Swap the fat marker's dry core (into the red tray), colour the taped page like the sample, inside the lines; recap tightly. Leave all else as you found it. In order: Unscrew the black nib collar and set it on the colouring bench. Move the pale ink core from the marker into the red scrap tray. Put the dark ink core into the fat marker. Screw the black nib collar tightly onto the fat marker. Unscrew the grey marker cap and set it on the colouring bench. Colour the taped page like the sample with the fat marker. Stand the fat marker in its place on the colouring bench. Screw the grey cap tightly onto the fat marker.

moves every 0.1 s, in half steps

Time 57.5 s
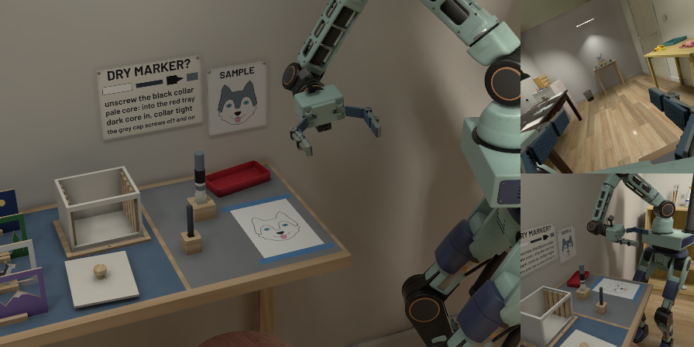C530 R544702642529507404405515473138e573624709

hold
R500494500
R500482500e500482500
R500466500e500466500
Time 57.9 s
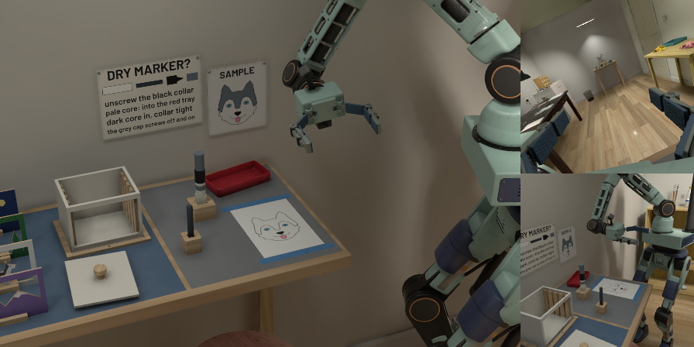C530 R544700642529507404405515473138e573622709

R500454500e502454499
R500450500e504452499
R500452500e502454499
R500458500e500458500
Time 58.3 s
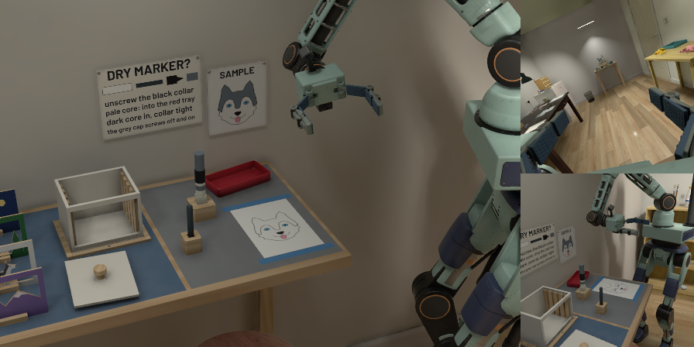C530 R544690642529507404405515473138e574612709

R500460500e500460500
R500464500e498464501
R500476500e493472503
hold
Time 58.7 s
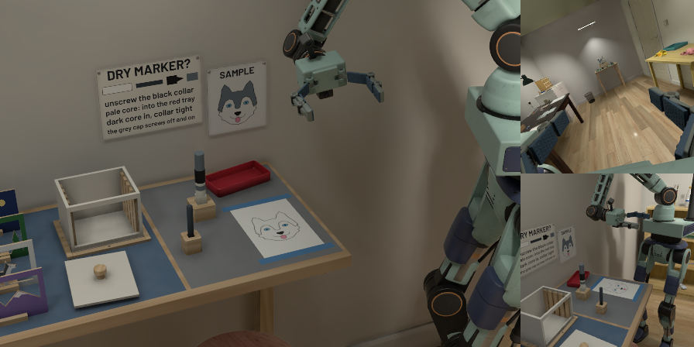C530 R544682642529507404405515473138e573604709

hold
hold
hold
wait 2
B500501499
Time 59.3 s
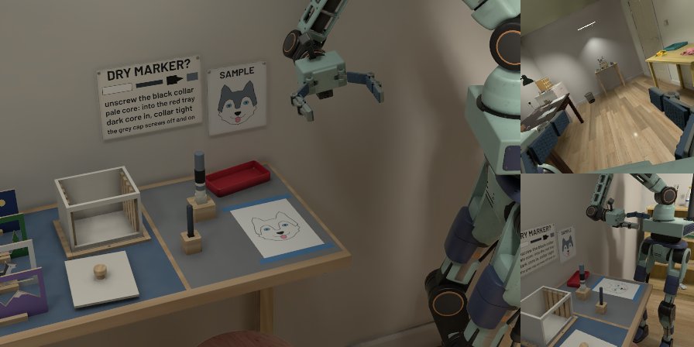C530 R544682642529507404405515473138e573604709

B500503497
B500506495
B500508493
B500510491
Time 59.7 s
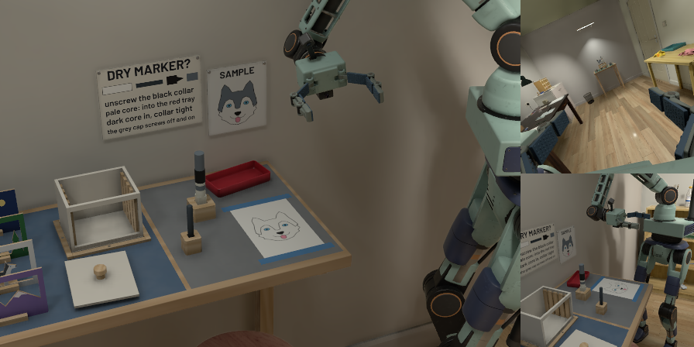C530 R543682641527507404405515474138e574604708

B500511490
B500513488
B501515487
B501517485
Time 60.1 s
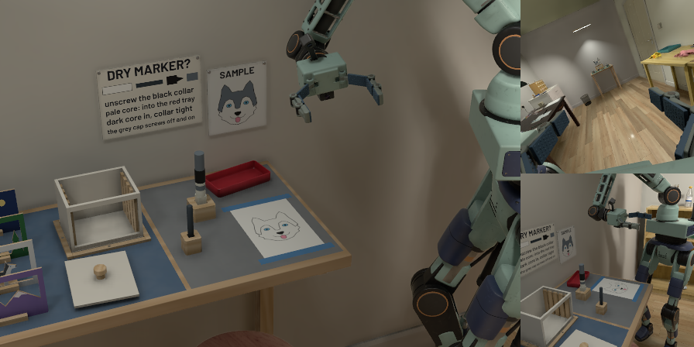C530 R542682639524507403404515477138e575604705

B500519483
B500521481
B501522480
B501524479
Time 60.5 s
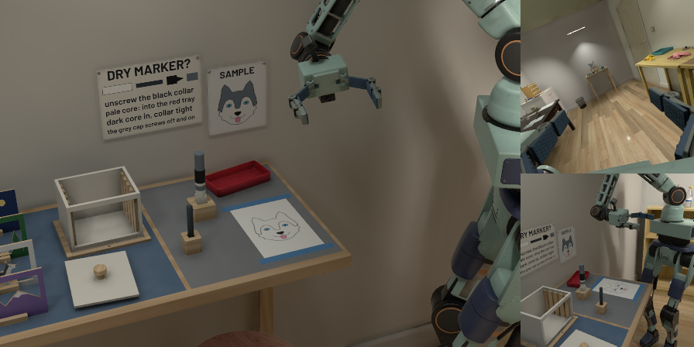C530 R541682636519507402403515483138e577604700

B501526477
B501528475
B501529474
B501530473
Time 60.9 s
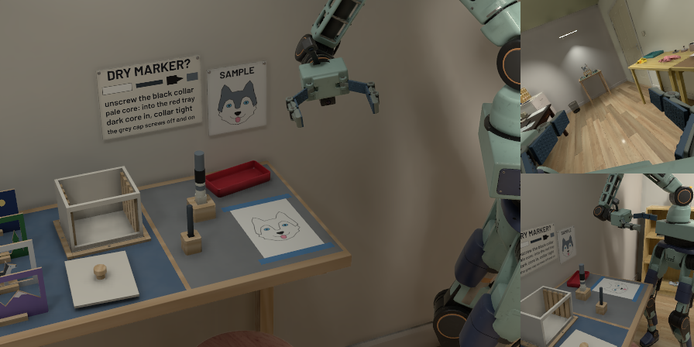C530 R538682631511507401402515490138e579604693

B501531473
B501532471
B501533470
B501535468
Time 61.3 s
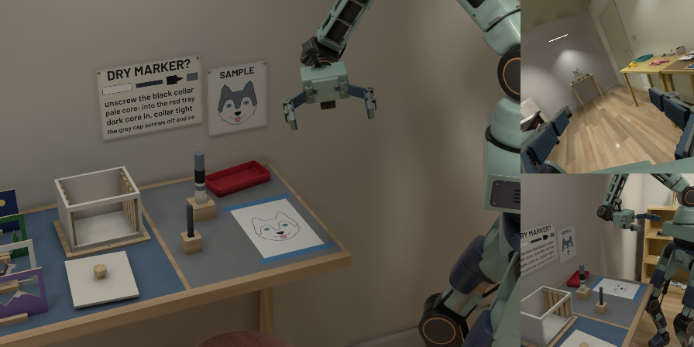C530 R535682627503507400401515498138e581604684

B501536468
B501537467
B501538467
B502539465
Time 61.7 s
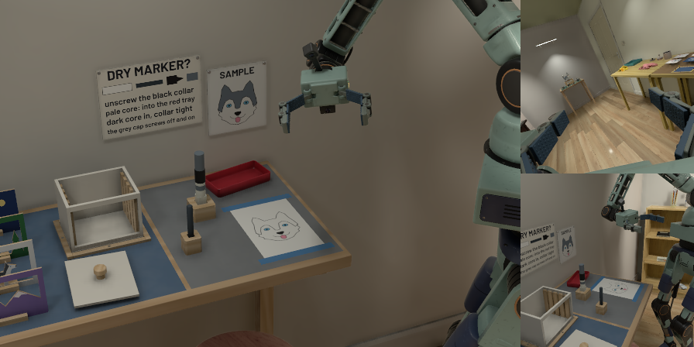C530 R531682622494507400401515507138e582604674

B502539465
B502539465
B501540464
B501540464
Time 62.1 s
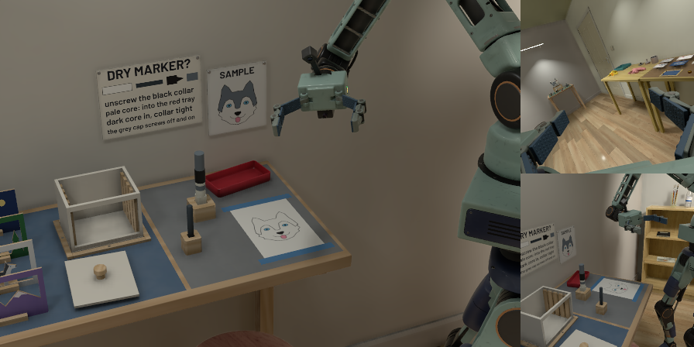C530 R526682617483507402403515517138e583604664

B502541463
B502541463
B502541464
B501541464
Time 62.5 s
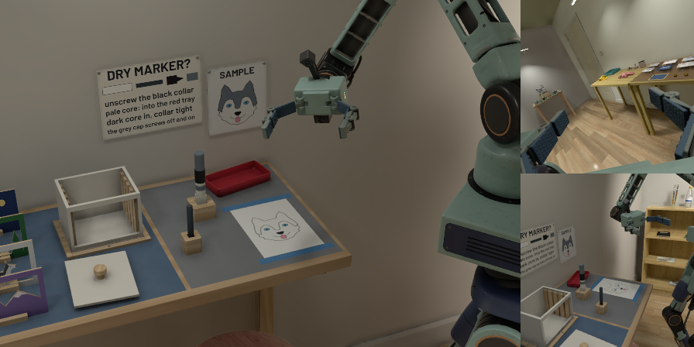C530 R520682613473507404405515528138e581604653

B502541463
B502540464
B502540464
B501540464
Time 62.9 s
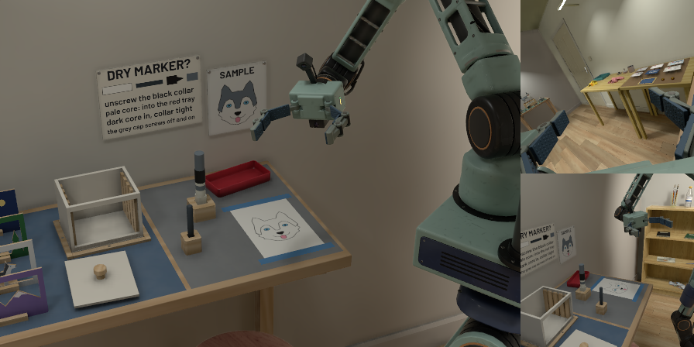C530 R513682609461507408409515540138e579604642

B501539465
B501539466
B502538466
B502537466
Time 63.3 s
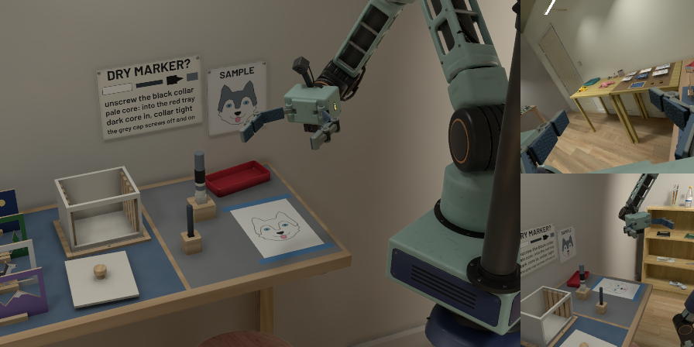C530 R507682605452507413414515549138e576604632

B501536468
B501536469
B501534470
B501533470
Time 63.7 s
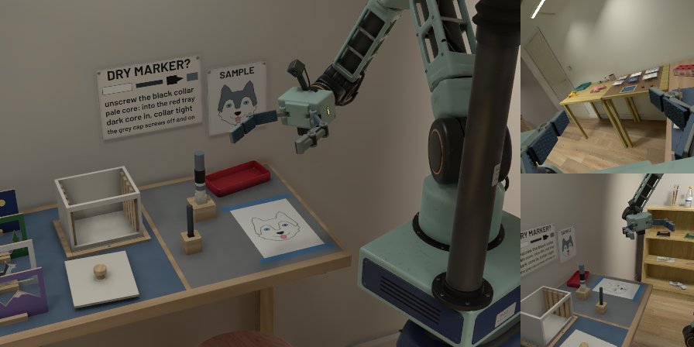C530 R501682603444507418419515557138e572604623

B501532471
B501530473
B501529474
B501528475
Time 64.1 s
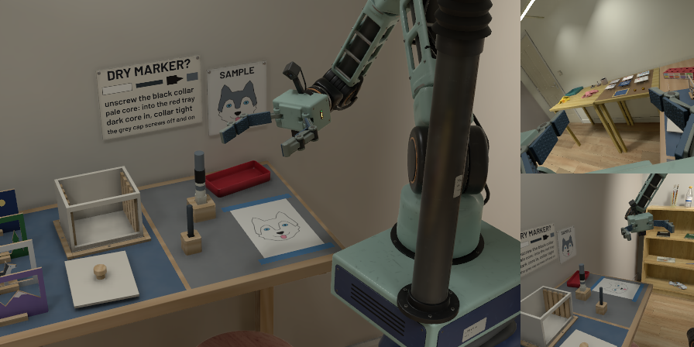C530 R496682602438507422424515563138e568604615

B501526477
B501525478
B501523479
B500521481
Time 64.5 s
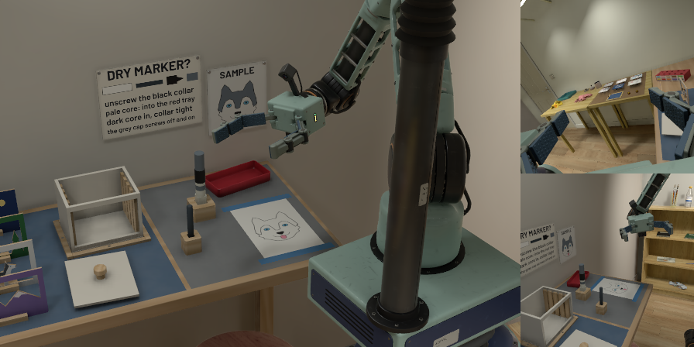C530 R491682601432507427429515568138e565604610

B500519483
B500517484
B501516486
B500514488
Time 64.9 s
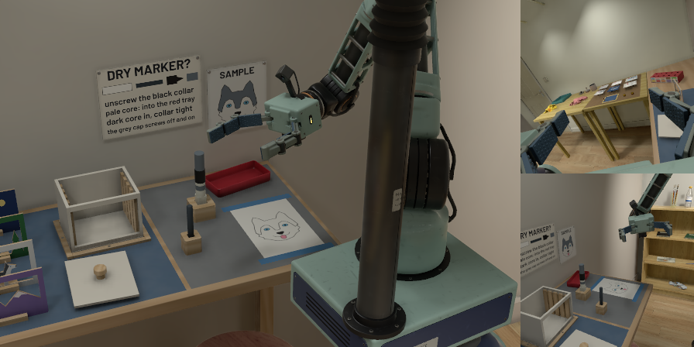C530 R488682601428507431432515572138e562604606

B500512489
B500510491
B500508493
B500506495
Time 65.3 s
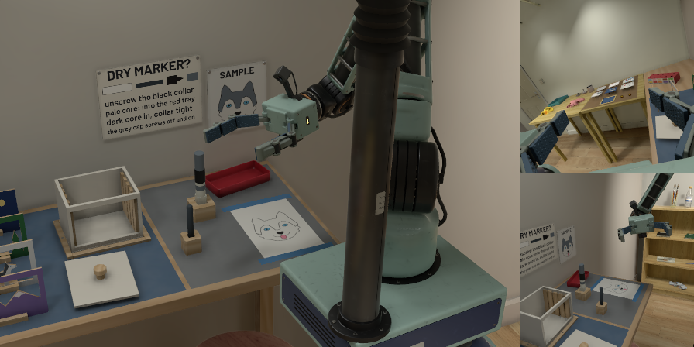C530 R486682601427507432434515573138e560604604

B500504496
hold
hold
hold
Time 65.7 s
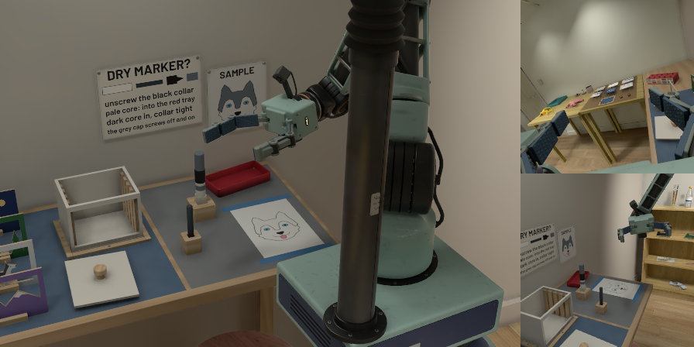C530 R486682601426507433435515574138e560604603

R500502500
R500506502498500496500
R498514506495500488500
R497526512491500479500
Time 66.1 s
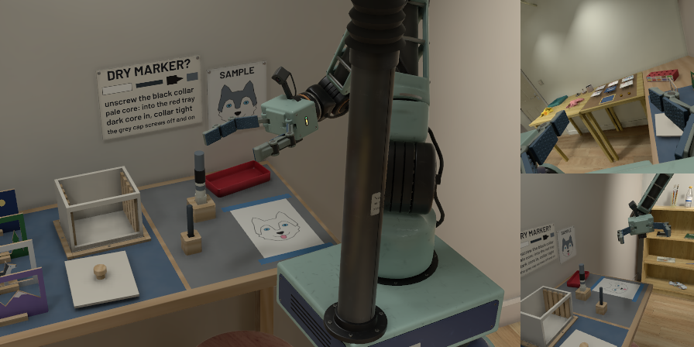C530 R486684601426509433435519574138e559604603

R495536516490498471500
R495544520489500463500e460504505
R494552524487502455500e452504505
R496558530486504447500e448506504
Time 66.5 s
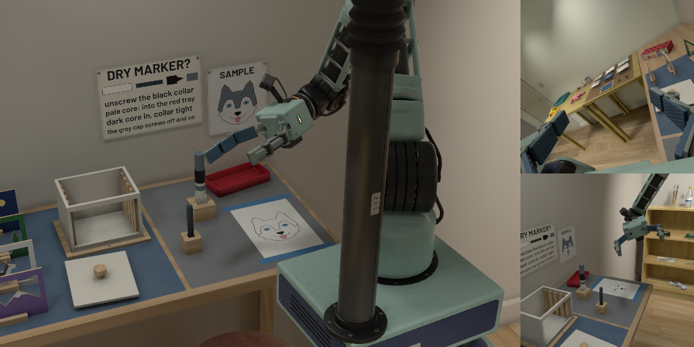C530 R485693605430522432443542571138e551606605

R497562536486506441500e444508502
R497564540488508437500e438508500
R495564544491512433500e432508495
R494560552493518431500e428508491
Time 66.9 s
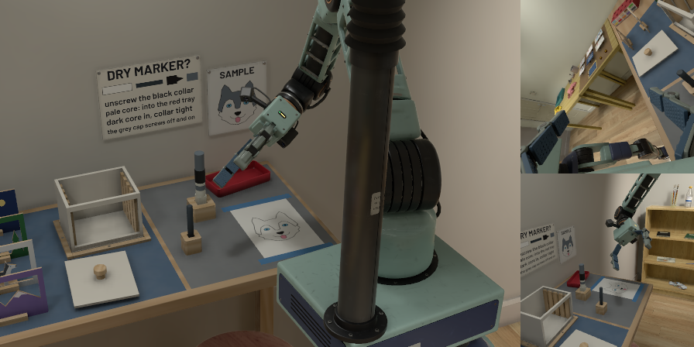C530 R484707614442546432474569568138e538608605

R496554558497520430500e427508487
R494546562503524430500e425508483
R489538565507528432500e425506477
R485528569513530437500e428508473
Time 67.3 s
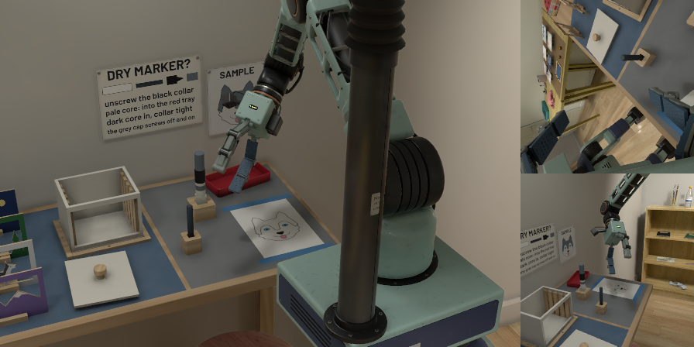C530 R482717627462571441523569568138e522611602

R481516575518532441500e430506469
R480506583524536446500e434506467
R480494587529536452500
R480484587533536458500
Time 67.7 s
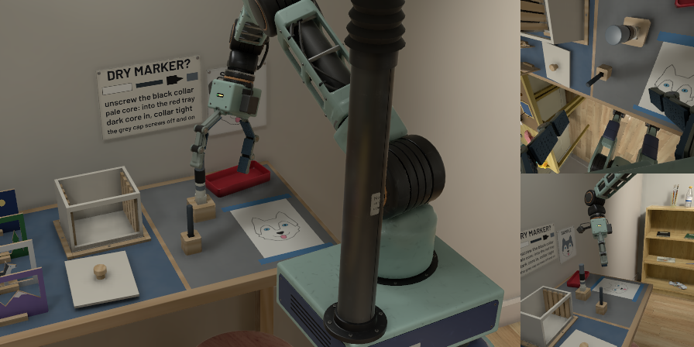C530 R478719645482591461564540566138e508613596

R474474582534534468500
R471468572532530474500
R472466560529526480500
R470468550527522486500
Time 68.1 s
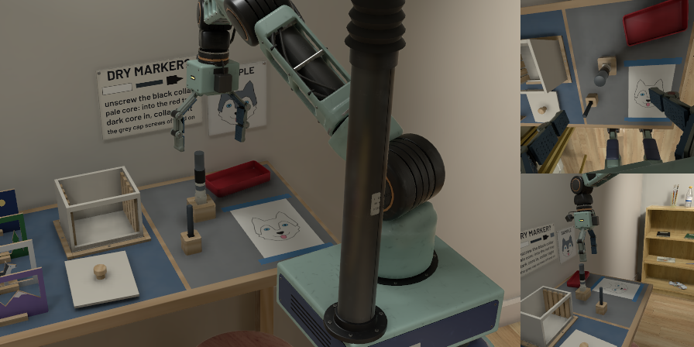C530 R472713660496599486583511555138e499614590

R475472538523518492500
R480478529516512495500
R487484517510508497500
R493494508
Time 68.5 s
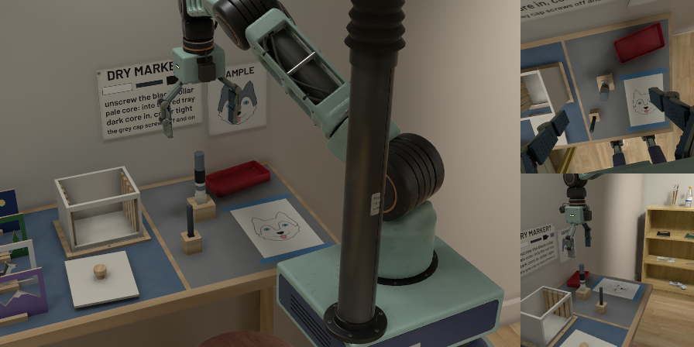C530 R467707667500600499589500546138e496614587

R498498502502500500500
hold
hold
R500504500500500500460
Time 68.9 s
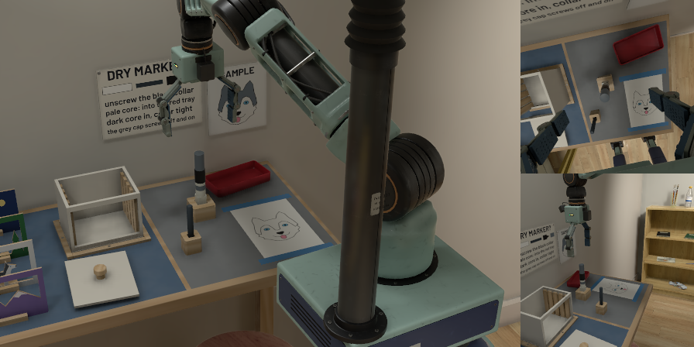C530 R467707667500600500589500546138e496614587

R500514498500502500460
R498528498500504500460
R496554494500506500460
R496576494500508500460
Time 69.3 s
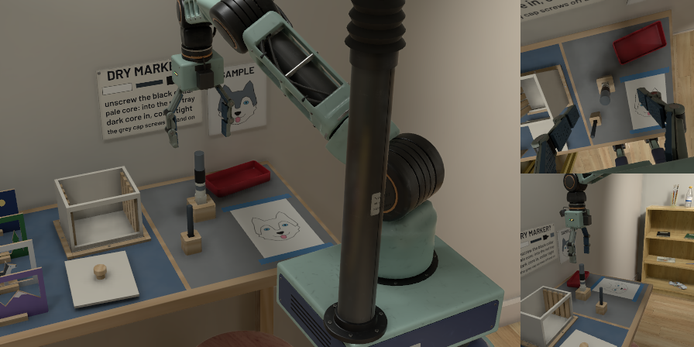C530 R467712667500600500590500544108e494616587

R497588492500508500469
R496584494500508500500e480540505
R496562494500508500500
R498538496
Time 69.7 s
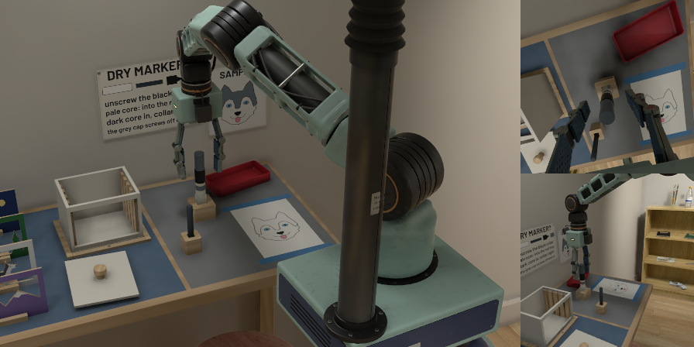C530 R466730665500600500592500539070e491624589

R500516498
hold
hold
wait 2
R500500500500500500460
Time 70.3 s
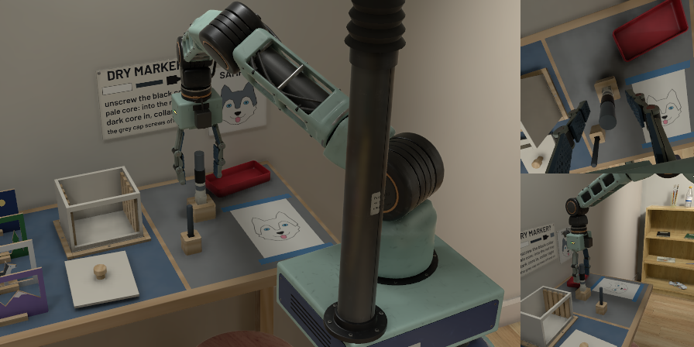C530 R466733665500600500593500538070e490625589

R500500500500500500460
R500500500500500500460
R500500500500500500460
R500500500500500500460
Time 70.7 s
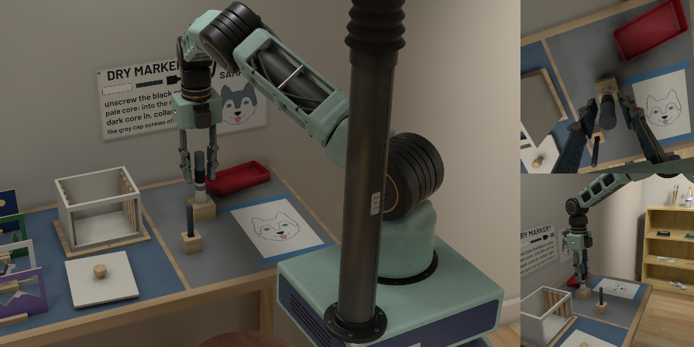C530 R466733665500600500593500538040e490625589

R500500500500500500467
hold
hold
hold
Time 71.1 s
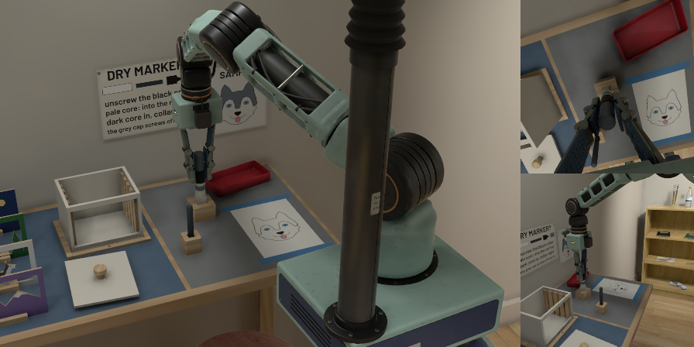C530 R466733665500600500593500538023e490625589

hold
R500500500500478500500
R500500500500440500500
R502500500500412500500
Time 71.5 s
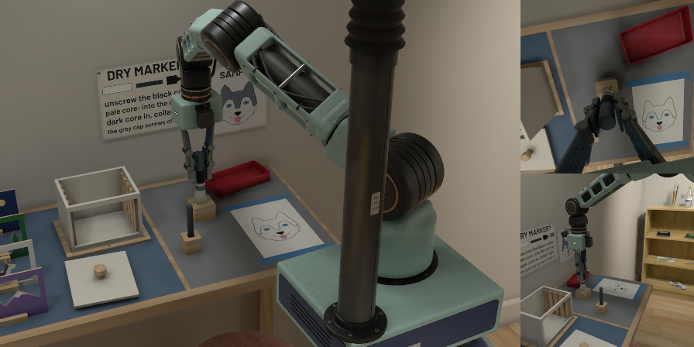C530 R466733665500600500587500549023e491625589

R502502500500400500500
R502502500500400500500
R502502500500400500500
R502502500500400500500
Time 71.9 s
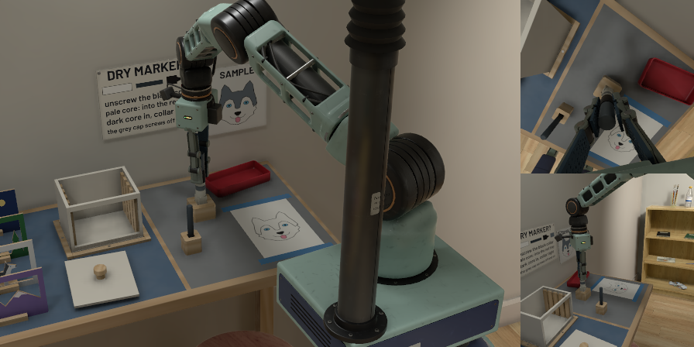C530 R466733665500600500523500597023e495622592

R502502500500402500500
R502502502500402500500
R502504502500400500500
R502504500500400500500
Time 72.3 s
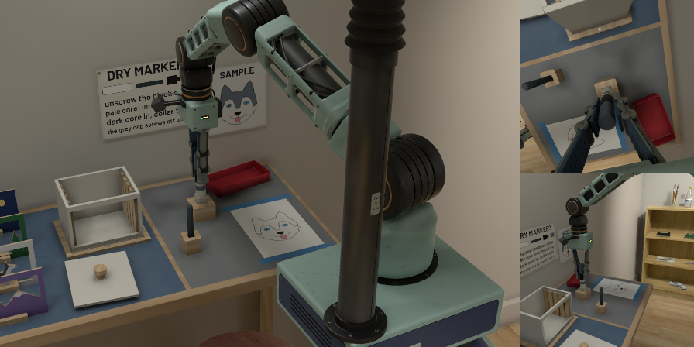C530 R466733665500600500460500592023e500621595

R502504500500400500500
R502504500500400500500
R502504500500400500500
R502504500500400500500
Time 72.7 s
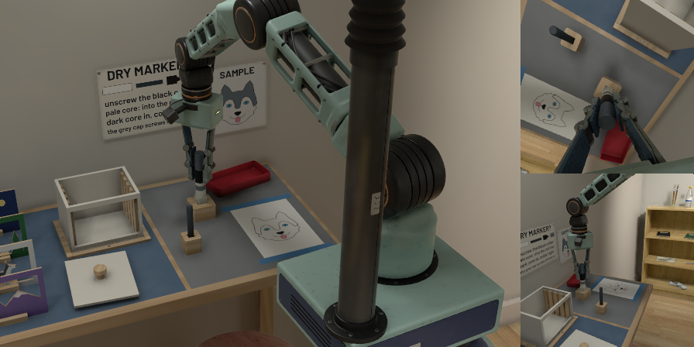C530 R466732665500600500405500532023e504619597

R502506500500400500500
R502506500498402500500
R502506500498400500500
R502506500498424500500
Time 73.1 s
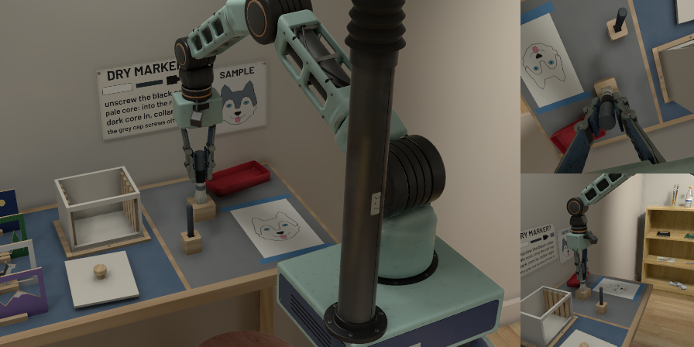C530 R466732665500600500409500459023e509619601

R502506500500462500500
R500506500500490498500
hold
hold
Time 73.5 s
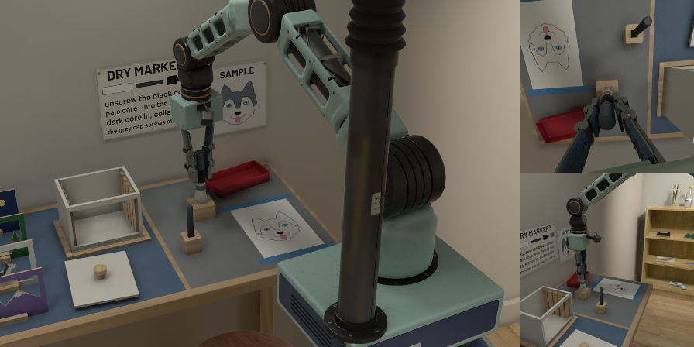C530 R466732665500600500417500444023e510619601

R502506500498460500500
R502506500498418500500
R502506500498402500500
R502506500498402500500
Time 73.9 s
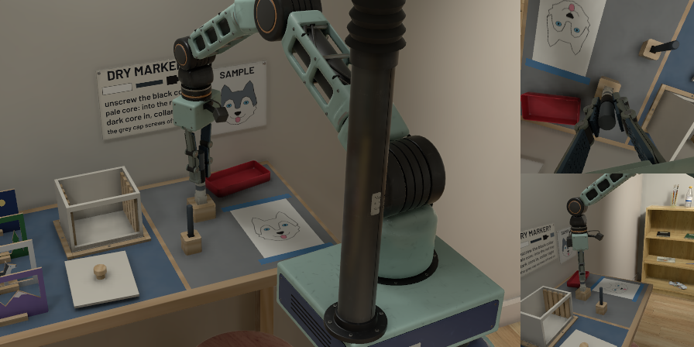C530 R466732665500600500445500416023e513619603

R502506498498402500500
R502506498498400500500
R502506498498400498500
R502506498498402498500
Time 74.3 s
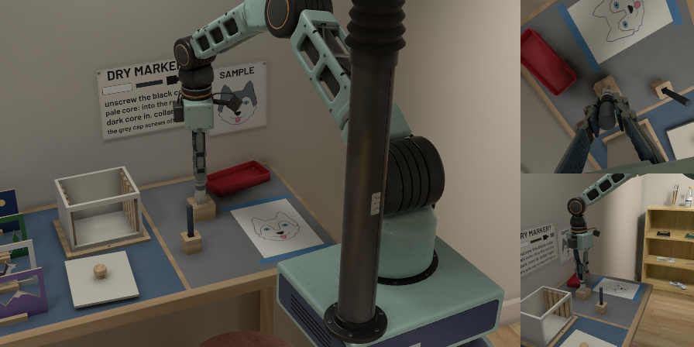C530 R466732665499600500525501403023e517620606

R502506498498402498500
R504506498498400500500
R504506498498400500500
R502506498498398498500
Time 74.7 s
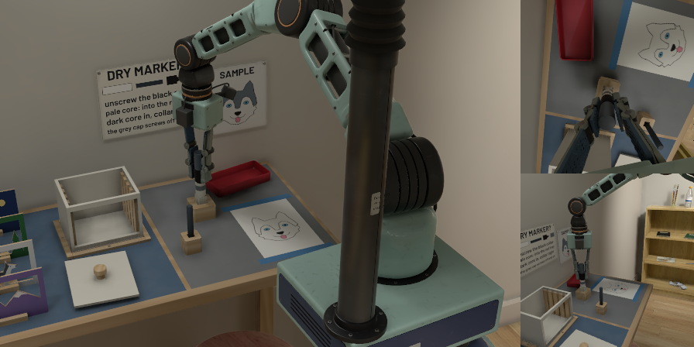C530 R466732665499600500584501445023e522622608

R502506498498400498500
R502506498498400498500
R504506498498400498500
R504506498500400498500
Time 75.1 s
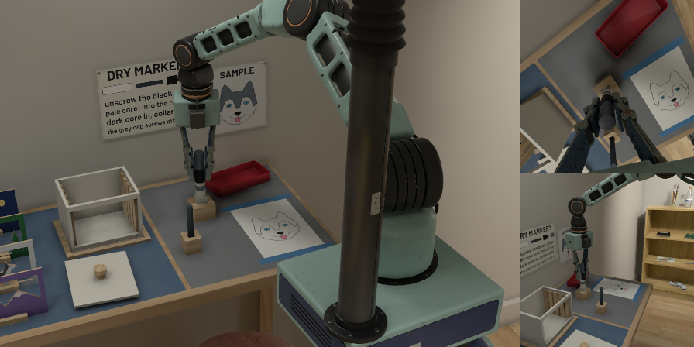C530 R466732665499600500598501517023e526624611

R504506498500400498500
R504506498498408498500
R504506500498442498500
hold
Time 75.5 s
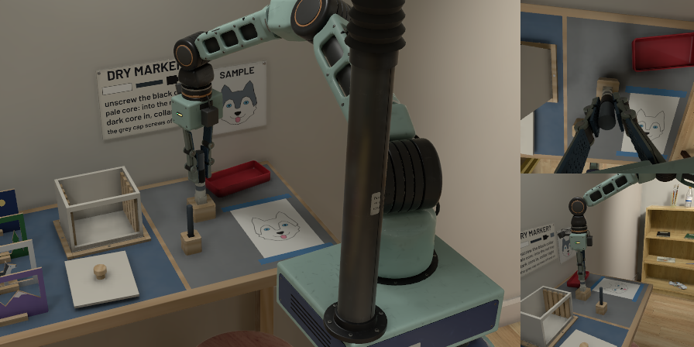C530 R466732665499600500570501571023e529626612

hold
hold
R502506498500500498512
hold
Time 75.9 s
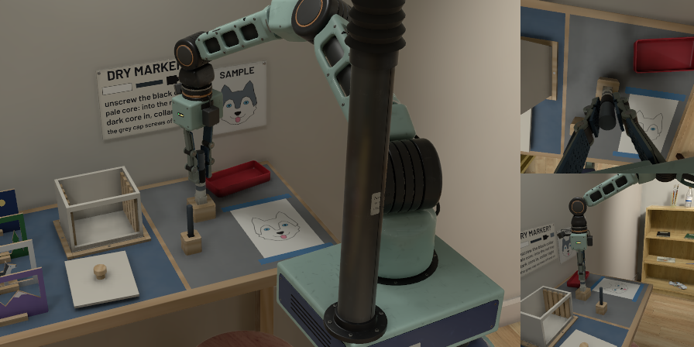C530 R466732665499600500568501573027e529627613

R502504498500502498500
R500500500
R500500500500524498500
R500502500500566500500
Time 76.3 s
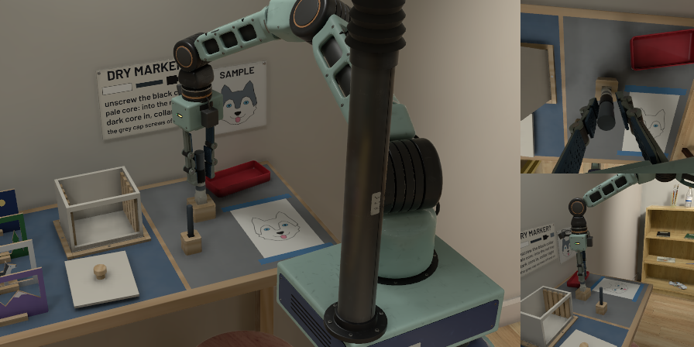C530 R466732665500600500578500563035e528627612

R498500500500596500500
R498498500500606500500
R500498500502608500500
R500500500502606500500
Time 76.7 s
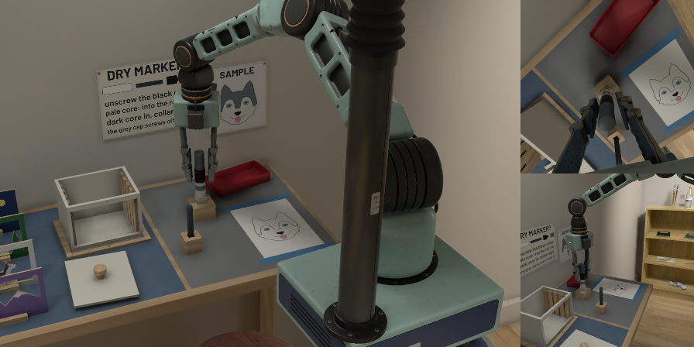C530 R466732665500600500599500489035e524624610

R500500500500604500500
R500500502500606500500
R500500502500606498500
R500500500500608500500
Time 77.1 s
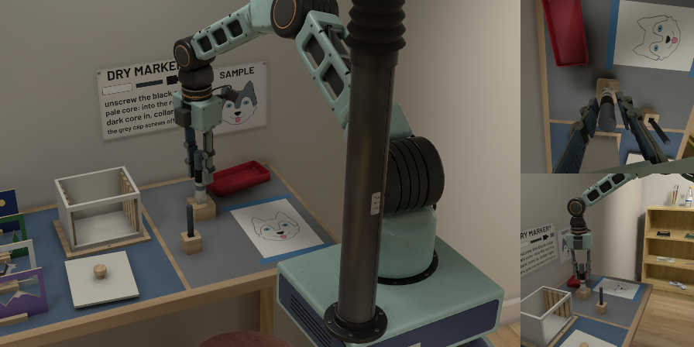C530 R466732665500600500562500422035e520622607

R498500500500604500500
R502500500500606500500e485494489
R500500500500606500500
R500500500500606498500
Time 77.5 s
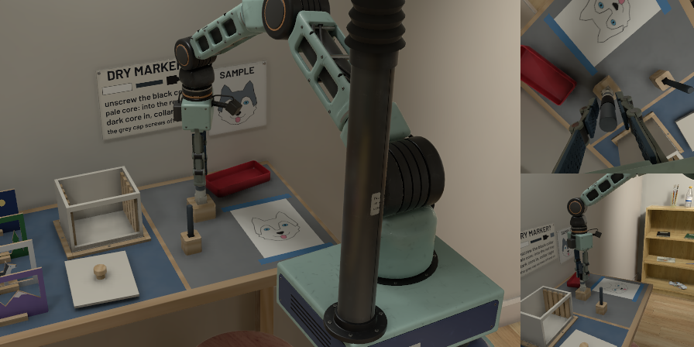C530 R466732665500600500488500401035e516620605

R500500500500606498500
R500502498502606500500
R500500500502606500500
R500500500500608500500
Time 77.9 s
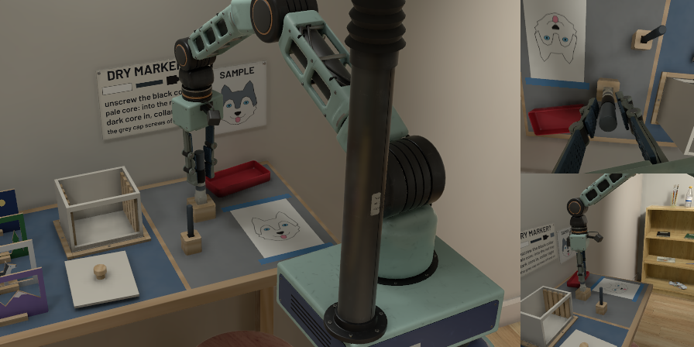C530 R466733665500600500421500439035e511619602

R500500500500606500500
R500500500500604500500
R500500500500606500500
R500500500500606500500
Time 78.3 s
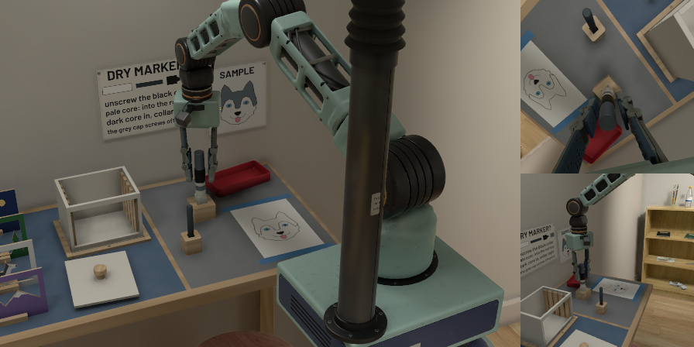C530 R466733665500600500401500513035e506620599

R500500500500606500500
R500500500500606500500
R500502500500606500500
R500502500500606500500
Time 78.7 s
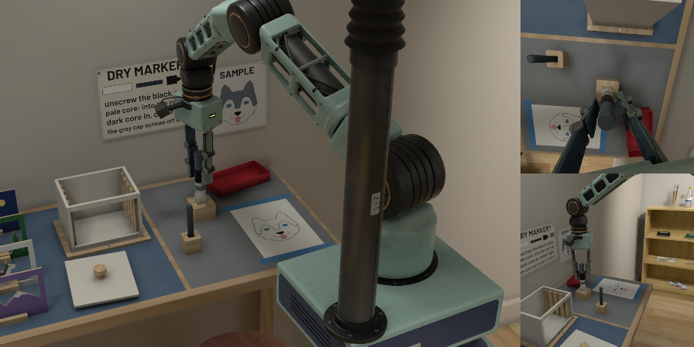C530 R466733665499600500432500573035e501620596

R500500500500606498500
R500500500500606498500
R498500500500606500500
R500500500502604500500
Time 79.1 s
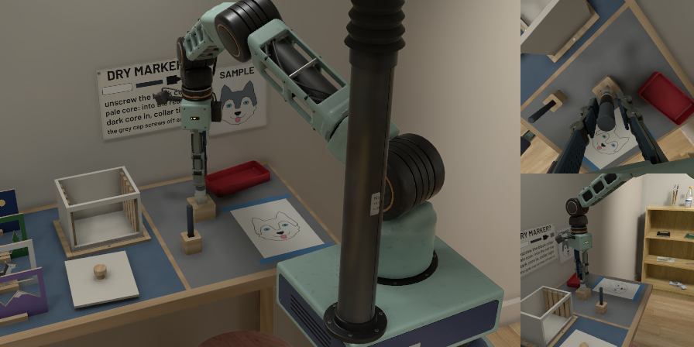C530 R466733665500600500514500599035e496622593

R500500500500606500500
R500500500500606500500
R500500500500606500500
R498500500500606500500
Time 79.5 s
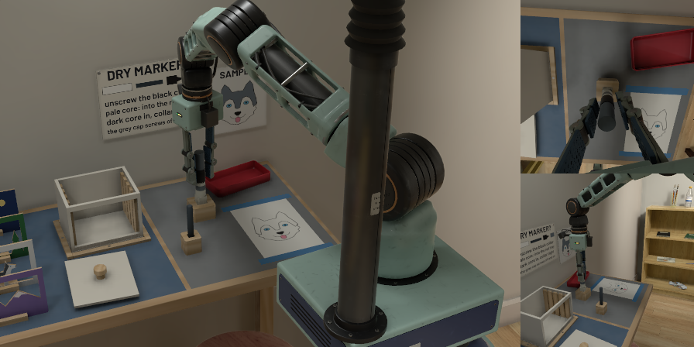C530 R466733665500600500580500559035e492624590

R500500500500582500500
R500500500500540500500
hold
hold
R500500500500500500465
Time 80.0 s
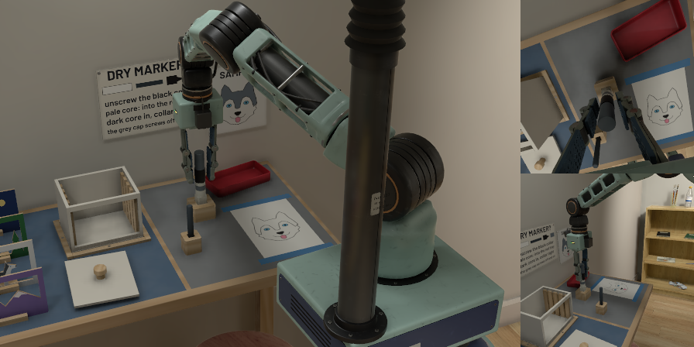C530 R466733665500600500594500535035e490625589

hold
hold
hold
hold
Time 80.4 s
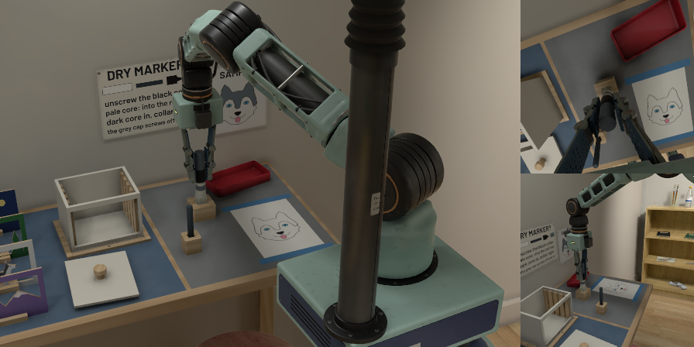C530 R466733665500600500594500535023e490625589

hold
R500500500500492500500
R500500500500456500500
R500500500500416500500
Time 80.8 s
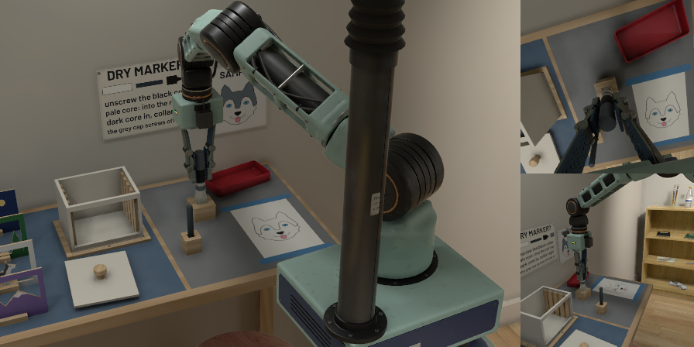C530 R466733665500600500588500547023e491625589

R500500500500398500500
R500500500500394500500
R502500500500394500500
R502500500500394500500
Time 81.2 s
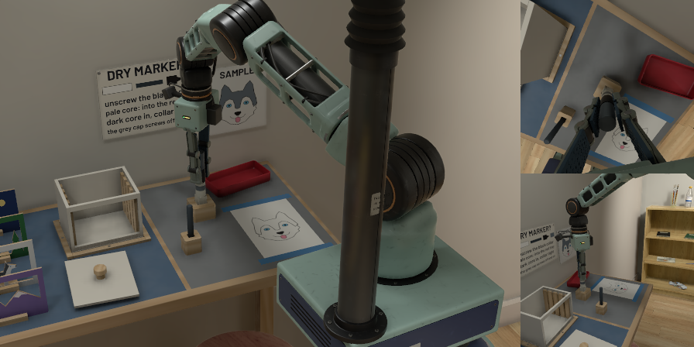C530 R466733665500600500530500595023e495622592

R502500500500394500500
R502500500500394500500
R502500500500392500500
R502500500500394500500
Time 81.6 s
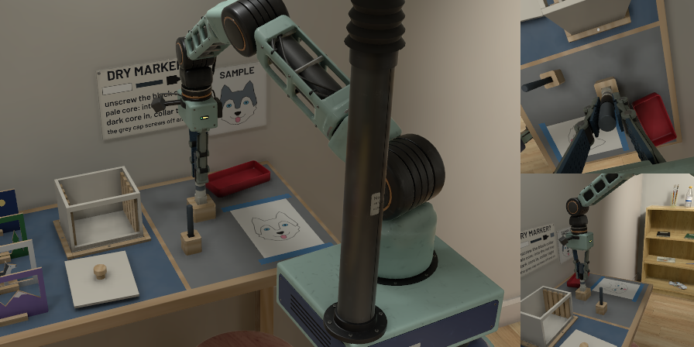C530 R466733665500600500453500588023e500620595

R502500500500394500500
R502500500500394500500
R502500502500394500500
R502500500500394498500
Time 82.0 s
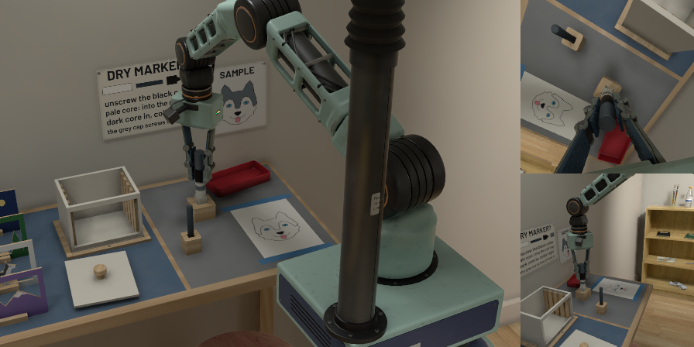C530 R466732665499600500407499538023e505619598

R502500500500394498500
R502500500500396500500
R502500502500394500500
R502500500500394500500
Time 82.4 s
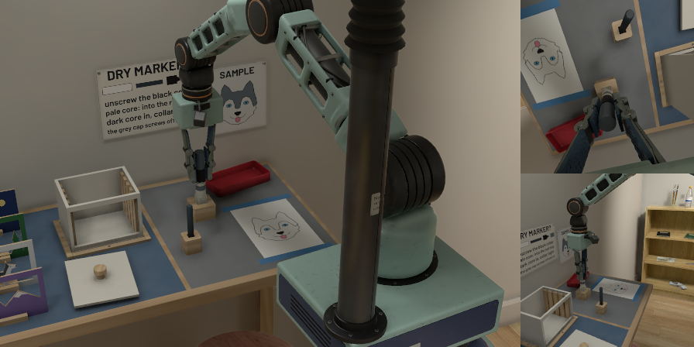C530 R466732665499600500412500452023e510619601

R500500500500394498500
R500500500500394498500
R500500500500394500500
R502500500498394500500
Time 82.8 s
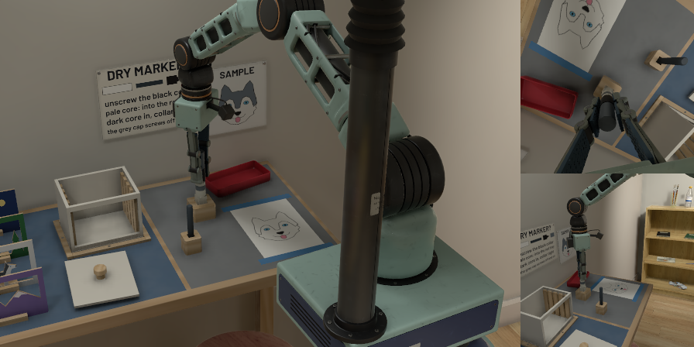C530 R466732665500600500473500404023e514619604

R500500500498396500500
R500500500500396500500
R500500500500394500500
R500500500498394500500
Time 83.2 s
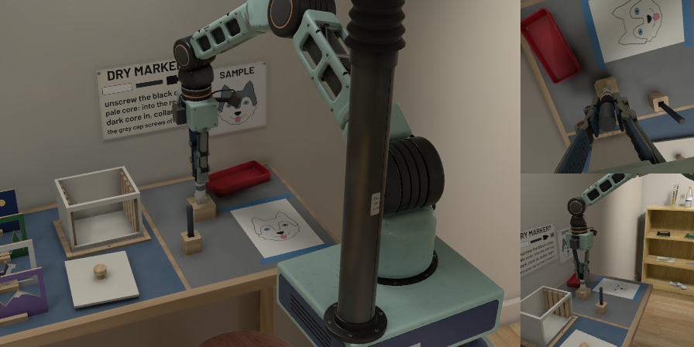C530 R466732665500600500540501409023e519621607

R500500500498394500500
R500500500500394500500
R500500498500394500500
R500500498498396500500
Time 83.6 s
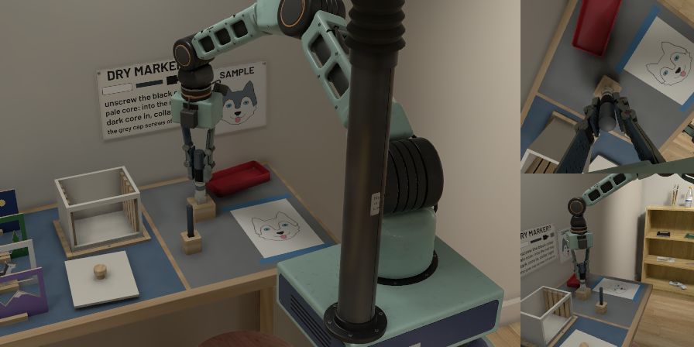C530 R466732665499600500594501465023e523623609

R500500500498394498500
R500500500498394498500
R500500500498396500500
R500498500500402502500
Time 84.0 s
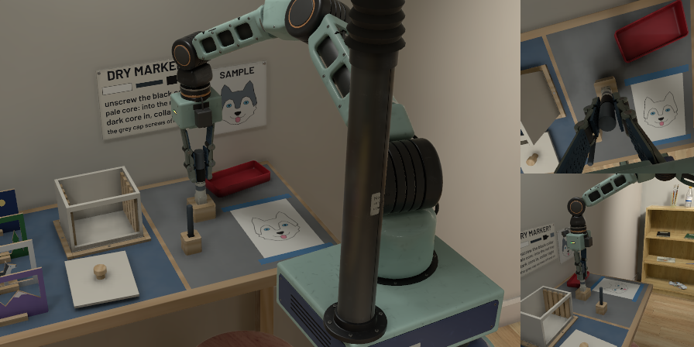C530 R466732665500600500591500542023e527626612

R500496500500438502500
R500490498500476500500
R500480500
R498470500
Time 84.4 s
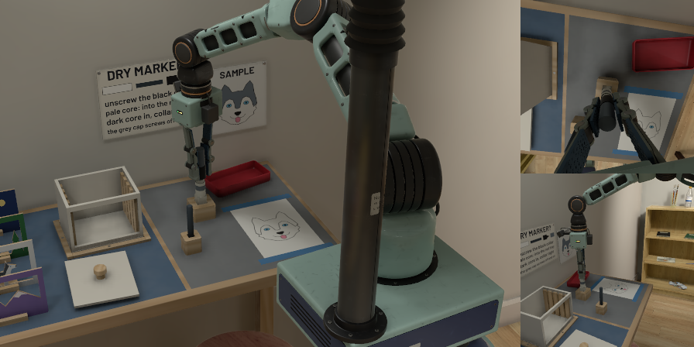C530 R466730665500600500569500572023e528625612

R498466500
R500468500e510490499
R502478500
R502486500
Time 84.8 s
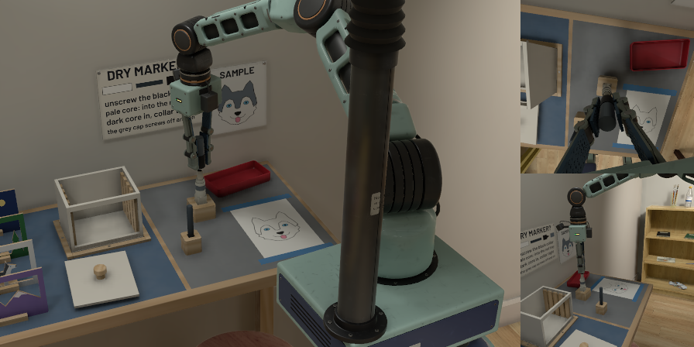C530 R466723665500600500569500572023e530623611

hold
hold
hold
R502502494500508500500
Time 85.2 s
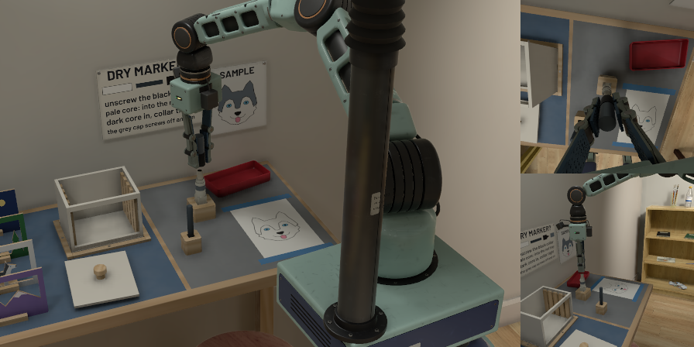C530 R466722665500600500569500572023e530622611

R507502486500522500500
R516502475500540500500
R523506464500558500500
R531508454500576500500
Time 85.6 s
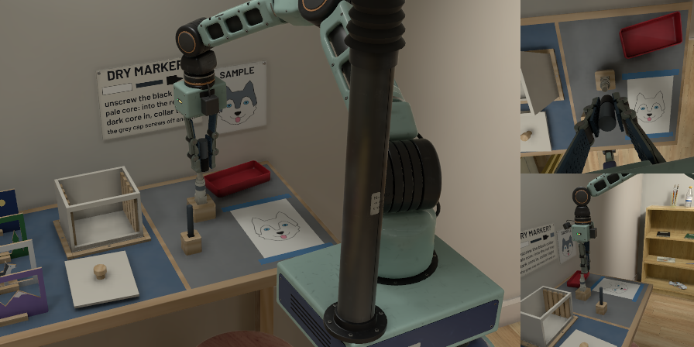C530 R469723660500600500587500550023e532617609

R534510448500586500500
R534514448500592500500
R527522456500592500500
R520538469498594500500
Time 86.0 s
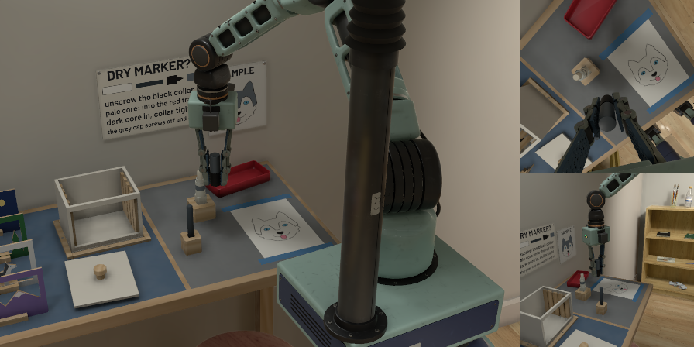C530 R475726650500600501600501494023e533606603

R511552483498594500500
R505564492500594498500
R500566498502592498500
R498568500502592500500
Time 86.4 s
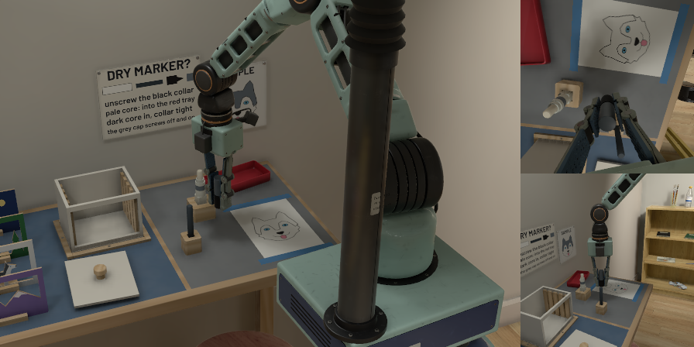C530 R478739647500600500567499425023e525610603

R500568502502588500500
R500560502502574500500
R500552500500558500500
R500536500500534500500
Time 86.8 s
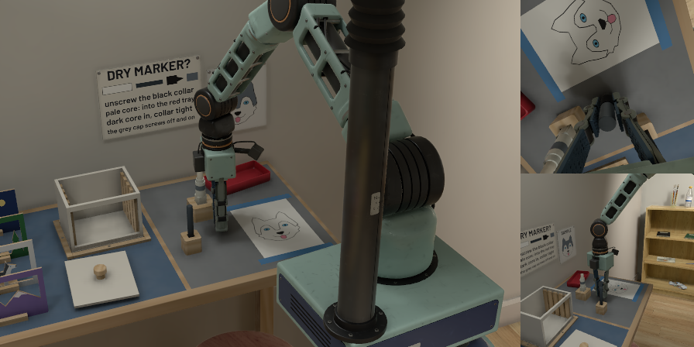C530 R477752647500600500521500402023e518617604

R500522500502514500500
R500510498
R500506498
R500506498498498500500
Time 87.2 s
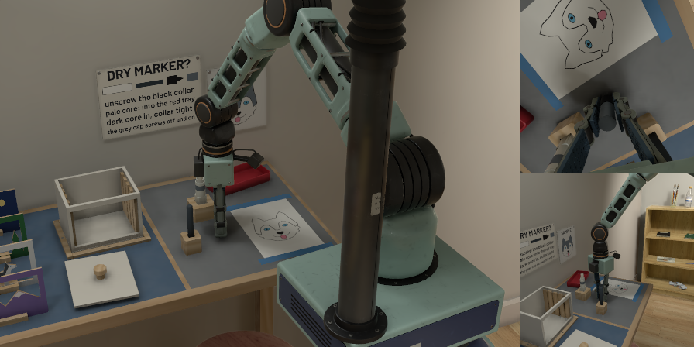C530 R477755647500600501510501401023e516618604

hold
hold
R500506498500500500510
hold
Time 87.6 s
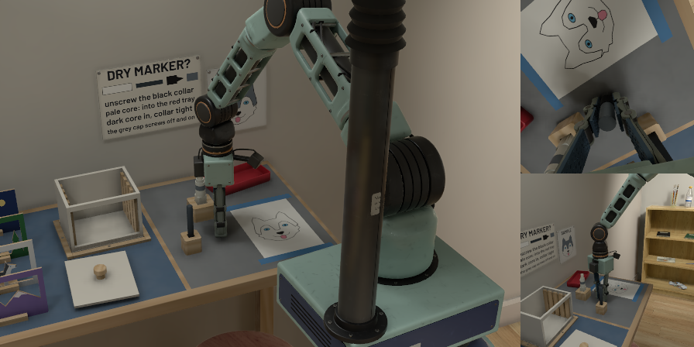C530 R477756647500600500510500401026e516618604

hold
hold
R500502500
R500496500500508500500
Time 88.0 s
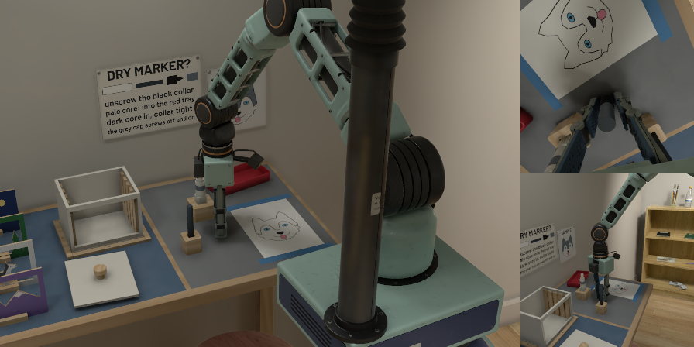C530 R477756647500600500510500401032e516618604

R500486500500522500500
R500468500500542500500
R500452500500562500500
R498438500500580500500
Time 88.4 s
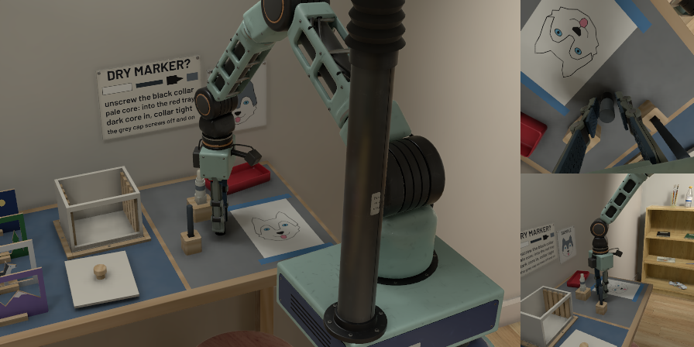C530 R477749647500600500480500402033e515614601

R500434500502590502500
R498440502509578509500
R497450508519560515500
R495470514529534522500
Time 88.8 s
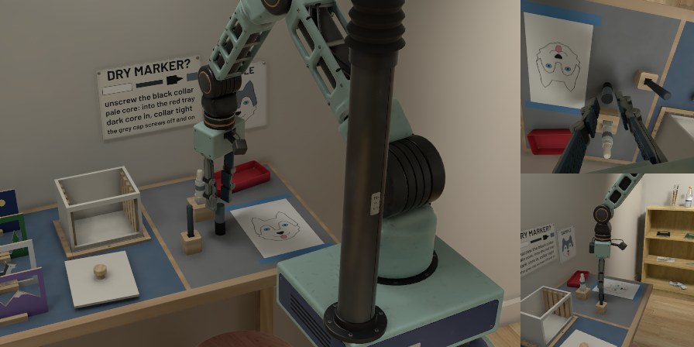C530 R477737648495600508430503428033e514602592

R495484518536512525500
R495490518540502527500
R493488518540500527500
R493490518538500529500
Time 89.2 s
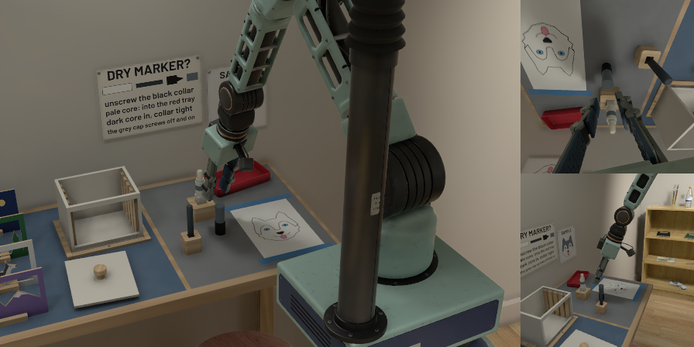C530 R476734651477590536425507434033e517595587

R493490520538500531500
R495492520536498533500
R491492517534494534500
R491492517534492536500
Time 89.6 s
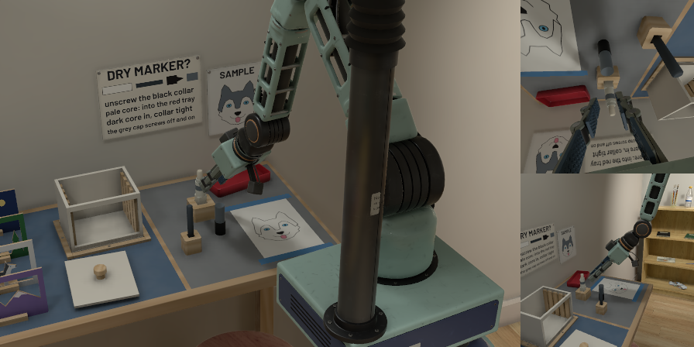C530 R474732655457570557424506435033e524599594

R491492517532492536500
R493494514528492534500
R493494512522494528500
R495496510517496521500
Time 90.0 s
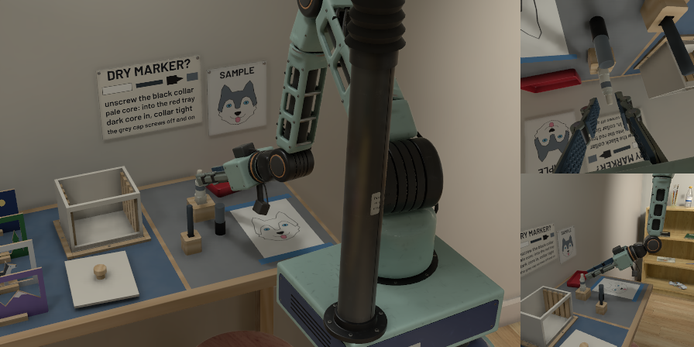C530 R473730658440545566427501432033e530612605

R498498506511498513500
R500500502506498506500
hold
hold
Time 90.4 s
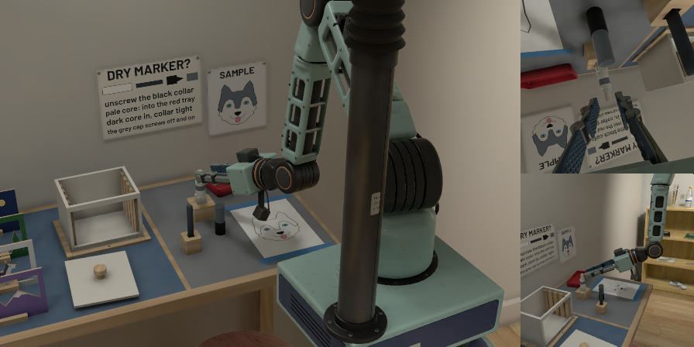C530 R472730658436538567428500431033e531616608

hold
hold
R496500504
R489502509
R483504515
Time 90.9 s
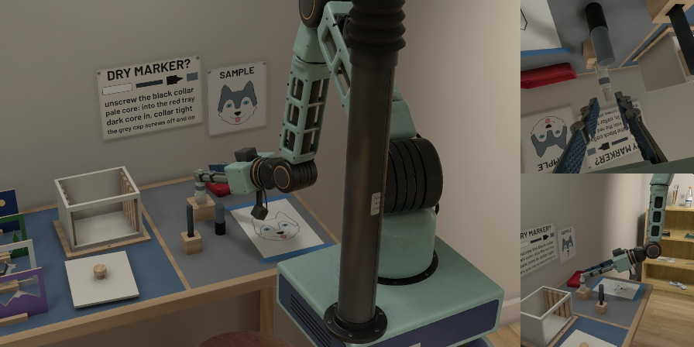C530 R471730660436537567428500431033e531616608

R479504517
R481504515
R487504509
R496502506
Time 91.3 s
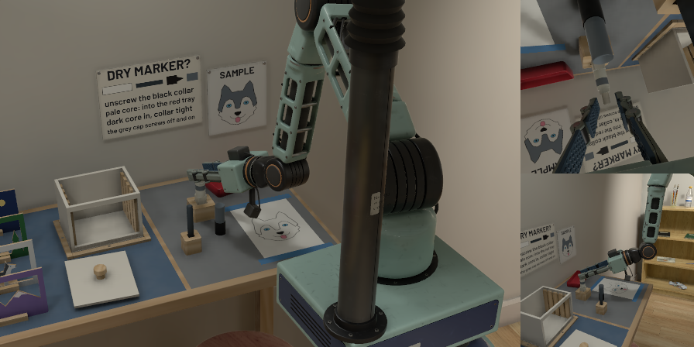C530 R468731663436538567428500431033e529618609

hold
R500500500
hold
R500500500500500500476
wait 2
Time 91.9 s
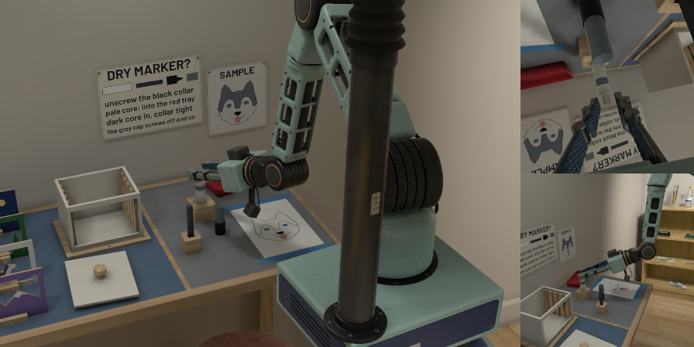C530 R468731663436538567428500431030e529618609

hold
hold
R500500500500500500496
R500498500500500500496
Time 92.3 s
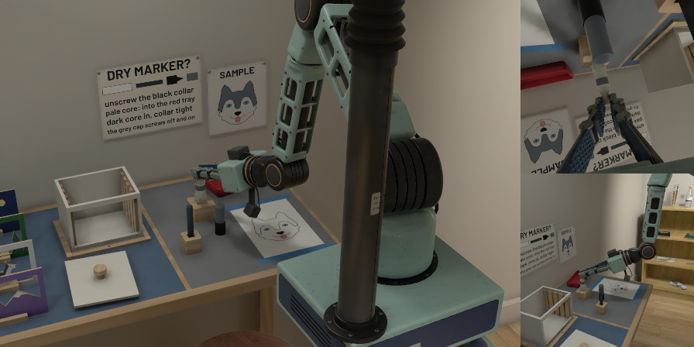C530 R468731663436538567428500431011e529618609

R500488500
R500476498
R500452498
R500428500
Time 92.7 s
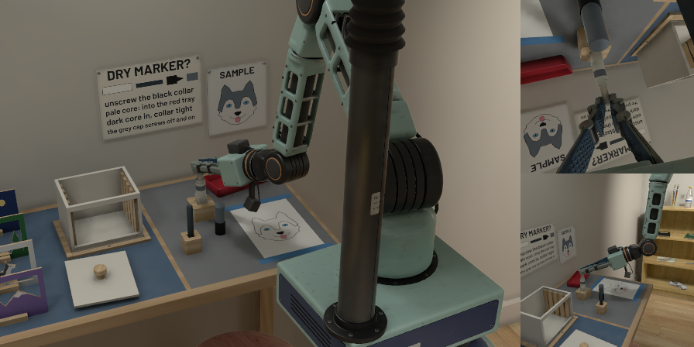C530 R468725663436537567428500431011e530613606

R500410500
R500400502
R501398508500498494500
R505412518499496486500
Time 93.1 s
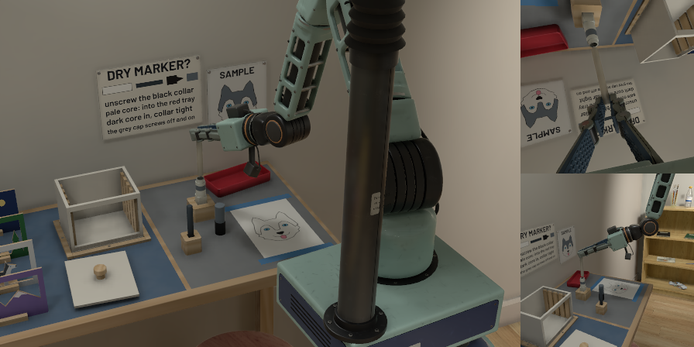C530 R468705663436539567428501431011e534595593

R509462547496492468500
R513512573496488450500
R516540585494484439500
R518546580494482437500
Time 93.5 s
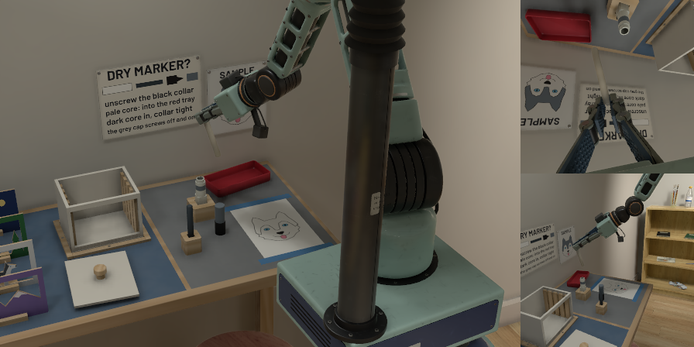C530 R470702675445556561436518425011e535591589

R519550570494478437500
R516554561494472437500
R515558549496464440500
R514560535496456440500
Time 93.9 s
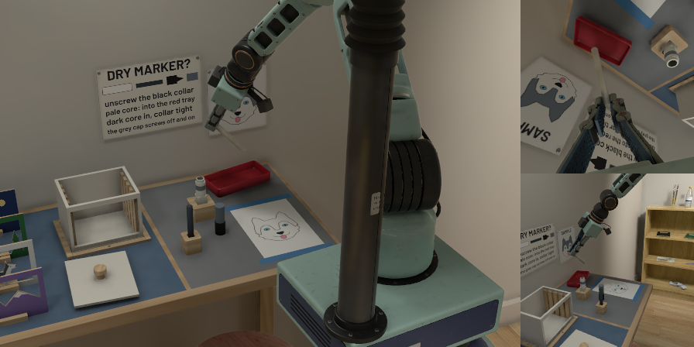C530 R473713689466580550466539415011e538603601

R509566519494450441500
R503568508492446445500
R502568502492442445500
R502568498492440447500
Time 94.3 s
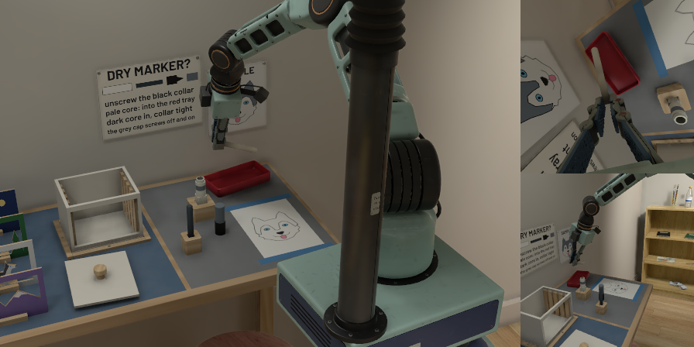C530 R475727693487592537518539410011e535621612

R500560498491448453500
R500550500493456459500
R500536500496468470500
R500522500499480484500
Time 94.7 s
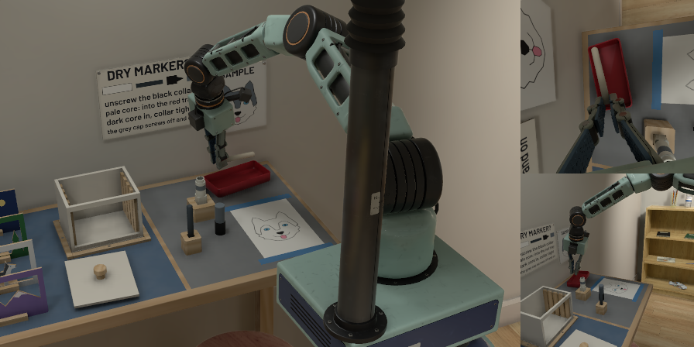C530 R475739693506595530560521422011e525635614

R502508500499490492500
hold
R498500498500500500500
hold
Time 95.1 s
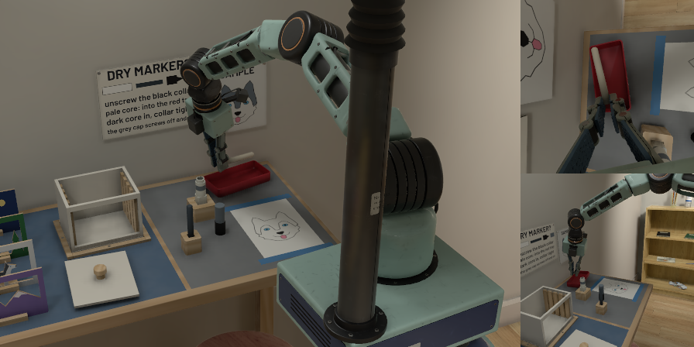C530 R475741693509595530566517426011e523637614

hold
R502510502
R502524502
R502542502
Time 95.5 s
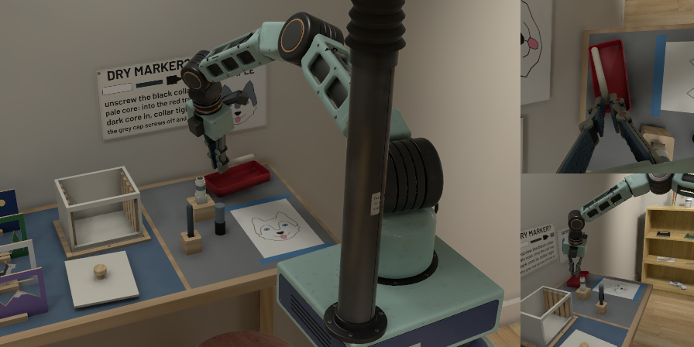C530 R475743693509595530565517426011e523638614

R502552502500502500500
R500546502
R500532500
R502514500
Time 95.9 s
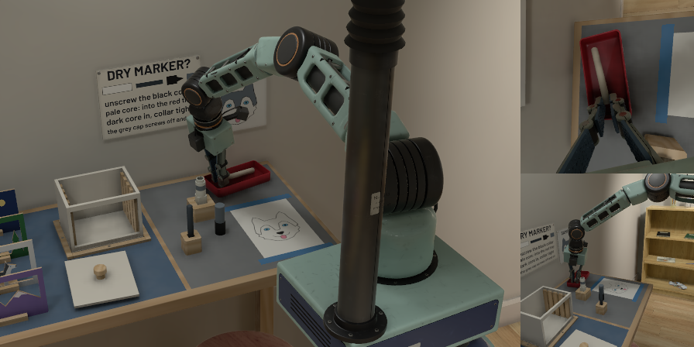C530 R475753693509595530565517426011e521645615

R502504500
hold
hold
R500500500500500502512
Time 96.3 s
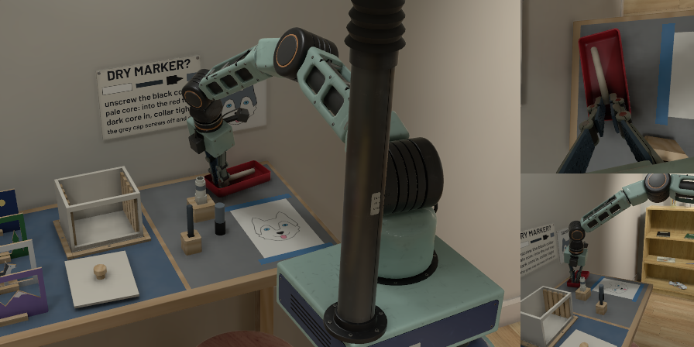C530 R476753693509595530565517426011e521645615

hold
hold
hold
R500496500
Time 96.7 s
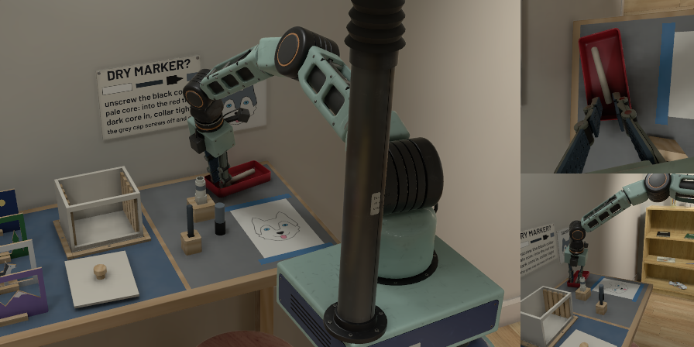C530 R476753693509595530565518426024e522644615

R500486500
R498466496500506502500
R499446490499516508500
R497426482499526514500
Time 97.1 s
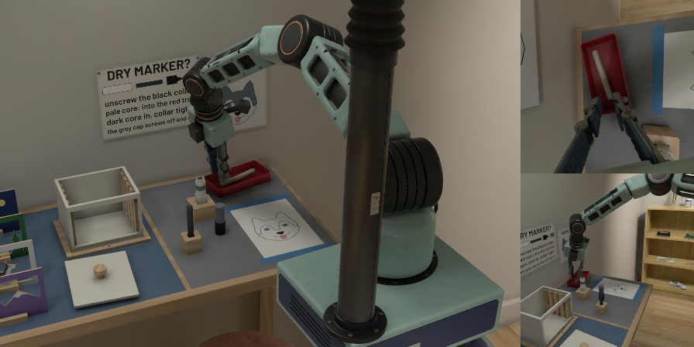C530 R475747692508595529560519422023e523639614

R496410476499534516500
R495408464497540520500e531420482
R492414449496548526500e538414477
R491434431496556530500
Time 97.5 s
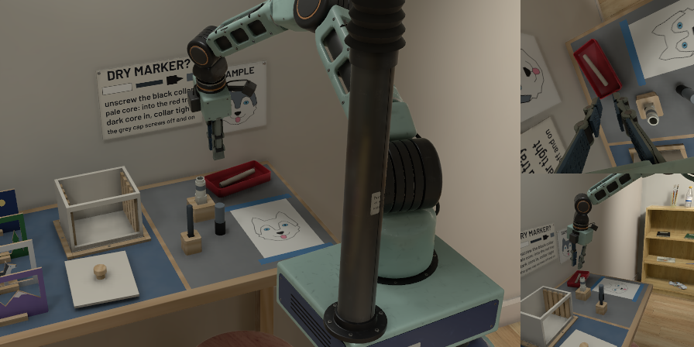C530 R474725683499596527526526407023e530621610

R488458411496562532500
R489484401496562530500
R487500399496560530500
R485508397496560532500
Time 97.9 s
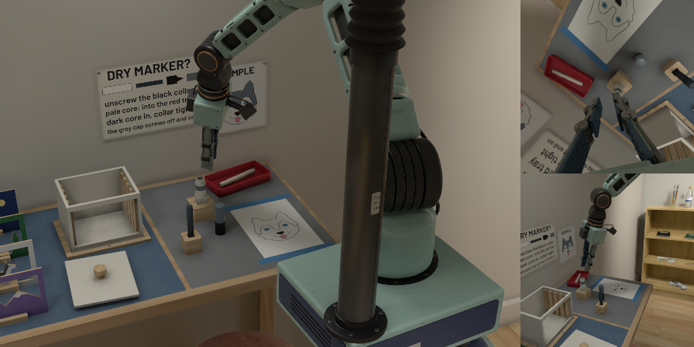C530 R471722662489596527476524406023e532602599

R487508399496560530500
R487506399496560530500
R485508397496560530500
R487508405496554528500
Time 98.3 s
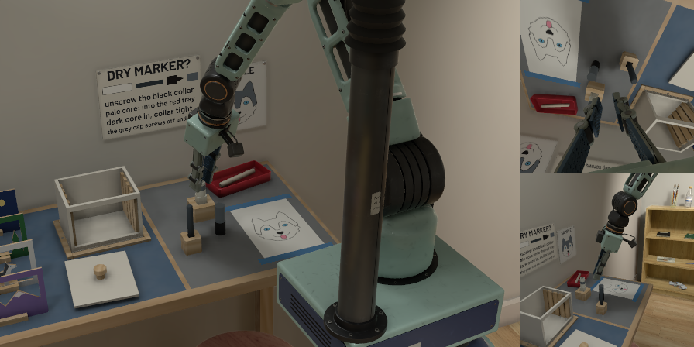C530 R468724640480593532434511425023e523590583

R486506415496548526500
R491504435497538520500
R493502457497526512500
R497502480498514506500
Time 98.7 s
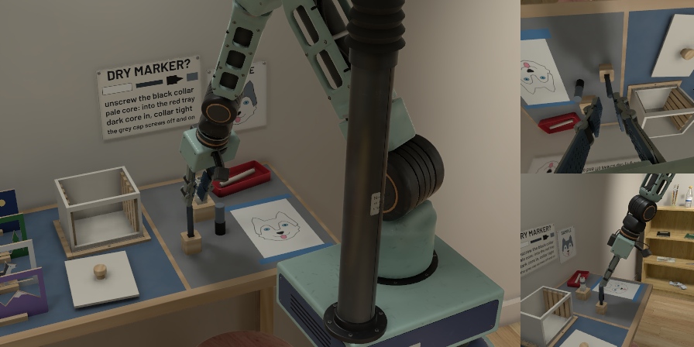C530 R466724627476591535417500444023e511585567

R501502492500506502500
hold
hold
hold
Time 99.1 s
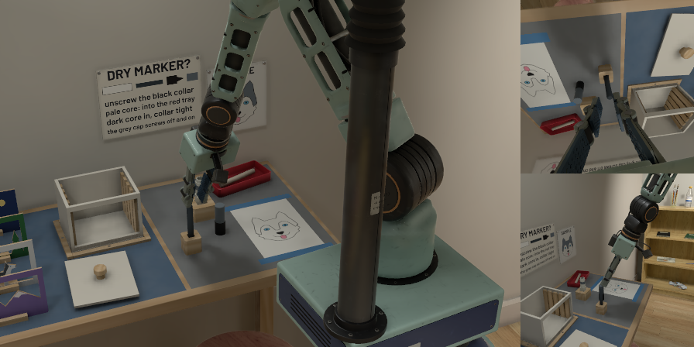C530 R466725627476590536417500445023e510585565

R496506502500500500505
R492514503
R489526507
R489532509
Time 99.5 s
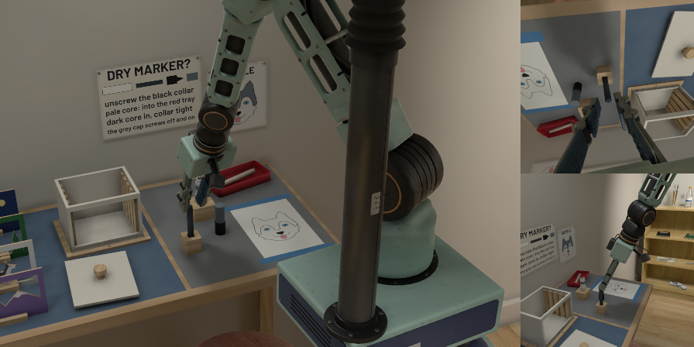C530 R465729628476590536417500445029e506588566

R491526509
R493518508
hold
hold
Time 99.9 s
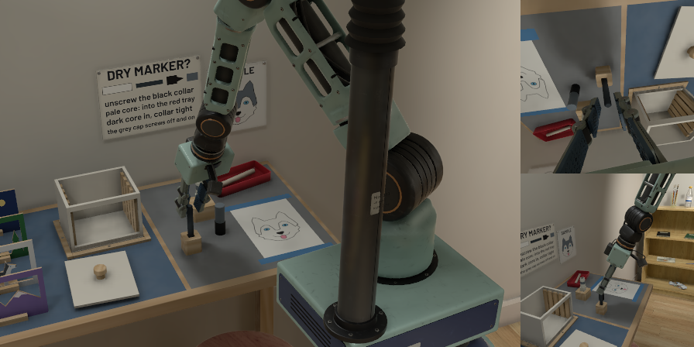C530 R464732629476590536417500445028e503591568

hold
hold
R500500500500500500480
hold
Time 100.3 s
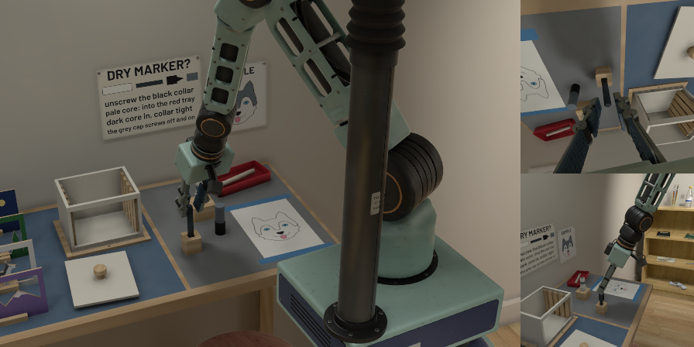C530 R464732629476590536417500445023e503591568

hold
hold
hold
hold
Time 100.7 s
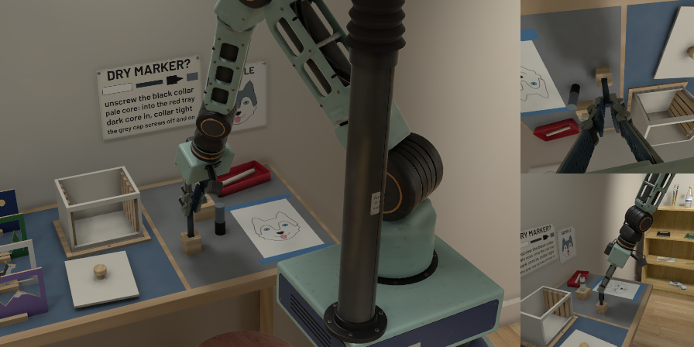C530 R464732629476590536417500445012e503591568

R500498500500500500496
R500490500
R500476500
R500452498
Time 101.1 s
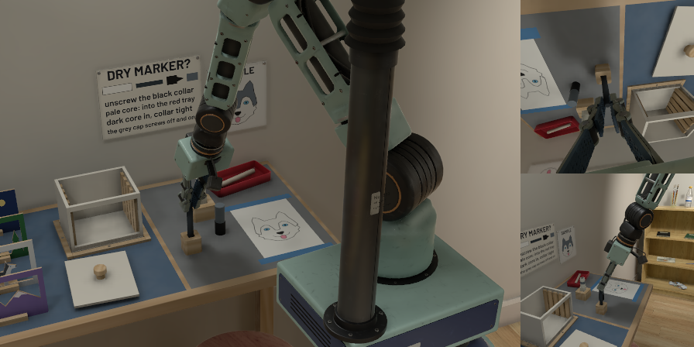C530 R464728629476590536417500445012e505589568

R502428500
R502410504
R501404514498500500500
R503416542
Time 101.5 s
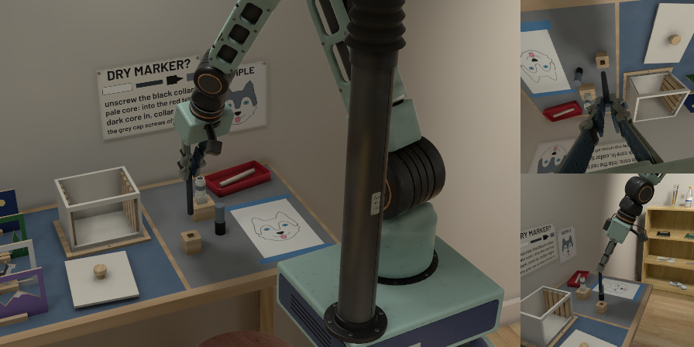C530 R464711630477590536416500445012e521580566

R507438573
R507466595
R509488601500498500500e527530566
R509496597
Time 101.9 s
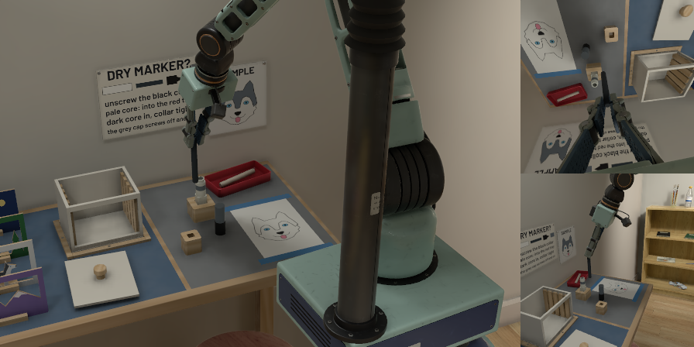C530 R466702651477591535417500445012e531582576

R508498585
R506500557
R504500534
R501498516
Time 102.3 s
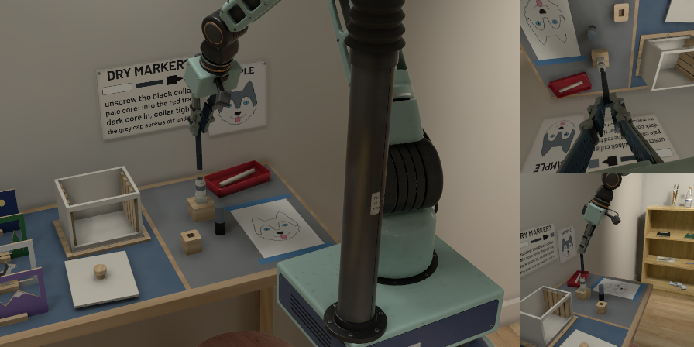C530 R467702663476591535417500445012e533588585

hold
hold
hold
R500506502
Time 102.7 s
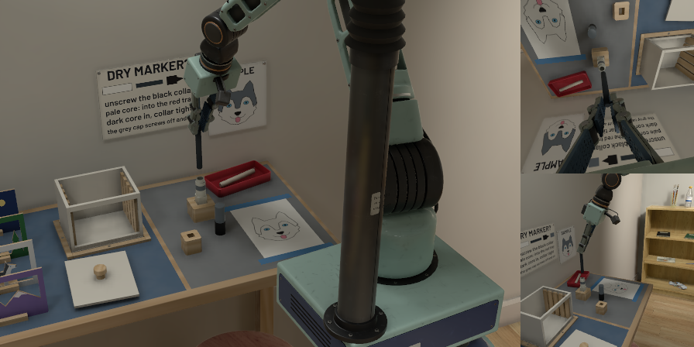C530 R467702663477591535417500445012e533588585

R500514502
R500526504
R500532504
R500530502
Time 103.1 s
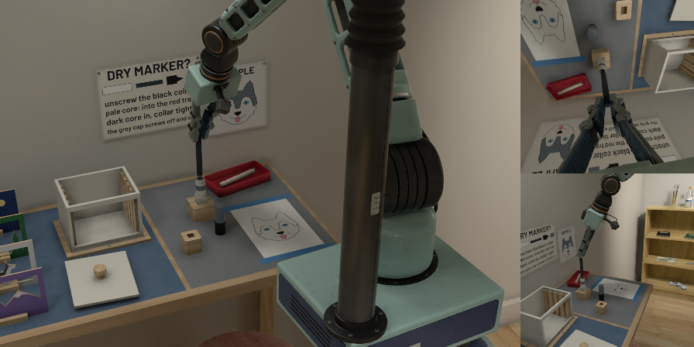C530 R466707663476591535417500444012e531590587

R500522502
R500518500
R500512500
R500506500
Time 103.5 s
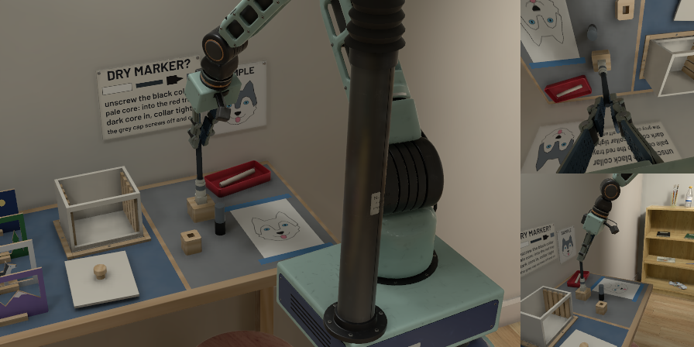C530 R466711664476591535417500445012e530591588

hold
hold
hold
R500512500
R500526500
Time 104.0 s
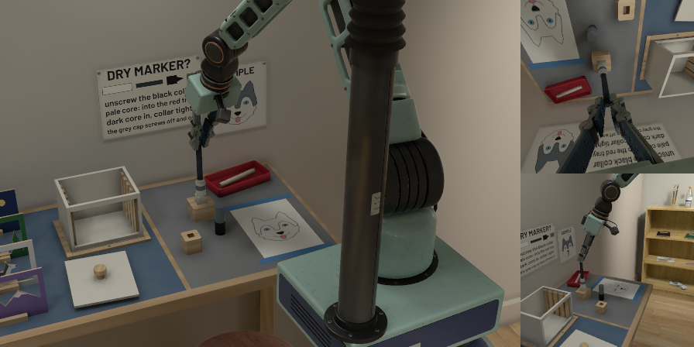C530 R466713664476591535417500444012e529592589

R500548500
R500564500
R500568500
R500560500
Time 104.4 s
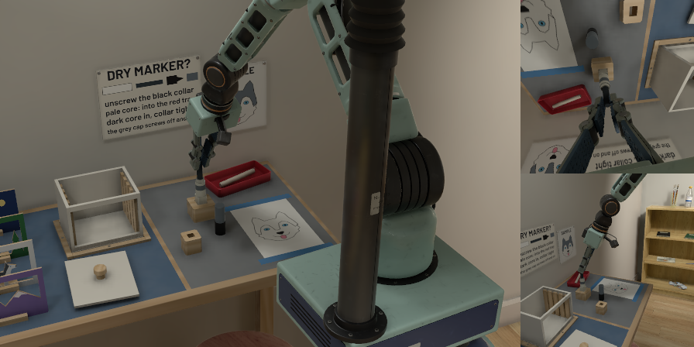C530 R466724664476591535417500444012e524598593

R500542500
R502526500
hold
hold
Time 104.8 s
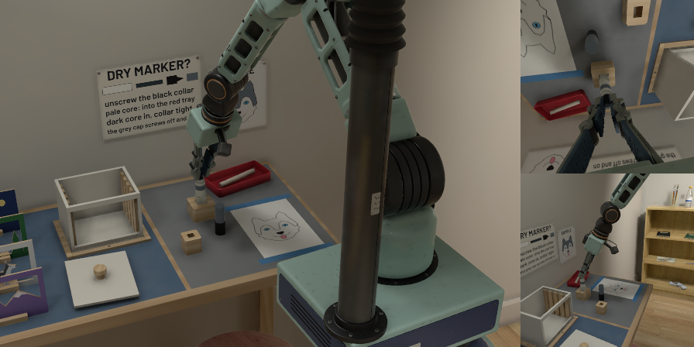C530 R466730664476590535417500444012e521601594

R500504500
hold
R500504500500500500524
hold
hold
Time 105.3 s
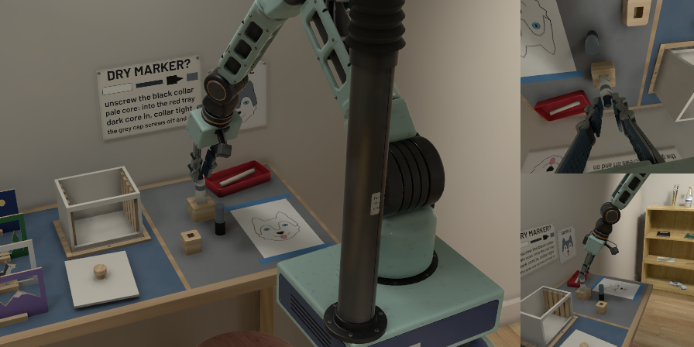C530 R466731664476590535417500444025e521601594

hold
R500498500
hold
R500492500
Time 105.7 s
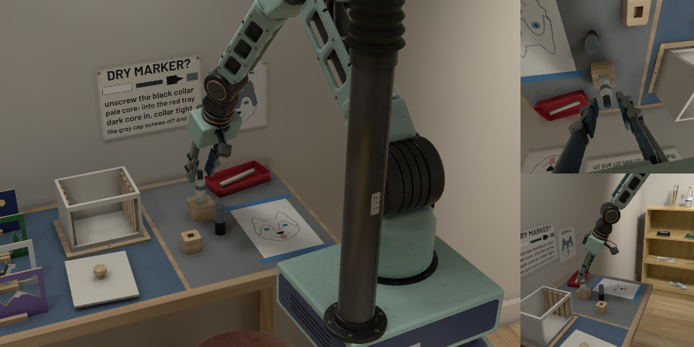C530 R466731664476590536417500444036e521601594

R500480500
R507472490492502495500
R516468475481502489500
R525480460471494480500
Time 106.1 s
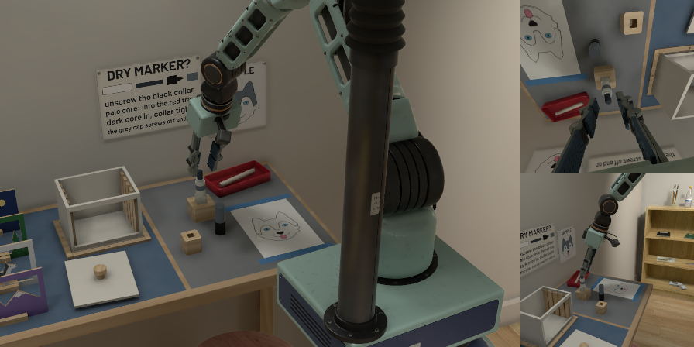C530 R469725660482594528417500445036e525598594

R532504448466480474500
R534530444466464474500
R532548450474450476500
R525548462481452483500e508542535
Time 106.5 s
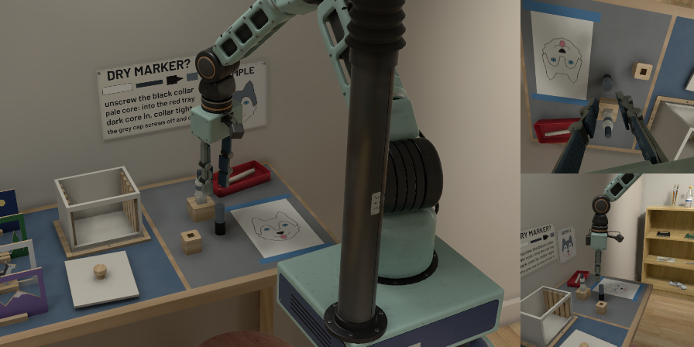C530 R476732649496600504436501423036e530604600

R514534475489464489500
R509518489494480494500
R504508494
hold
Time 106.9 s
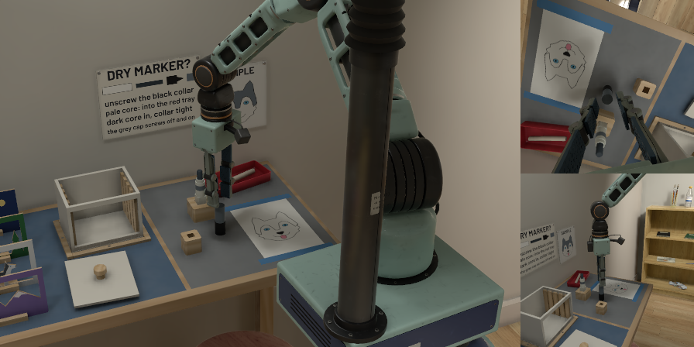C530 R477735647500600500446500416036e530609604

hold
R500506500500492500500
R500514500500482500500
R500526502500468500500
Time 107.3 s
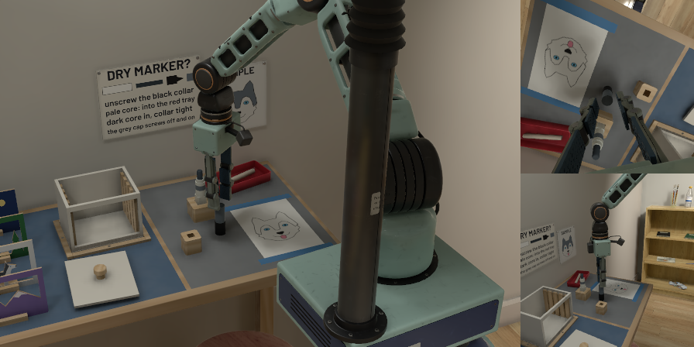C530 R477736647500600500452500412036e530609604

R498538502500452502500
R498550502498436502500
R500558502498426500500
R500556502500430500500
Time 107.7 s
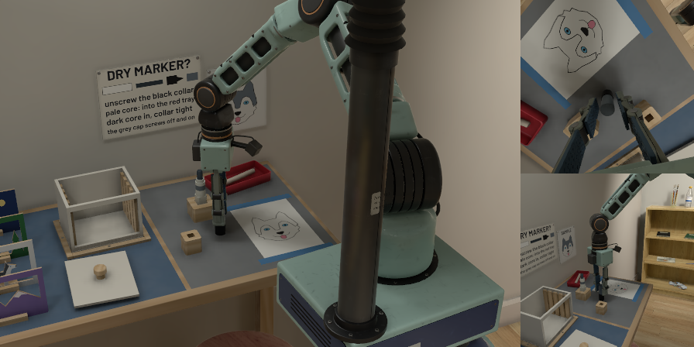C530 R477747647500600499495499400036e532618610

R500546500502444500500
R500534500502468500500
R500524500500488500500
R500512500
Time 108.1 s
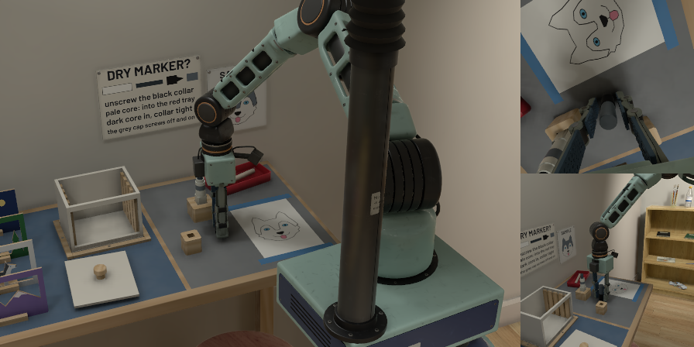C530 R477755647500600500522500402036e531624612

hold
hold
R500500500
R500500500500500500464
hold
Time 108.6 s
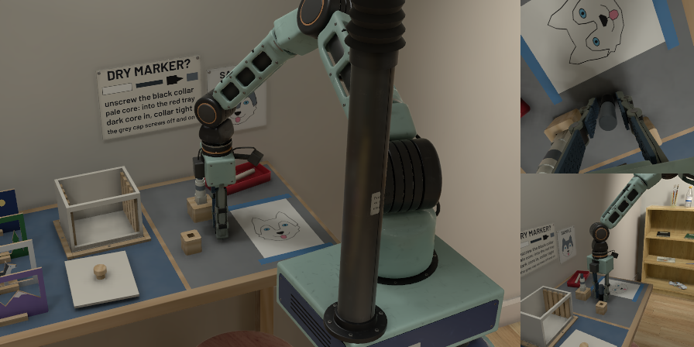C530 R477755647500600500522500402034e531624612

hold
hold
hold
hold
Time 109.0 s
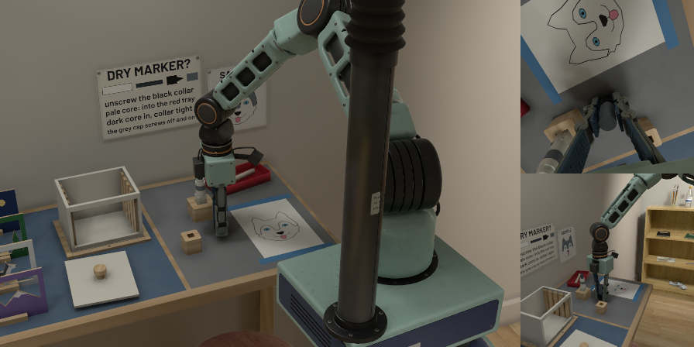C530 R477755647500600500522500402023e531624612

R500498500
R500490500500490500500
R500478500500476500500
R500456500500454500500e528486500
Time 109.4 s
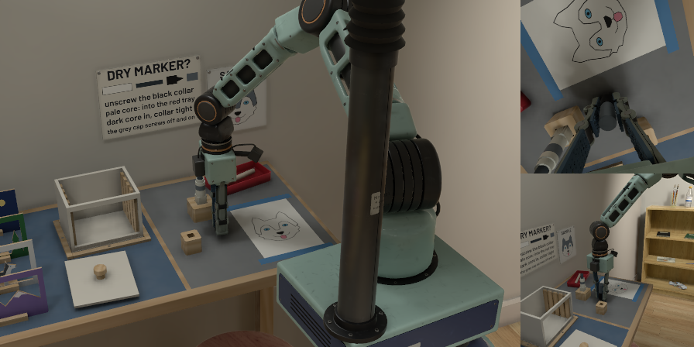C530 R477753647500600500530500405023e532623612

R500436500498434500500
R500418500498416500500
R500412500498406500500
R498410502498400500500
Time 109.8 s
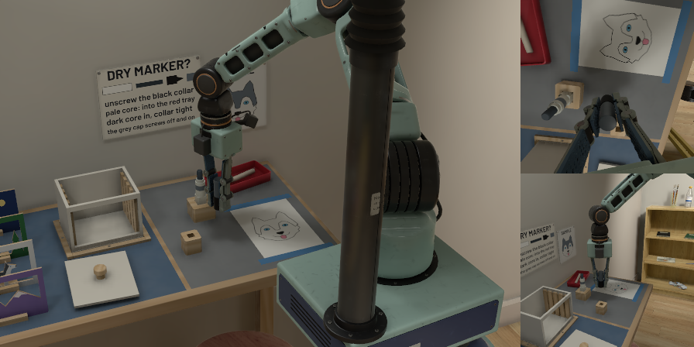C530 R477736647500600500578500437023e541617611

R495416508498400500500
R489438519498400500500
R480462533498398500500
R469488548498398500500e490554525
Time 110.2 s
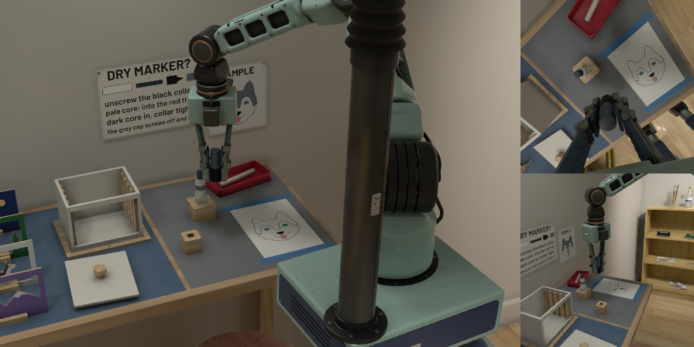C530 R475722651500600500600500507023e545617611

R462502555500402500500
R464508554500410502500
R469506548500422502500
R478504534502444502500
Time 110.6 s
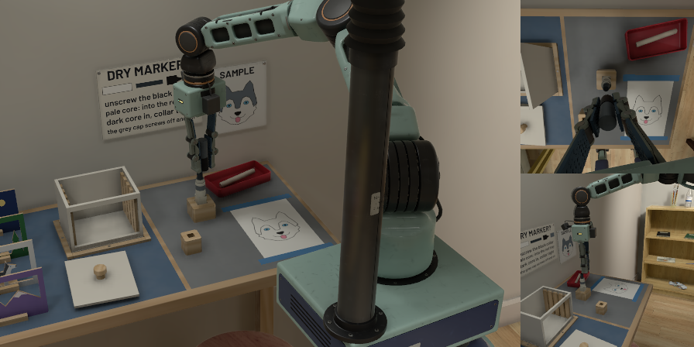C530 R468723661500600499578501562023e539630616

R486504521502466500500
R495502510502484500500
hold
R500500500
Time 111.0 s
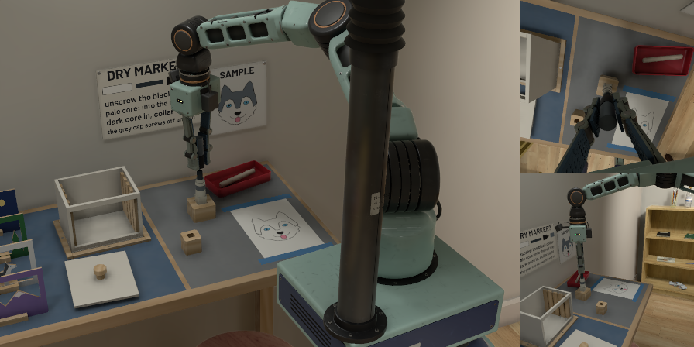C530 R466724665500600500562500578023e536632616

R500500500500500500500
R500500500
hold
R500504500
R500510500502500502500
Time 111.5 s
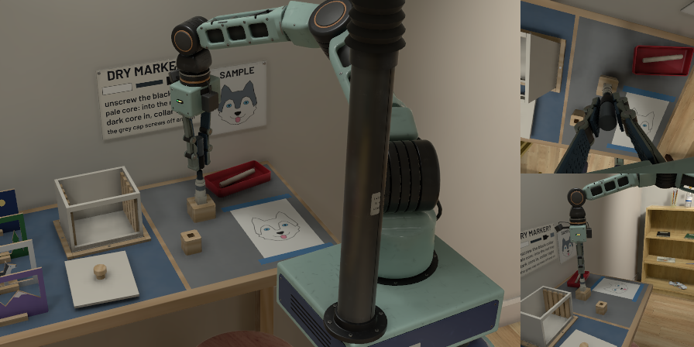C530 R466724665500600500562500578023e536632616

R500518500
R500520500502500502500
R502522500496500506500e517530511
R504518502491500507500e527548516
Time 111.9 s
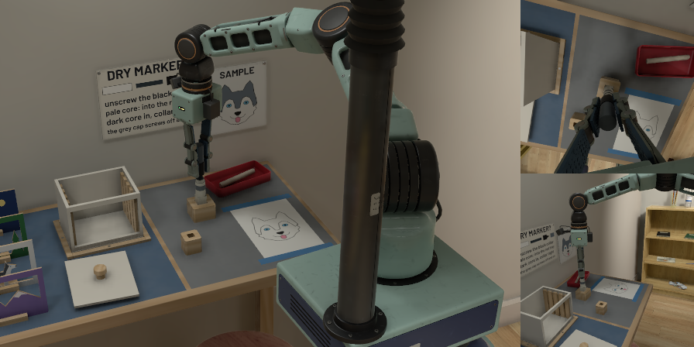C530 R466728665498600500562502578023e538635617

R506514504489498507500e529562516
R504512504491500507500e525562514
R502512502e515546509
R502508502e508520503
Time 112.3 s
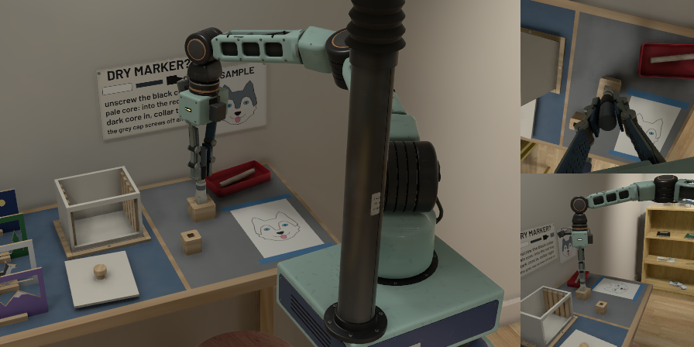C530 R467731666493600493562510578023e543647620

R500506500500506500500
R500504500500516498500
R498506500498528498500
R496506498498534498500
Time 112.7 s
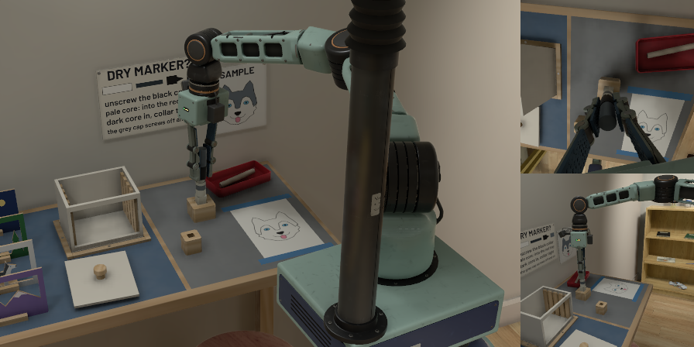C530 R467731666493600494573509568023e543647620

R498506500498536498500
R498506500498538498500
R498506500498538498500
R498506500498536498500e496502502
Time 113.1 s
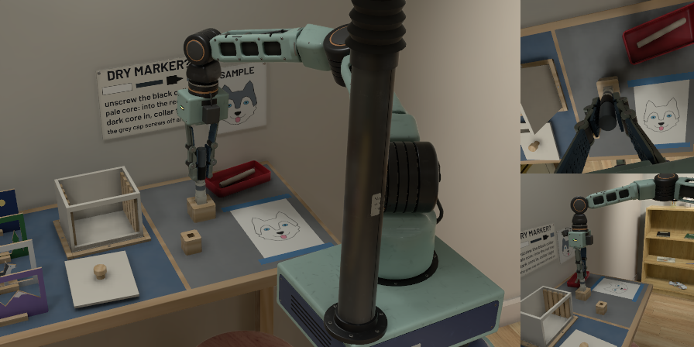C530 R467731666493600495588509546023e543645620

R496506498502534494500
R496506498507532492500
R494502496509528493500
R498502498509526493500
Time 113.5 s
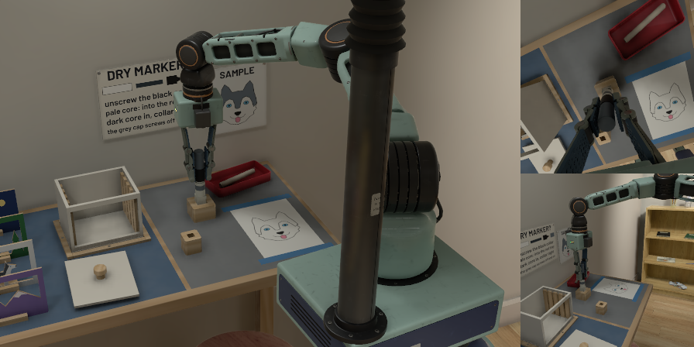C530 R466732665498600500597502525023e541643619

R500502500506516496500
R500502502502506498500
hold
hold
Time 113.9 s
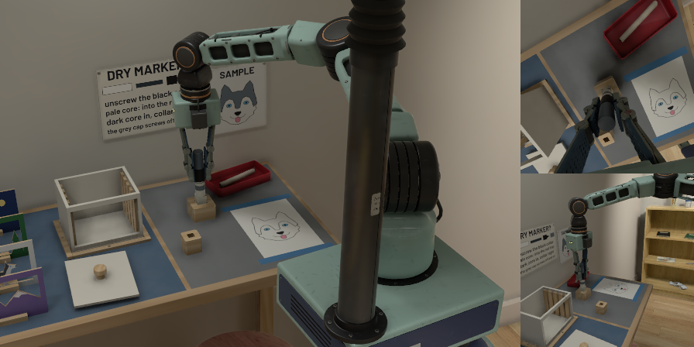C530 R466732665499600501598500520022e539642619

R502502502502544500500e502498500
R502502502502588500500
R500502502500604500500
R500502500500604500500e492492497
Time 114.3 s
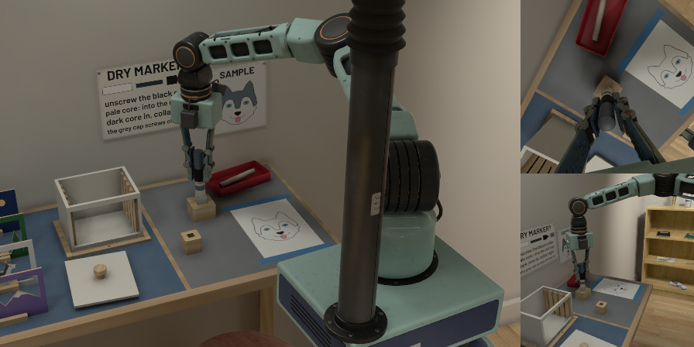C530 R466732665499600501592501461022e539641619

R500502500500606500500
R500502498500608500500
R500502498500606500500e494488496
R500502498500606500500
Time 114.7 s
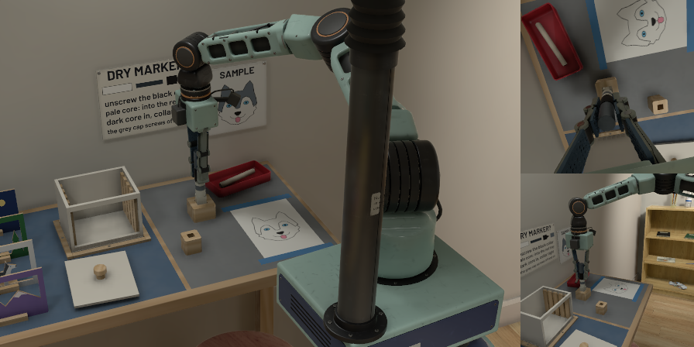C530 R466732665500600501545501411022e537638618

R500502498500608500500
R500502498498606500500e488492497
R498502498498604500500
R498502498500606500500
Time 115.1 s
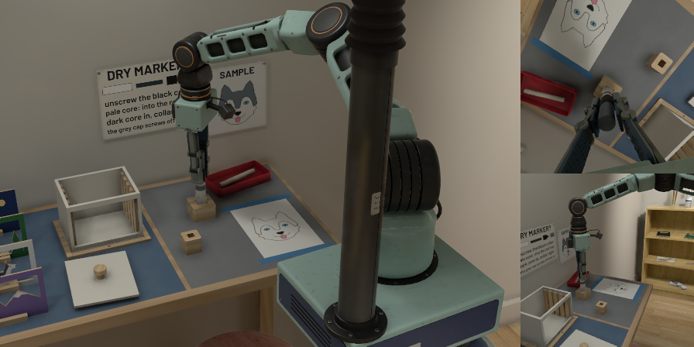C530 R466732665500600500459500409022e535635617

R498502498500608500500e490490495
R500502500500608502500
R500502500500606502500
R498502500500604500500
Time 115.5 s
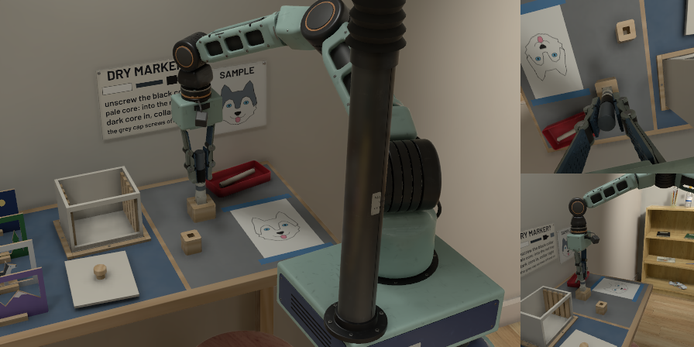C530 R466732665500600500406500465022e533632615

R498502500500608500500e490490493
R500502500502608500500
R500502500502604500500
R500502500502606500500
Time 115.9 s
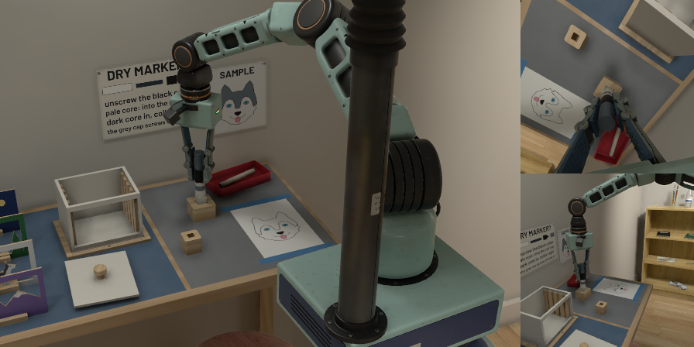C530 R466732665500600500409500542022e530629614

R500502500502606500500e488488493
R500502500502606500500
R500502502500606500500
R500502502500606500500
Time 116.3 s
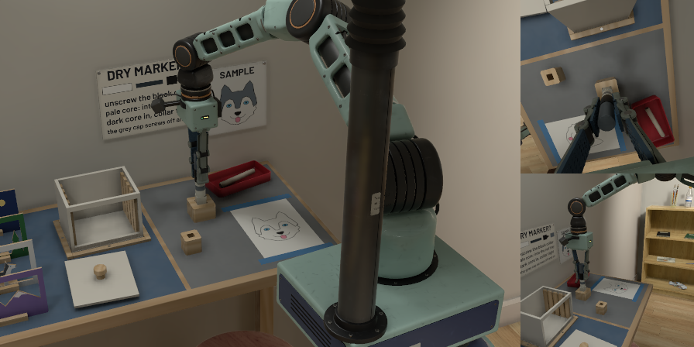C530 R466732665500600499467501594022e526626612

R500502500502604498500e483488489
R502502500502606498500
R502502500502606498500
R502502500500598498500
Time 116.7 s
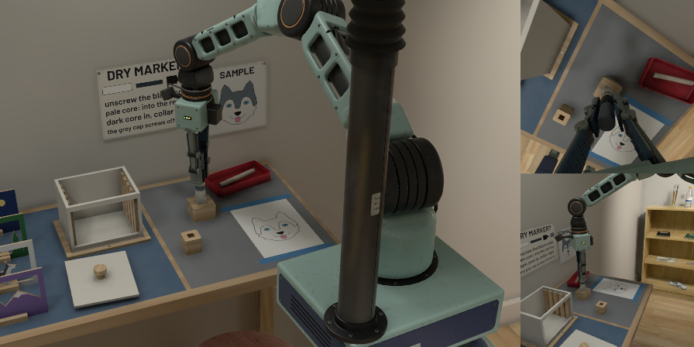C530 R466732665499600500543500590022e523623609

R502502500500562498500e475490486
hold
hold
R502502500500500498500
hold
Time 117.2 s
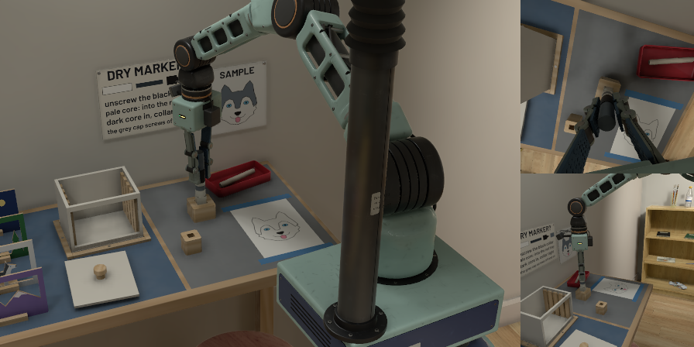C530 R466732665499600500559501581022e520622607

R502502500500500498510
hold
hold
R496498500
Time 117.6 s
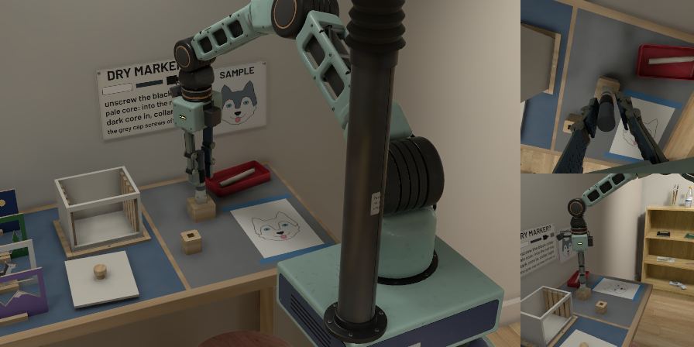C530 R466733665500600500559500581033e520622607

R498498500500492500500
R500500500500456500500e494498498
R500500500500418500500
R498498500500398500500
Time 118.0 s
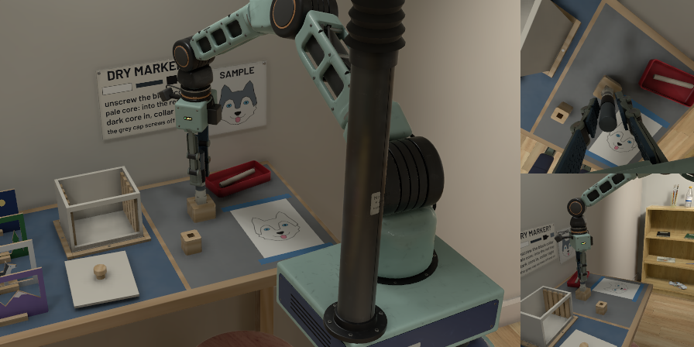C530 R466733665500600500531500595033e519622607

R502500500498394500500
R500500500498394500500
R498500500500396500500e523514514
R498500500500394500500
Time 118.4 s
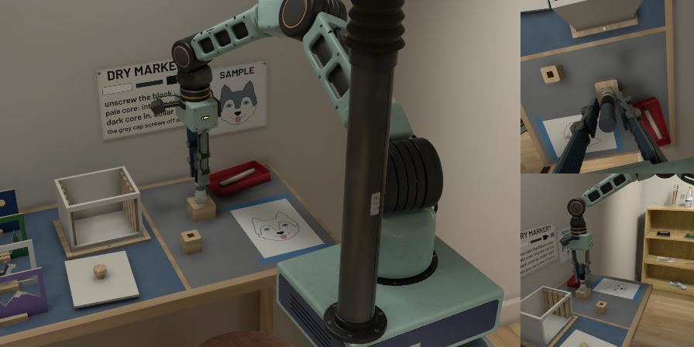C530 R466732665500600500446500584033e523624610

R502500502498394500500
R500500500498394500500
R500500500500396502500
R500500500500394502500e521514514
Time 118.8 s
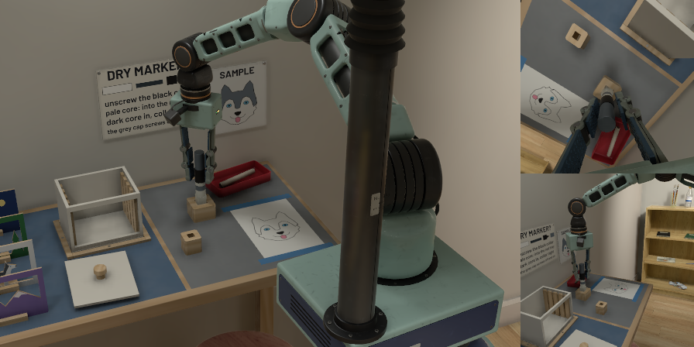C530 R466732665500600500402500521033e527626612

R500500500498394500500
R500502500498394500500
R498500500500394500500e515516509
R500500498500394500500
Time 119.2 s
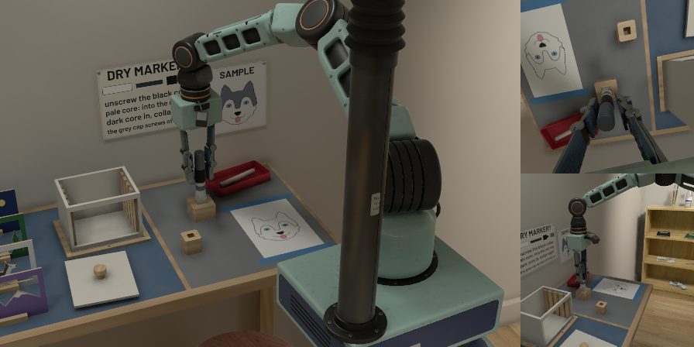C530 R466732665500600500411500454033e531630614

R500500500498394500500
R500500500498394500500
R500502500500394500500e513518509
R500500500500392500500
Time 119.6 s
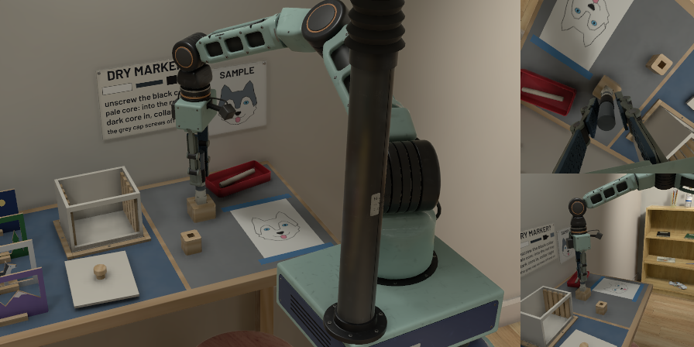C530 R466732665500600500471500404033e534633616

R500500500500394500500
R500500500498396500500
R500500500498394500500e512518507
R500500500500394500500
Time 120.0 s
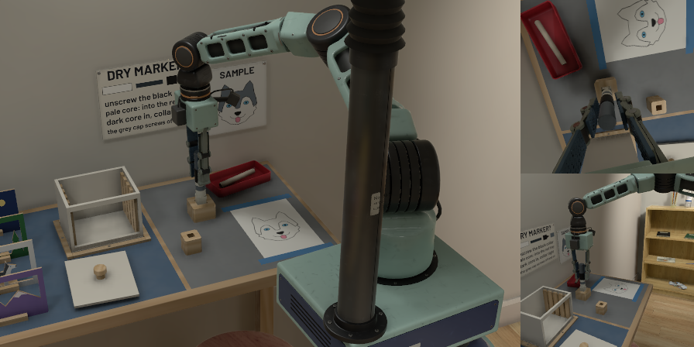C530 R466732665500600500547500412033e536636617

R500500500500394500500
R498500500500394500500e508516505
R500500500498394500500
R502502500498396500500
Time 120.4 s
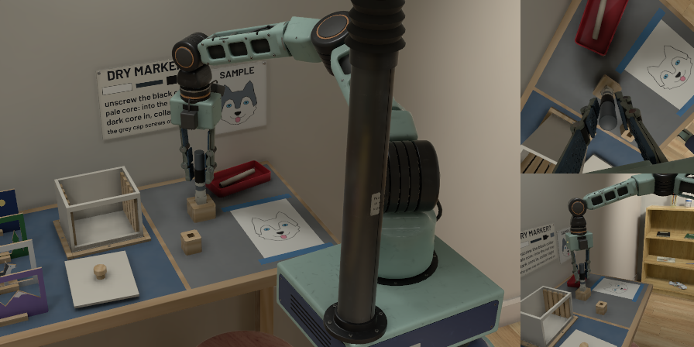C530 R466732665500600500598500481033e537639618

R500500500500394500500e508514505
R500500500500392500500
R498500500498394500500e508518503
R498500500498394500500e506522504
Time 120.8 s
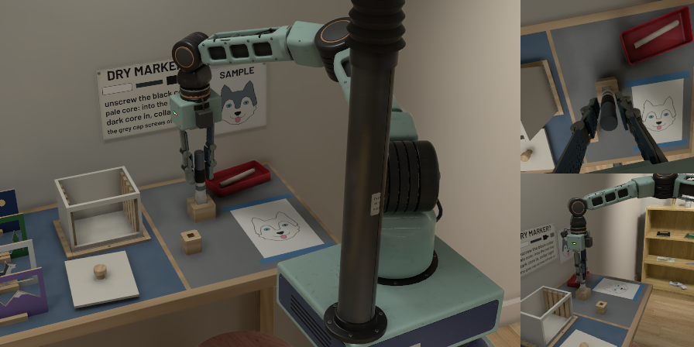C530 R466732665500600500583500556033e539643619

R500500500498402500500
R502500500500438500500
R500500500500476500500
R500500500
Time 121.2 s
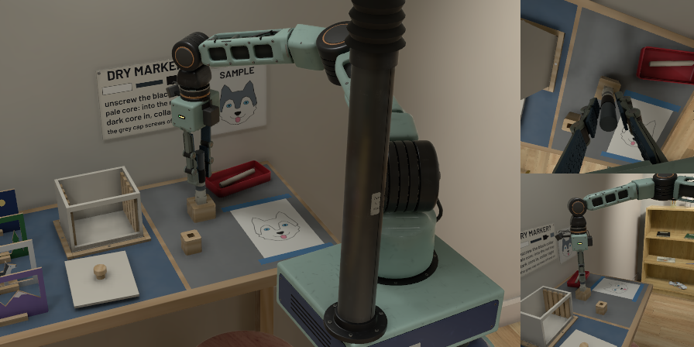C530 R466732665500600500556500583033e539644619

hold
R500500500500502500467
hold
hold
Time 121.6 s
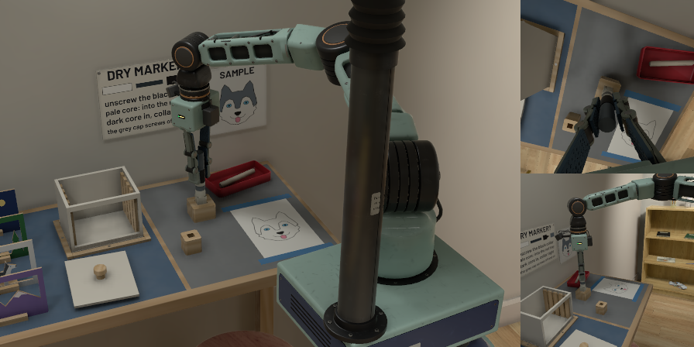C530 R466732665500600500556500583023e539644619

hold
hold
hold
R500500500500506500500
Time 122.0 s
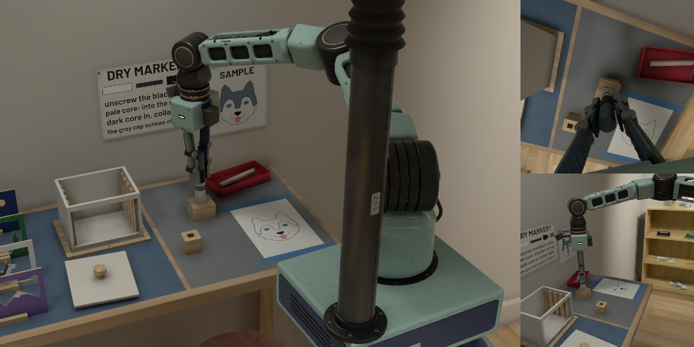C530 R466732665500600500557500582022e539644619

R500500500500544500500e504500498
R500500500502586500500
R500500500502606500500
R500500500502610500500e498488498
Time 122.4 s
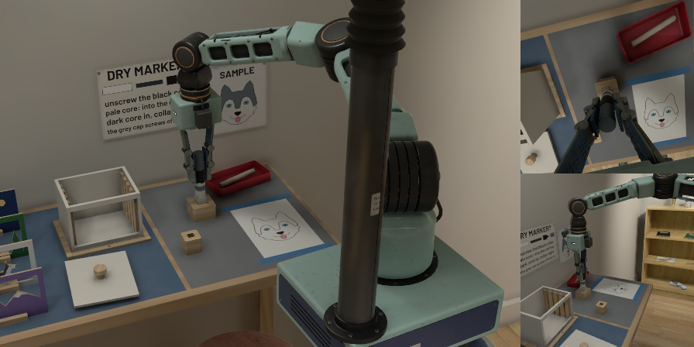C530 R466732665500600500594500533022e539643619

R500502500500610500500
R500502500500608500500e494492498
R500502498500610498500
R500502498500612498500e492488495
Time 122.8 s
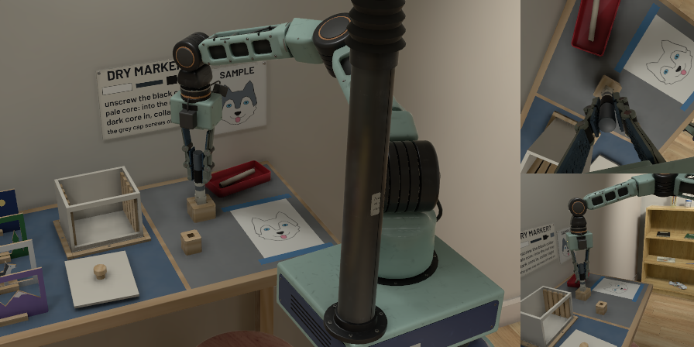C530 R466732665500600500589500454022e538640618

R500502500500610498500
R500502500500608500500e492490497
R500502498500608500500
R500502498500612500500
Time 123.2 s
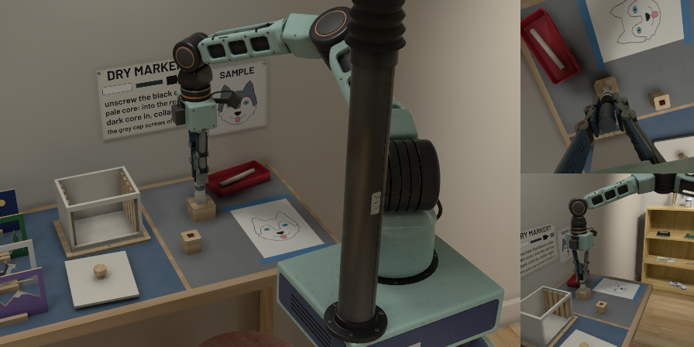C530 R466732665499600500527501404022e537637618

R500502498500612500500e488490497
R500502498500608500500
R500502500500608500500
R500502500498610500500e486488493
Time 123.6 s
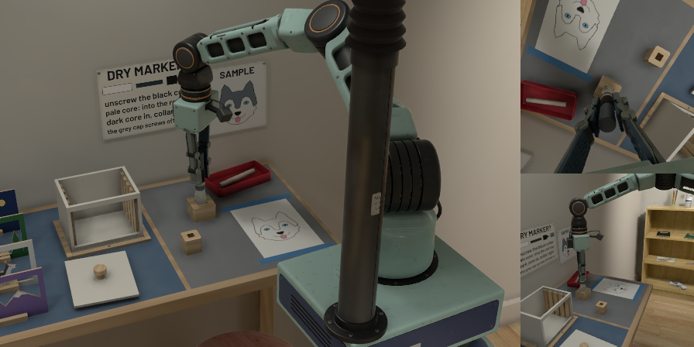C530 R466732665500600501449500414022e535634616

R500502500498612500500
R500502498500612500500e488490495
R500502498500608500500
R500502500500608500500
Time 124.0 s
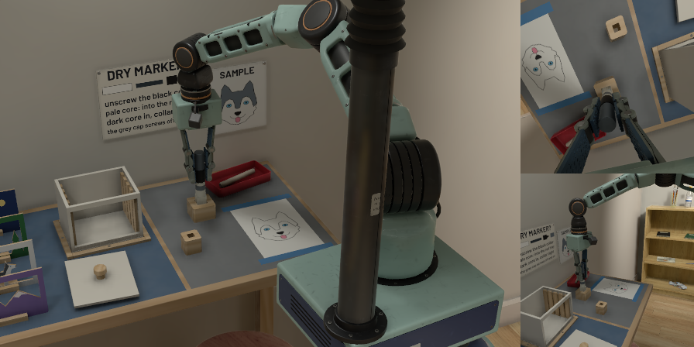C530 R466732665500600501405500470022e532631615

R500502500500610500500e484488493
R498502500500610500500
R500502500500612500500
R500502500500610500500e485488491
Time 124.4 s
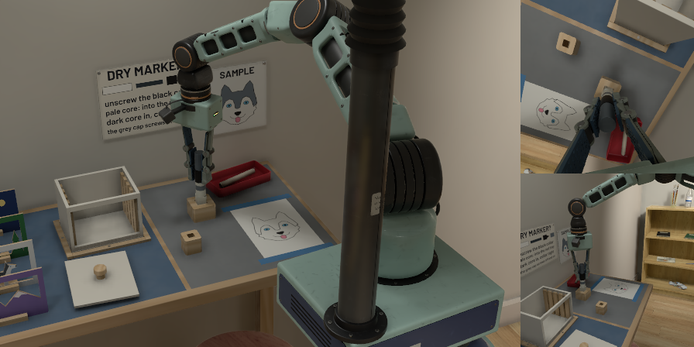C530 R466733665500600500418500558022e528628613

R500502500500608500500
R500502500500610500500
R500502500502612500500e485488491
R500502500502610500500
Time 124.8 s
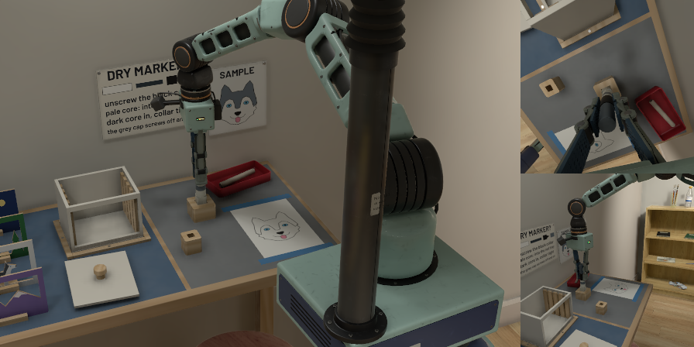C530 R466733665500600500487500599022e525625611

R502502500500610500500
R500502500500606500500
R500502500500586498500
R502502500500564498500e465488479
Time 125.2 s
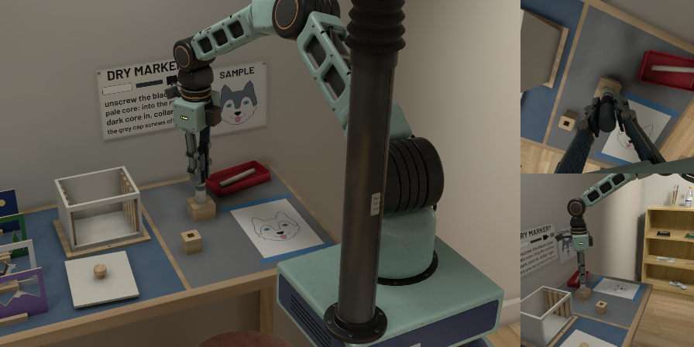C530 R466733665499600499553501585022e520622608

R502504498500556498500e448484468
R502504498500552498500e429486457
R502502500500534498500e442492464
hold
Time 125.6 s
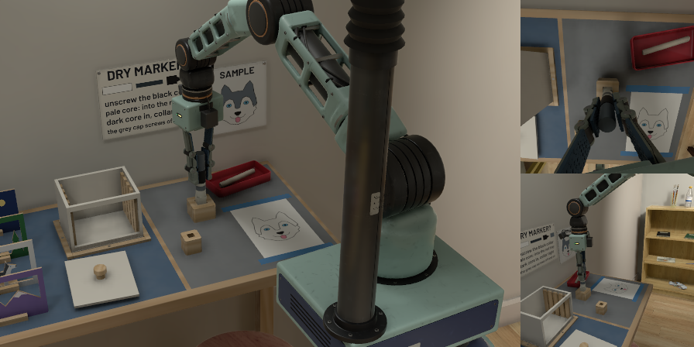C530 R466733665499600499576501565022e509620601

hold
hold
R502502500500500498510
hold
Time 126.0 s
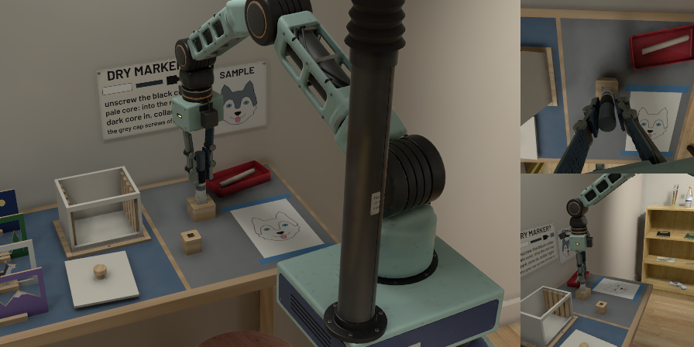C530 R467733665500600499576500565031e508620601

hold
hold
R498500500502480500500e496498496
R498498500500436500500
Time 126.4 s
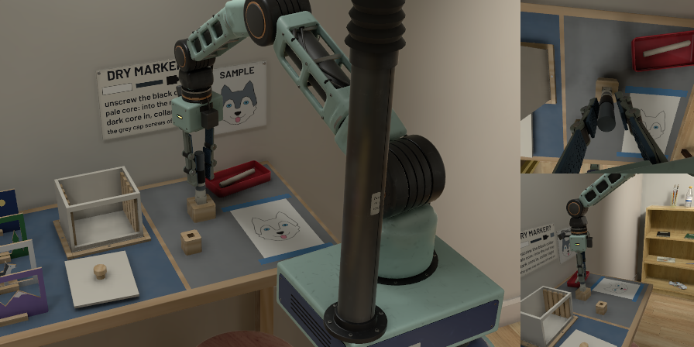C530 R466733665500600500573500569033e508620600

R500498498500402500500
R502498500500392500500
R500498500500412500500
R498498502498454500500
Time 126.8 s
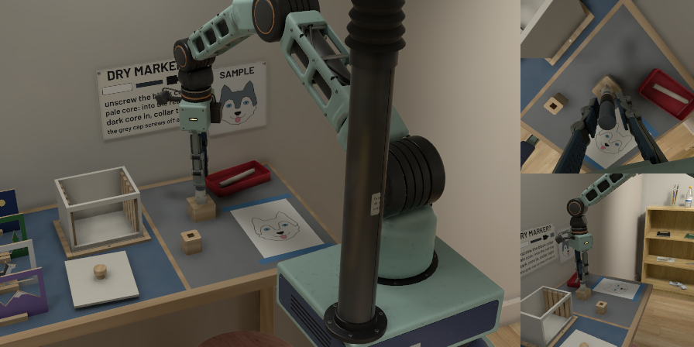C530 R466733665500600500506500600033e511619602

hold
hold
hold
R500500500502500502467
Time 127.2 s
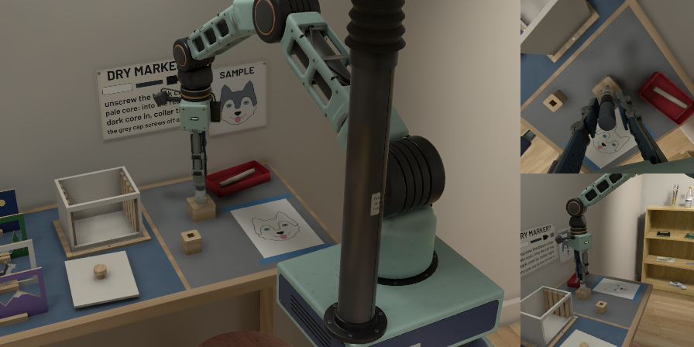C530 R466733665500600500505500600033e512620603

hold
R500500500500500500500
R500500500
hold
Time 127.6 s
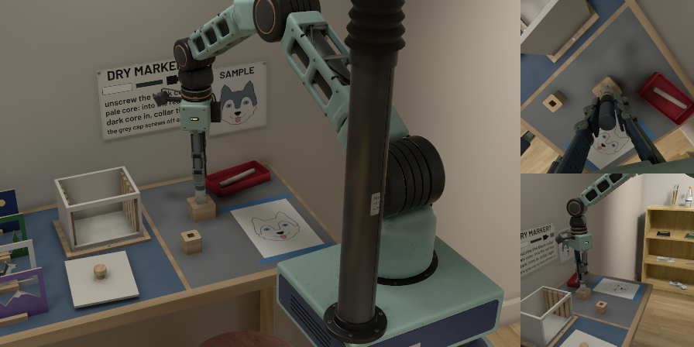C530 R466733665500600500505500600023e512620603

hold
R500500500500514500500
R500500500500544500500
R500500500500568500500
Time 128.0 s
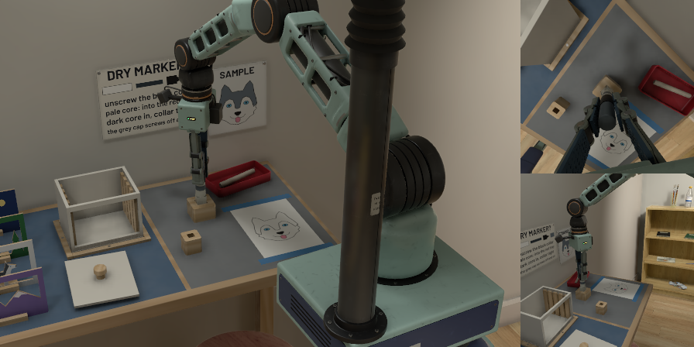C530 R466733665500600500519500598023e511620602

R500500500500574500500
R500500500500576500500
R500500500500576500500
R500500500500564498500e473502482
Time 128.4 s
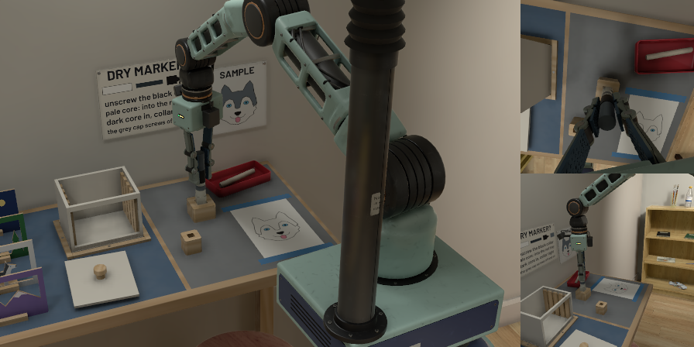C530 R466733665499600500567501574023e507619600

R500500500500536498500
hold
hold
R500500500500484500500e492500493
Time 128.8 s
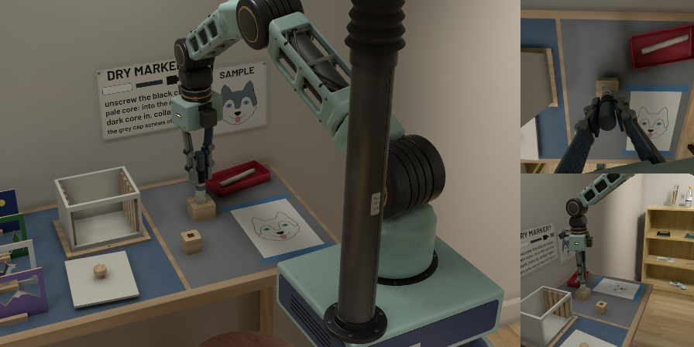C530 R466733665500600500576500565023e505620598

R500500500500468500500
R500500500500474500500
hold
hold
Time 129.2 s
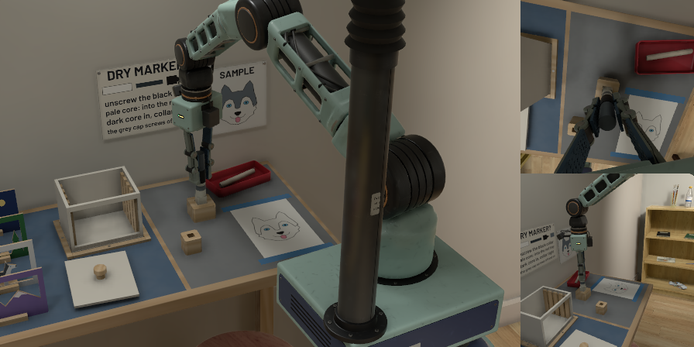C530 R466733665500600500566500575023e504620598

hold
R500500500500500500510
hold
hold
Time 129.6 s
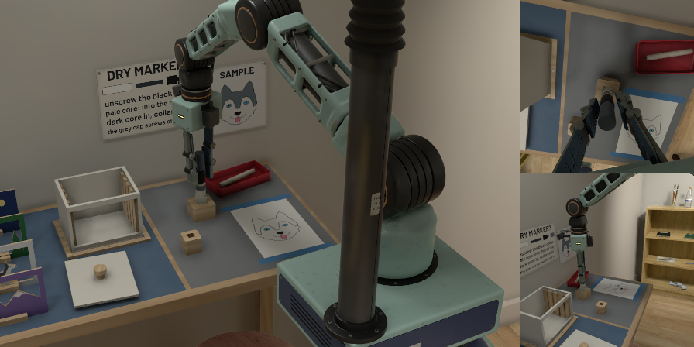C530 R466733665500600500566500575033e504620598

hold
R500496500500504500500
R500490500500510500500
R500480500500518500500
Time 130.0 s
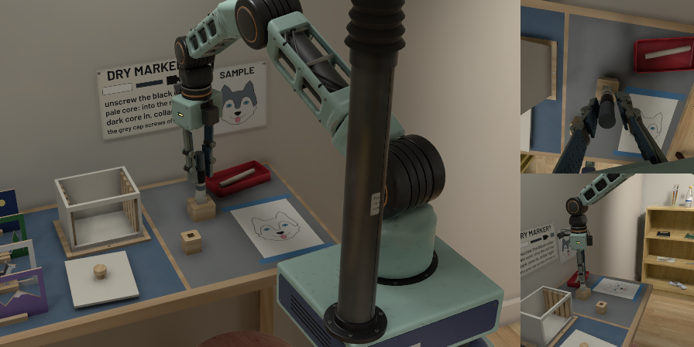C530 R466732665500600500570500572033e504619598

R500468500500528500500e489484481
R500466500500528500500e485484479
R500474498500522500500e489488483
R500486500500514500500e493494489
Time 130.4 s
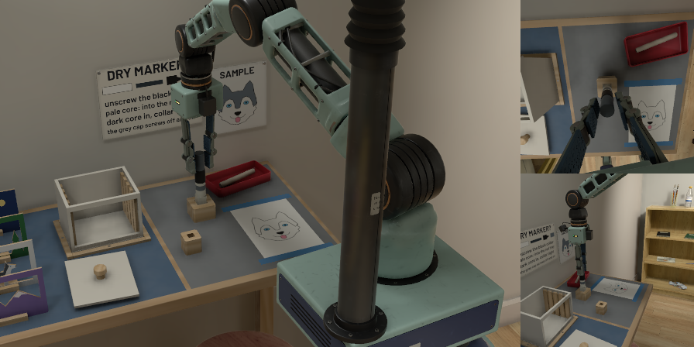C530 R466725665500600500582500558033e502616594

hold
hold
hold
hold
R500500500500500500467
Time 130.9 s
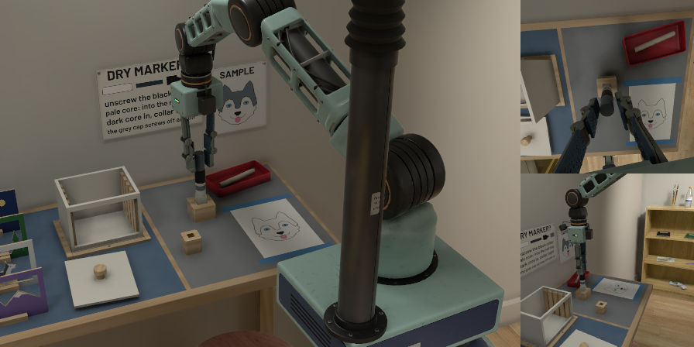C530 R466725665500600500582500557033e502616594

hold
hold
hold
hold
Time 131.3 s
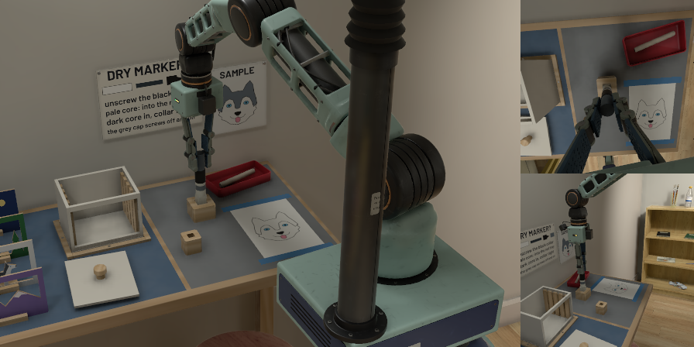C530 R466725665500600500582500557021e502616594

hold
R500500500500476500500
R500500500500432500500
R500500500500400500500
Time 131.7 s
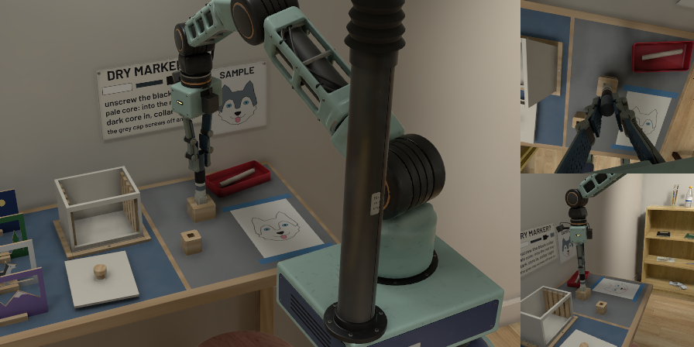C530 R466725665500600500567500574020e503616594

R500500500500392500500
R500500500500392500500
R502500500498390500500
R500498500498390500500
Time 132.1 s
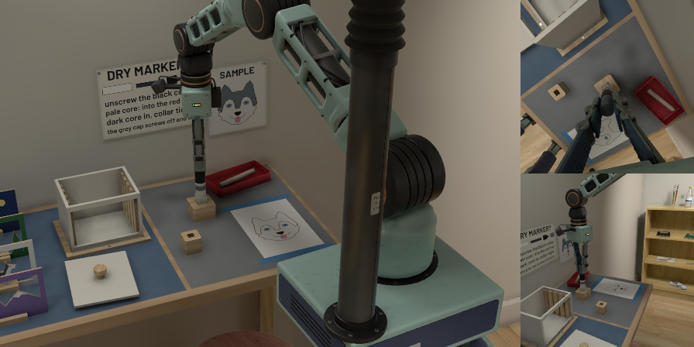C530 R466725665500600500482500598020e507615597

R500500500498390500500
R500500498500390500500e529500518
R502500498500390500500
R502498500498390500500
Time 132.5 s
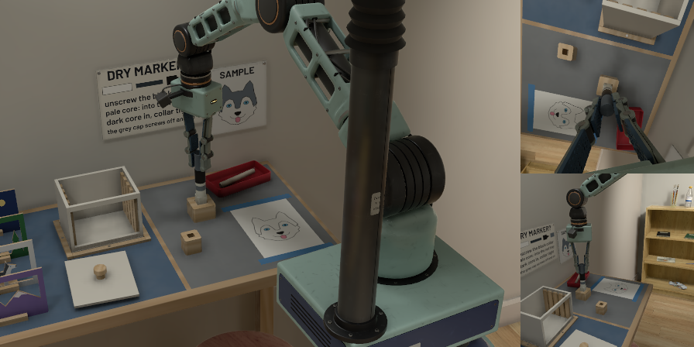C530 R466725665500600501422499562020e513615600

R500498500498390500500
R500500500498390500500
R500500498498390500500
R500500500498390500500
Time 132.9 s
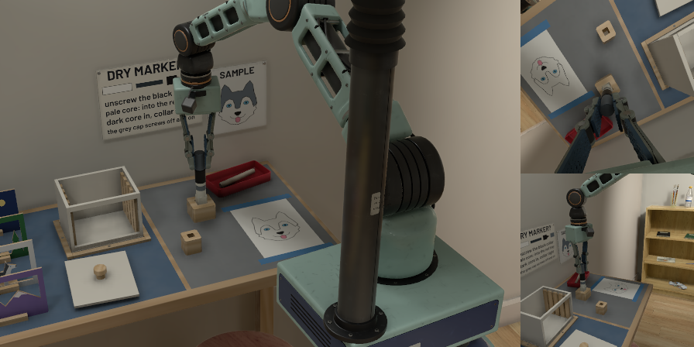C530 R466724665500600500403500474020e518616604

R500500500498390500500
R500498500498392500500
R500498498500390500500
R500500498500390500500
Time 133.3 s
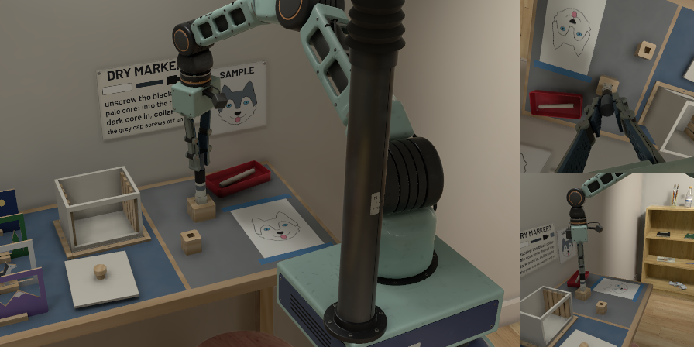C530 R466724665500600500444500417020e522618606

R500500500500390500500e523514516
R500500500498390500500
R500500500498388500500
R500500500500390500500
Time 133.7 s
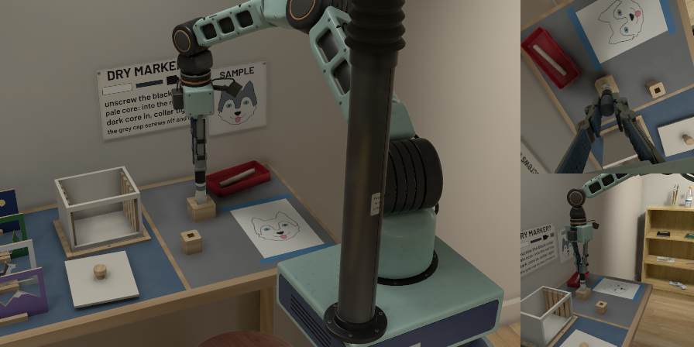C530 R466724665500600500532500405020e526621609

R500498500500390500500
R500500500498388500500
R500500500498390500500e519520513
R500500500500390500500
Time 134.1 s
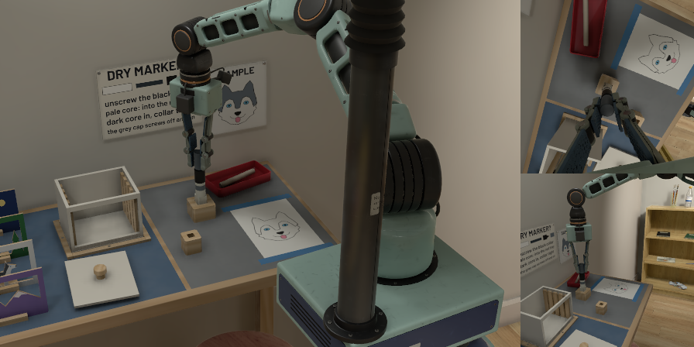C530 R466724665500600500591500459020e530624612

R500500498500390500500
R500500500500388500500
R500500500500390500500
R500500500498390500500
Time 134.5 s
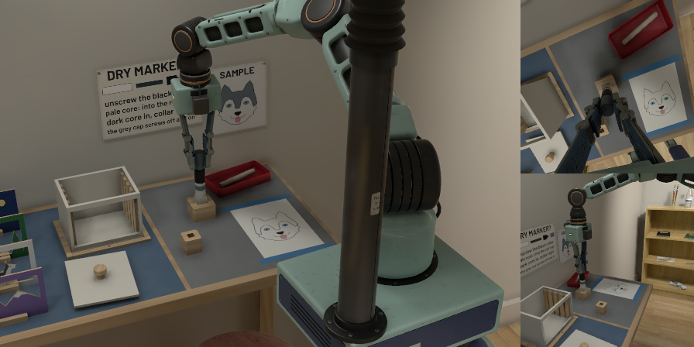C530 R466724665500600500592500539020e533627614

R500500500498390500500e515520509
R500498500500414500500
R500498498500458500500
R498494498
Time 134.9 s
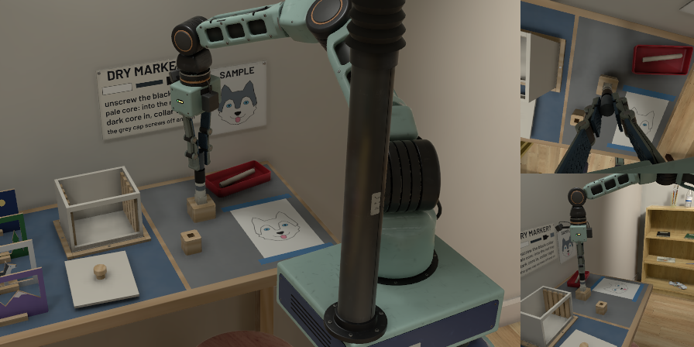C530 R466724665500600500563500578020e535629615

R500492500
R500482500
R500470500e506494498
R500462500e508494499
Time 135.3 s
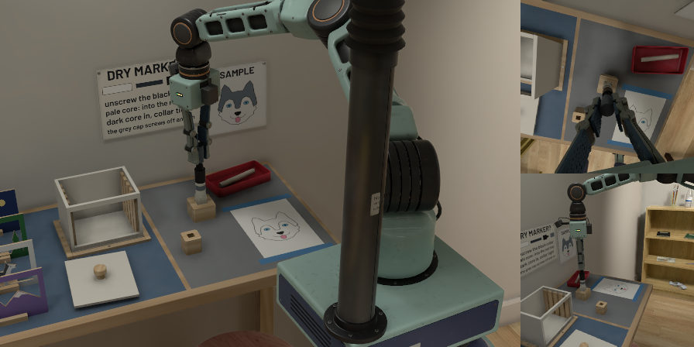C530 R466719665500600500563500578020e536628615

R500462500e506492498
R500468500e504492498
R500480500
R500490500
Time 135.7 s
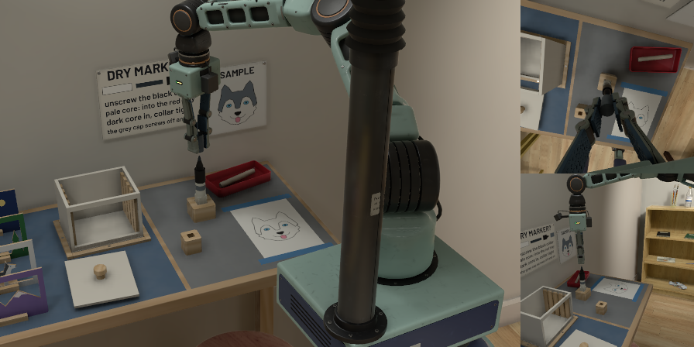C530 R466713665500600500563500578020e537626614

hold
R500498500
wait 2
R502502494500508500500
R507502486500520500500
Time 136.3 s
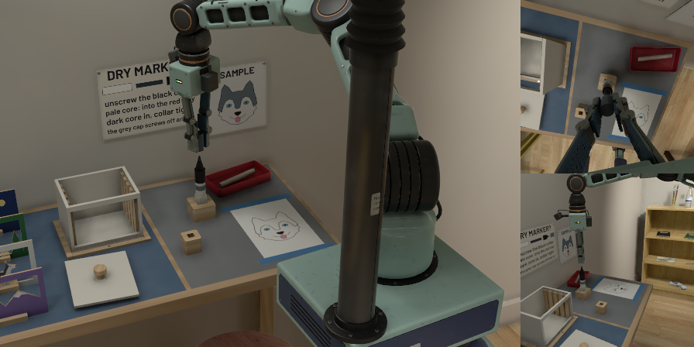C530 R466712665500600500563500578020e537626614

R516504475500540500500
R525506464500560500500
R531508452500576500500
R536510448500586500500e533452480
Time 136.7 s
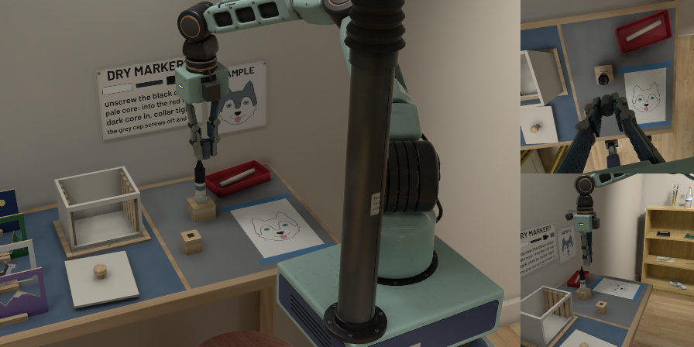C530 R470714658500600500586500551020e542618611

R534520448500594500500e525458480
R527530456500594500500e511468483
R518550469500594500500
R513568483500594500500
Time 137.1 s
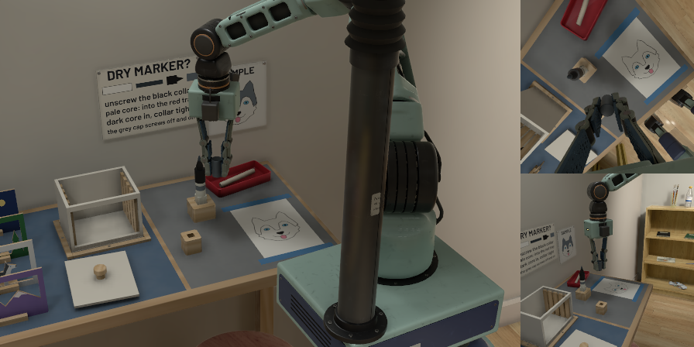C530 R476719648500600501599500485020e545611608

R505582492500592500500
R502590498500594500500
R500592500500592500500
R500592500502590500500
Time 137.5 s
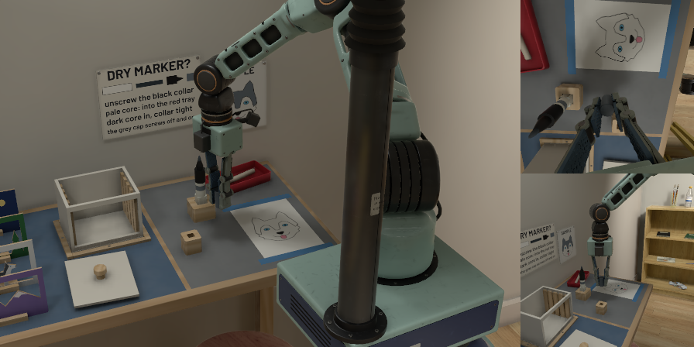C530 R478737647500600500566500425020e537616610

R498578502502574500500
R500562502502556500500
R500542500502532500500
R500526500
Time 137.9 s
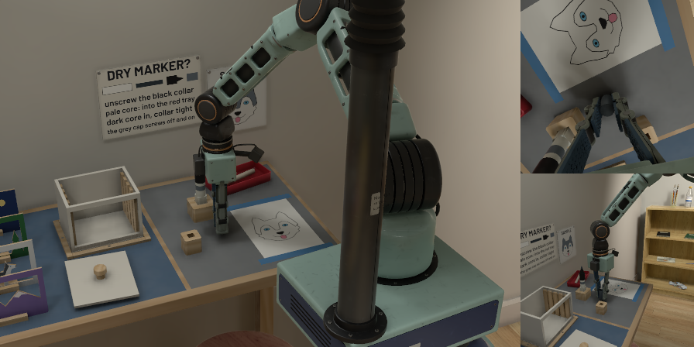C530 R477754647500600500521500402020e530622611

R500512500500502500500
hold
hold
R500506500500500500518
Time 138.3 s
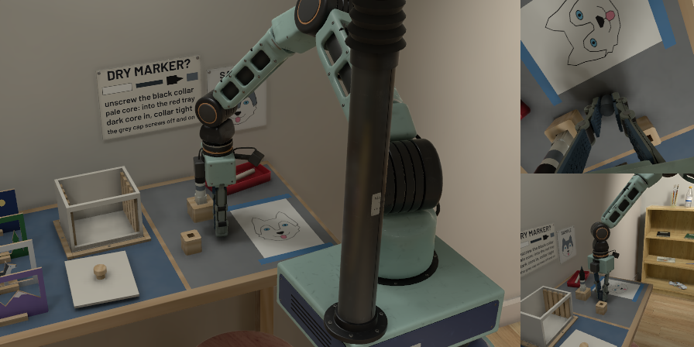C530 R477755647500600500520500402020e530623611

hold
R500504500
hold
hold
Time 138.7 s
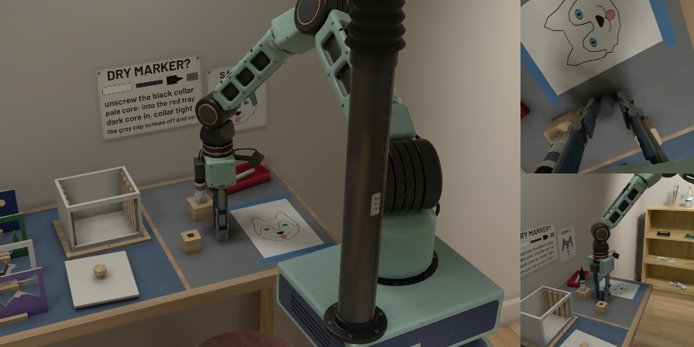C530 R477755647500600500519500402039e530623611

hold
R500498500500506500500
R500494500500516500500
R500488500500534500500e498490496
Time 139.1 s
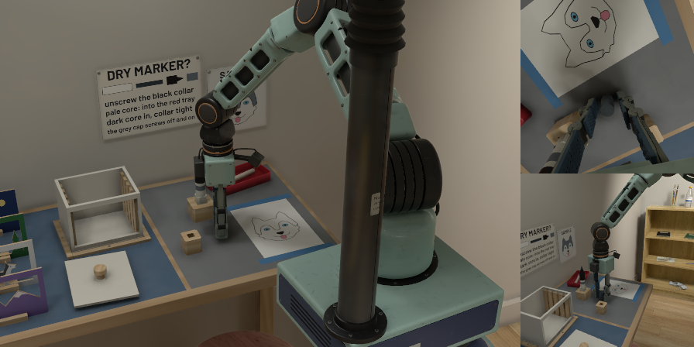C530 R477754647499600500511500401039e530622611

R500480500500556500500
R500472500500576500500
R500466500500590500500
R500464500500598498500
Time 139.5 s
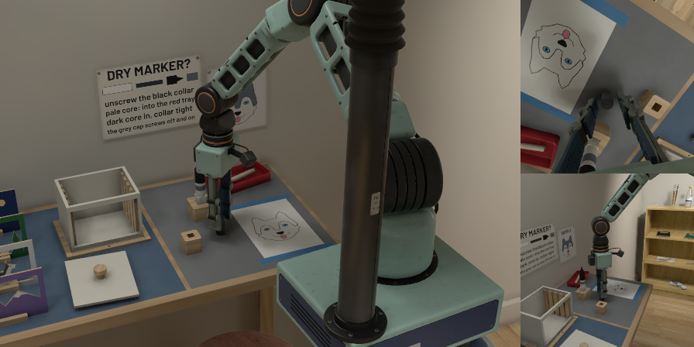C530 R477749647499600500462500408039e527617608

R500464500500600500500
R498468502504592506500
R498472504509578515500
R496480506516556523500
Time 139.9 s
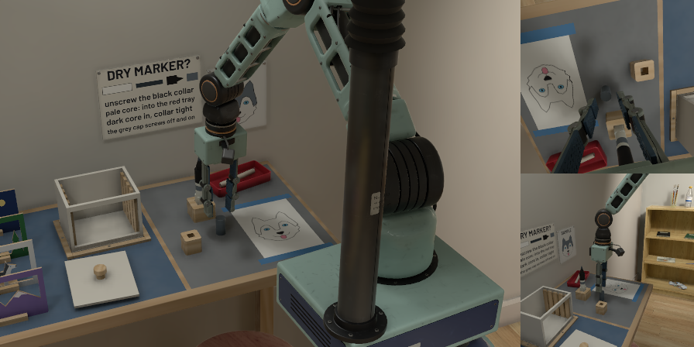C530 R477742647495600504412498452039e524608601

R493488508524532532500
R491492507530516536500
R491494509533510538500
R491494509535510537500
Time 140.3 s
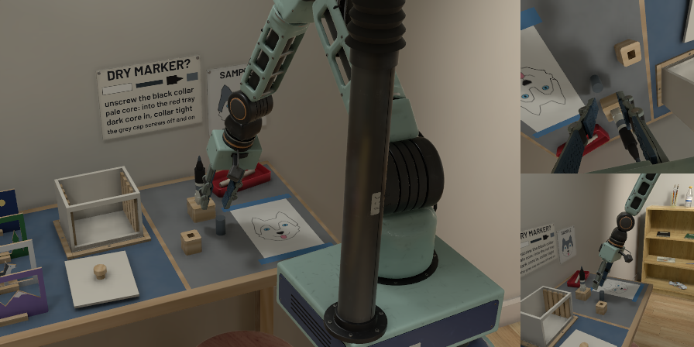C530 R475740649472592526408482466039e527600596

R489494509536508533500
R487494511540506527500
R489496513545506521500
R489496513549506514500
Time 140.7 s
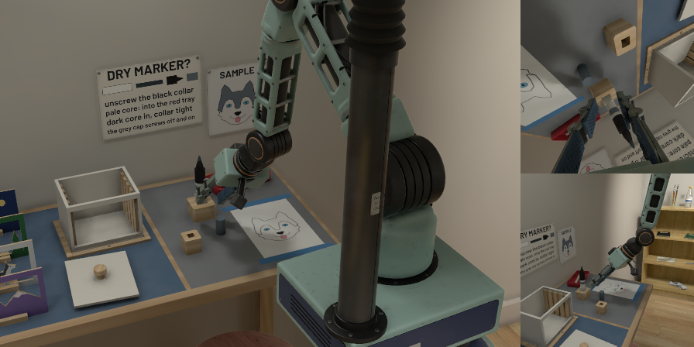C530 R473739651456570556411473464039e517603594

R491498513552506506500
R493500512554506502500
R491502511556506498500
R491502511552504496500
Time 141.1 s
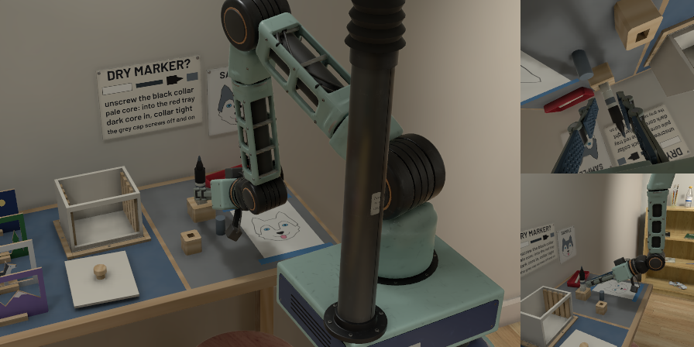C530 R472739653458543580410488459039e499618593

R491502507546504495500e435594489
R496502506538504497500e449580488
R494502504526502498500
R496500502514502499500
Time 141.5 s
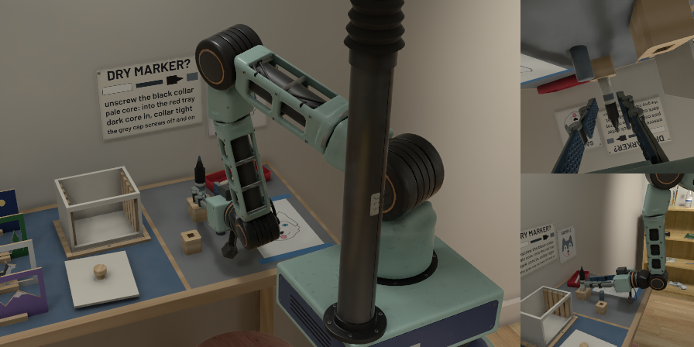C530 R471740654461524589409500459039e488635591

hold
hold
hold
hold
R498502506
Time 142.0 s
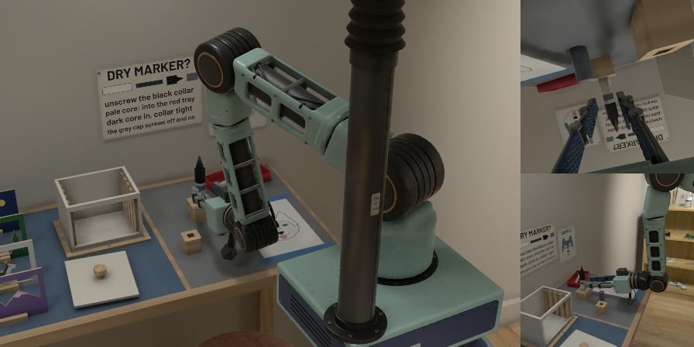C530 R471740654461523589408500460039e488636591

R495504512
R491506519
R486508527
R484510531
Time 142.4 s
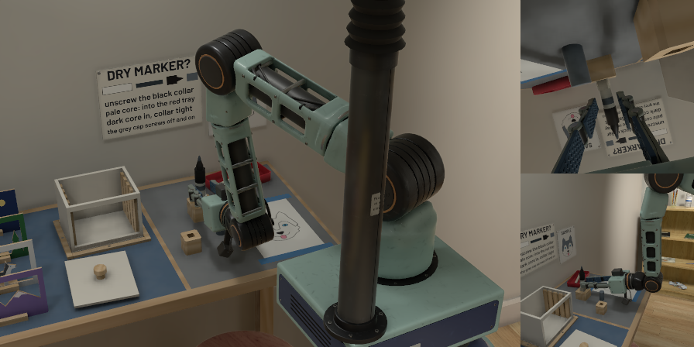C530 R468741659461522589408500460039e488637592

R486508529
R490506523
R495502516
R498500506
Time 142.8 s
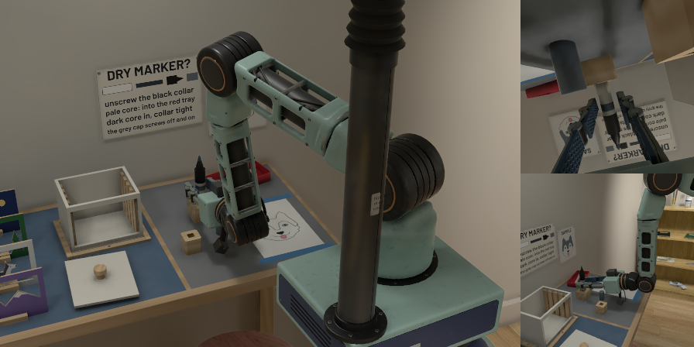C530 R467742663461522589408500460039e489639593

hold
hold
R500500500500500500462
hold
hold
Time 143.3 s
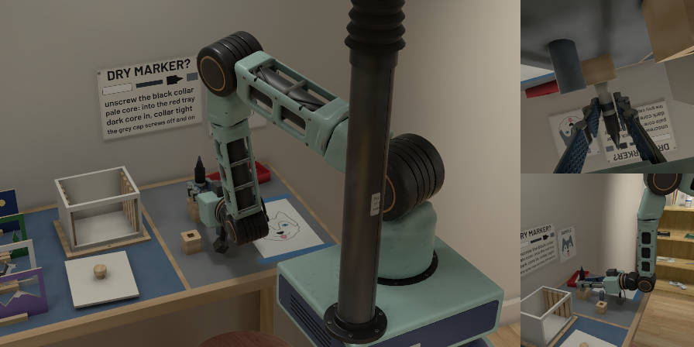C530 R466742663461523589408500460022e489638593

hold
hold
hold
hold
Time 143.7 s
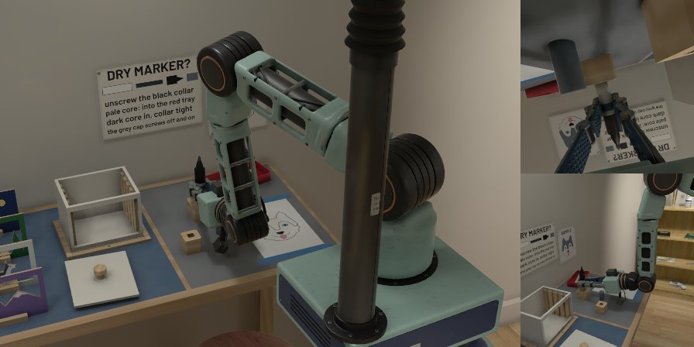C530 R466742663461523589408500460020e489638593

hold
R500494500
R500484500
R500462500
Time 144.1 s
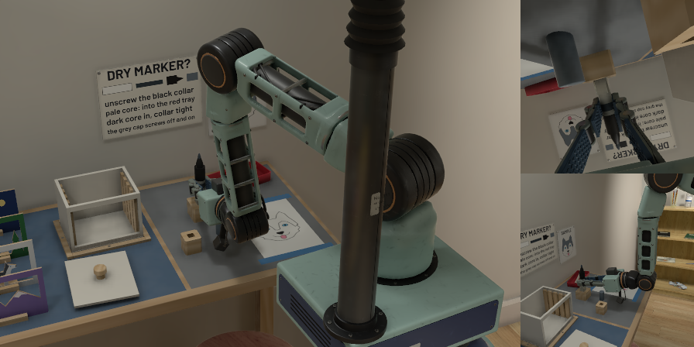C530 R466740663461523589408500460020e489637592

R500436500
R506426498495502514500
R518432497487508537500
R530458498478514561500
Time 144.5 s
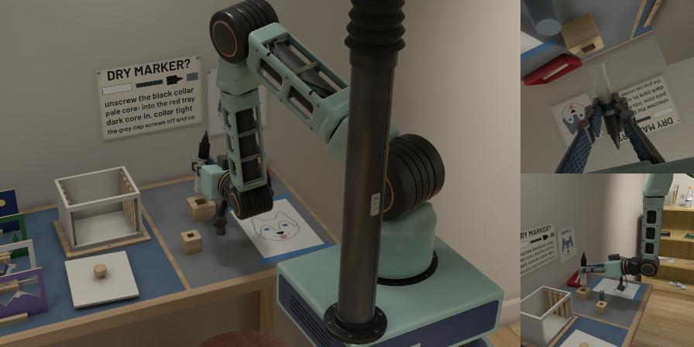C530 R469725663461522589409480465020e494623592

R534488498473518576500
R538504497470520586500
R542510497468520590500
R542510497465520592500
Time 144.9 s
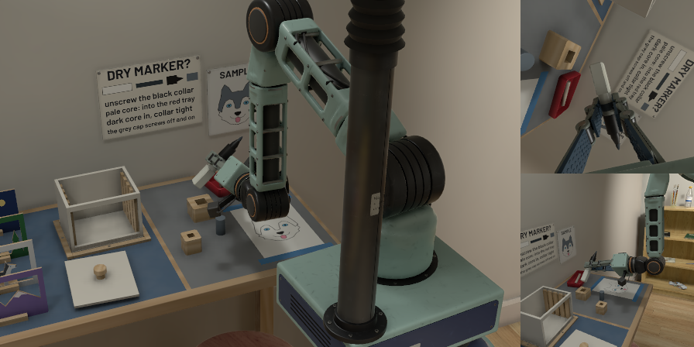C530 R478726662462519590437423490020e509624603

R540510497466520590500
R540512497468520590500
R542514495468520590500
R542516495467518592500
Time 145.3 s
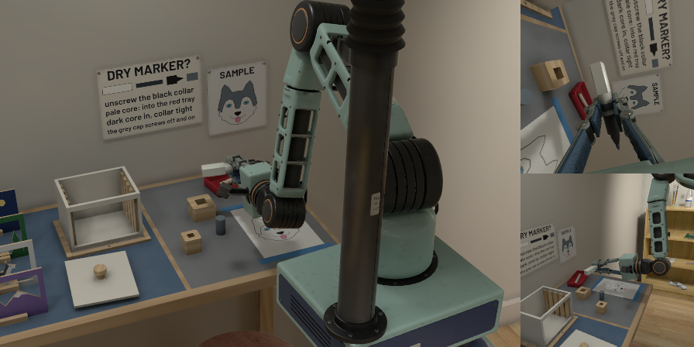C530 R487728662464517592500402519020e528630613

R540516495469518592500
R540518497472516590500e590556526
R540520497469516592500
R540522495469516592500
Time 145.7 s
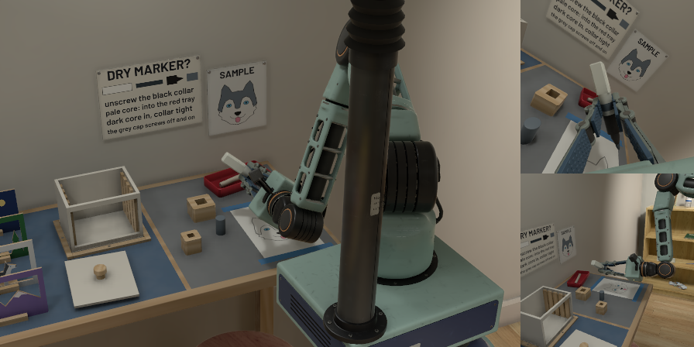C530 R494732661465514592557425534020e549641620

R540522495469518592500
R538520495472516588500e596560497
R534518496474514578500e585552490
R526518496482510559500e561542490
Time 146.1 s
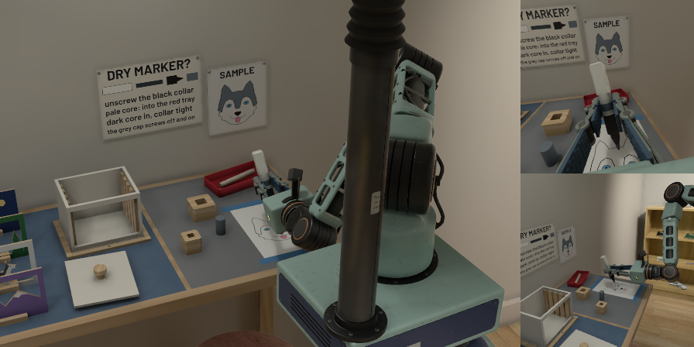C530 R504736660468512594594489533020e570654619

R514518497490506533500e535532492
R506516498495502514500e512518497
R502508500e506508498
hold
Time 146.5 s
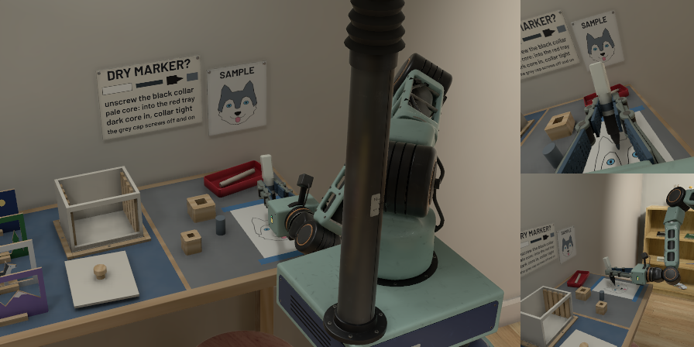C530 R505739660468512594595500532020e574659618

hold
hold
R499504510
R501506518
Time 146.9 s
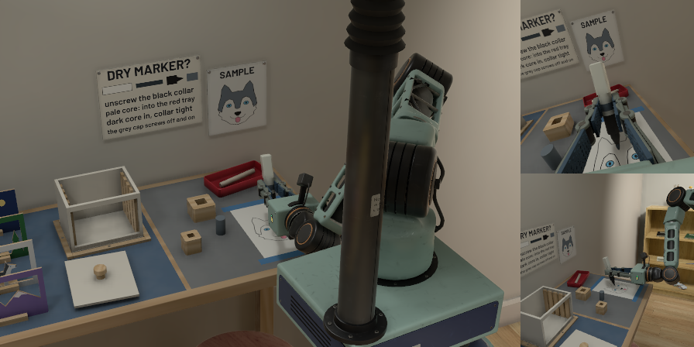C530 R505739661468512594595500532020e575659618

R501510514
R500510504
R500512500
R500512500
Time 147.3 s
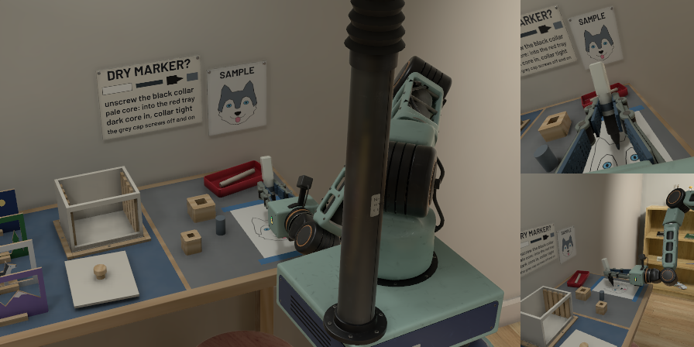C530 R505741663468512594595500532020e574661618

hold
hold
R510504501
R518504505
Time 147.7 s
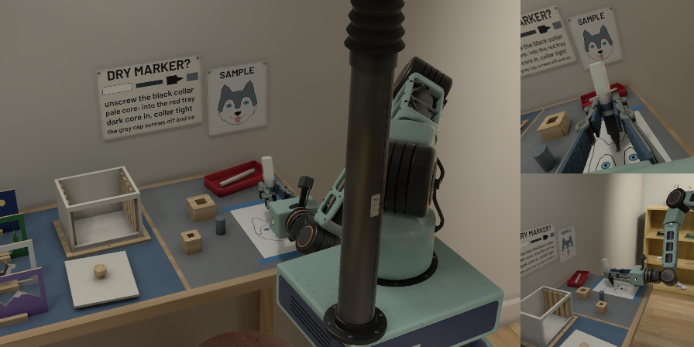C530 R506742663468512594595500532020e575661618

R521504514
R519504521
R514504527e502492502
R510504529e494490502
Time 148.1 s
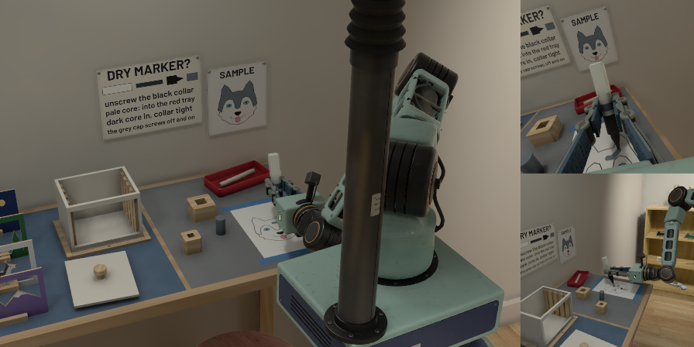C530 R509742668468512594595500532020e577659617

R504504526e494494502
R500504522
R499504514
hold
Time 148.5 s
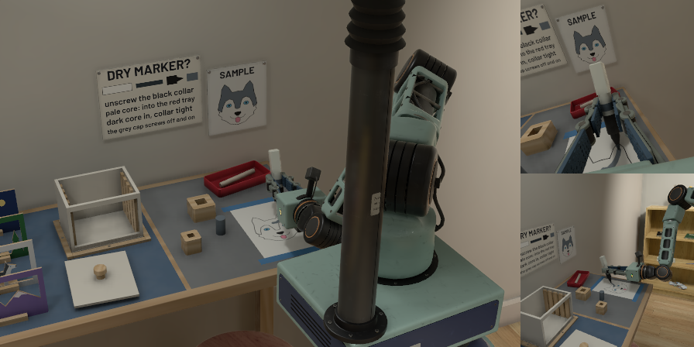C530 R509742671468512594595500532020e576657618

R502504496
R505504486
R510504479
R512504477
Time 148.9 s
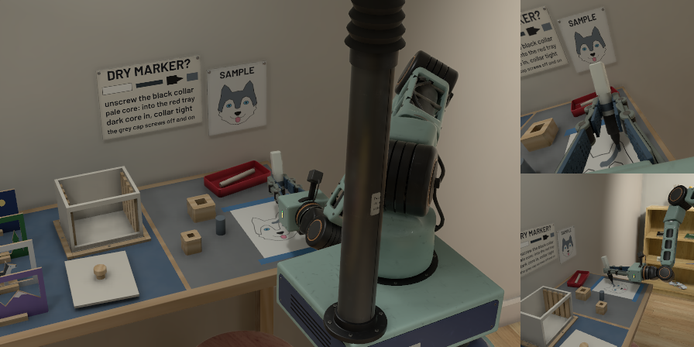C530 R511742669468512594595500532020e577658618

R514504479
R515504483
R513504489
R508504497
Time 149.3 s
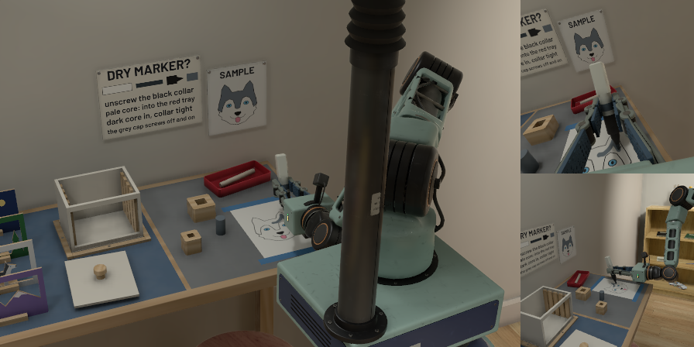C530 R513742666468512594595500532020e579658617

R500504502
R492504505
R481504509
R477504506
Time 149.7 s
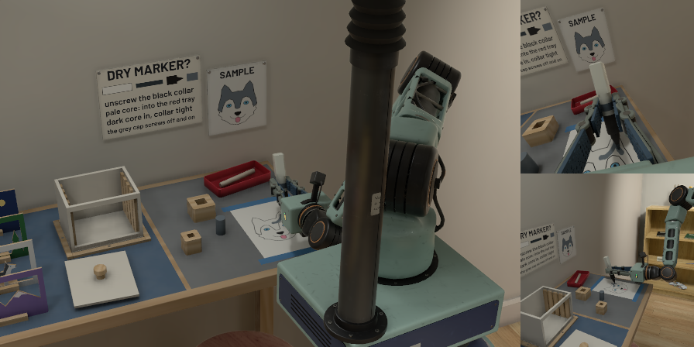C530 R511742667468512594595500532020e578658617

R476504496
R477504488
R475504482
R473504482
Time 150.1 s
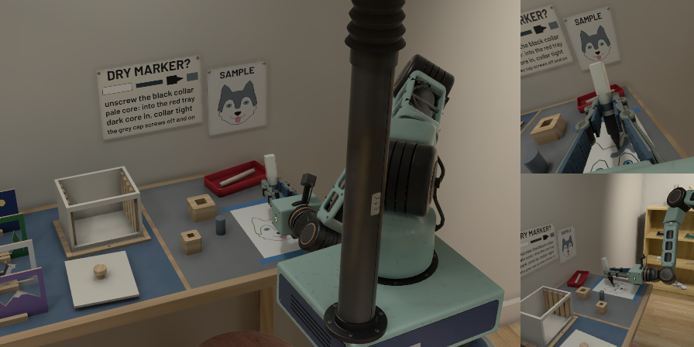C530 R506742665468512594595500532020e575660618

R469504486
R469504490
R469504490
R469504490
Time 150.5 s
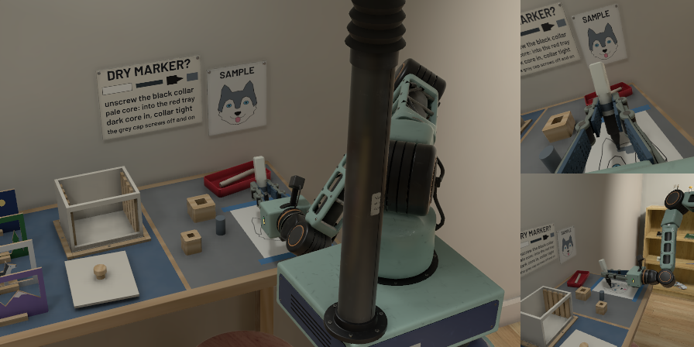C530 R500742663468512594595500532020e572662619

R473504490e476510504
R481504487
R487504483
R491504481
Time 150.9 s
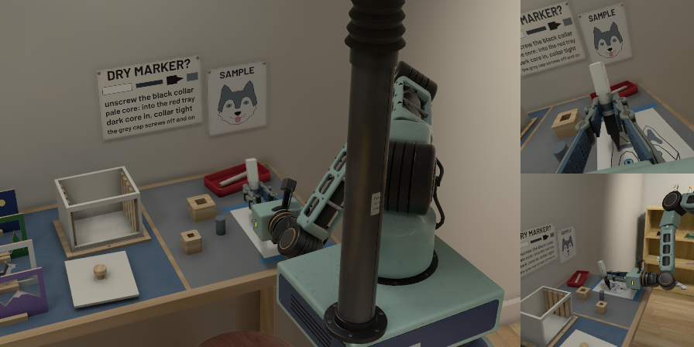C530 R497742660468512594595500532020e568664619

R495504484
R499504492
R502504504
R503504514
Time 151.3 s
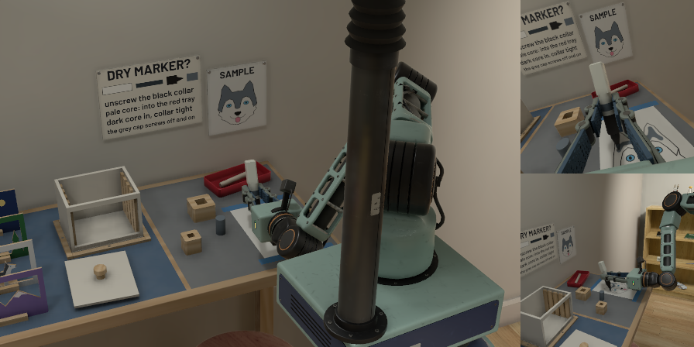C530 R497742659468512594595500532020e568664619

R500504522
R496504528
R492504526
R490504521
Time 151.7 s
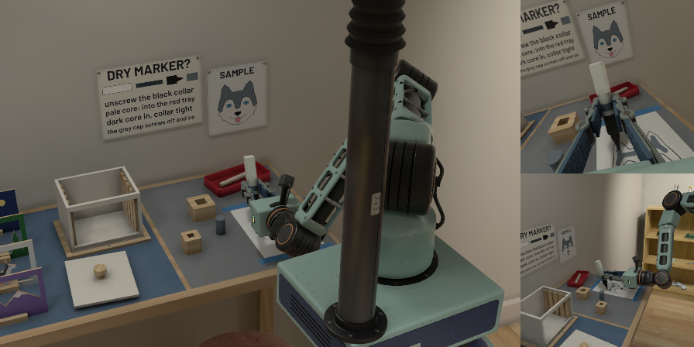C530 R495742665468512594595500532020e568663619

R495504512
R504504502
R511504489
R518504479
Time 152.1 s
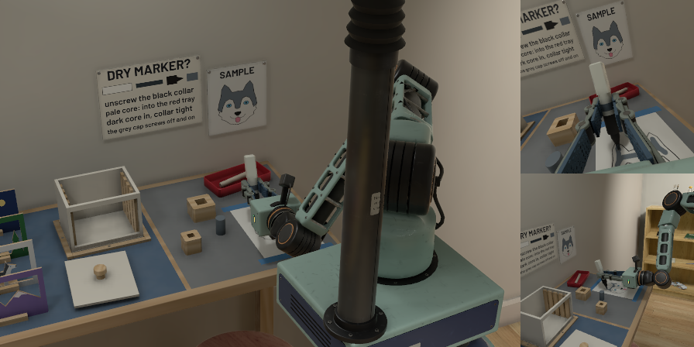C530 R496742664468512594595500532020e569663619

R521504481
R527504490
R532504496
R534504500
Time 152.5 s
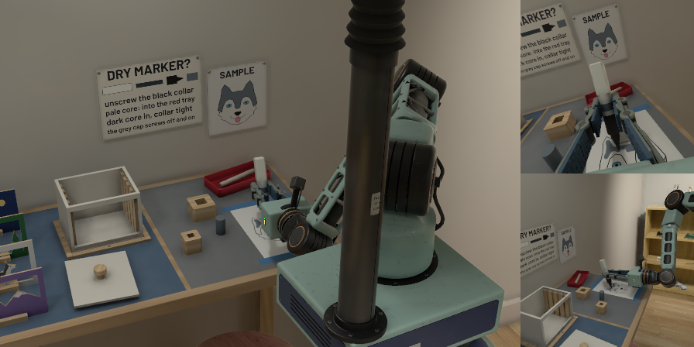C530 R502742662468512594595500532020e572662619

R530504496
R523504488e504498498
R515504481
R510504479
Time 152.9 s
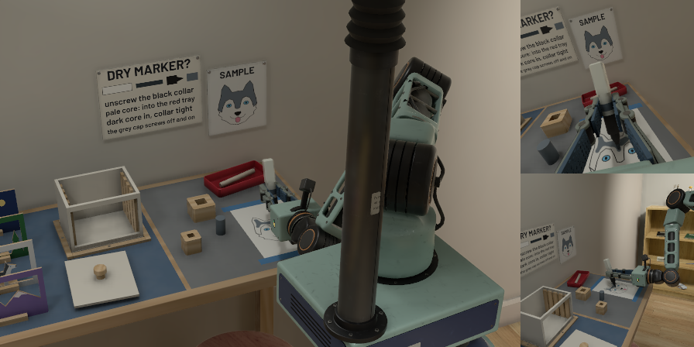C530 R506742660468512594595500532020e574661618

R505504484
hold
hold
R504504494
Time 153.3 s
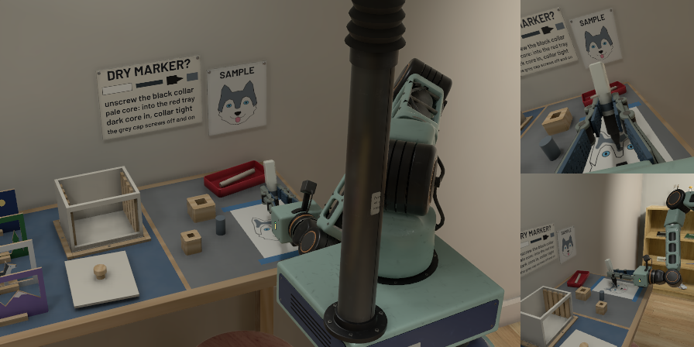C530 R507742658468512594595500532020e575662618

R509504493
R508504499
R503504508
R497504518
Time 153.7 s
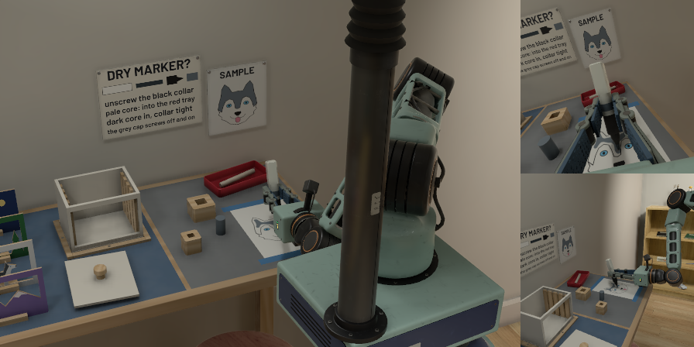C530 R508742659468512594595500532020e576661618

R492504524
R494504522
R503504518
R511504519
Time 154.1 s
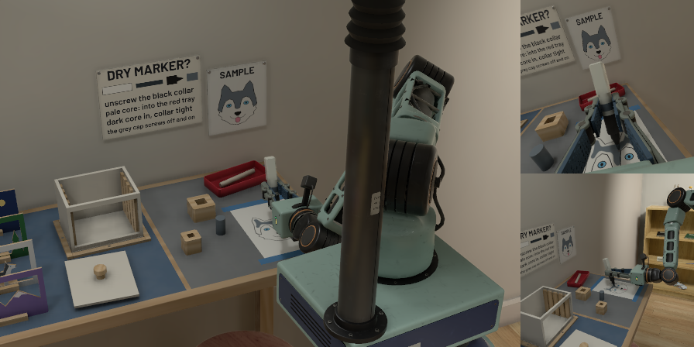C530 R507742663468512594595500532020e575660618

R517504519
R521504514
R526504506
R526504498
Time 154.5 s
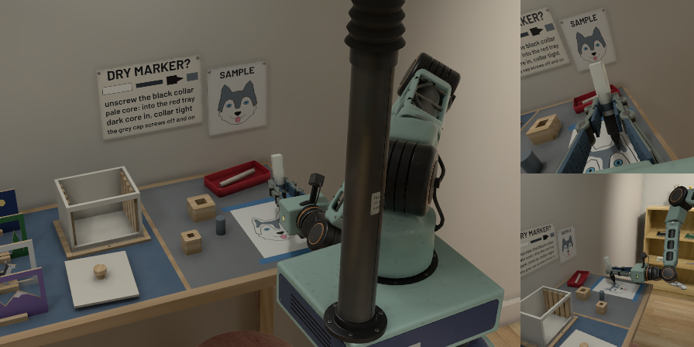C530 R512742666468512594595500532020e578659617

R527504490
R525504484
R521504481
R515504481
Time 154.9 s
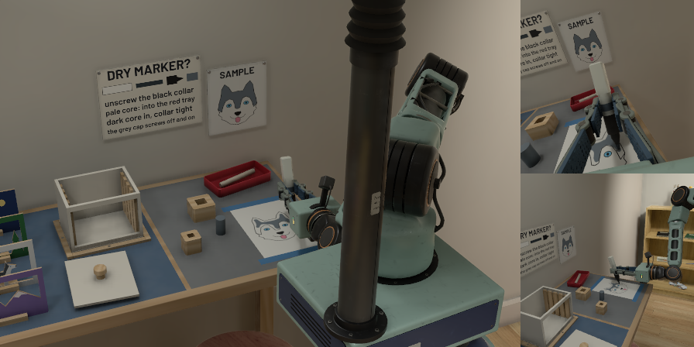C530 R516742662468512594595500532020e581658616

R511504483e500498502
Re498502500
R502504498
R501504508
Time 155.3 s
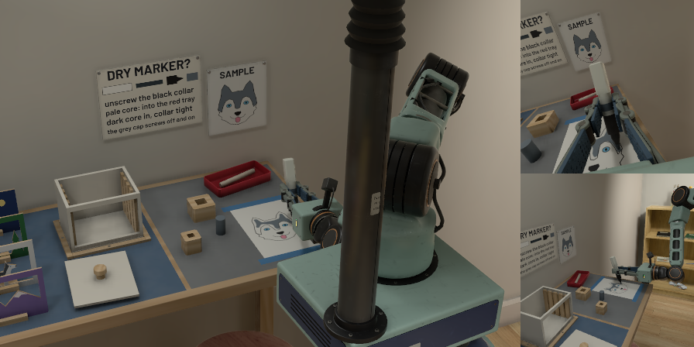C530 R517742661468512594595500532020e582658616

R499504518
R488504523
R476504526
R472504530
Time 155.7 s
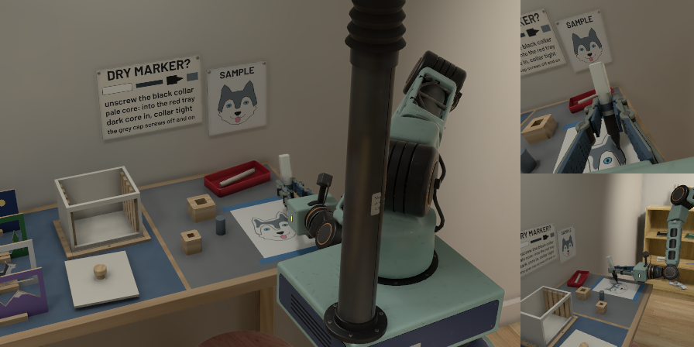C530 R514742666468512594595500532020e580657616

R476504532
R482504529
R484504525e484500505
R485504519
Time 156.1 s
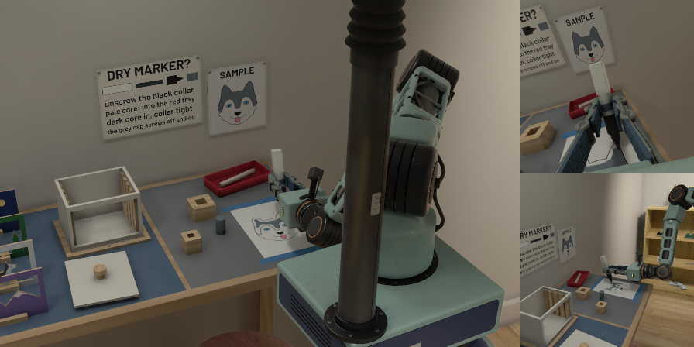C530 R511742672468512594595500532020e577657617

R483504511
R489504507
hold
R498504496
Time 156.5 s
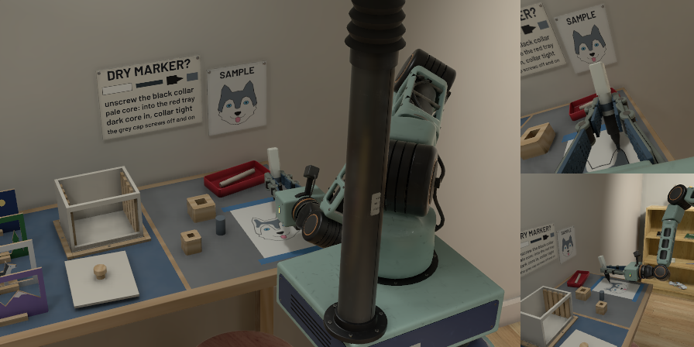C530 R509742673468512594595500532020e576657618

R497504488
R493504481
R492504477
R496504476
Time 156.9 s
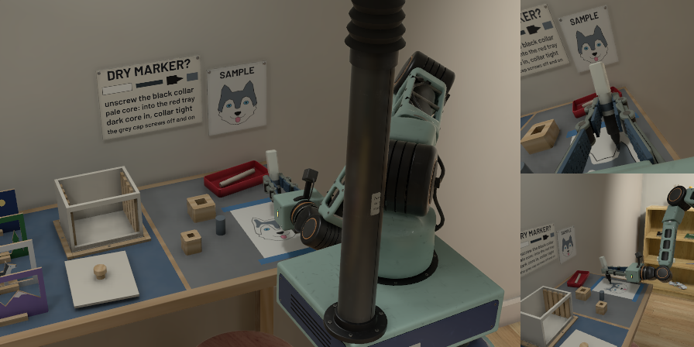C530 R508742670468512594595500532020e575658618

R498504474
R493504479
R487504487
R475504490
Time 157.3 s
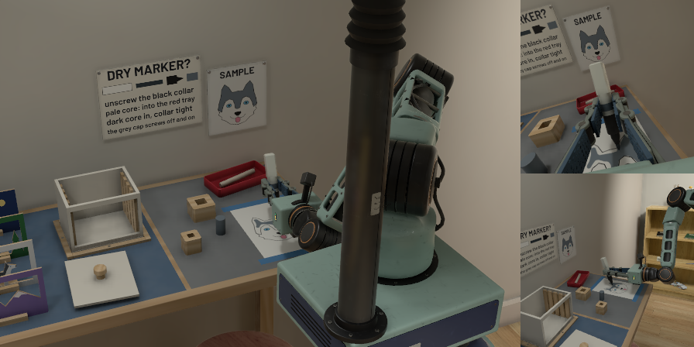C530 R507742667468512594595500532020e575659618

R469504490
R471504486
R475504482
R477504490
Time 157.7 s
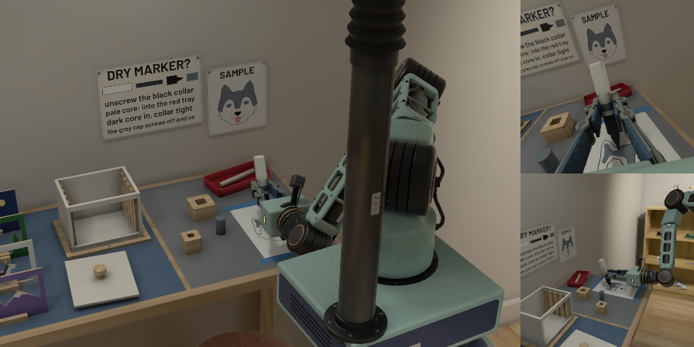C530 R501742664468512594595500532020e572662619

R478504500
R481504513e484502503
R479504519e480498505
R477504516e482506503
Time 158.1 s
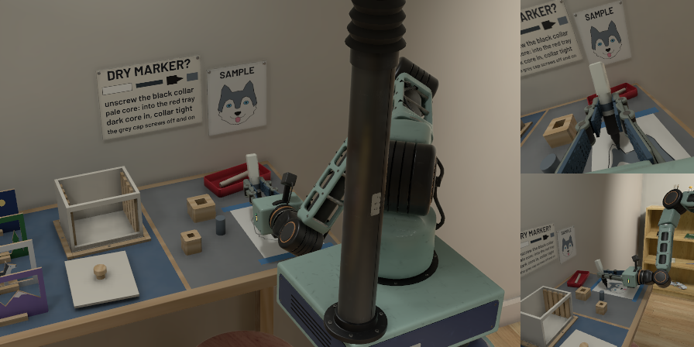C530 R496742666468512594595500532020e568662619

R477504508e484506503
R486504503e490506501
hold
R499504490
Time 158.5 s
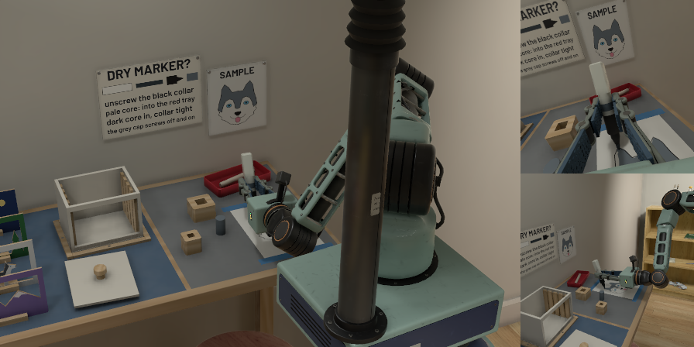C530 R494742667468512594595500532020e567662620

R498504476
R502504466
R509504461
R509504459
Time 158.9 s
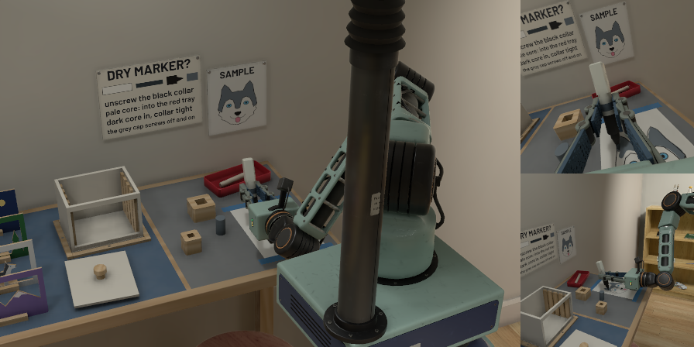C530 R495742660468512594595500532020e567664620

R505504456
R503504462
R504504470
R509504483
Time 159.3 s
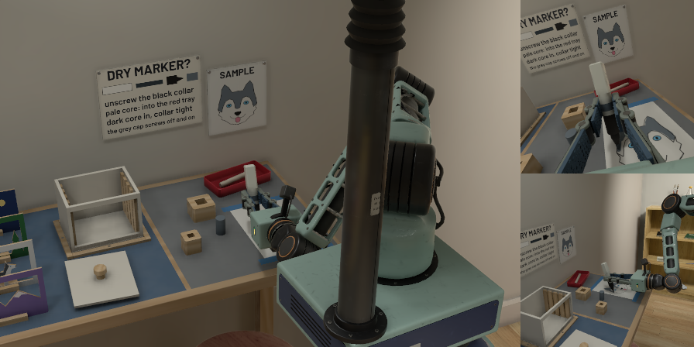C530 R496742654468512594595500532020e567666619

R513504491
R506504496
hold
R495504510
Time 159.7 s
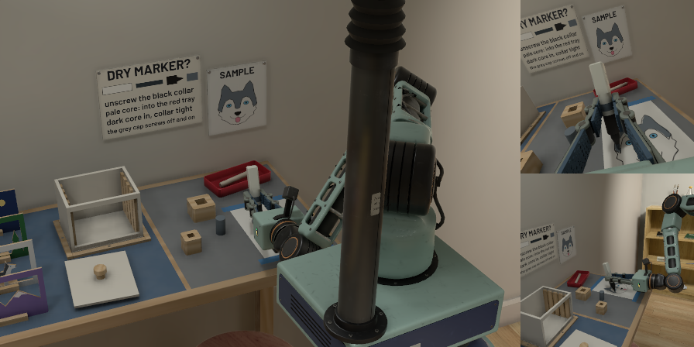C530 R497742652468512594595500532020e568666619

R494504524
R498504532
R506504532
R514504529e504486500
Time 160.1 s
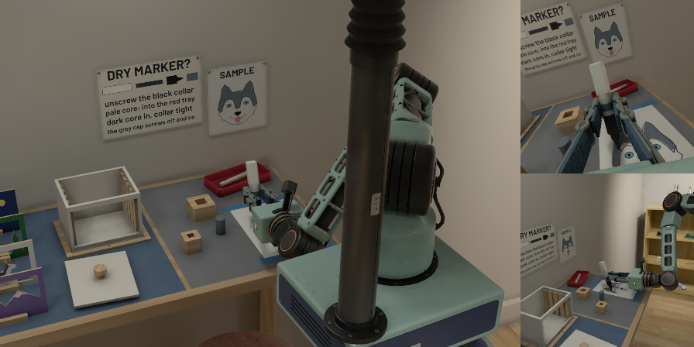C530 R497742659468512594595500532020e569664619

R518504523
R519504513
R522504508
R524504502
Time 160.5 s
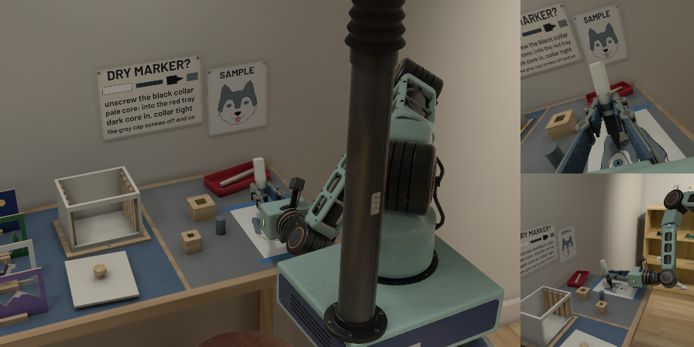C530 R501742661468512594595500532020e571662619

R524504496
R521504485
R518504477
R514504475
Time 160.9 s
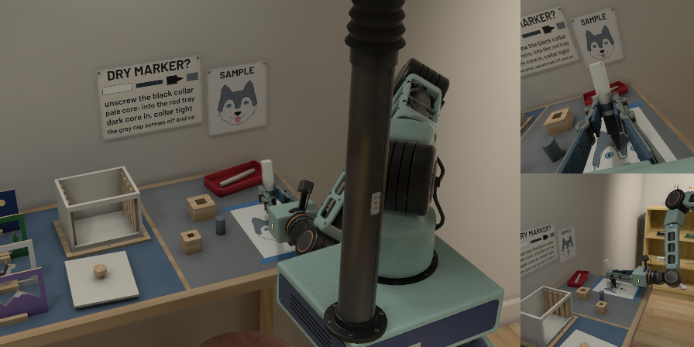C530 R506742658468512594595500532020e574662618

R512504477
R513504491
R514504505
hold
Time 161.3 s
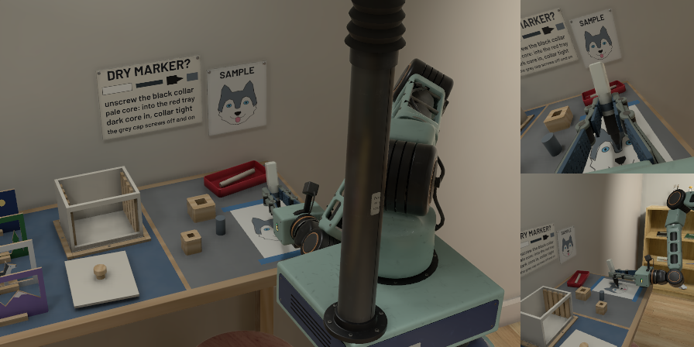C530 R508742657468512594595500532020e575662618

hold
hold
R502492502
R500478502500500496500
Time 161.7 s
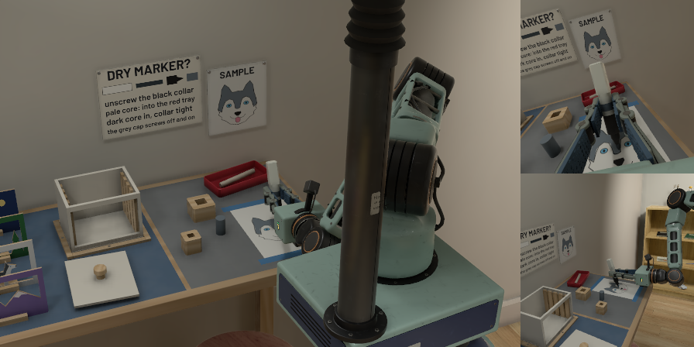C530 R508740657468512594595500532020e576661618

R488466503508496476500
R474464504517490451500e441448512
R461470507525486430500e411440514
R455476511528484416500e395442507
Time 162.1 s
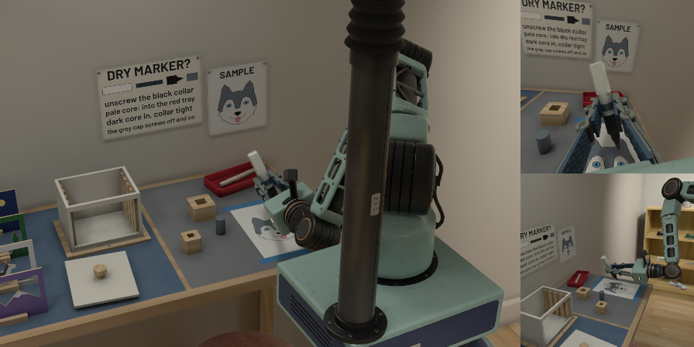C530 R503734658466512593587466536020e565650620

R451480511531484408500e390440500
R451480511531484406500e388442490
R451480511531484406500
R453482511531484408500
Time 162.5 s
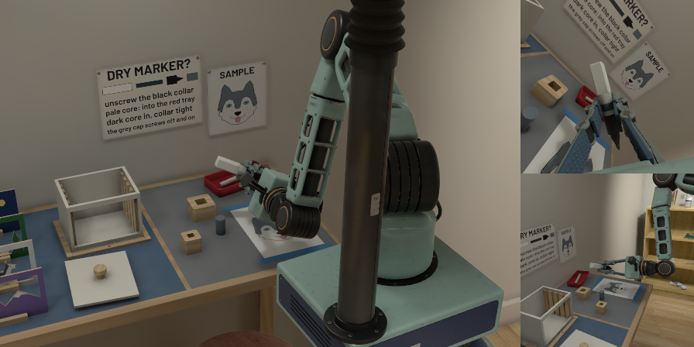C530 R491730661464516592530409527020e541637618

R453484509531484408500
R453488507531482406500
R455490507533482406500
R457492507533482406500
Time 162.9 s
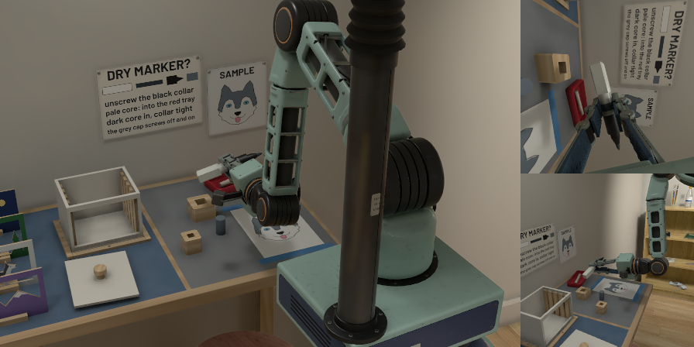C530 R481727662463518591460408502020e520628610

R458496505531482408500
R458496503533482408500
R458496503533482406500
R460498505530484410500
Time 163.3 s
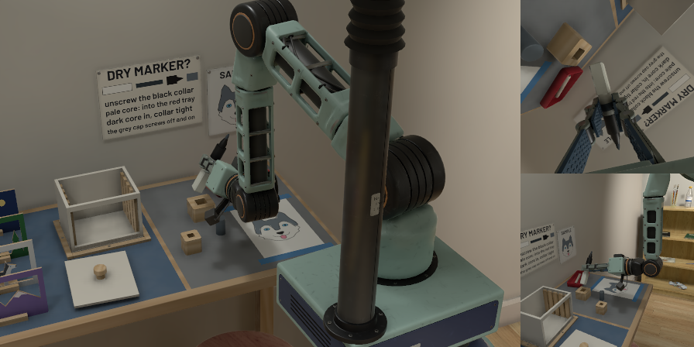C530 R472727663464521591413457475020e502624599

R462506503528484418500
R470516502523486431500
R482524501513492459500
R494524502505498484500
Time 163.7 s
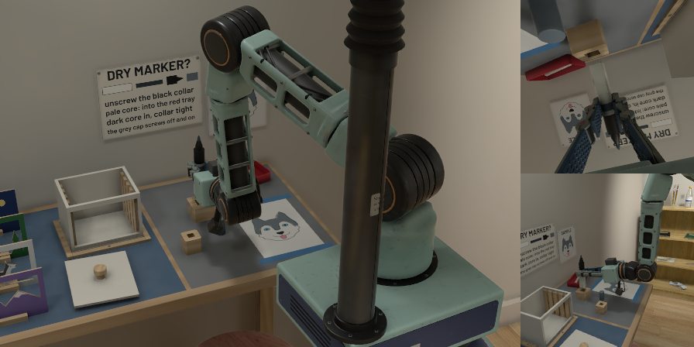C530 R466730663466523591406498465020e491626590

R500518500
hold
hold
hold
R504500500
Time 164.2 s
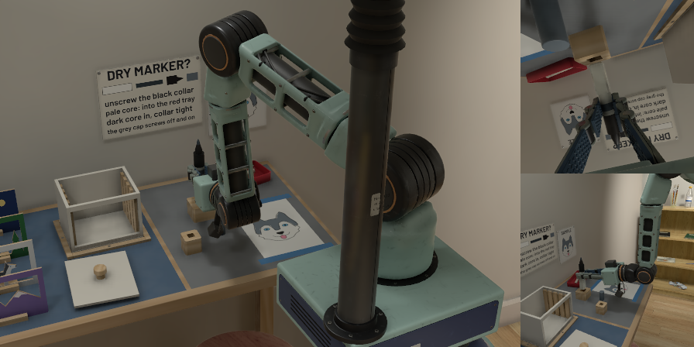C530 R466732663466523591406500465020e490628590

R504502500
R504506500
R500512500
R500514500
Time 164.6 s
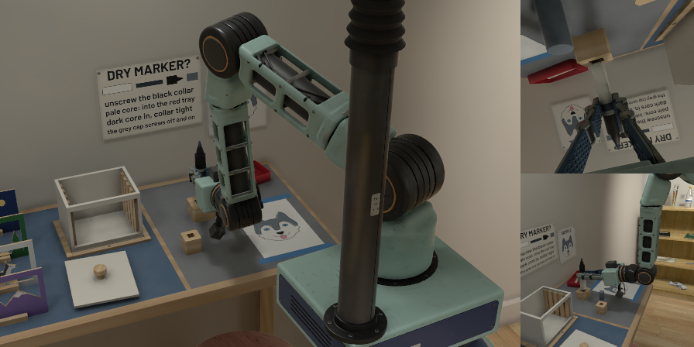C530 R467733663466523591406500465020e490630590

R500514500
R500508500
hold
hold
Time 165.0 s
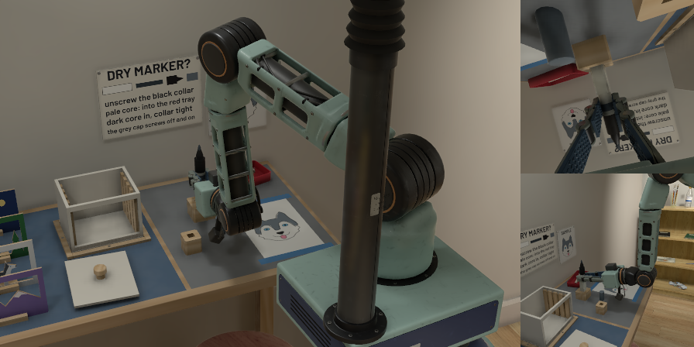C530 R467735663466523591406500465020e490632591

hold
R502506500
R502514500
R502526500
R502530500
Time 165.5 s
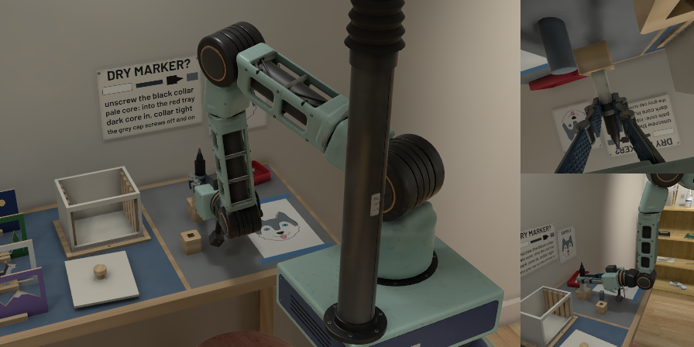C530 R467737663466522591406500465020e489634592

R502524500
R502516500
R502508500
hold
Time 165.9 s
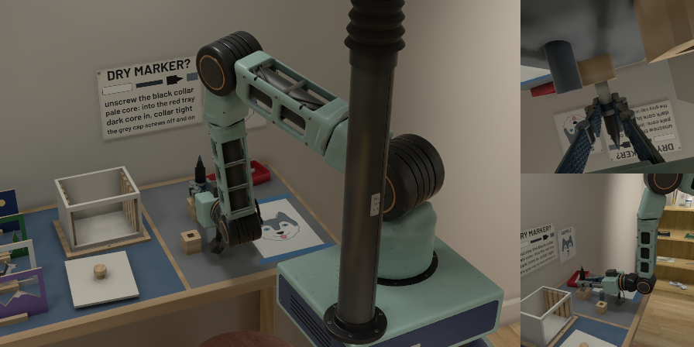C530 R467742663466522591406500465020e488638592

hold
hold
R502500500500500498516
hold
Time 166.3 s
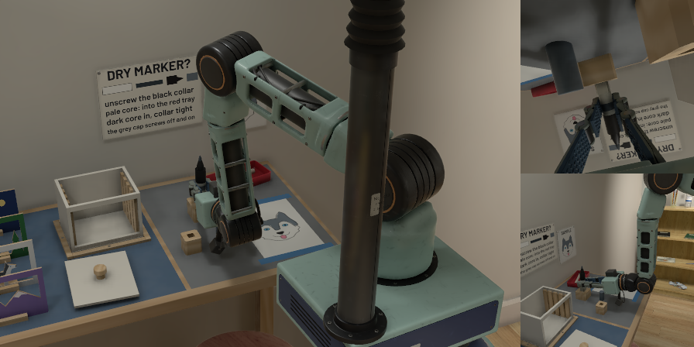C530 R467742663466523591406500465026e488638592

R500500500500500500500
hold
R500498494
R505494486
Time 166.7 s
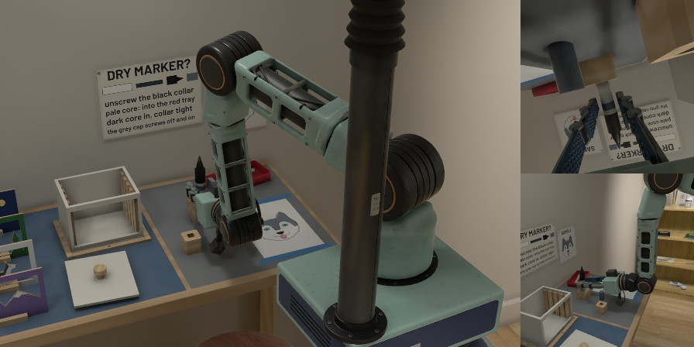C530 R467742663466523591406500465036e488638592

R510486471
R518478449
R520480447490498495500
R515488463475496488500
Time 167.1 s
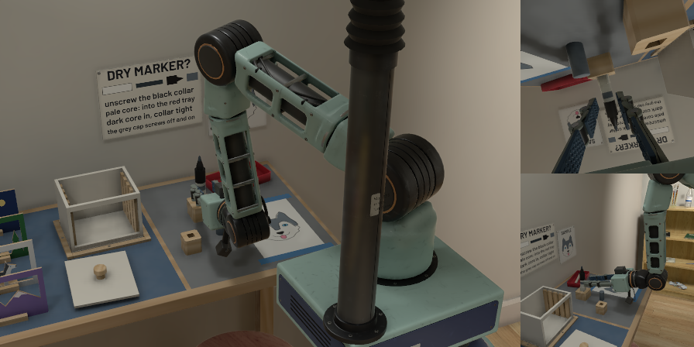C530 R470738654466526590407500464036e488632590

R513494481463496481500
R511498489457494479500
R507502492457494479500
R506502494457494479500
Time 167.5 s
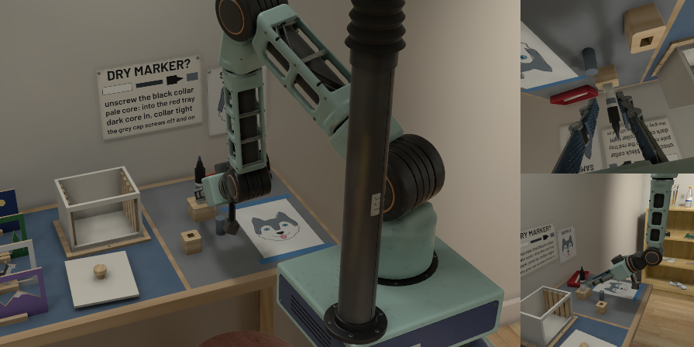C530 R472738651469558575409504459036e497612586

R506500494457494479500
R509500493457492479500
R507504490457488479500
R507506492458484477500
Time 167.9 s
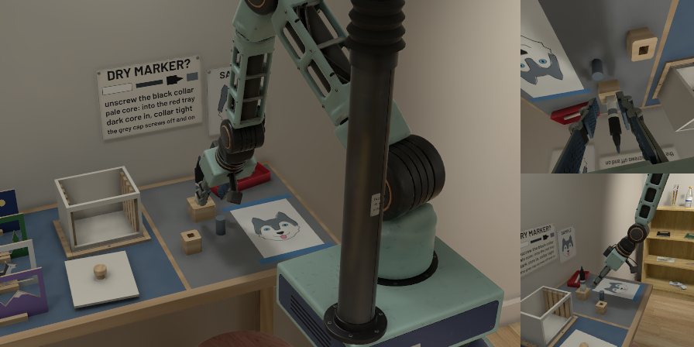C530 R474738650476582551413505451036e507600583

R509508493460478475500
R509512491462470473500
R511512491464466473500
R511514491466462474500
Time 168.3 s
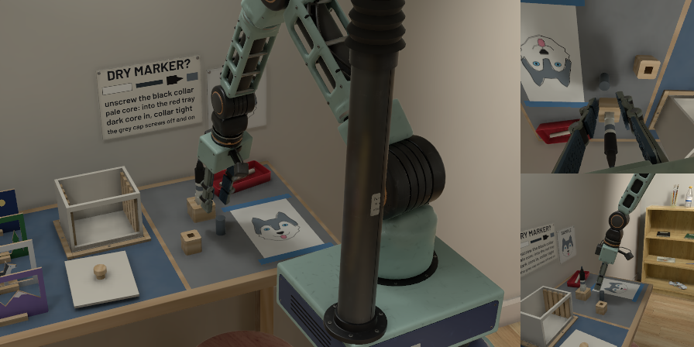C530 R476740648486596522427505432036e513600588

R509514491468464474500
R509512493471468478500
R507508492479476482500
R506506496487484489500
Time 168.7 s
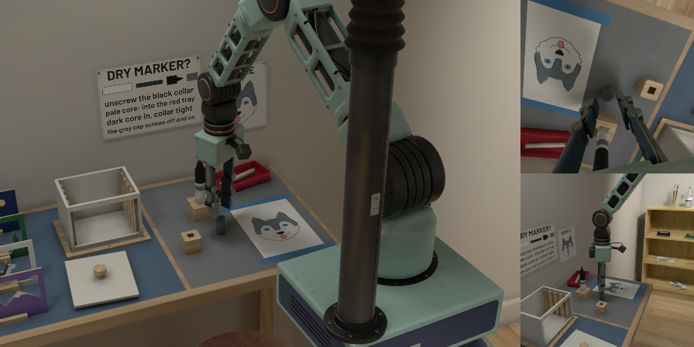C530 R478742647498600503444501417036e513607595

R500504496492490495500
R500502498496496498500
hold
hold
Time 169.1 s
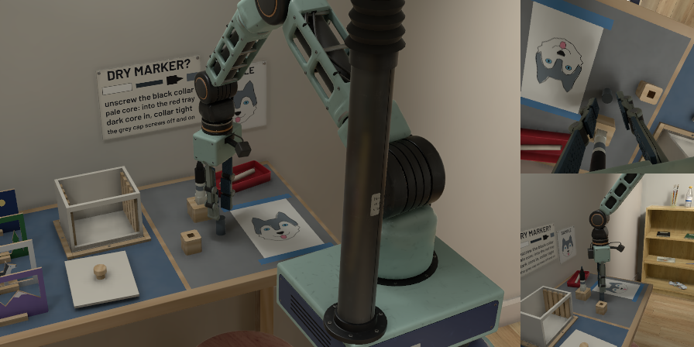C530 R478743647500600500447500415036e513609596

hold
R500502502500494500500
R500508500500484500500
R500516500500466500500
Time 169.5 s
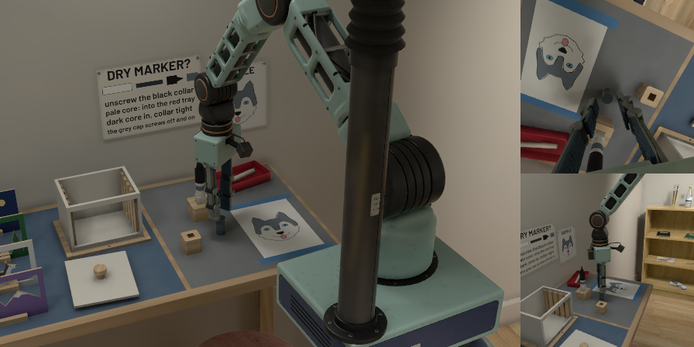C530 R478744647500600500454500411036e513610597

R500522500500450500500
R502526502500436500500
R502532500500428502500
R502530500500432502500
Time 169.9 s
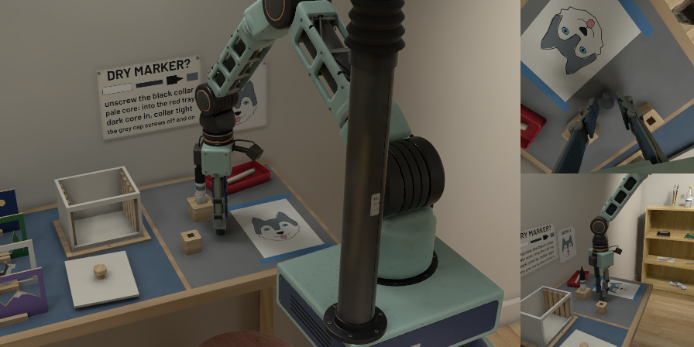C530 R478750647500600500501500400036e516613601

R500528498500444500500
R498522500500466500500
R500520500500488500500
R500512500
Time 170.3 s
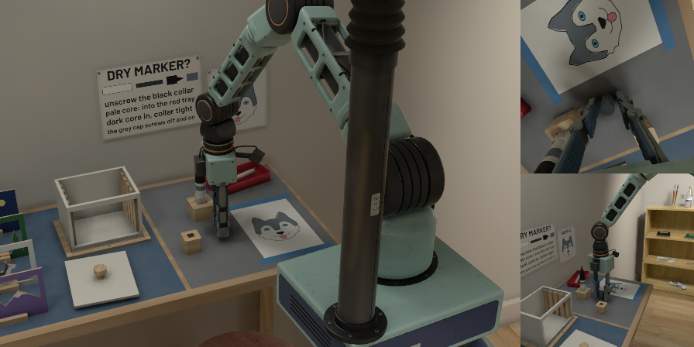C530 R478755647500600500522500402036e517617604

R500504500
hold
hold
R500500500500500500464
hold
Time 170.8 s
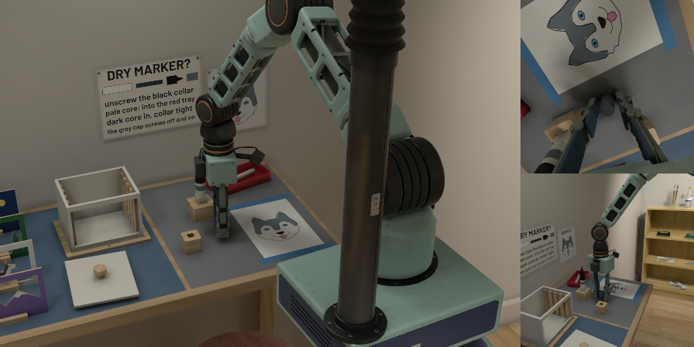C530 R478755647500600500521500402030e517618604

hold
hold
hold
hold
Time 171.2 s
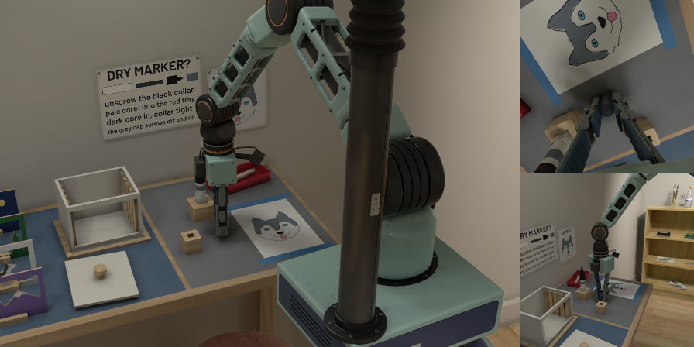C530 R478755647500600500521500402021e517618604

hold
hold
R500494500500496500500
R500482500500486500500
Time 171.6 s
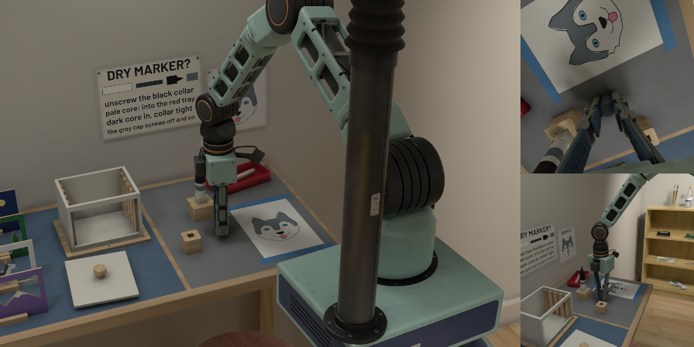C530 R478754647500600500524500403020e517617604

R500460500500470500500
R502436500500452500500
R502414498500434500500
R500400498498422500500
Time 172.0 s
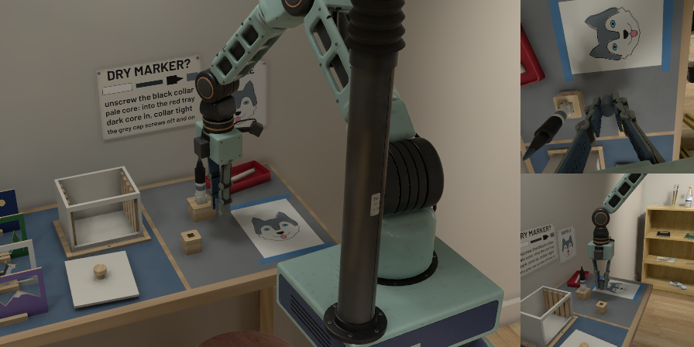C530 R478739647499600501560501420020e524609602

R500394500498416498500
R500390502498412498500
R493404510498408500500
R484428523498404500500
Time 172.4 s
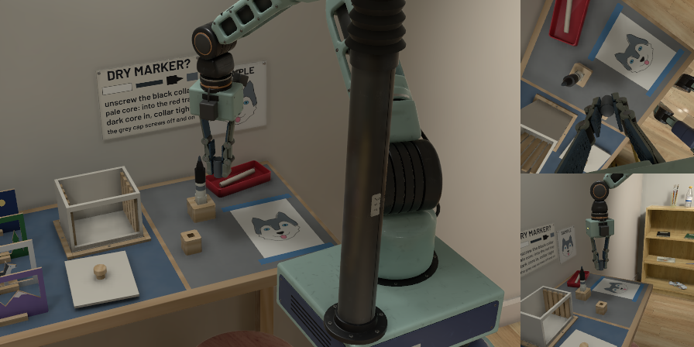C530 R477716648500600501597500476020e533600598

R473458540498402500500
R464488556498402500500
R461504563498406500500
R464510558500416500500
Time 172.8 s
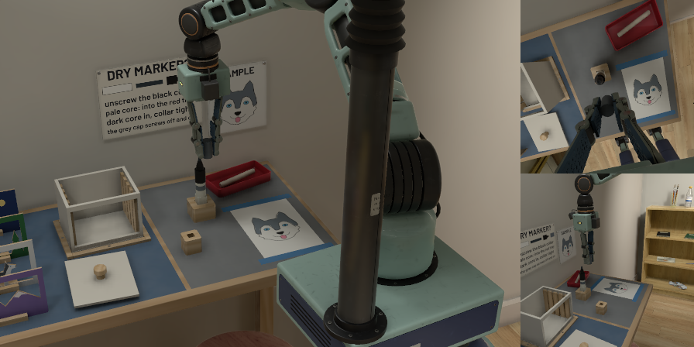C530 R471713658500600499593500537020e533610605

R471508544502434502500
R480504529502456502500
R489502515502476500500
R496502506500490500500
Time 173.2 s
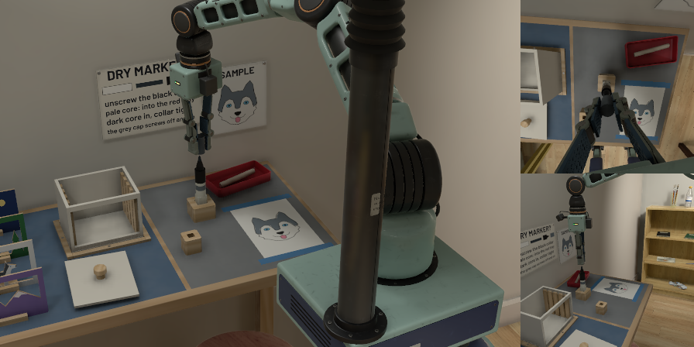C530 R466714665500600500573500568020e530618609

hold
hold
hold
R500506498502500502500
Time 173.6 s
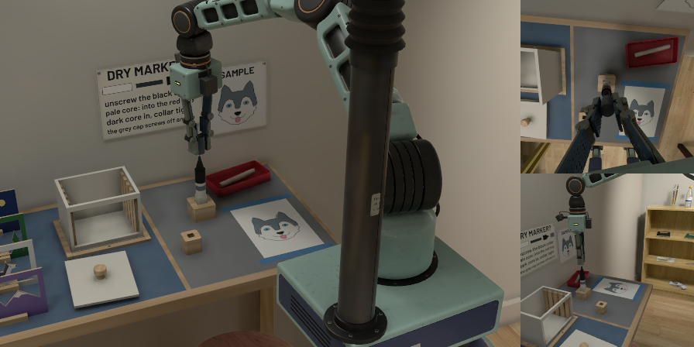C530 R466714665500600500573500568020e530619609

R500516498
R500528500502500502500
R498538500
R500536500
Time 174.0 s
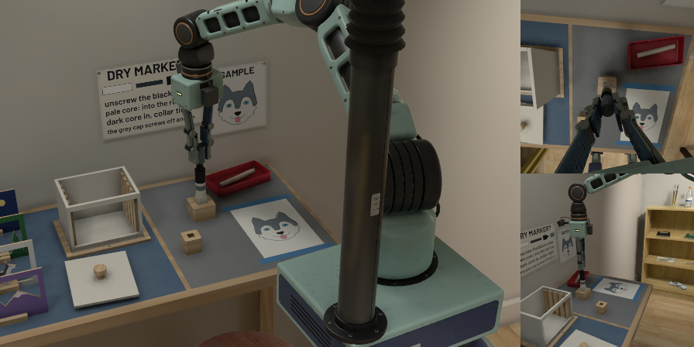C530 R466721665499600501573501568020e530620610

R500526500
R500518500
R500512498500508502500
R500506500500546502500
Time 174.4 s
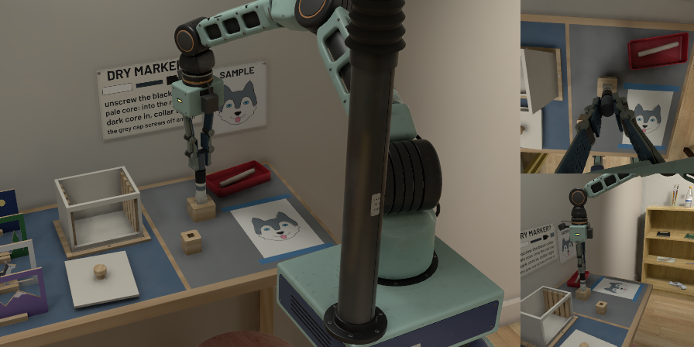C530 R466724665498600501577501563020e530622611

R500506500498588500500
R498506500498608500500
R498506500498612500500
R500506500500614500500
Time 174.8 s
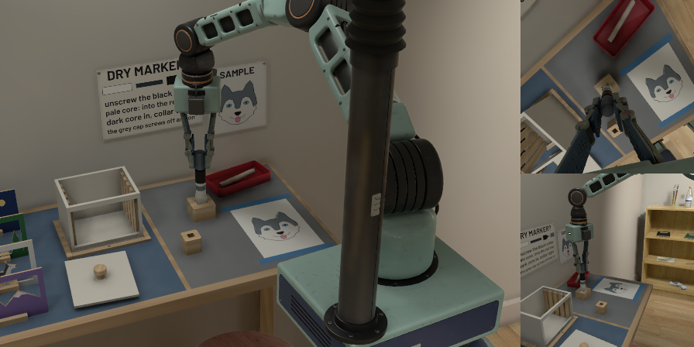C530 R466724665499600501599501490020e526619608

R498506498500612500500
R498506500500612500500
R498506500498614500500
R498506500498616500500
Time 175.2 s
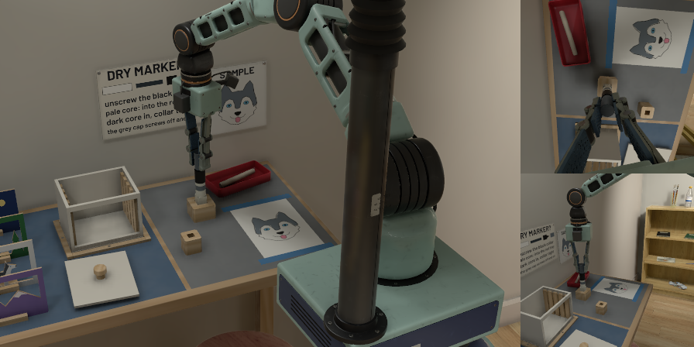C530 R466724665500600500559500420020e521617606

R498506500500614500500
R500506500500612500500
R500506500500612500500
R500506500500614500500
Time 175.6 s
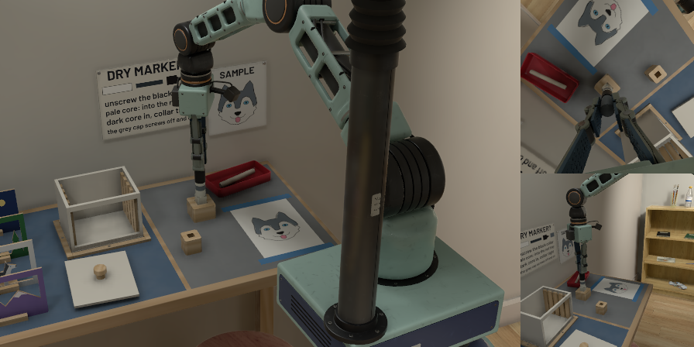C530 R466724665500600500491500400020e516616603

R500506500502612500500
R500506500502614500500
R500506500500612500500
R500506500500612500500
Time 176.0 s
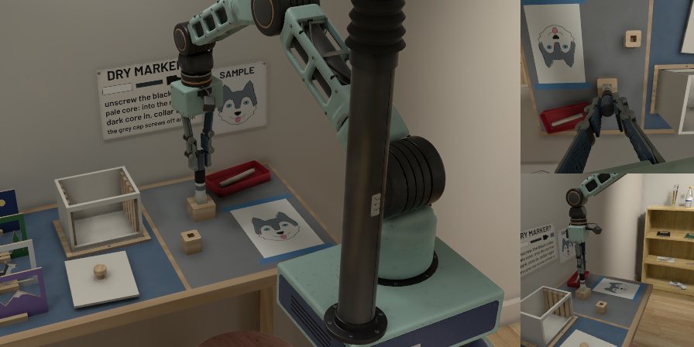C530 R466724665499600500414499448020e511615599

R500506500500614500500
R500506500500612498500
R500506500500614498500
R500506500500614500500
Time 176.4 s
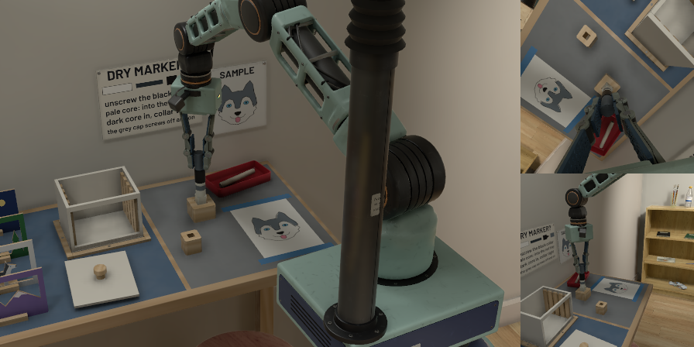C530 R466725665500600500402500519020e506616596

R500506500500614500500
R500506500500614500500
R500506500500614498500
R500508500500614498500
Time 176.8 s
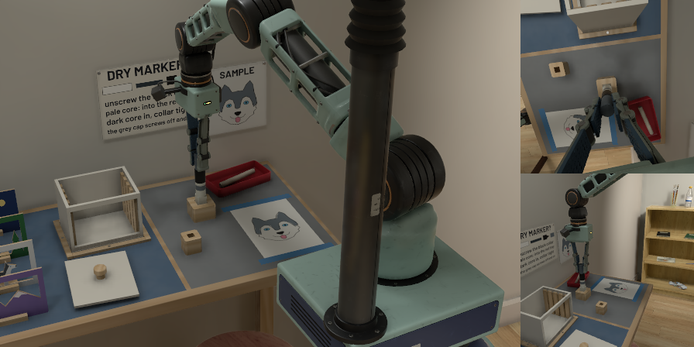C530 R466725665500600500448500585020e501617593

R500508500500612500500
R500508500500612500500
R500508498500612500500
R500508498500614500500
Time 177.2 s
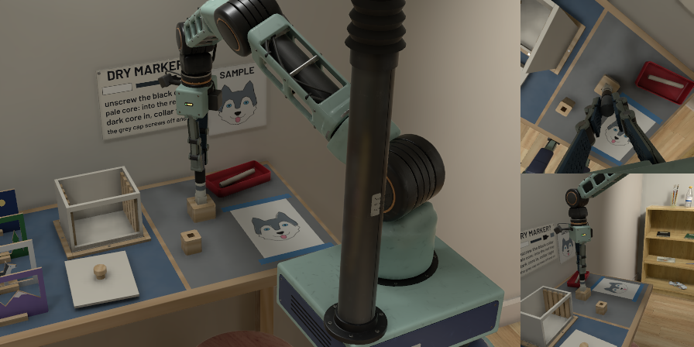C530 R466725665500600500537500593020e496618590

R500506498500614500500
R500506500498614500500
R498508500498606500500
R498506500500568500500
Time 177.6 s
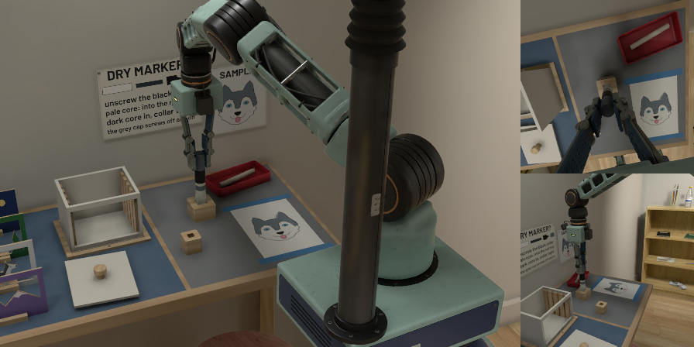C530 R466725665500600500589500546021e492621588

hold
hold
hold
R500506498498506500540
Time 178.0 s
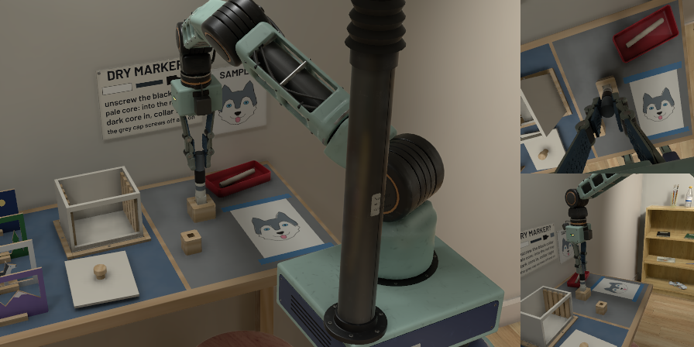C530 R466725665500600501593500538021e491621587

R500506498498506500540
R500506498500504500540
R500500500502502500538
hold
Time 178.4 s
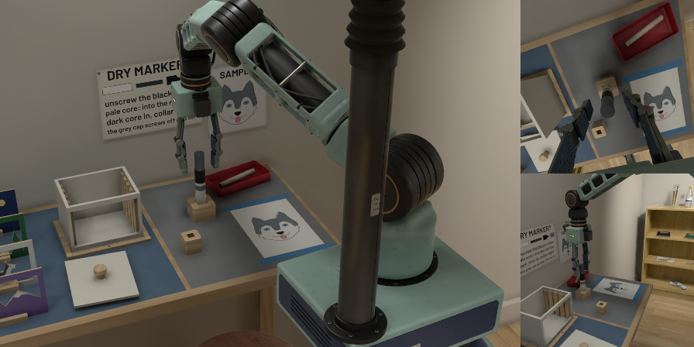C530 R466726665500600500593500536059e491622587

hold
hold
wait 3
R500494500
R500482500500496500500
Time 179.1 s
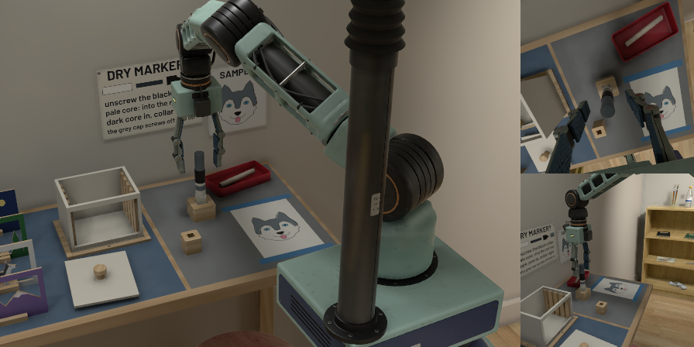C530 R466726665500600501593500536070e491621587

R502458496500490502500e501476486
R503432492504484502500e506454474
R507424480514478505500
R517436463525470510500
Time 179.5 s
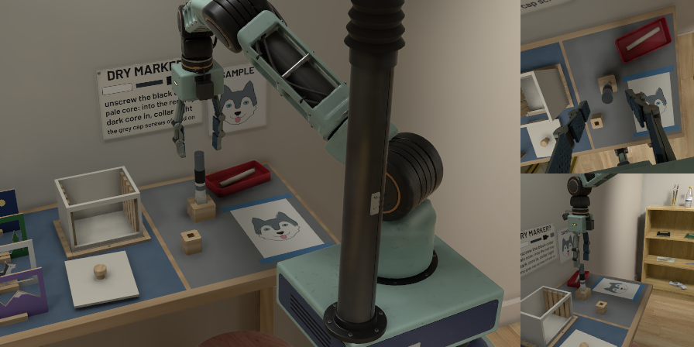C530 R466715664498600503590500544070e493611581

R522450449531466512500
R524456446533466514500
R524462450531468512500
R517474463524478508500
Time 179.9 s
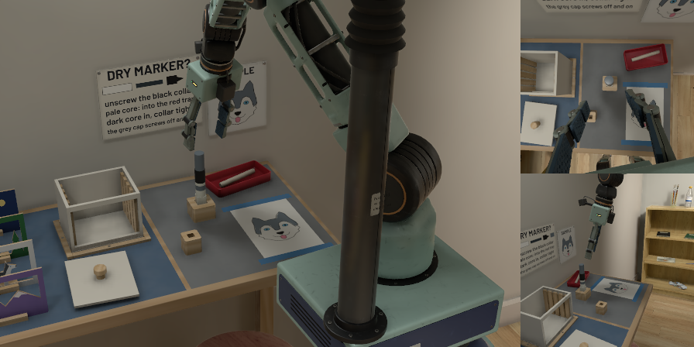C530 R472703652483595527575495566070e505588564

R510486477514486505500
R505496490
hold
hold
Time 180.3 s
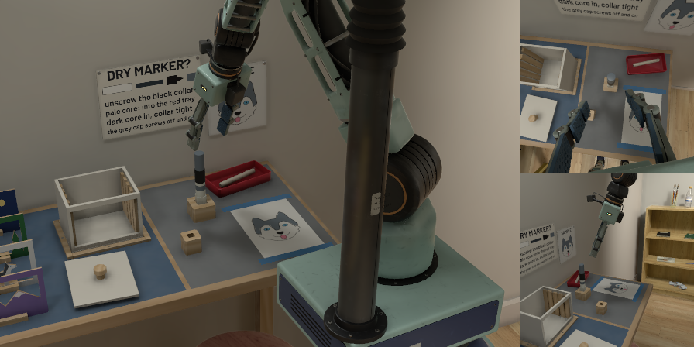C530 R473701649479593532571492570070e510583560

hold
hold
hold
hold
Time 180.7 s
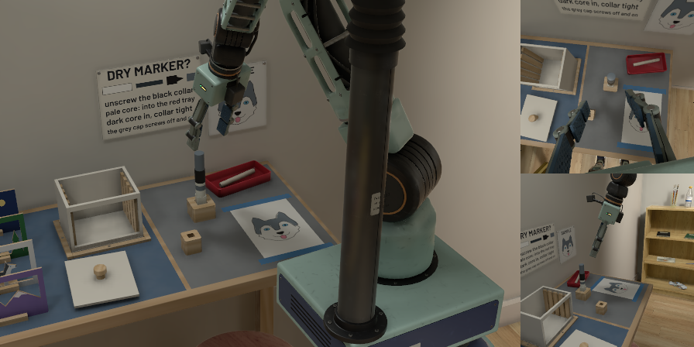C530 R473701649479593531571492570070e510583560

hold
hold
hold
hold
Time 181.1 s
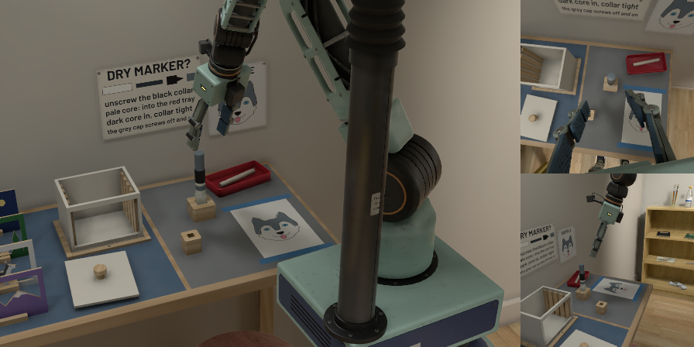C530 R473701649479593531571492570070e510583560

done
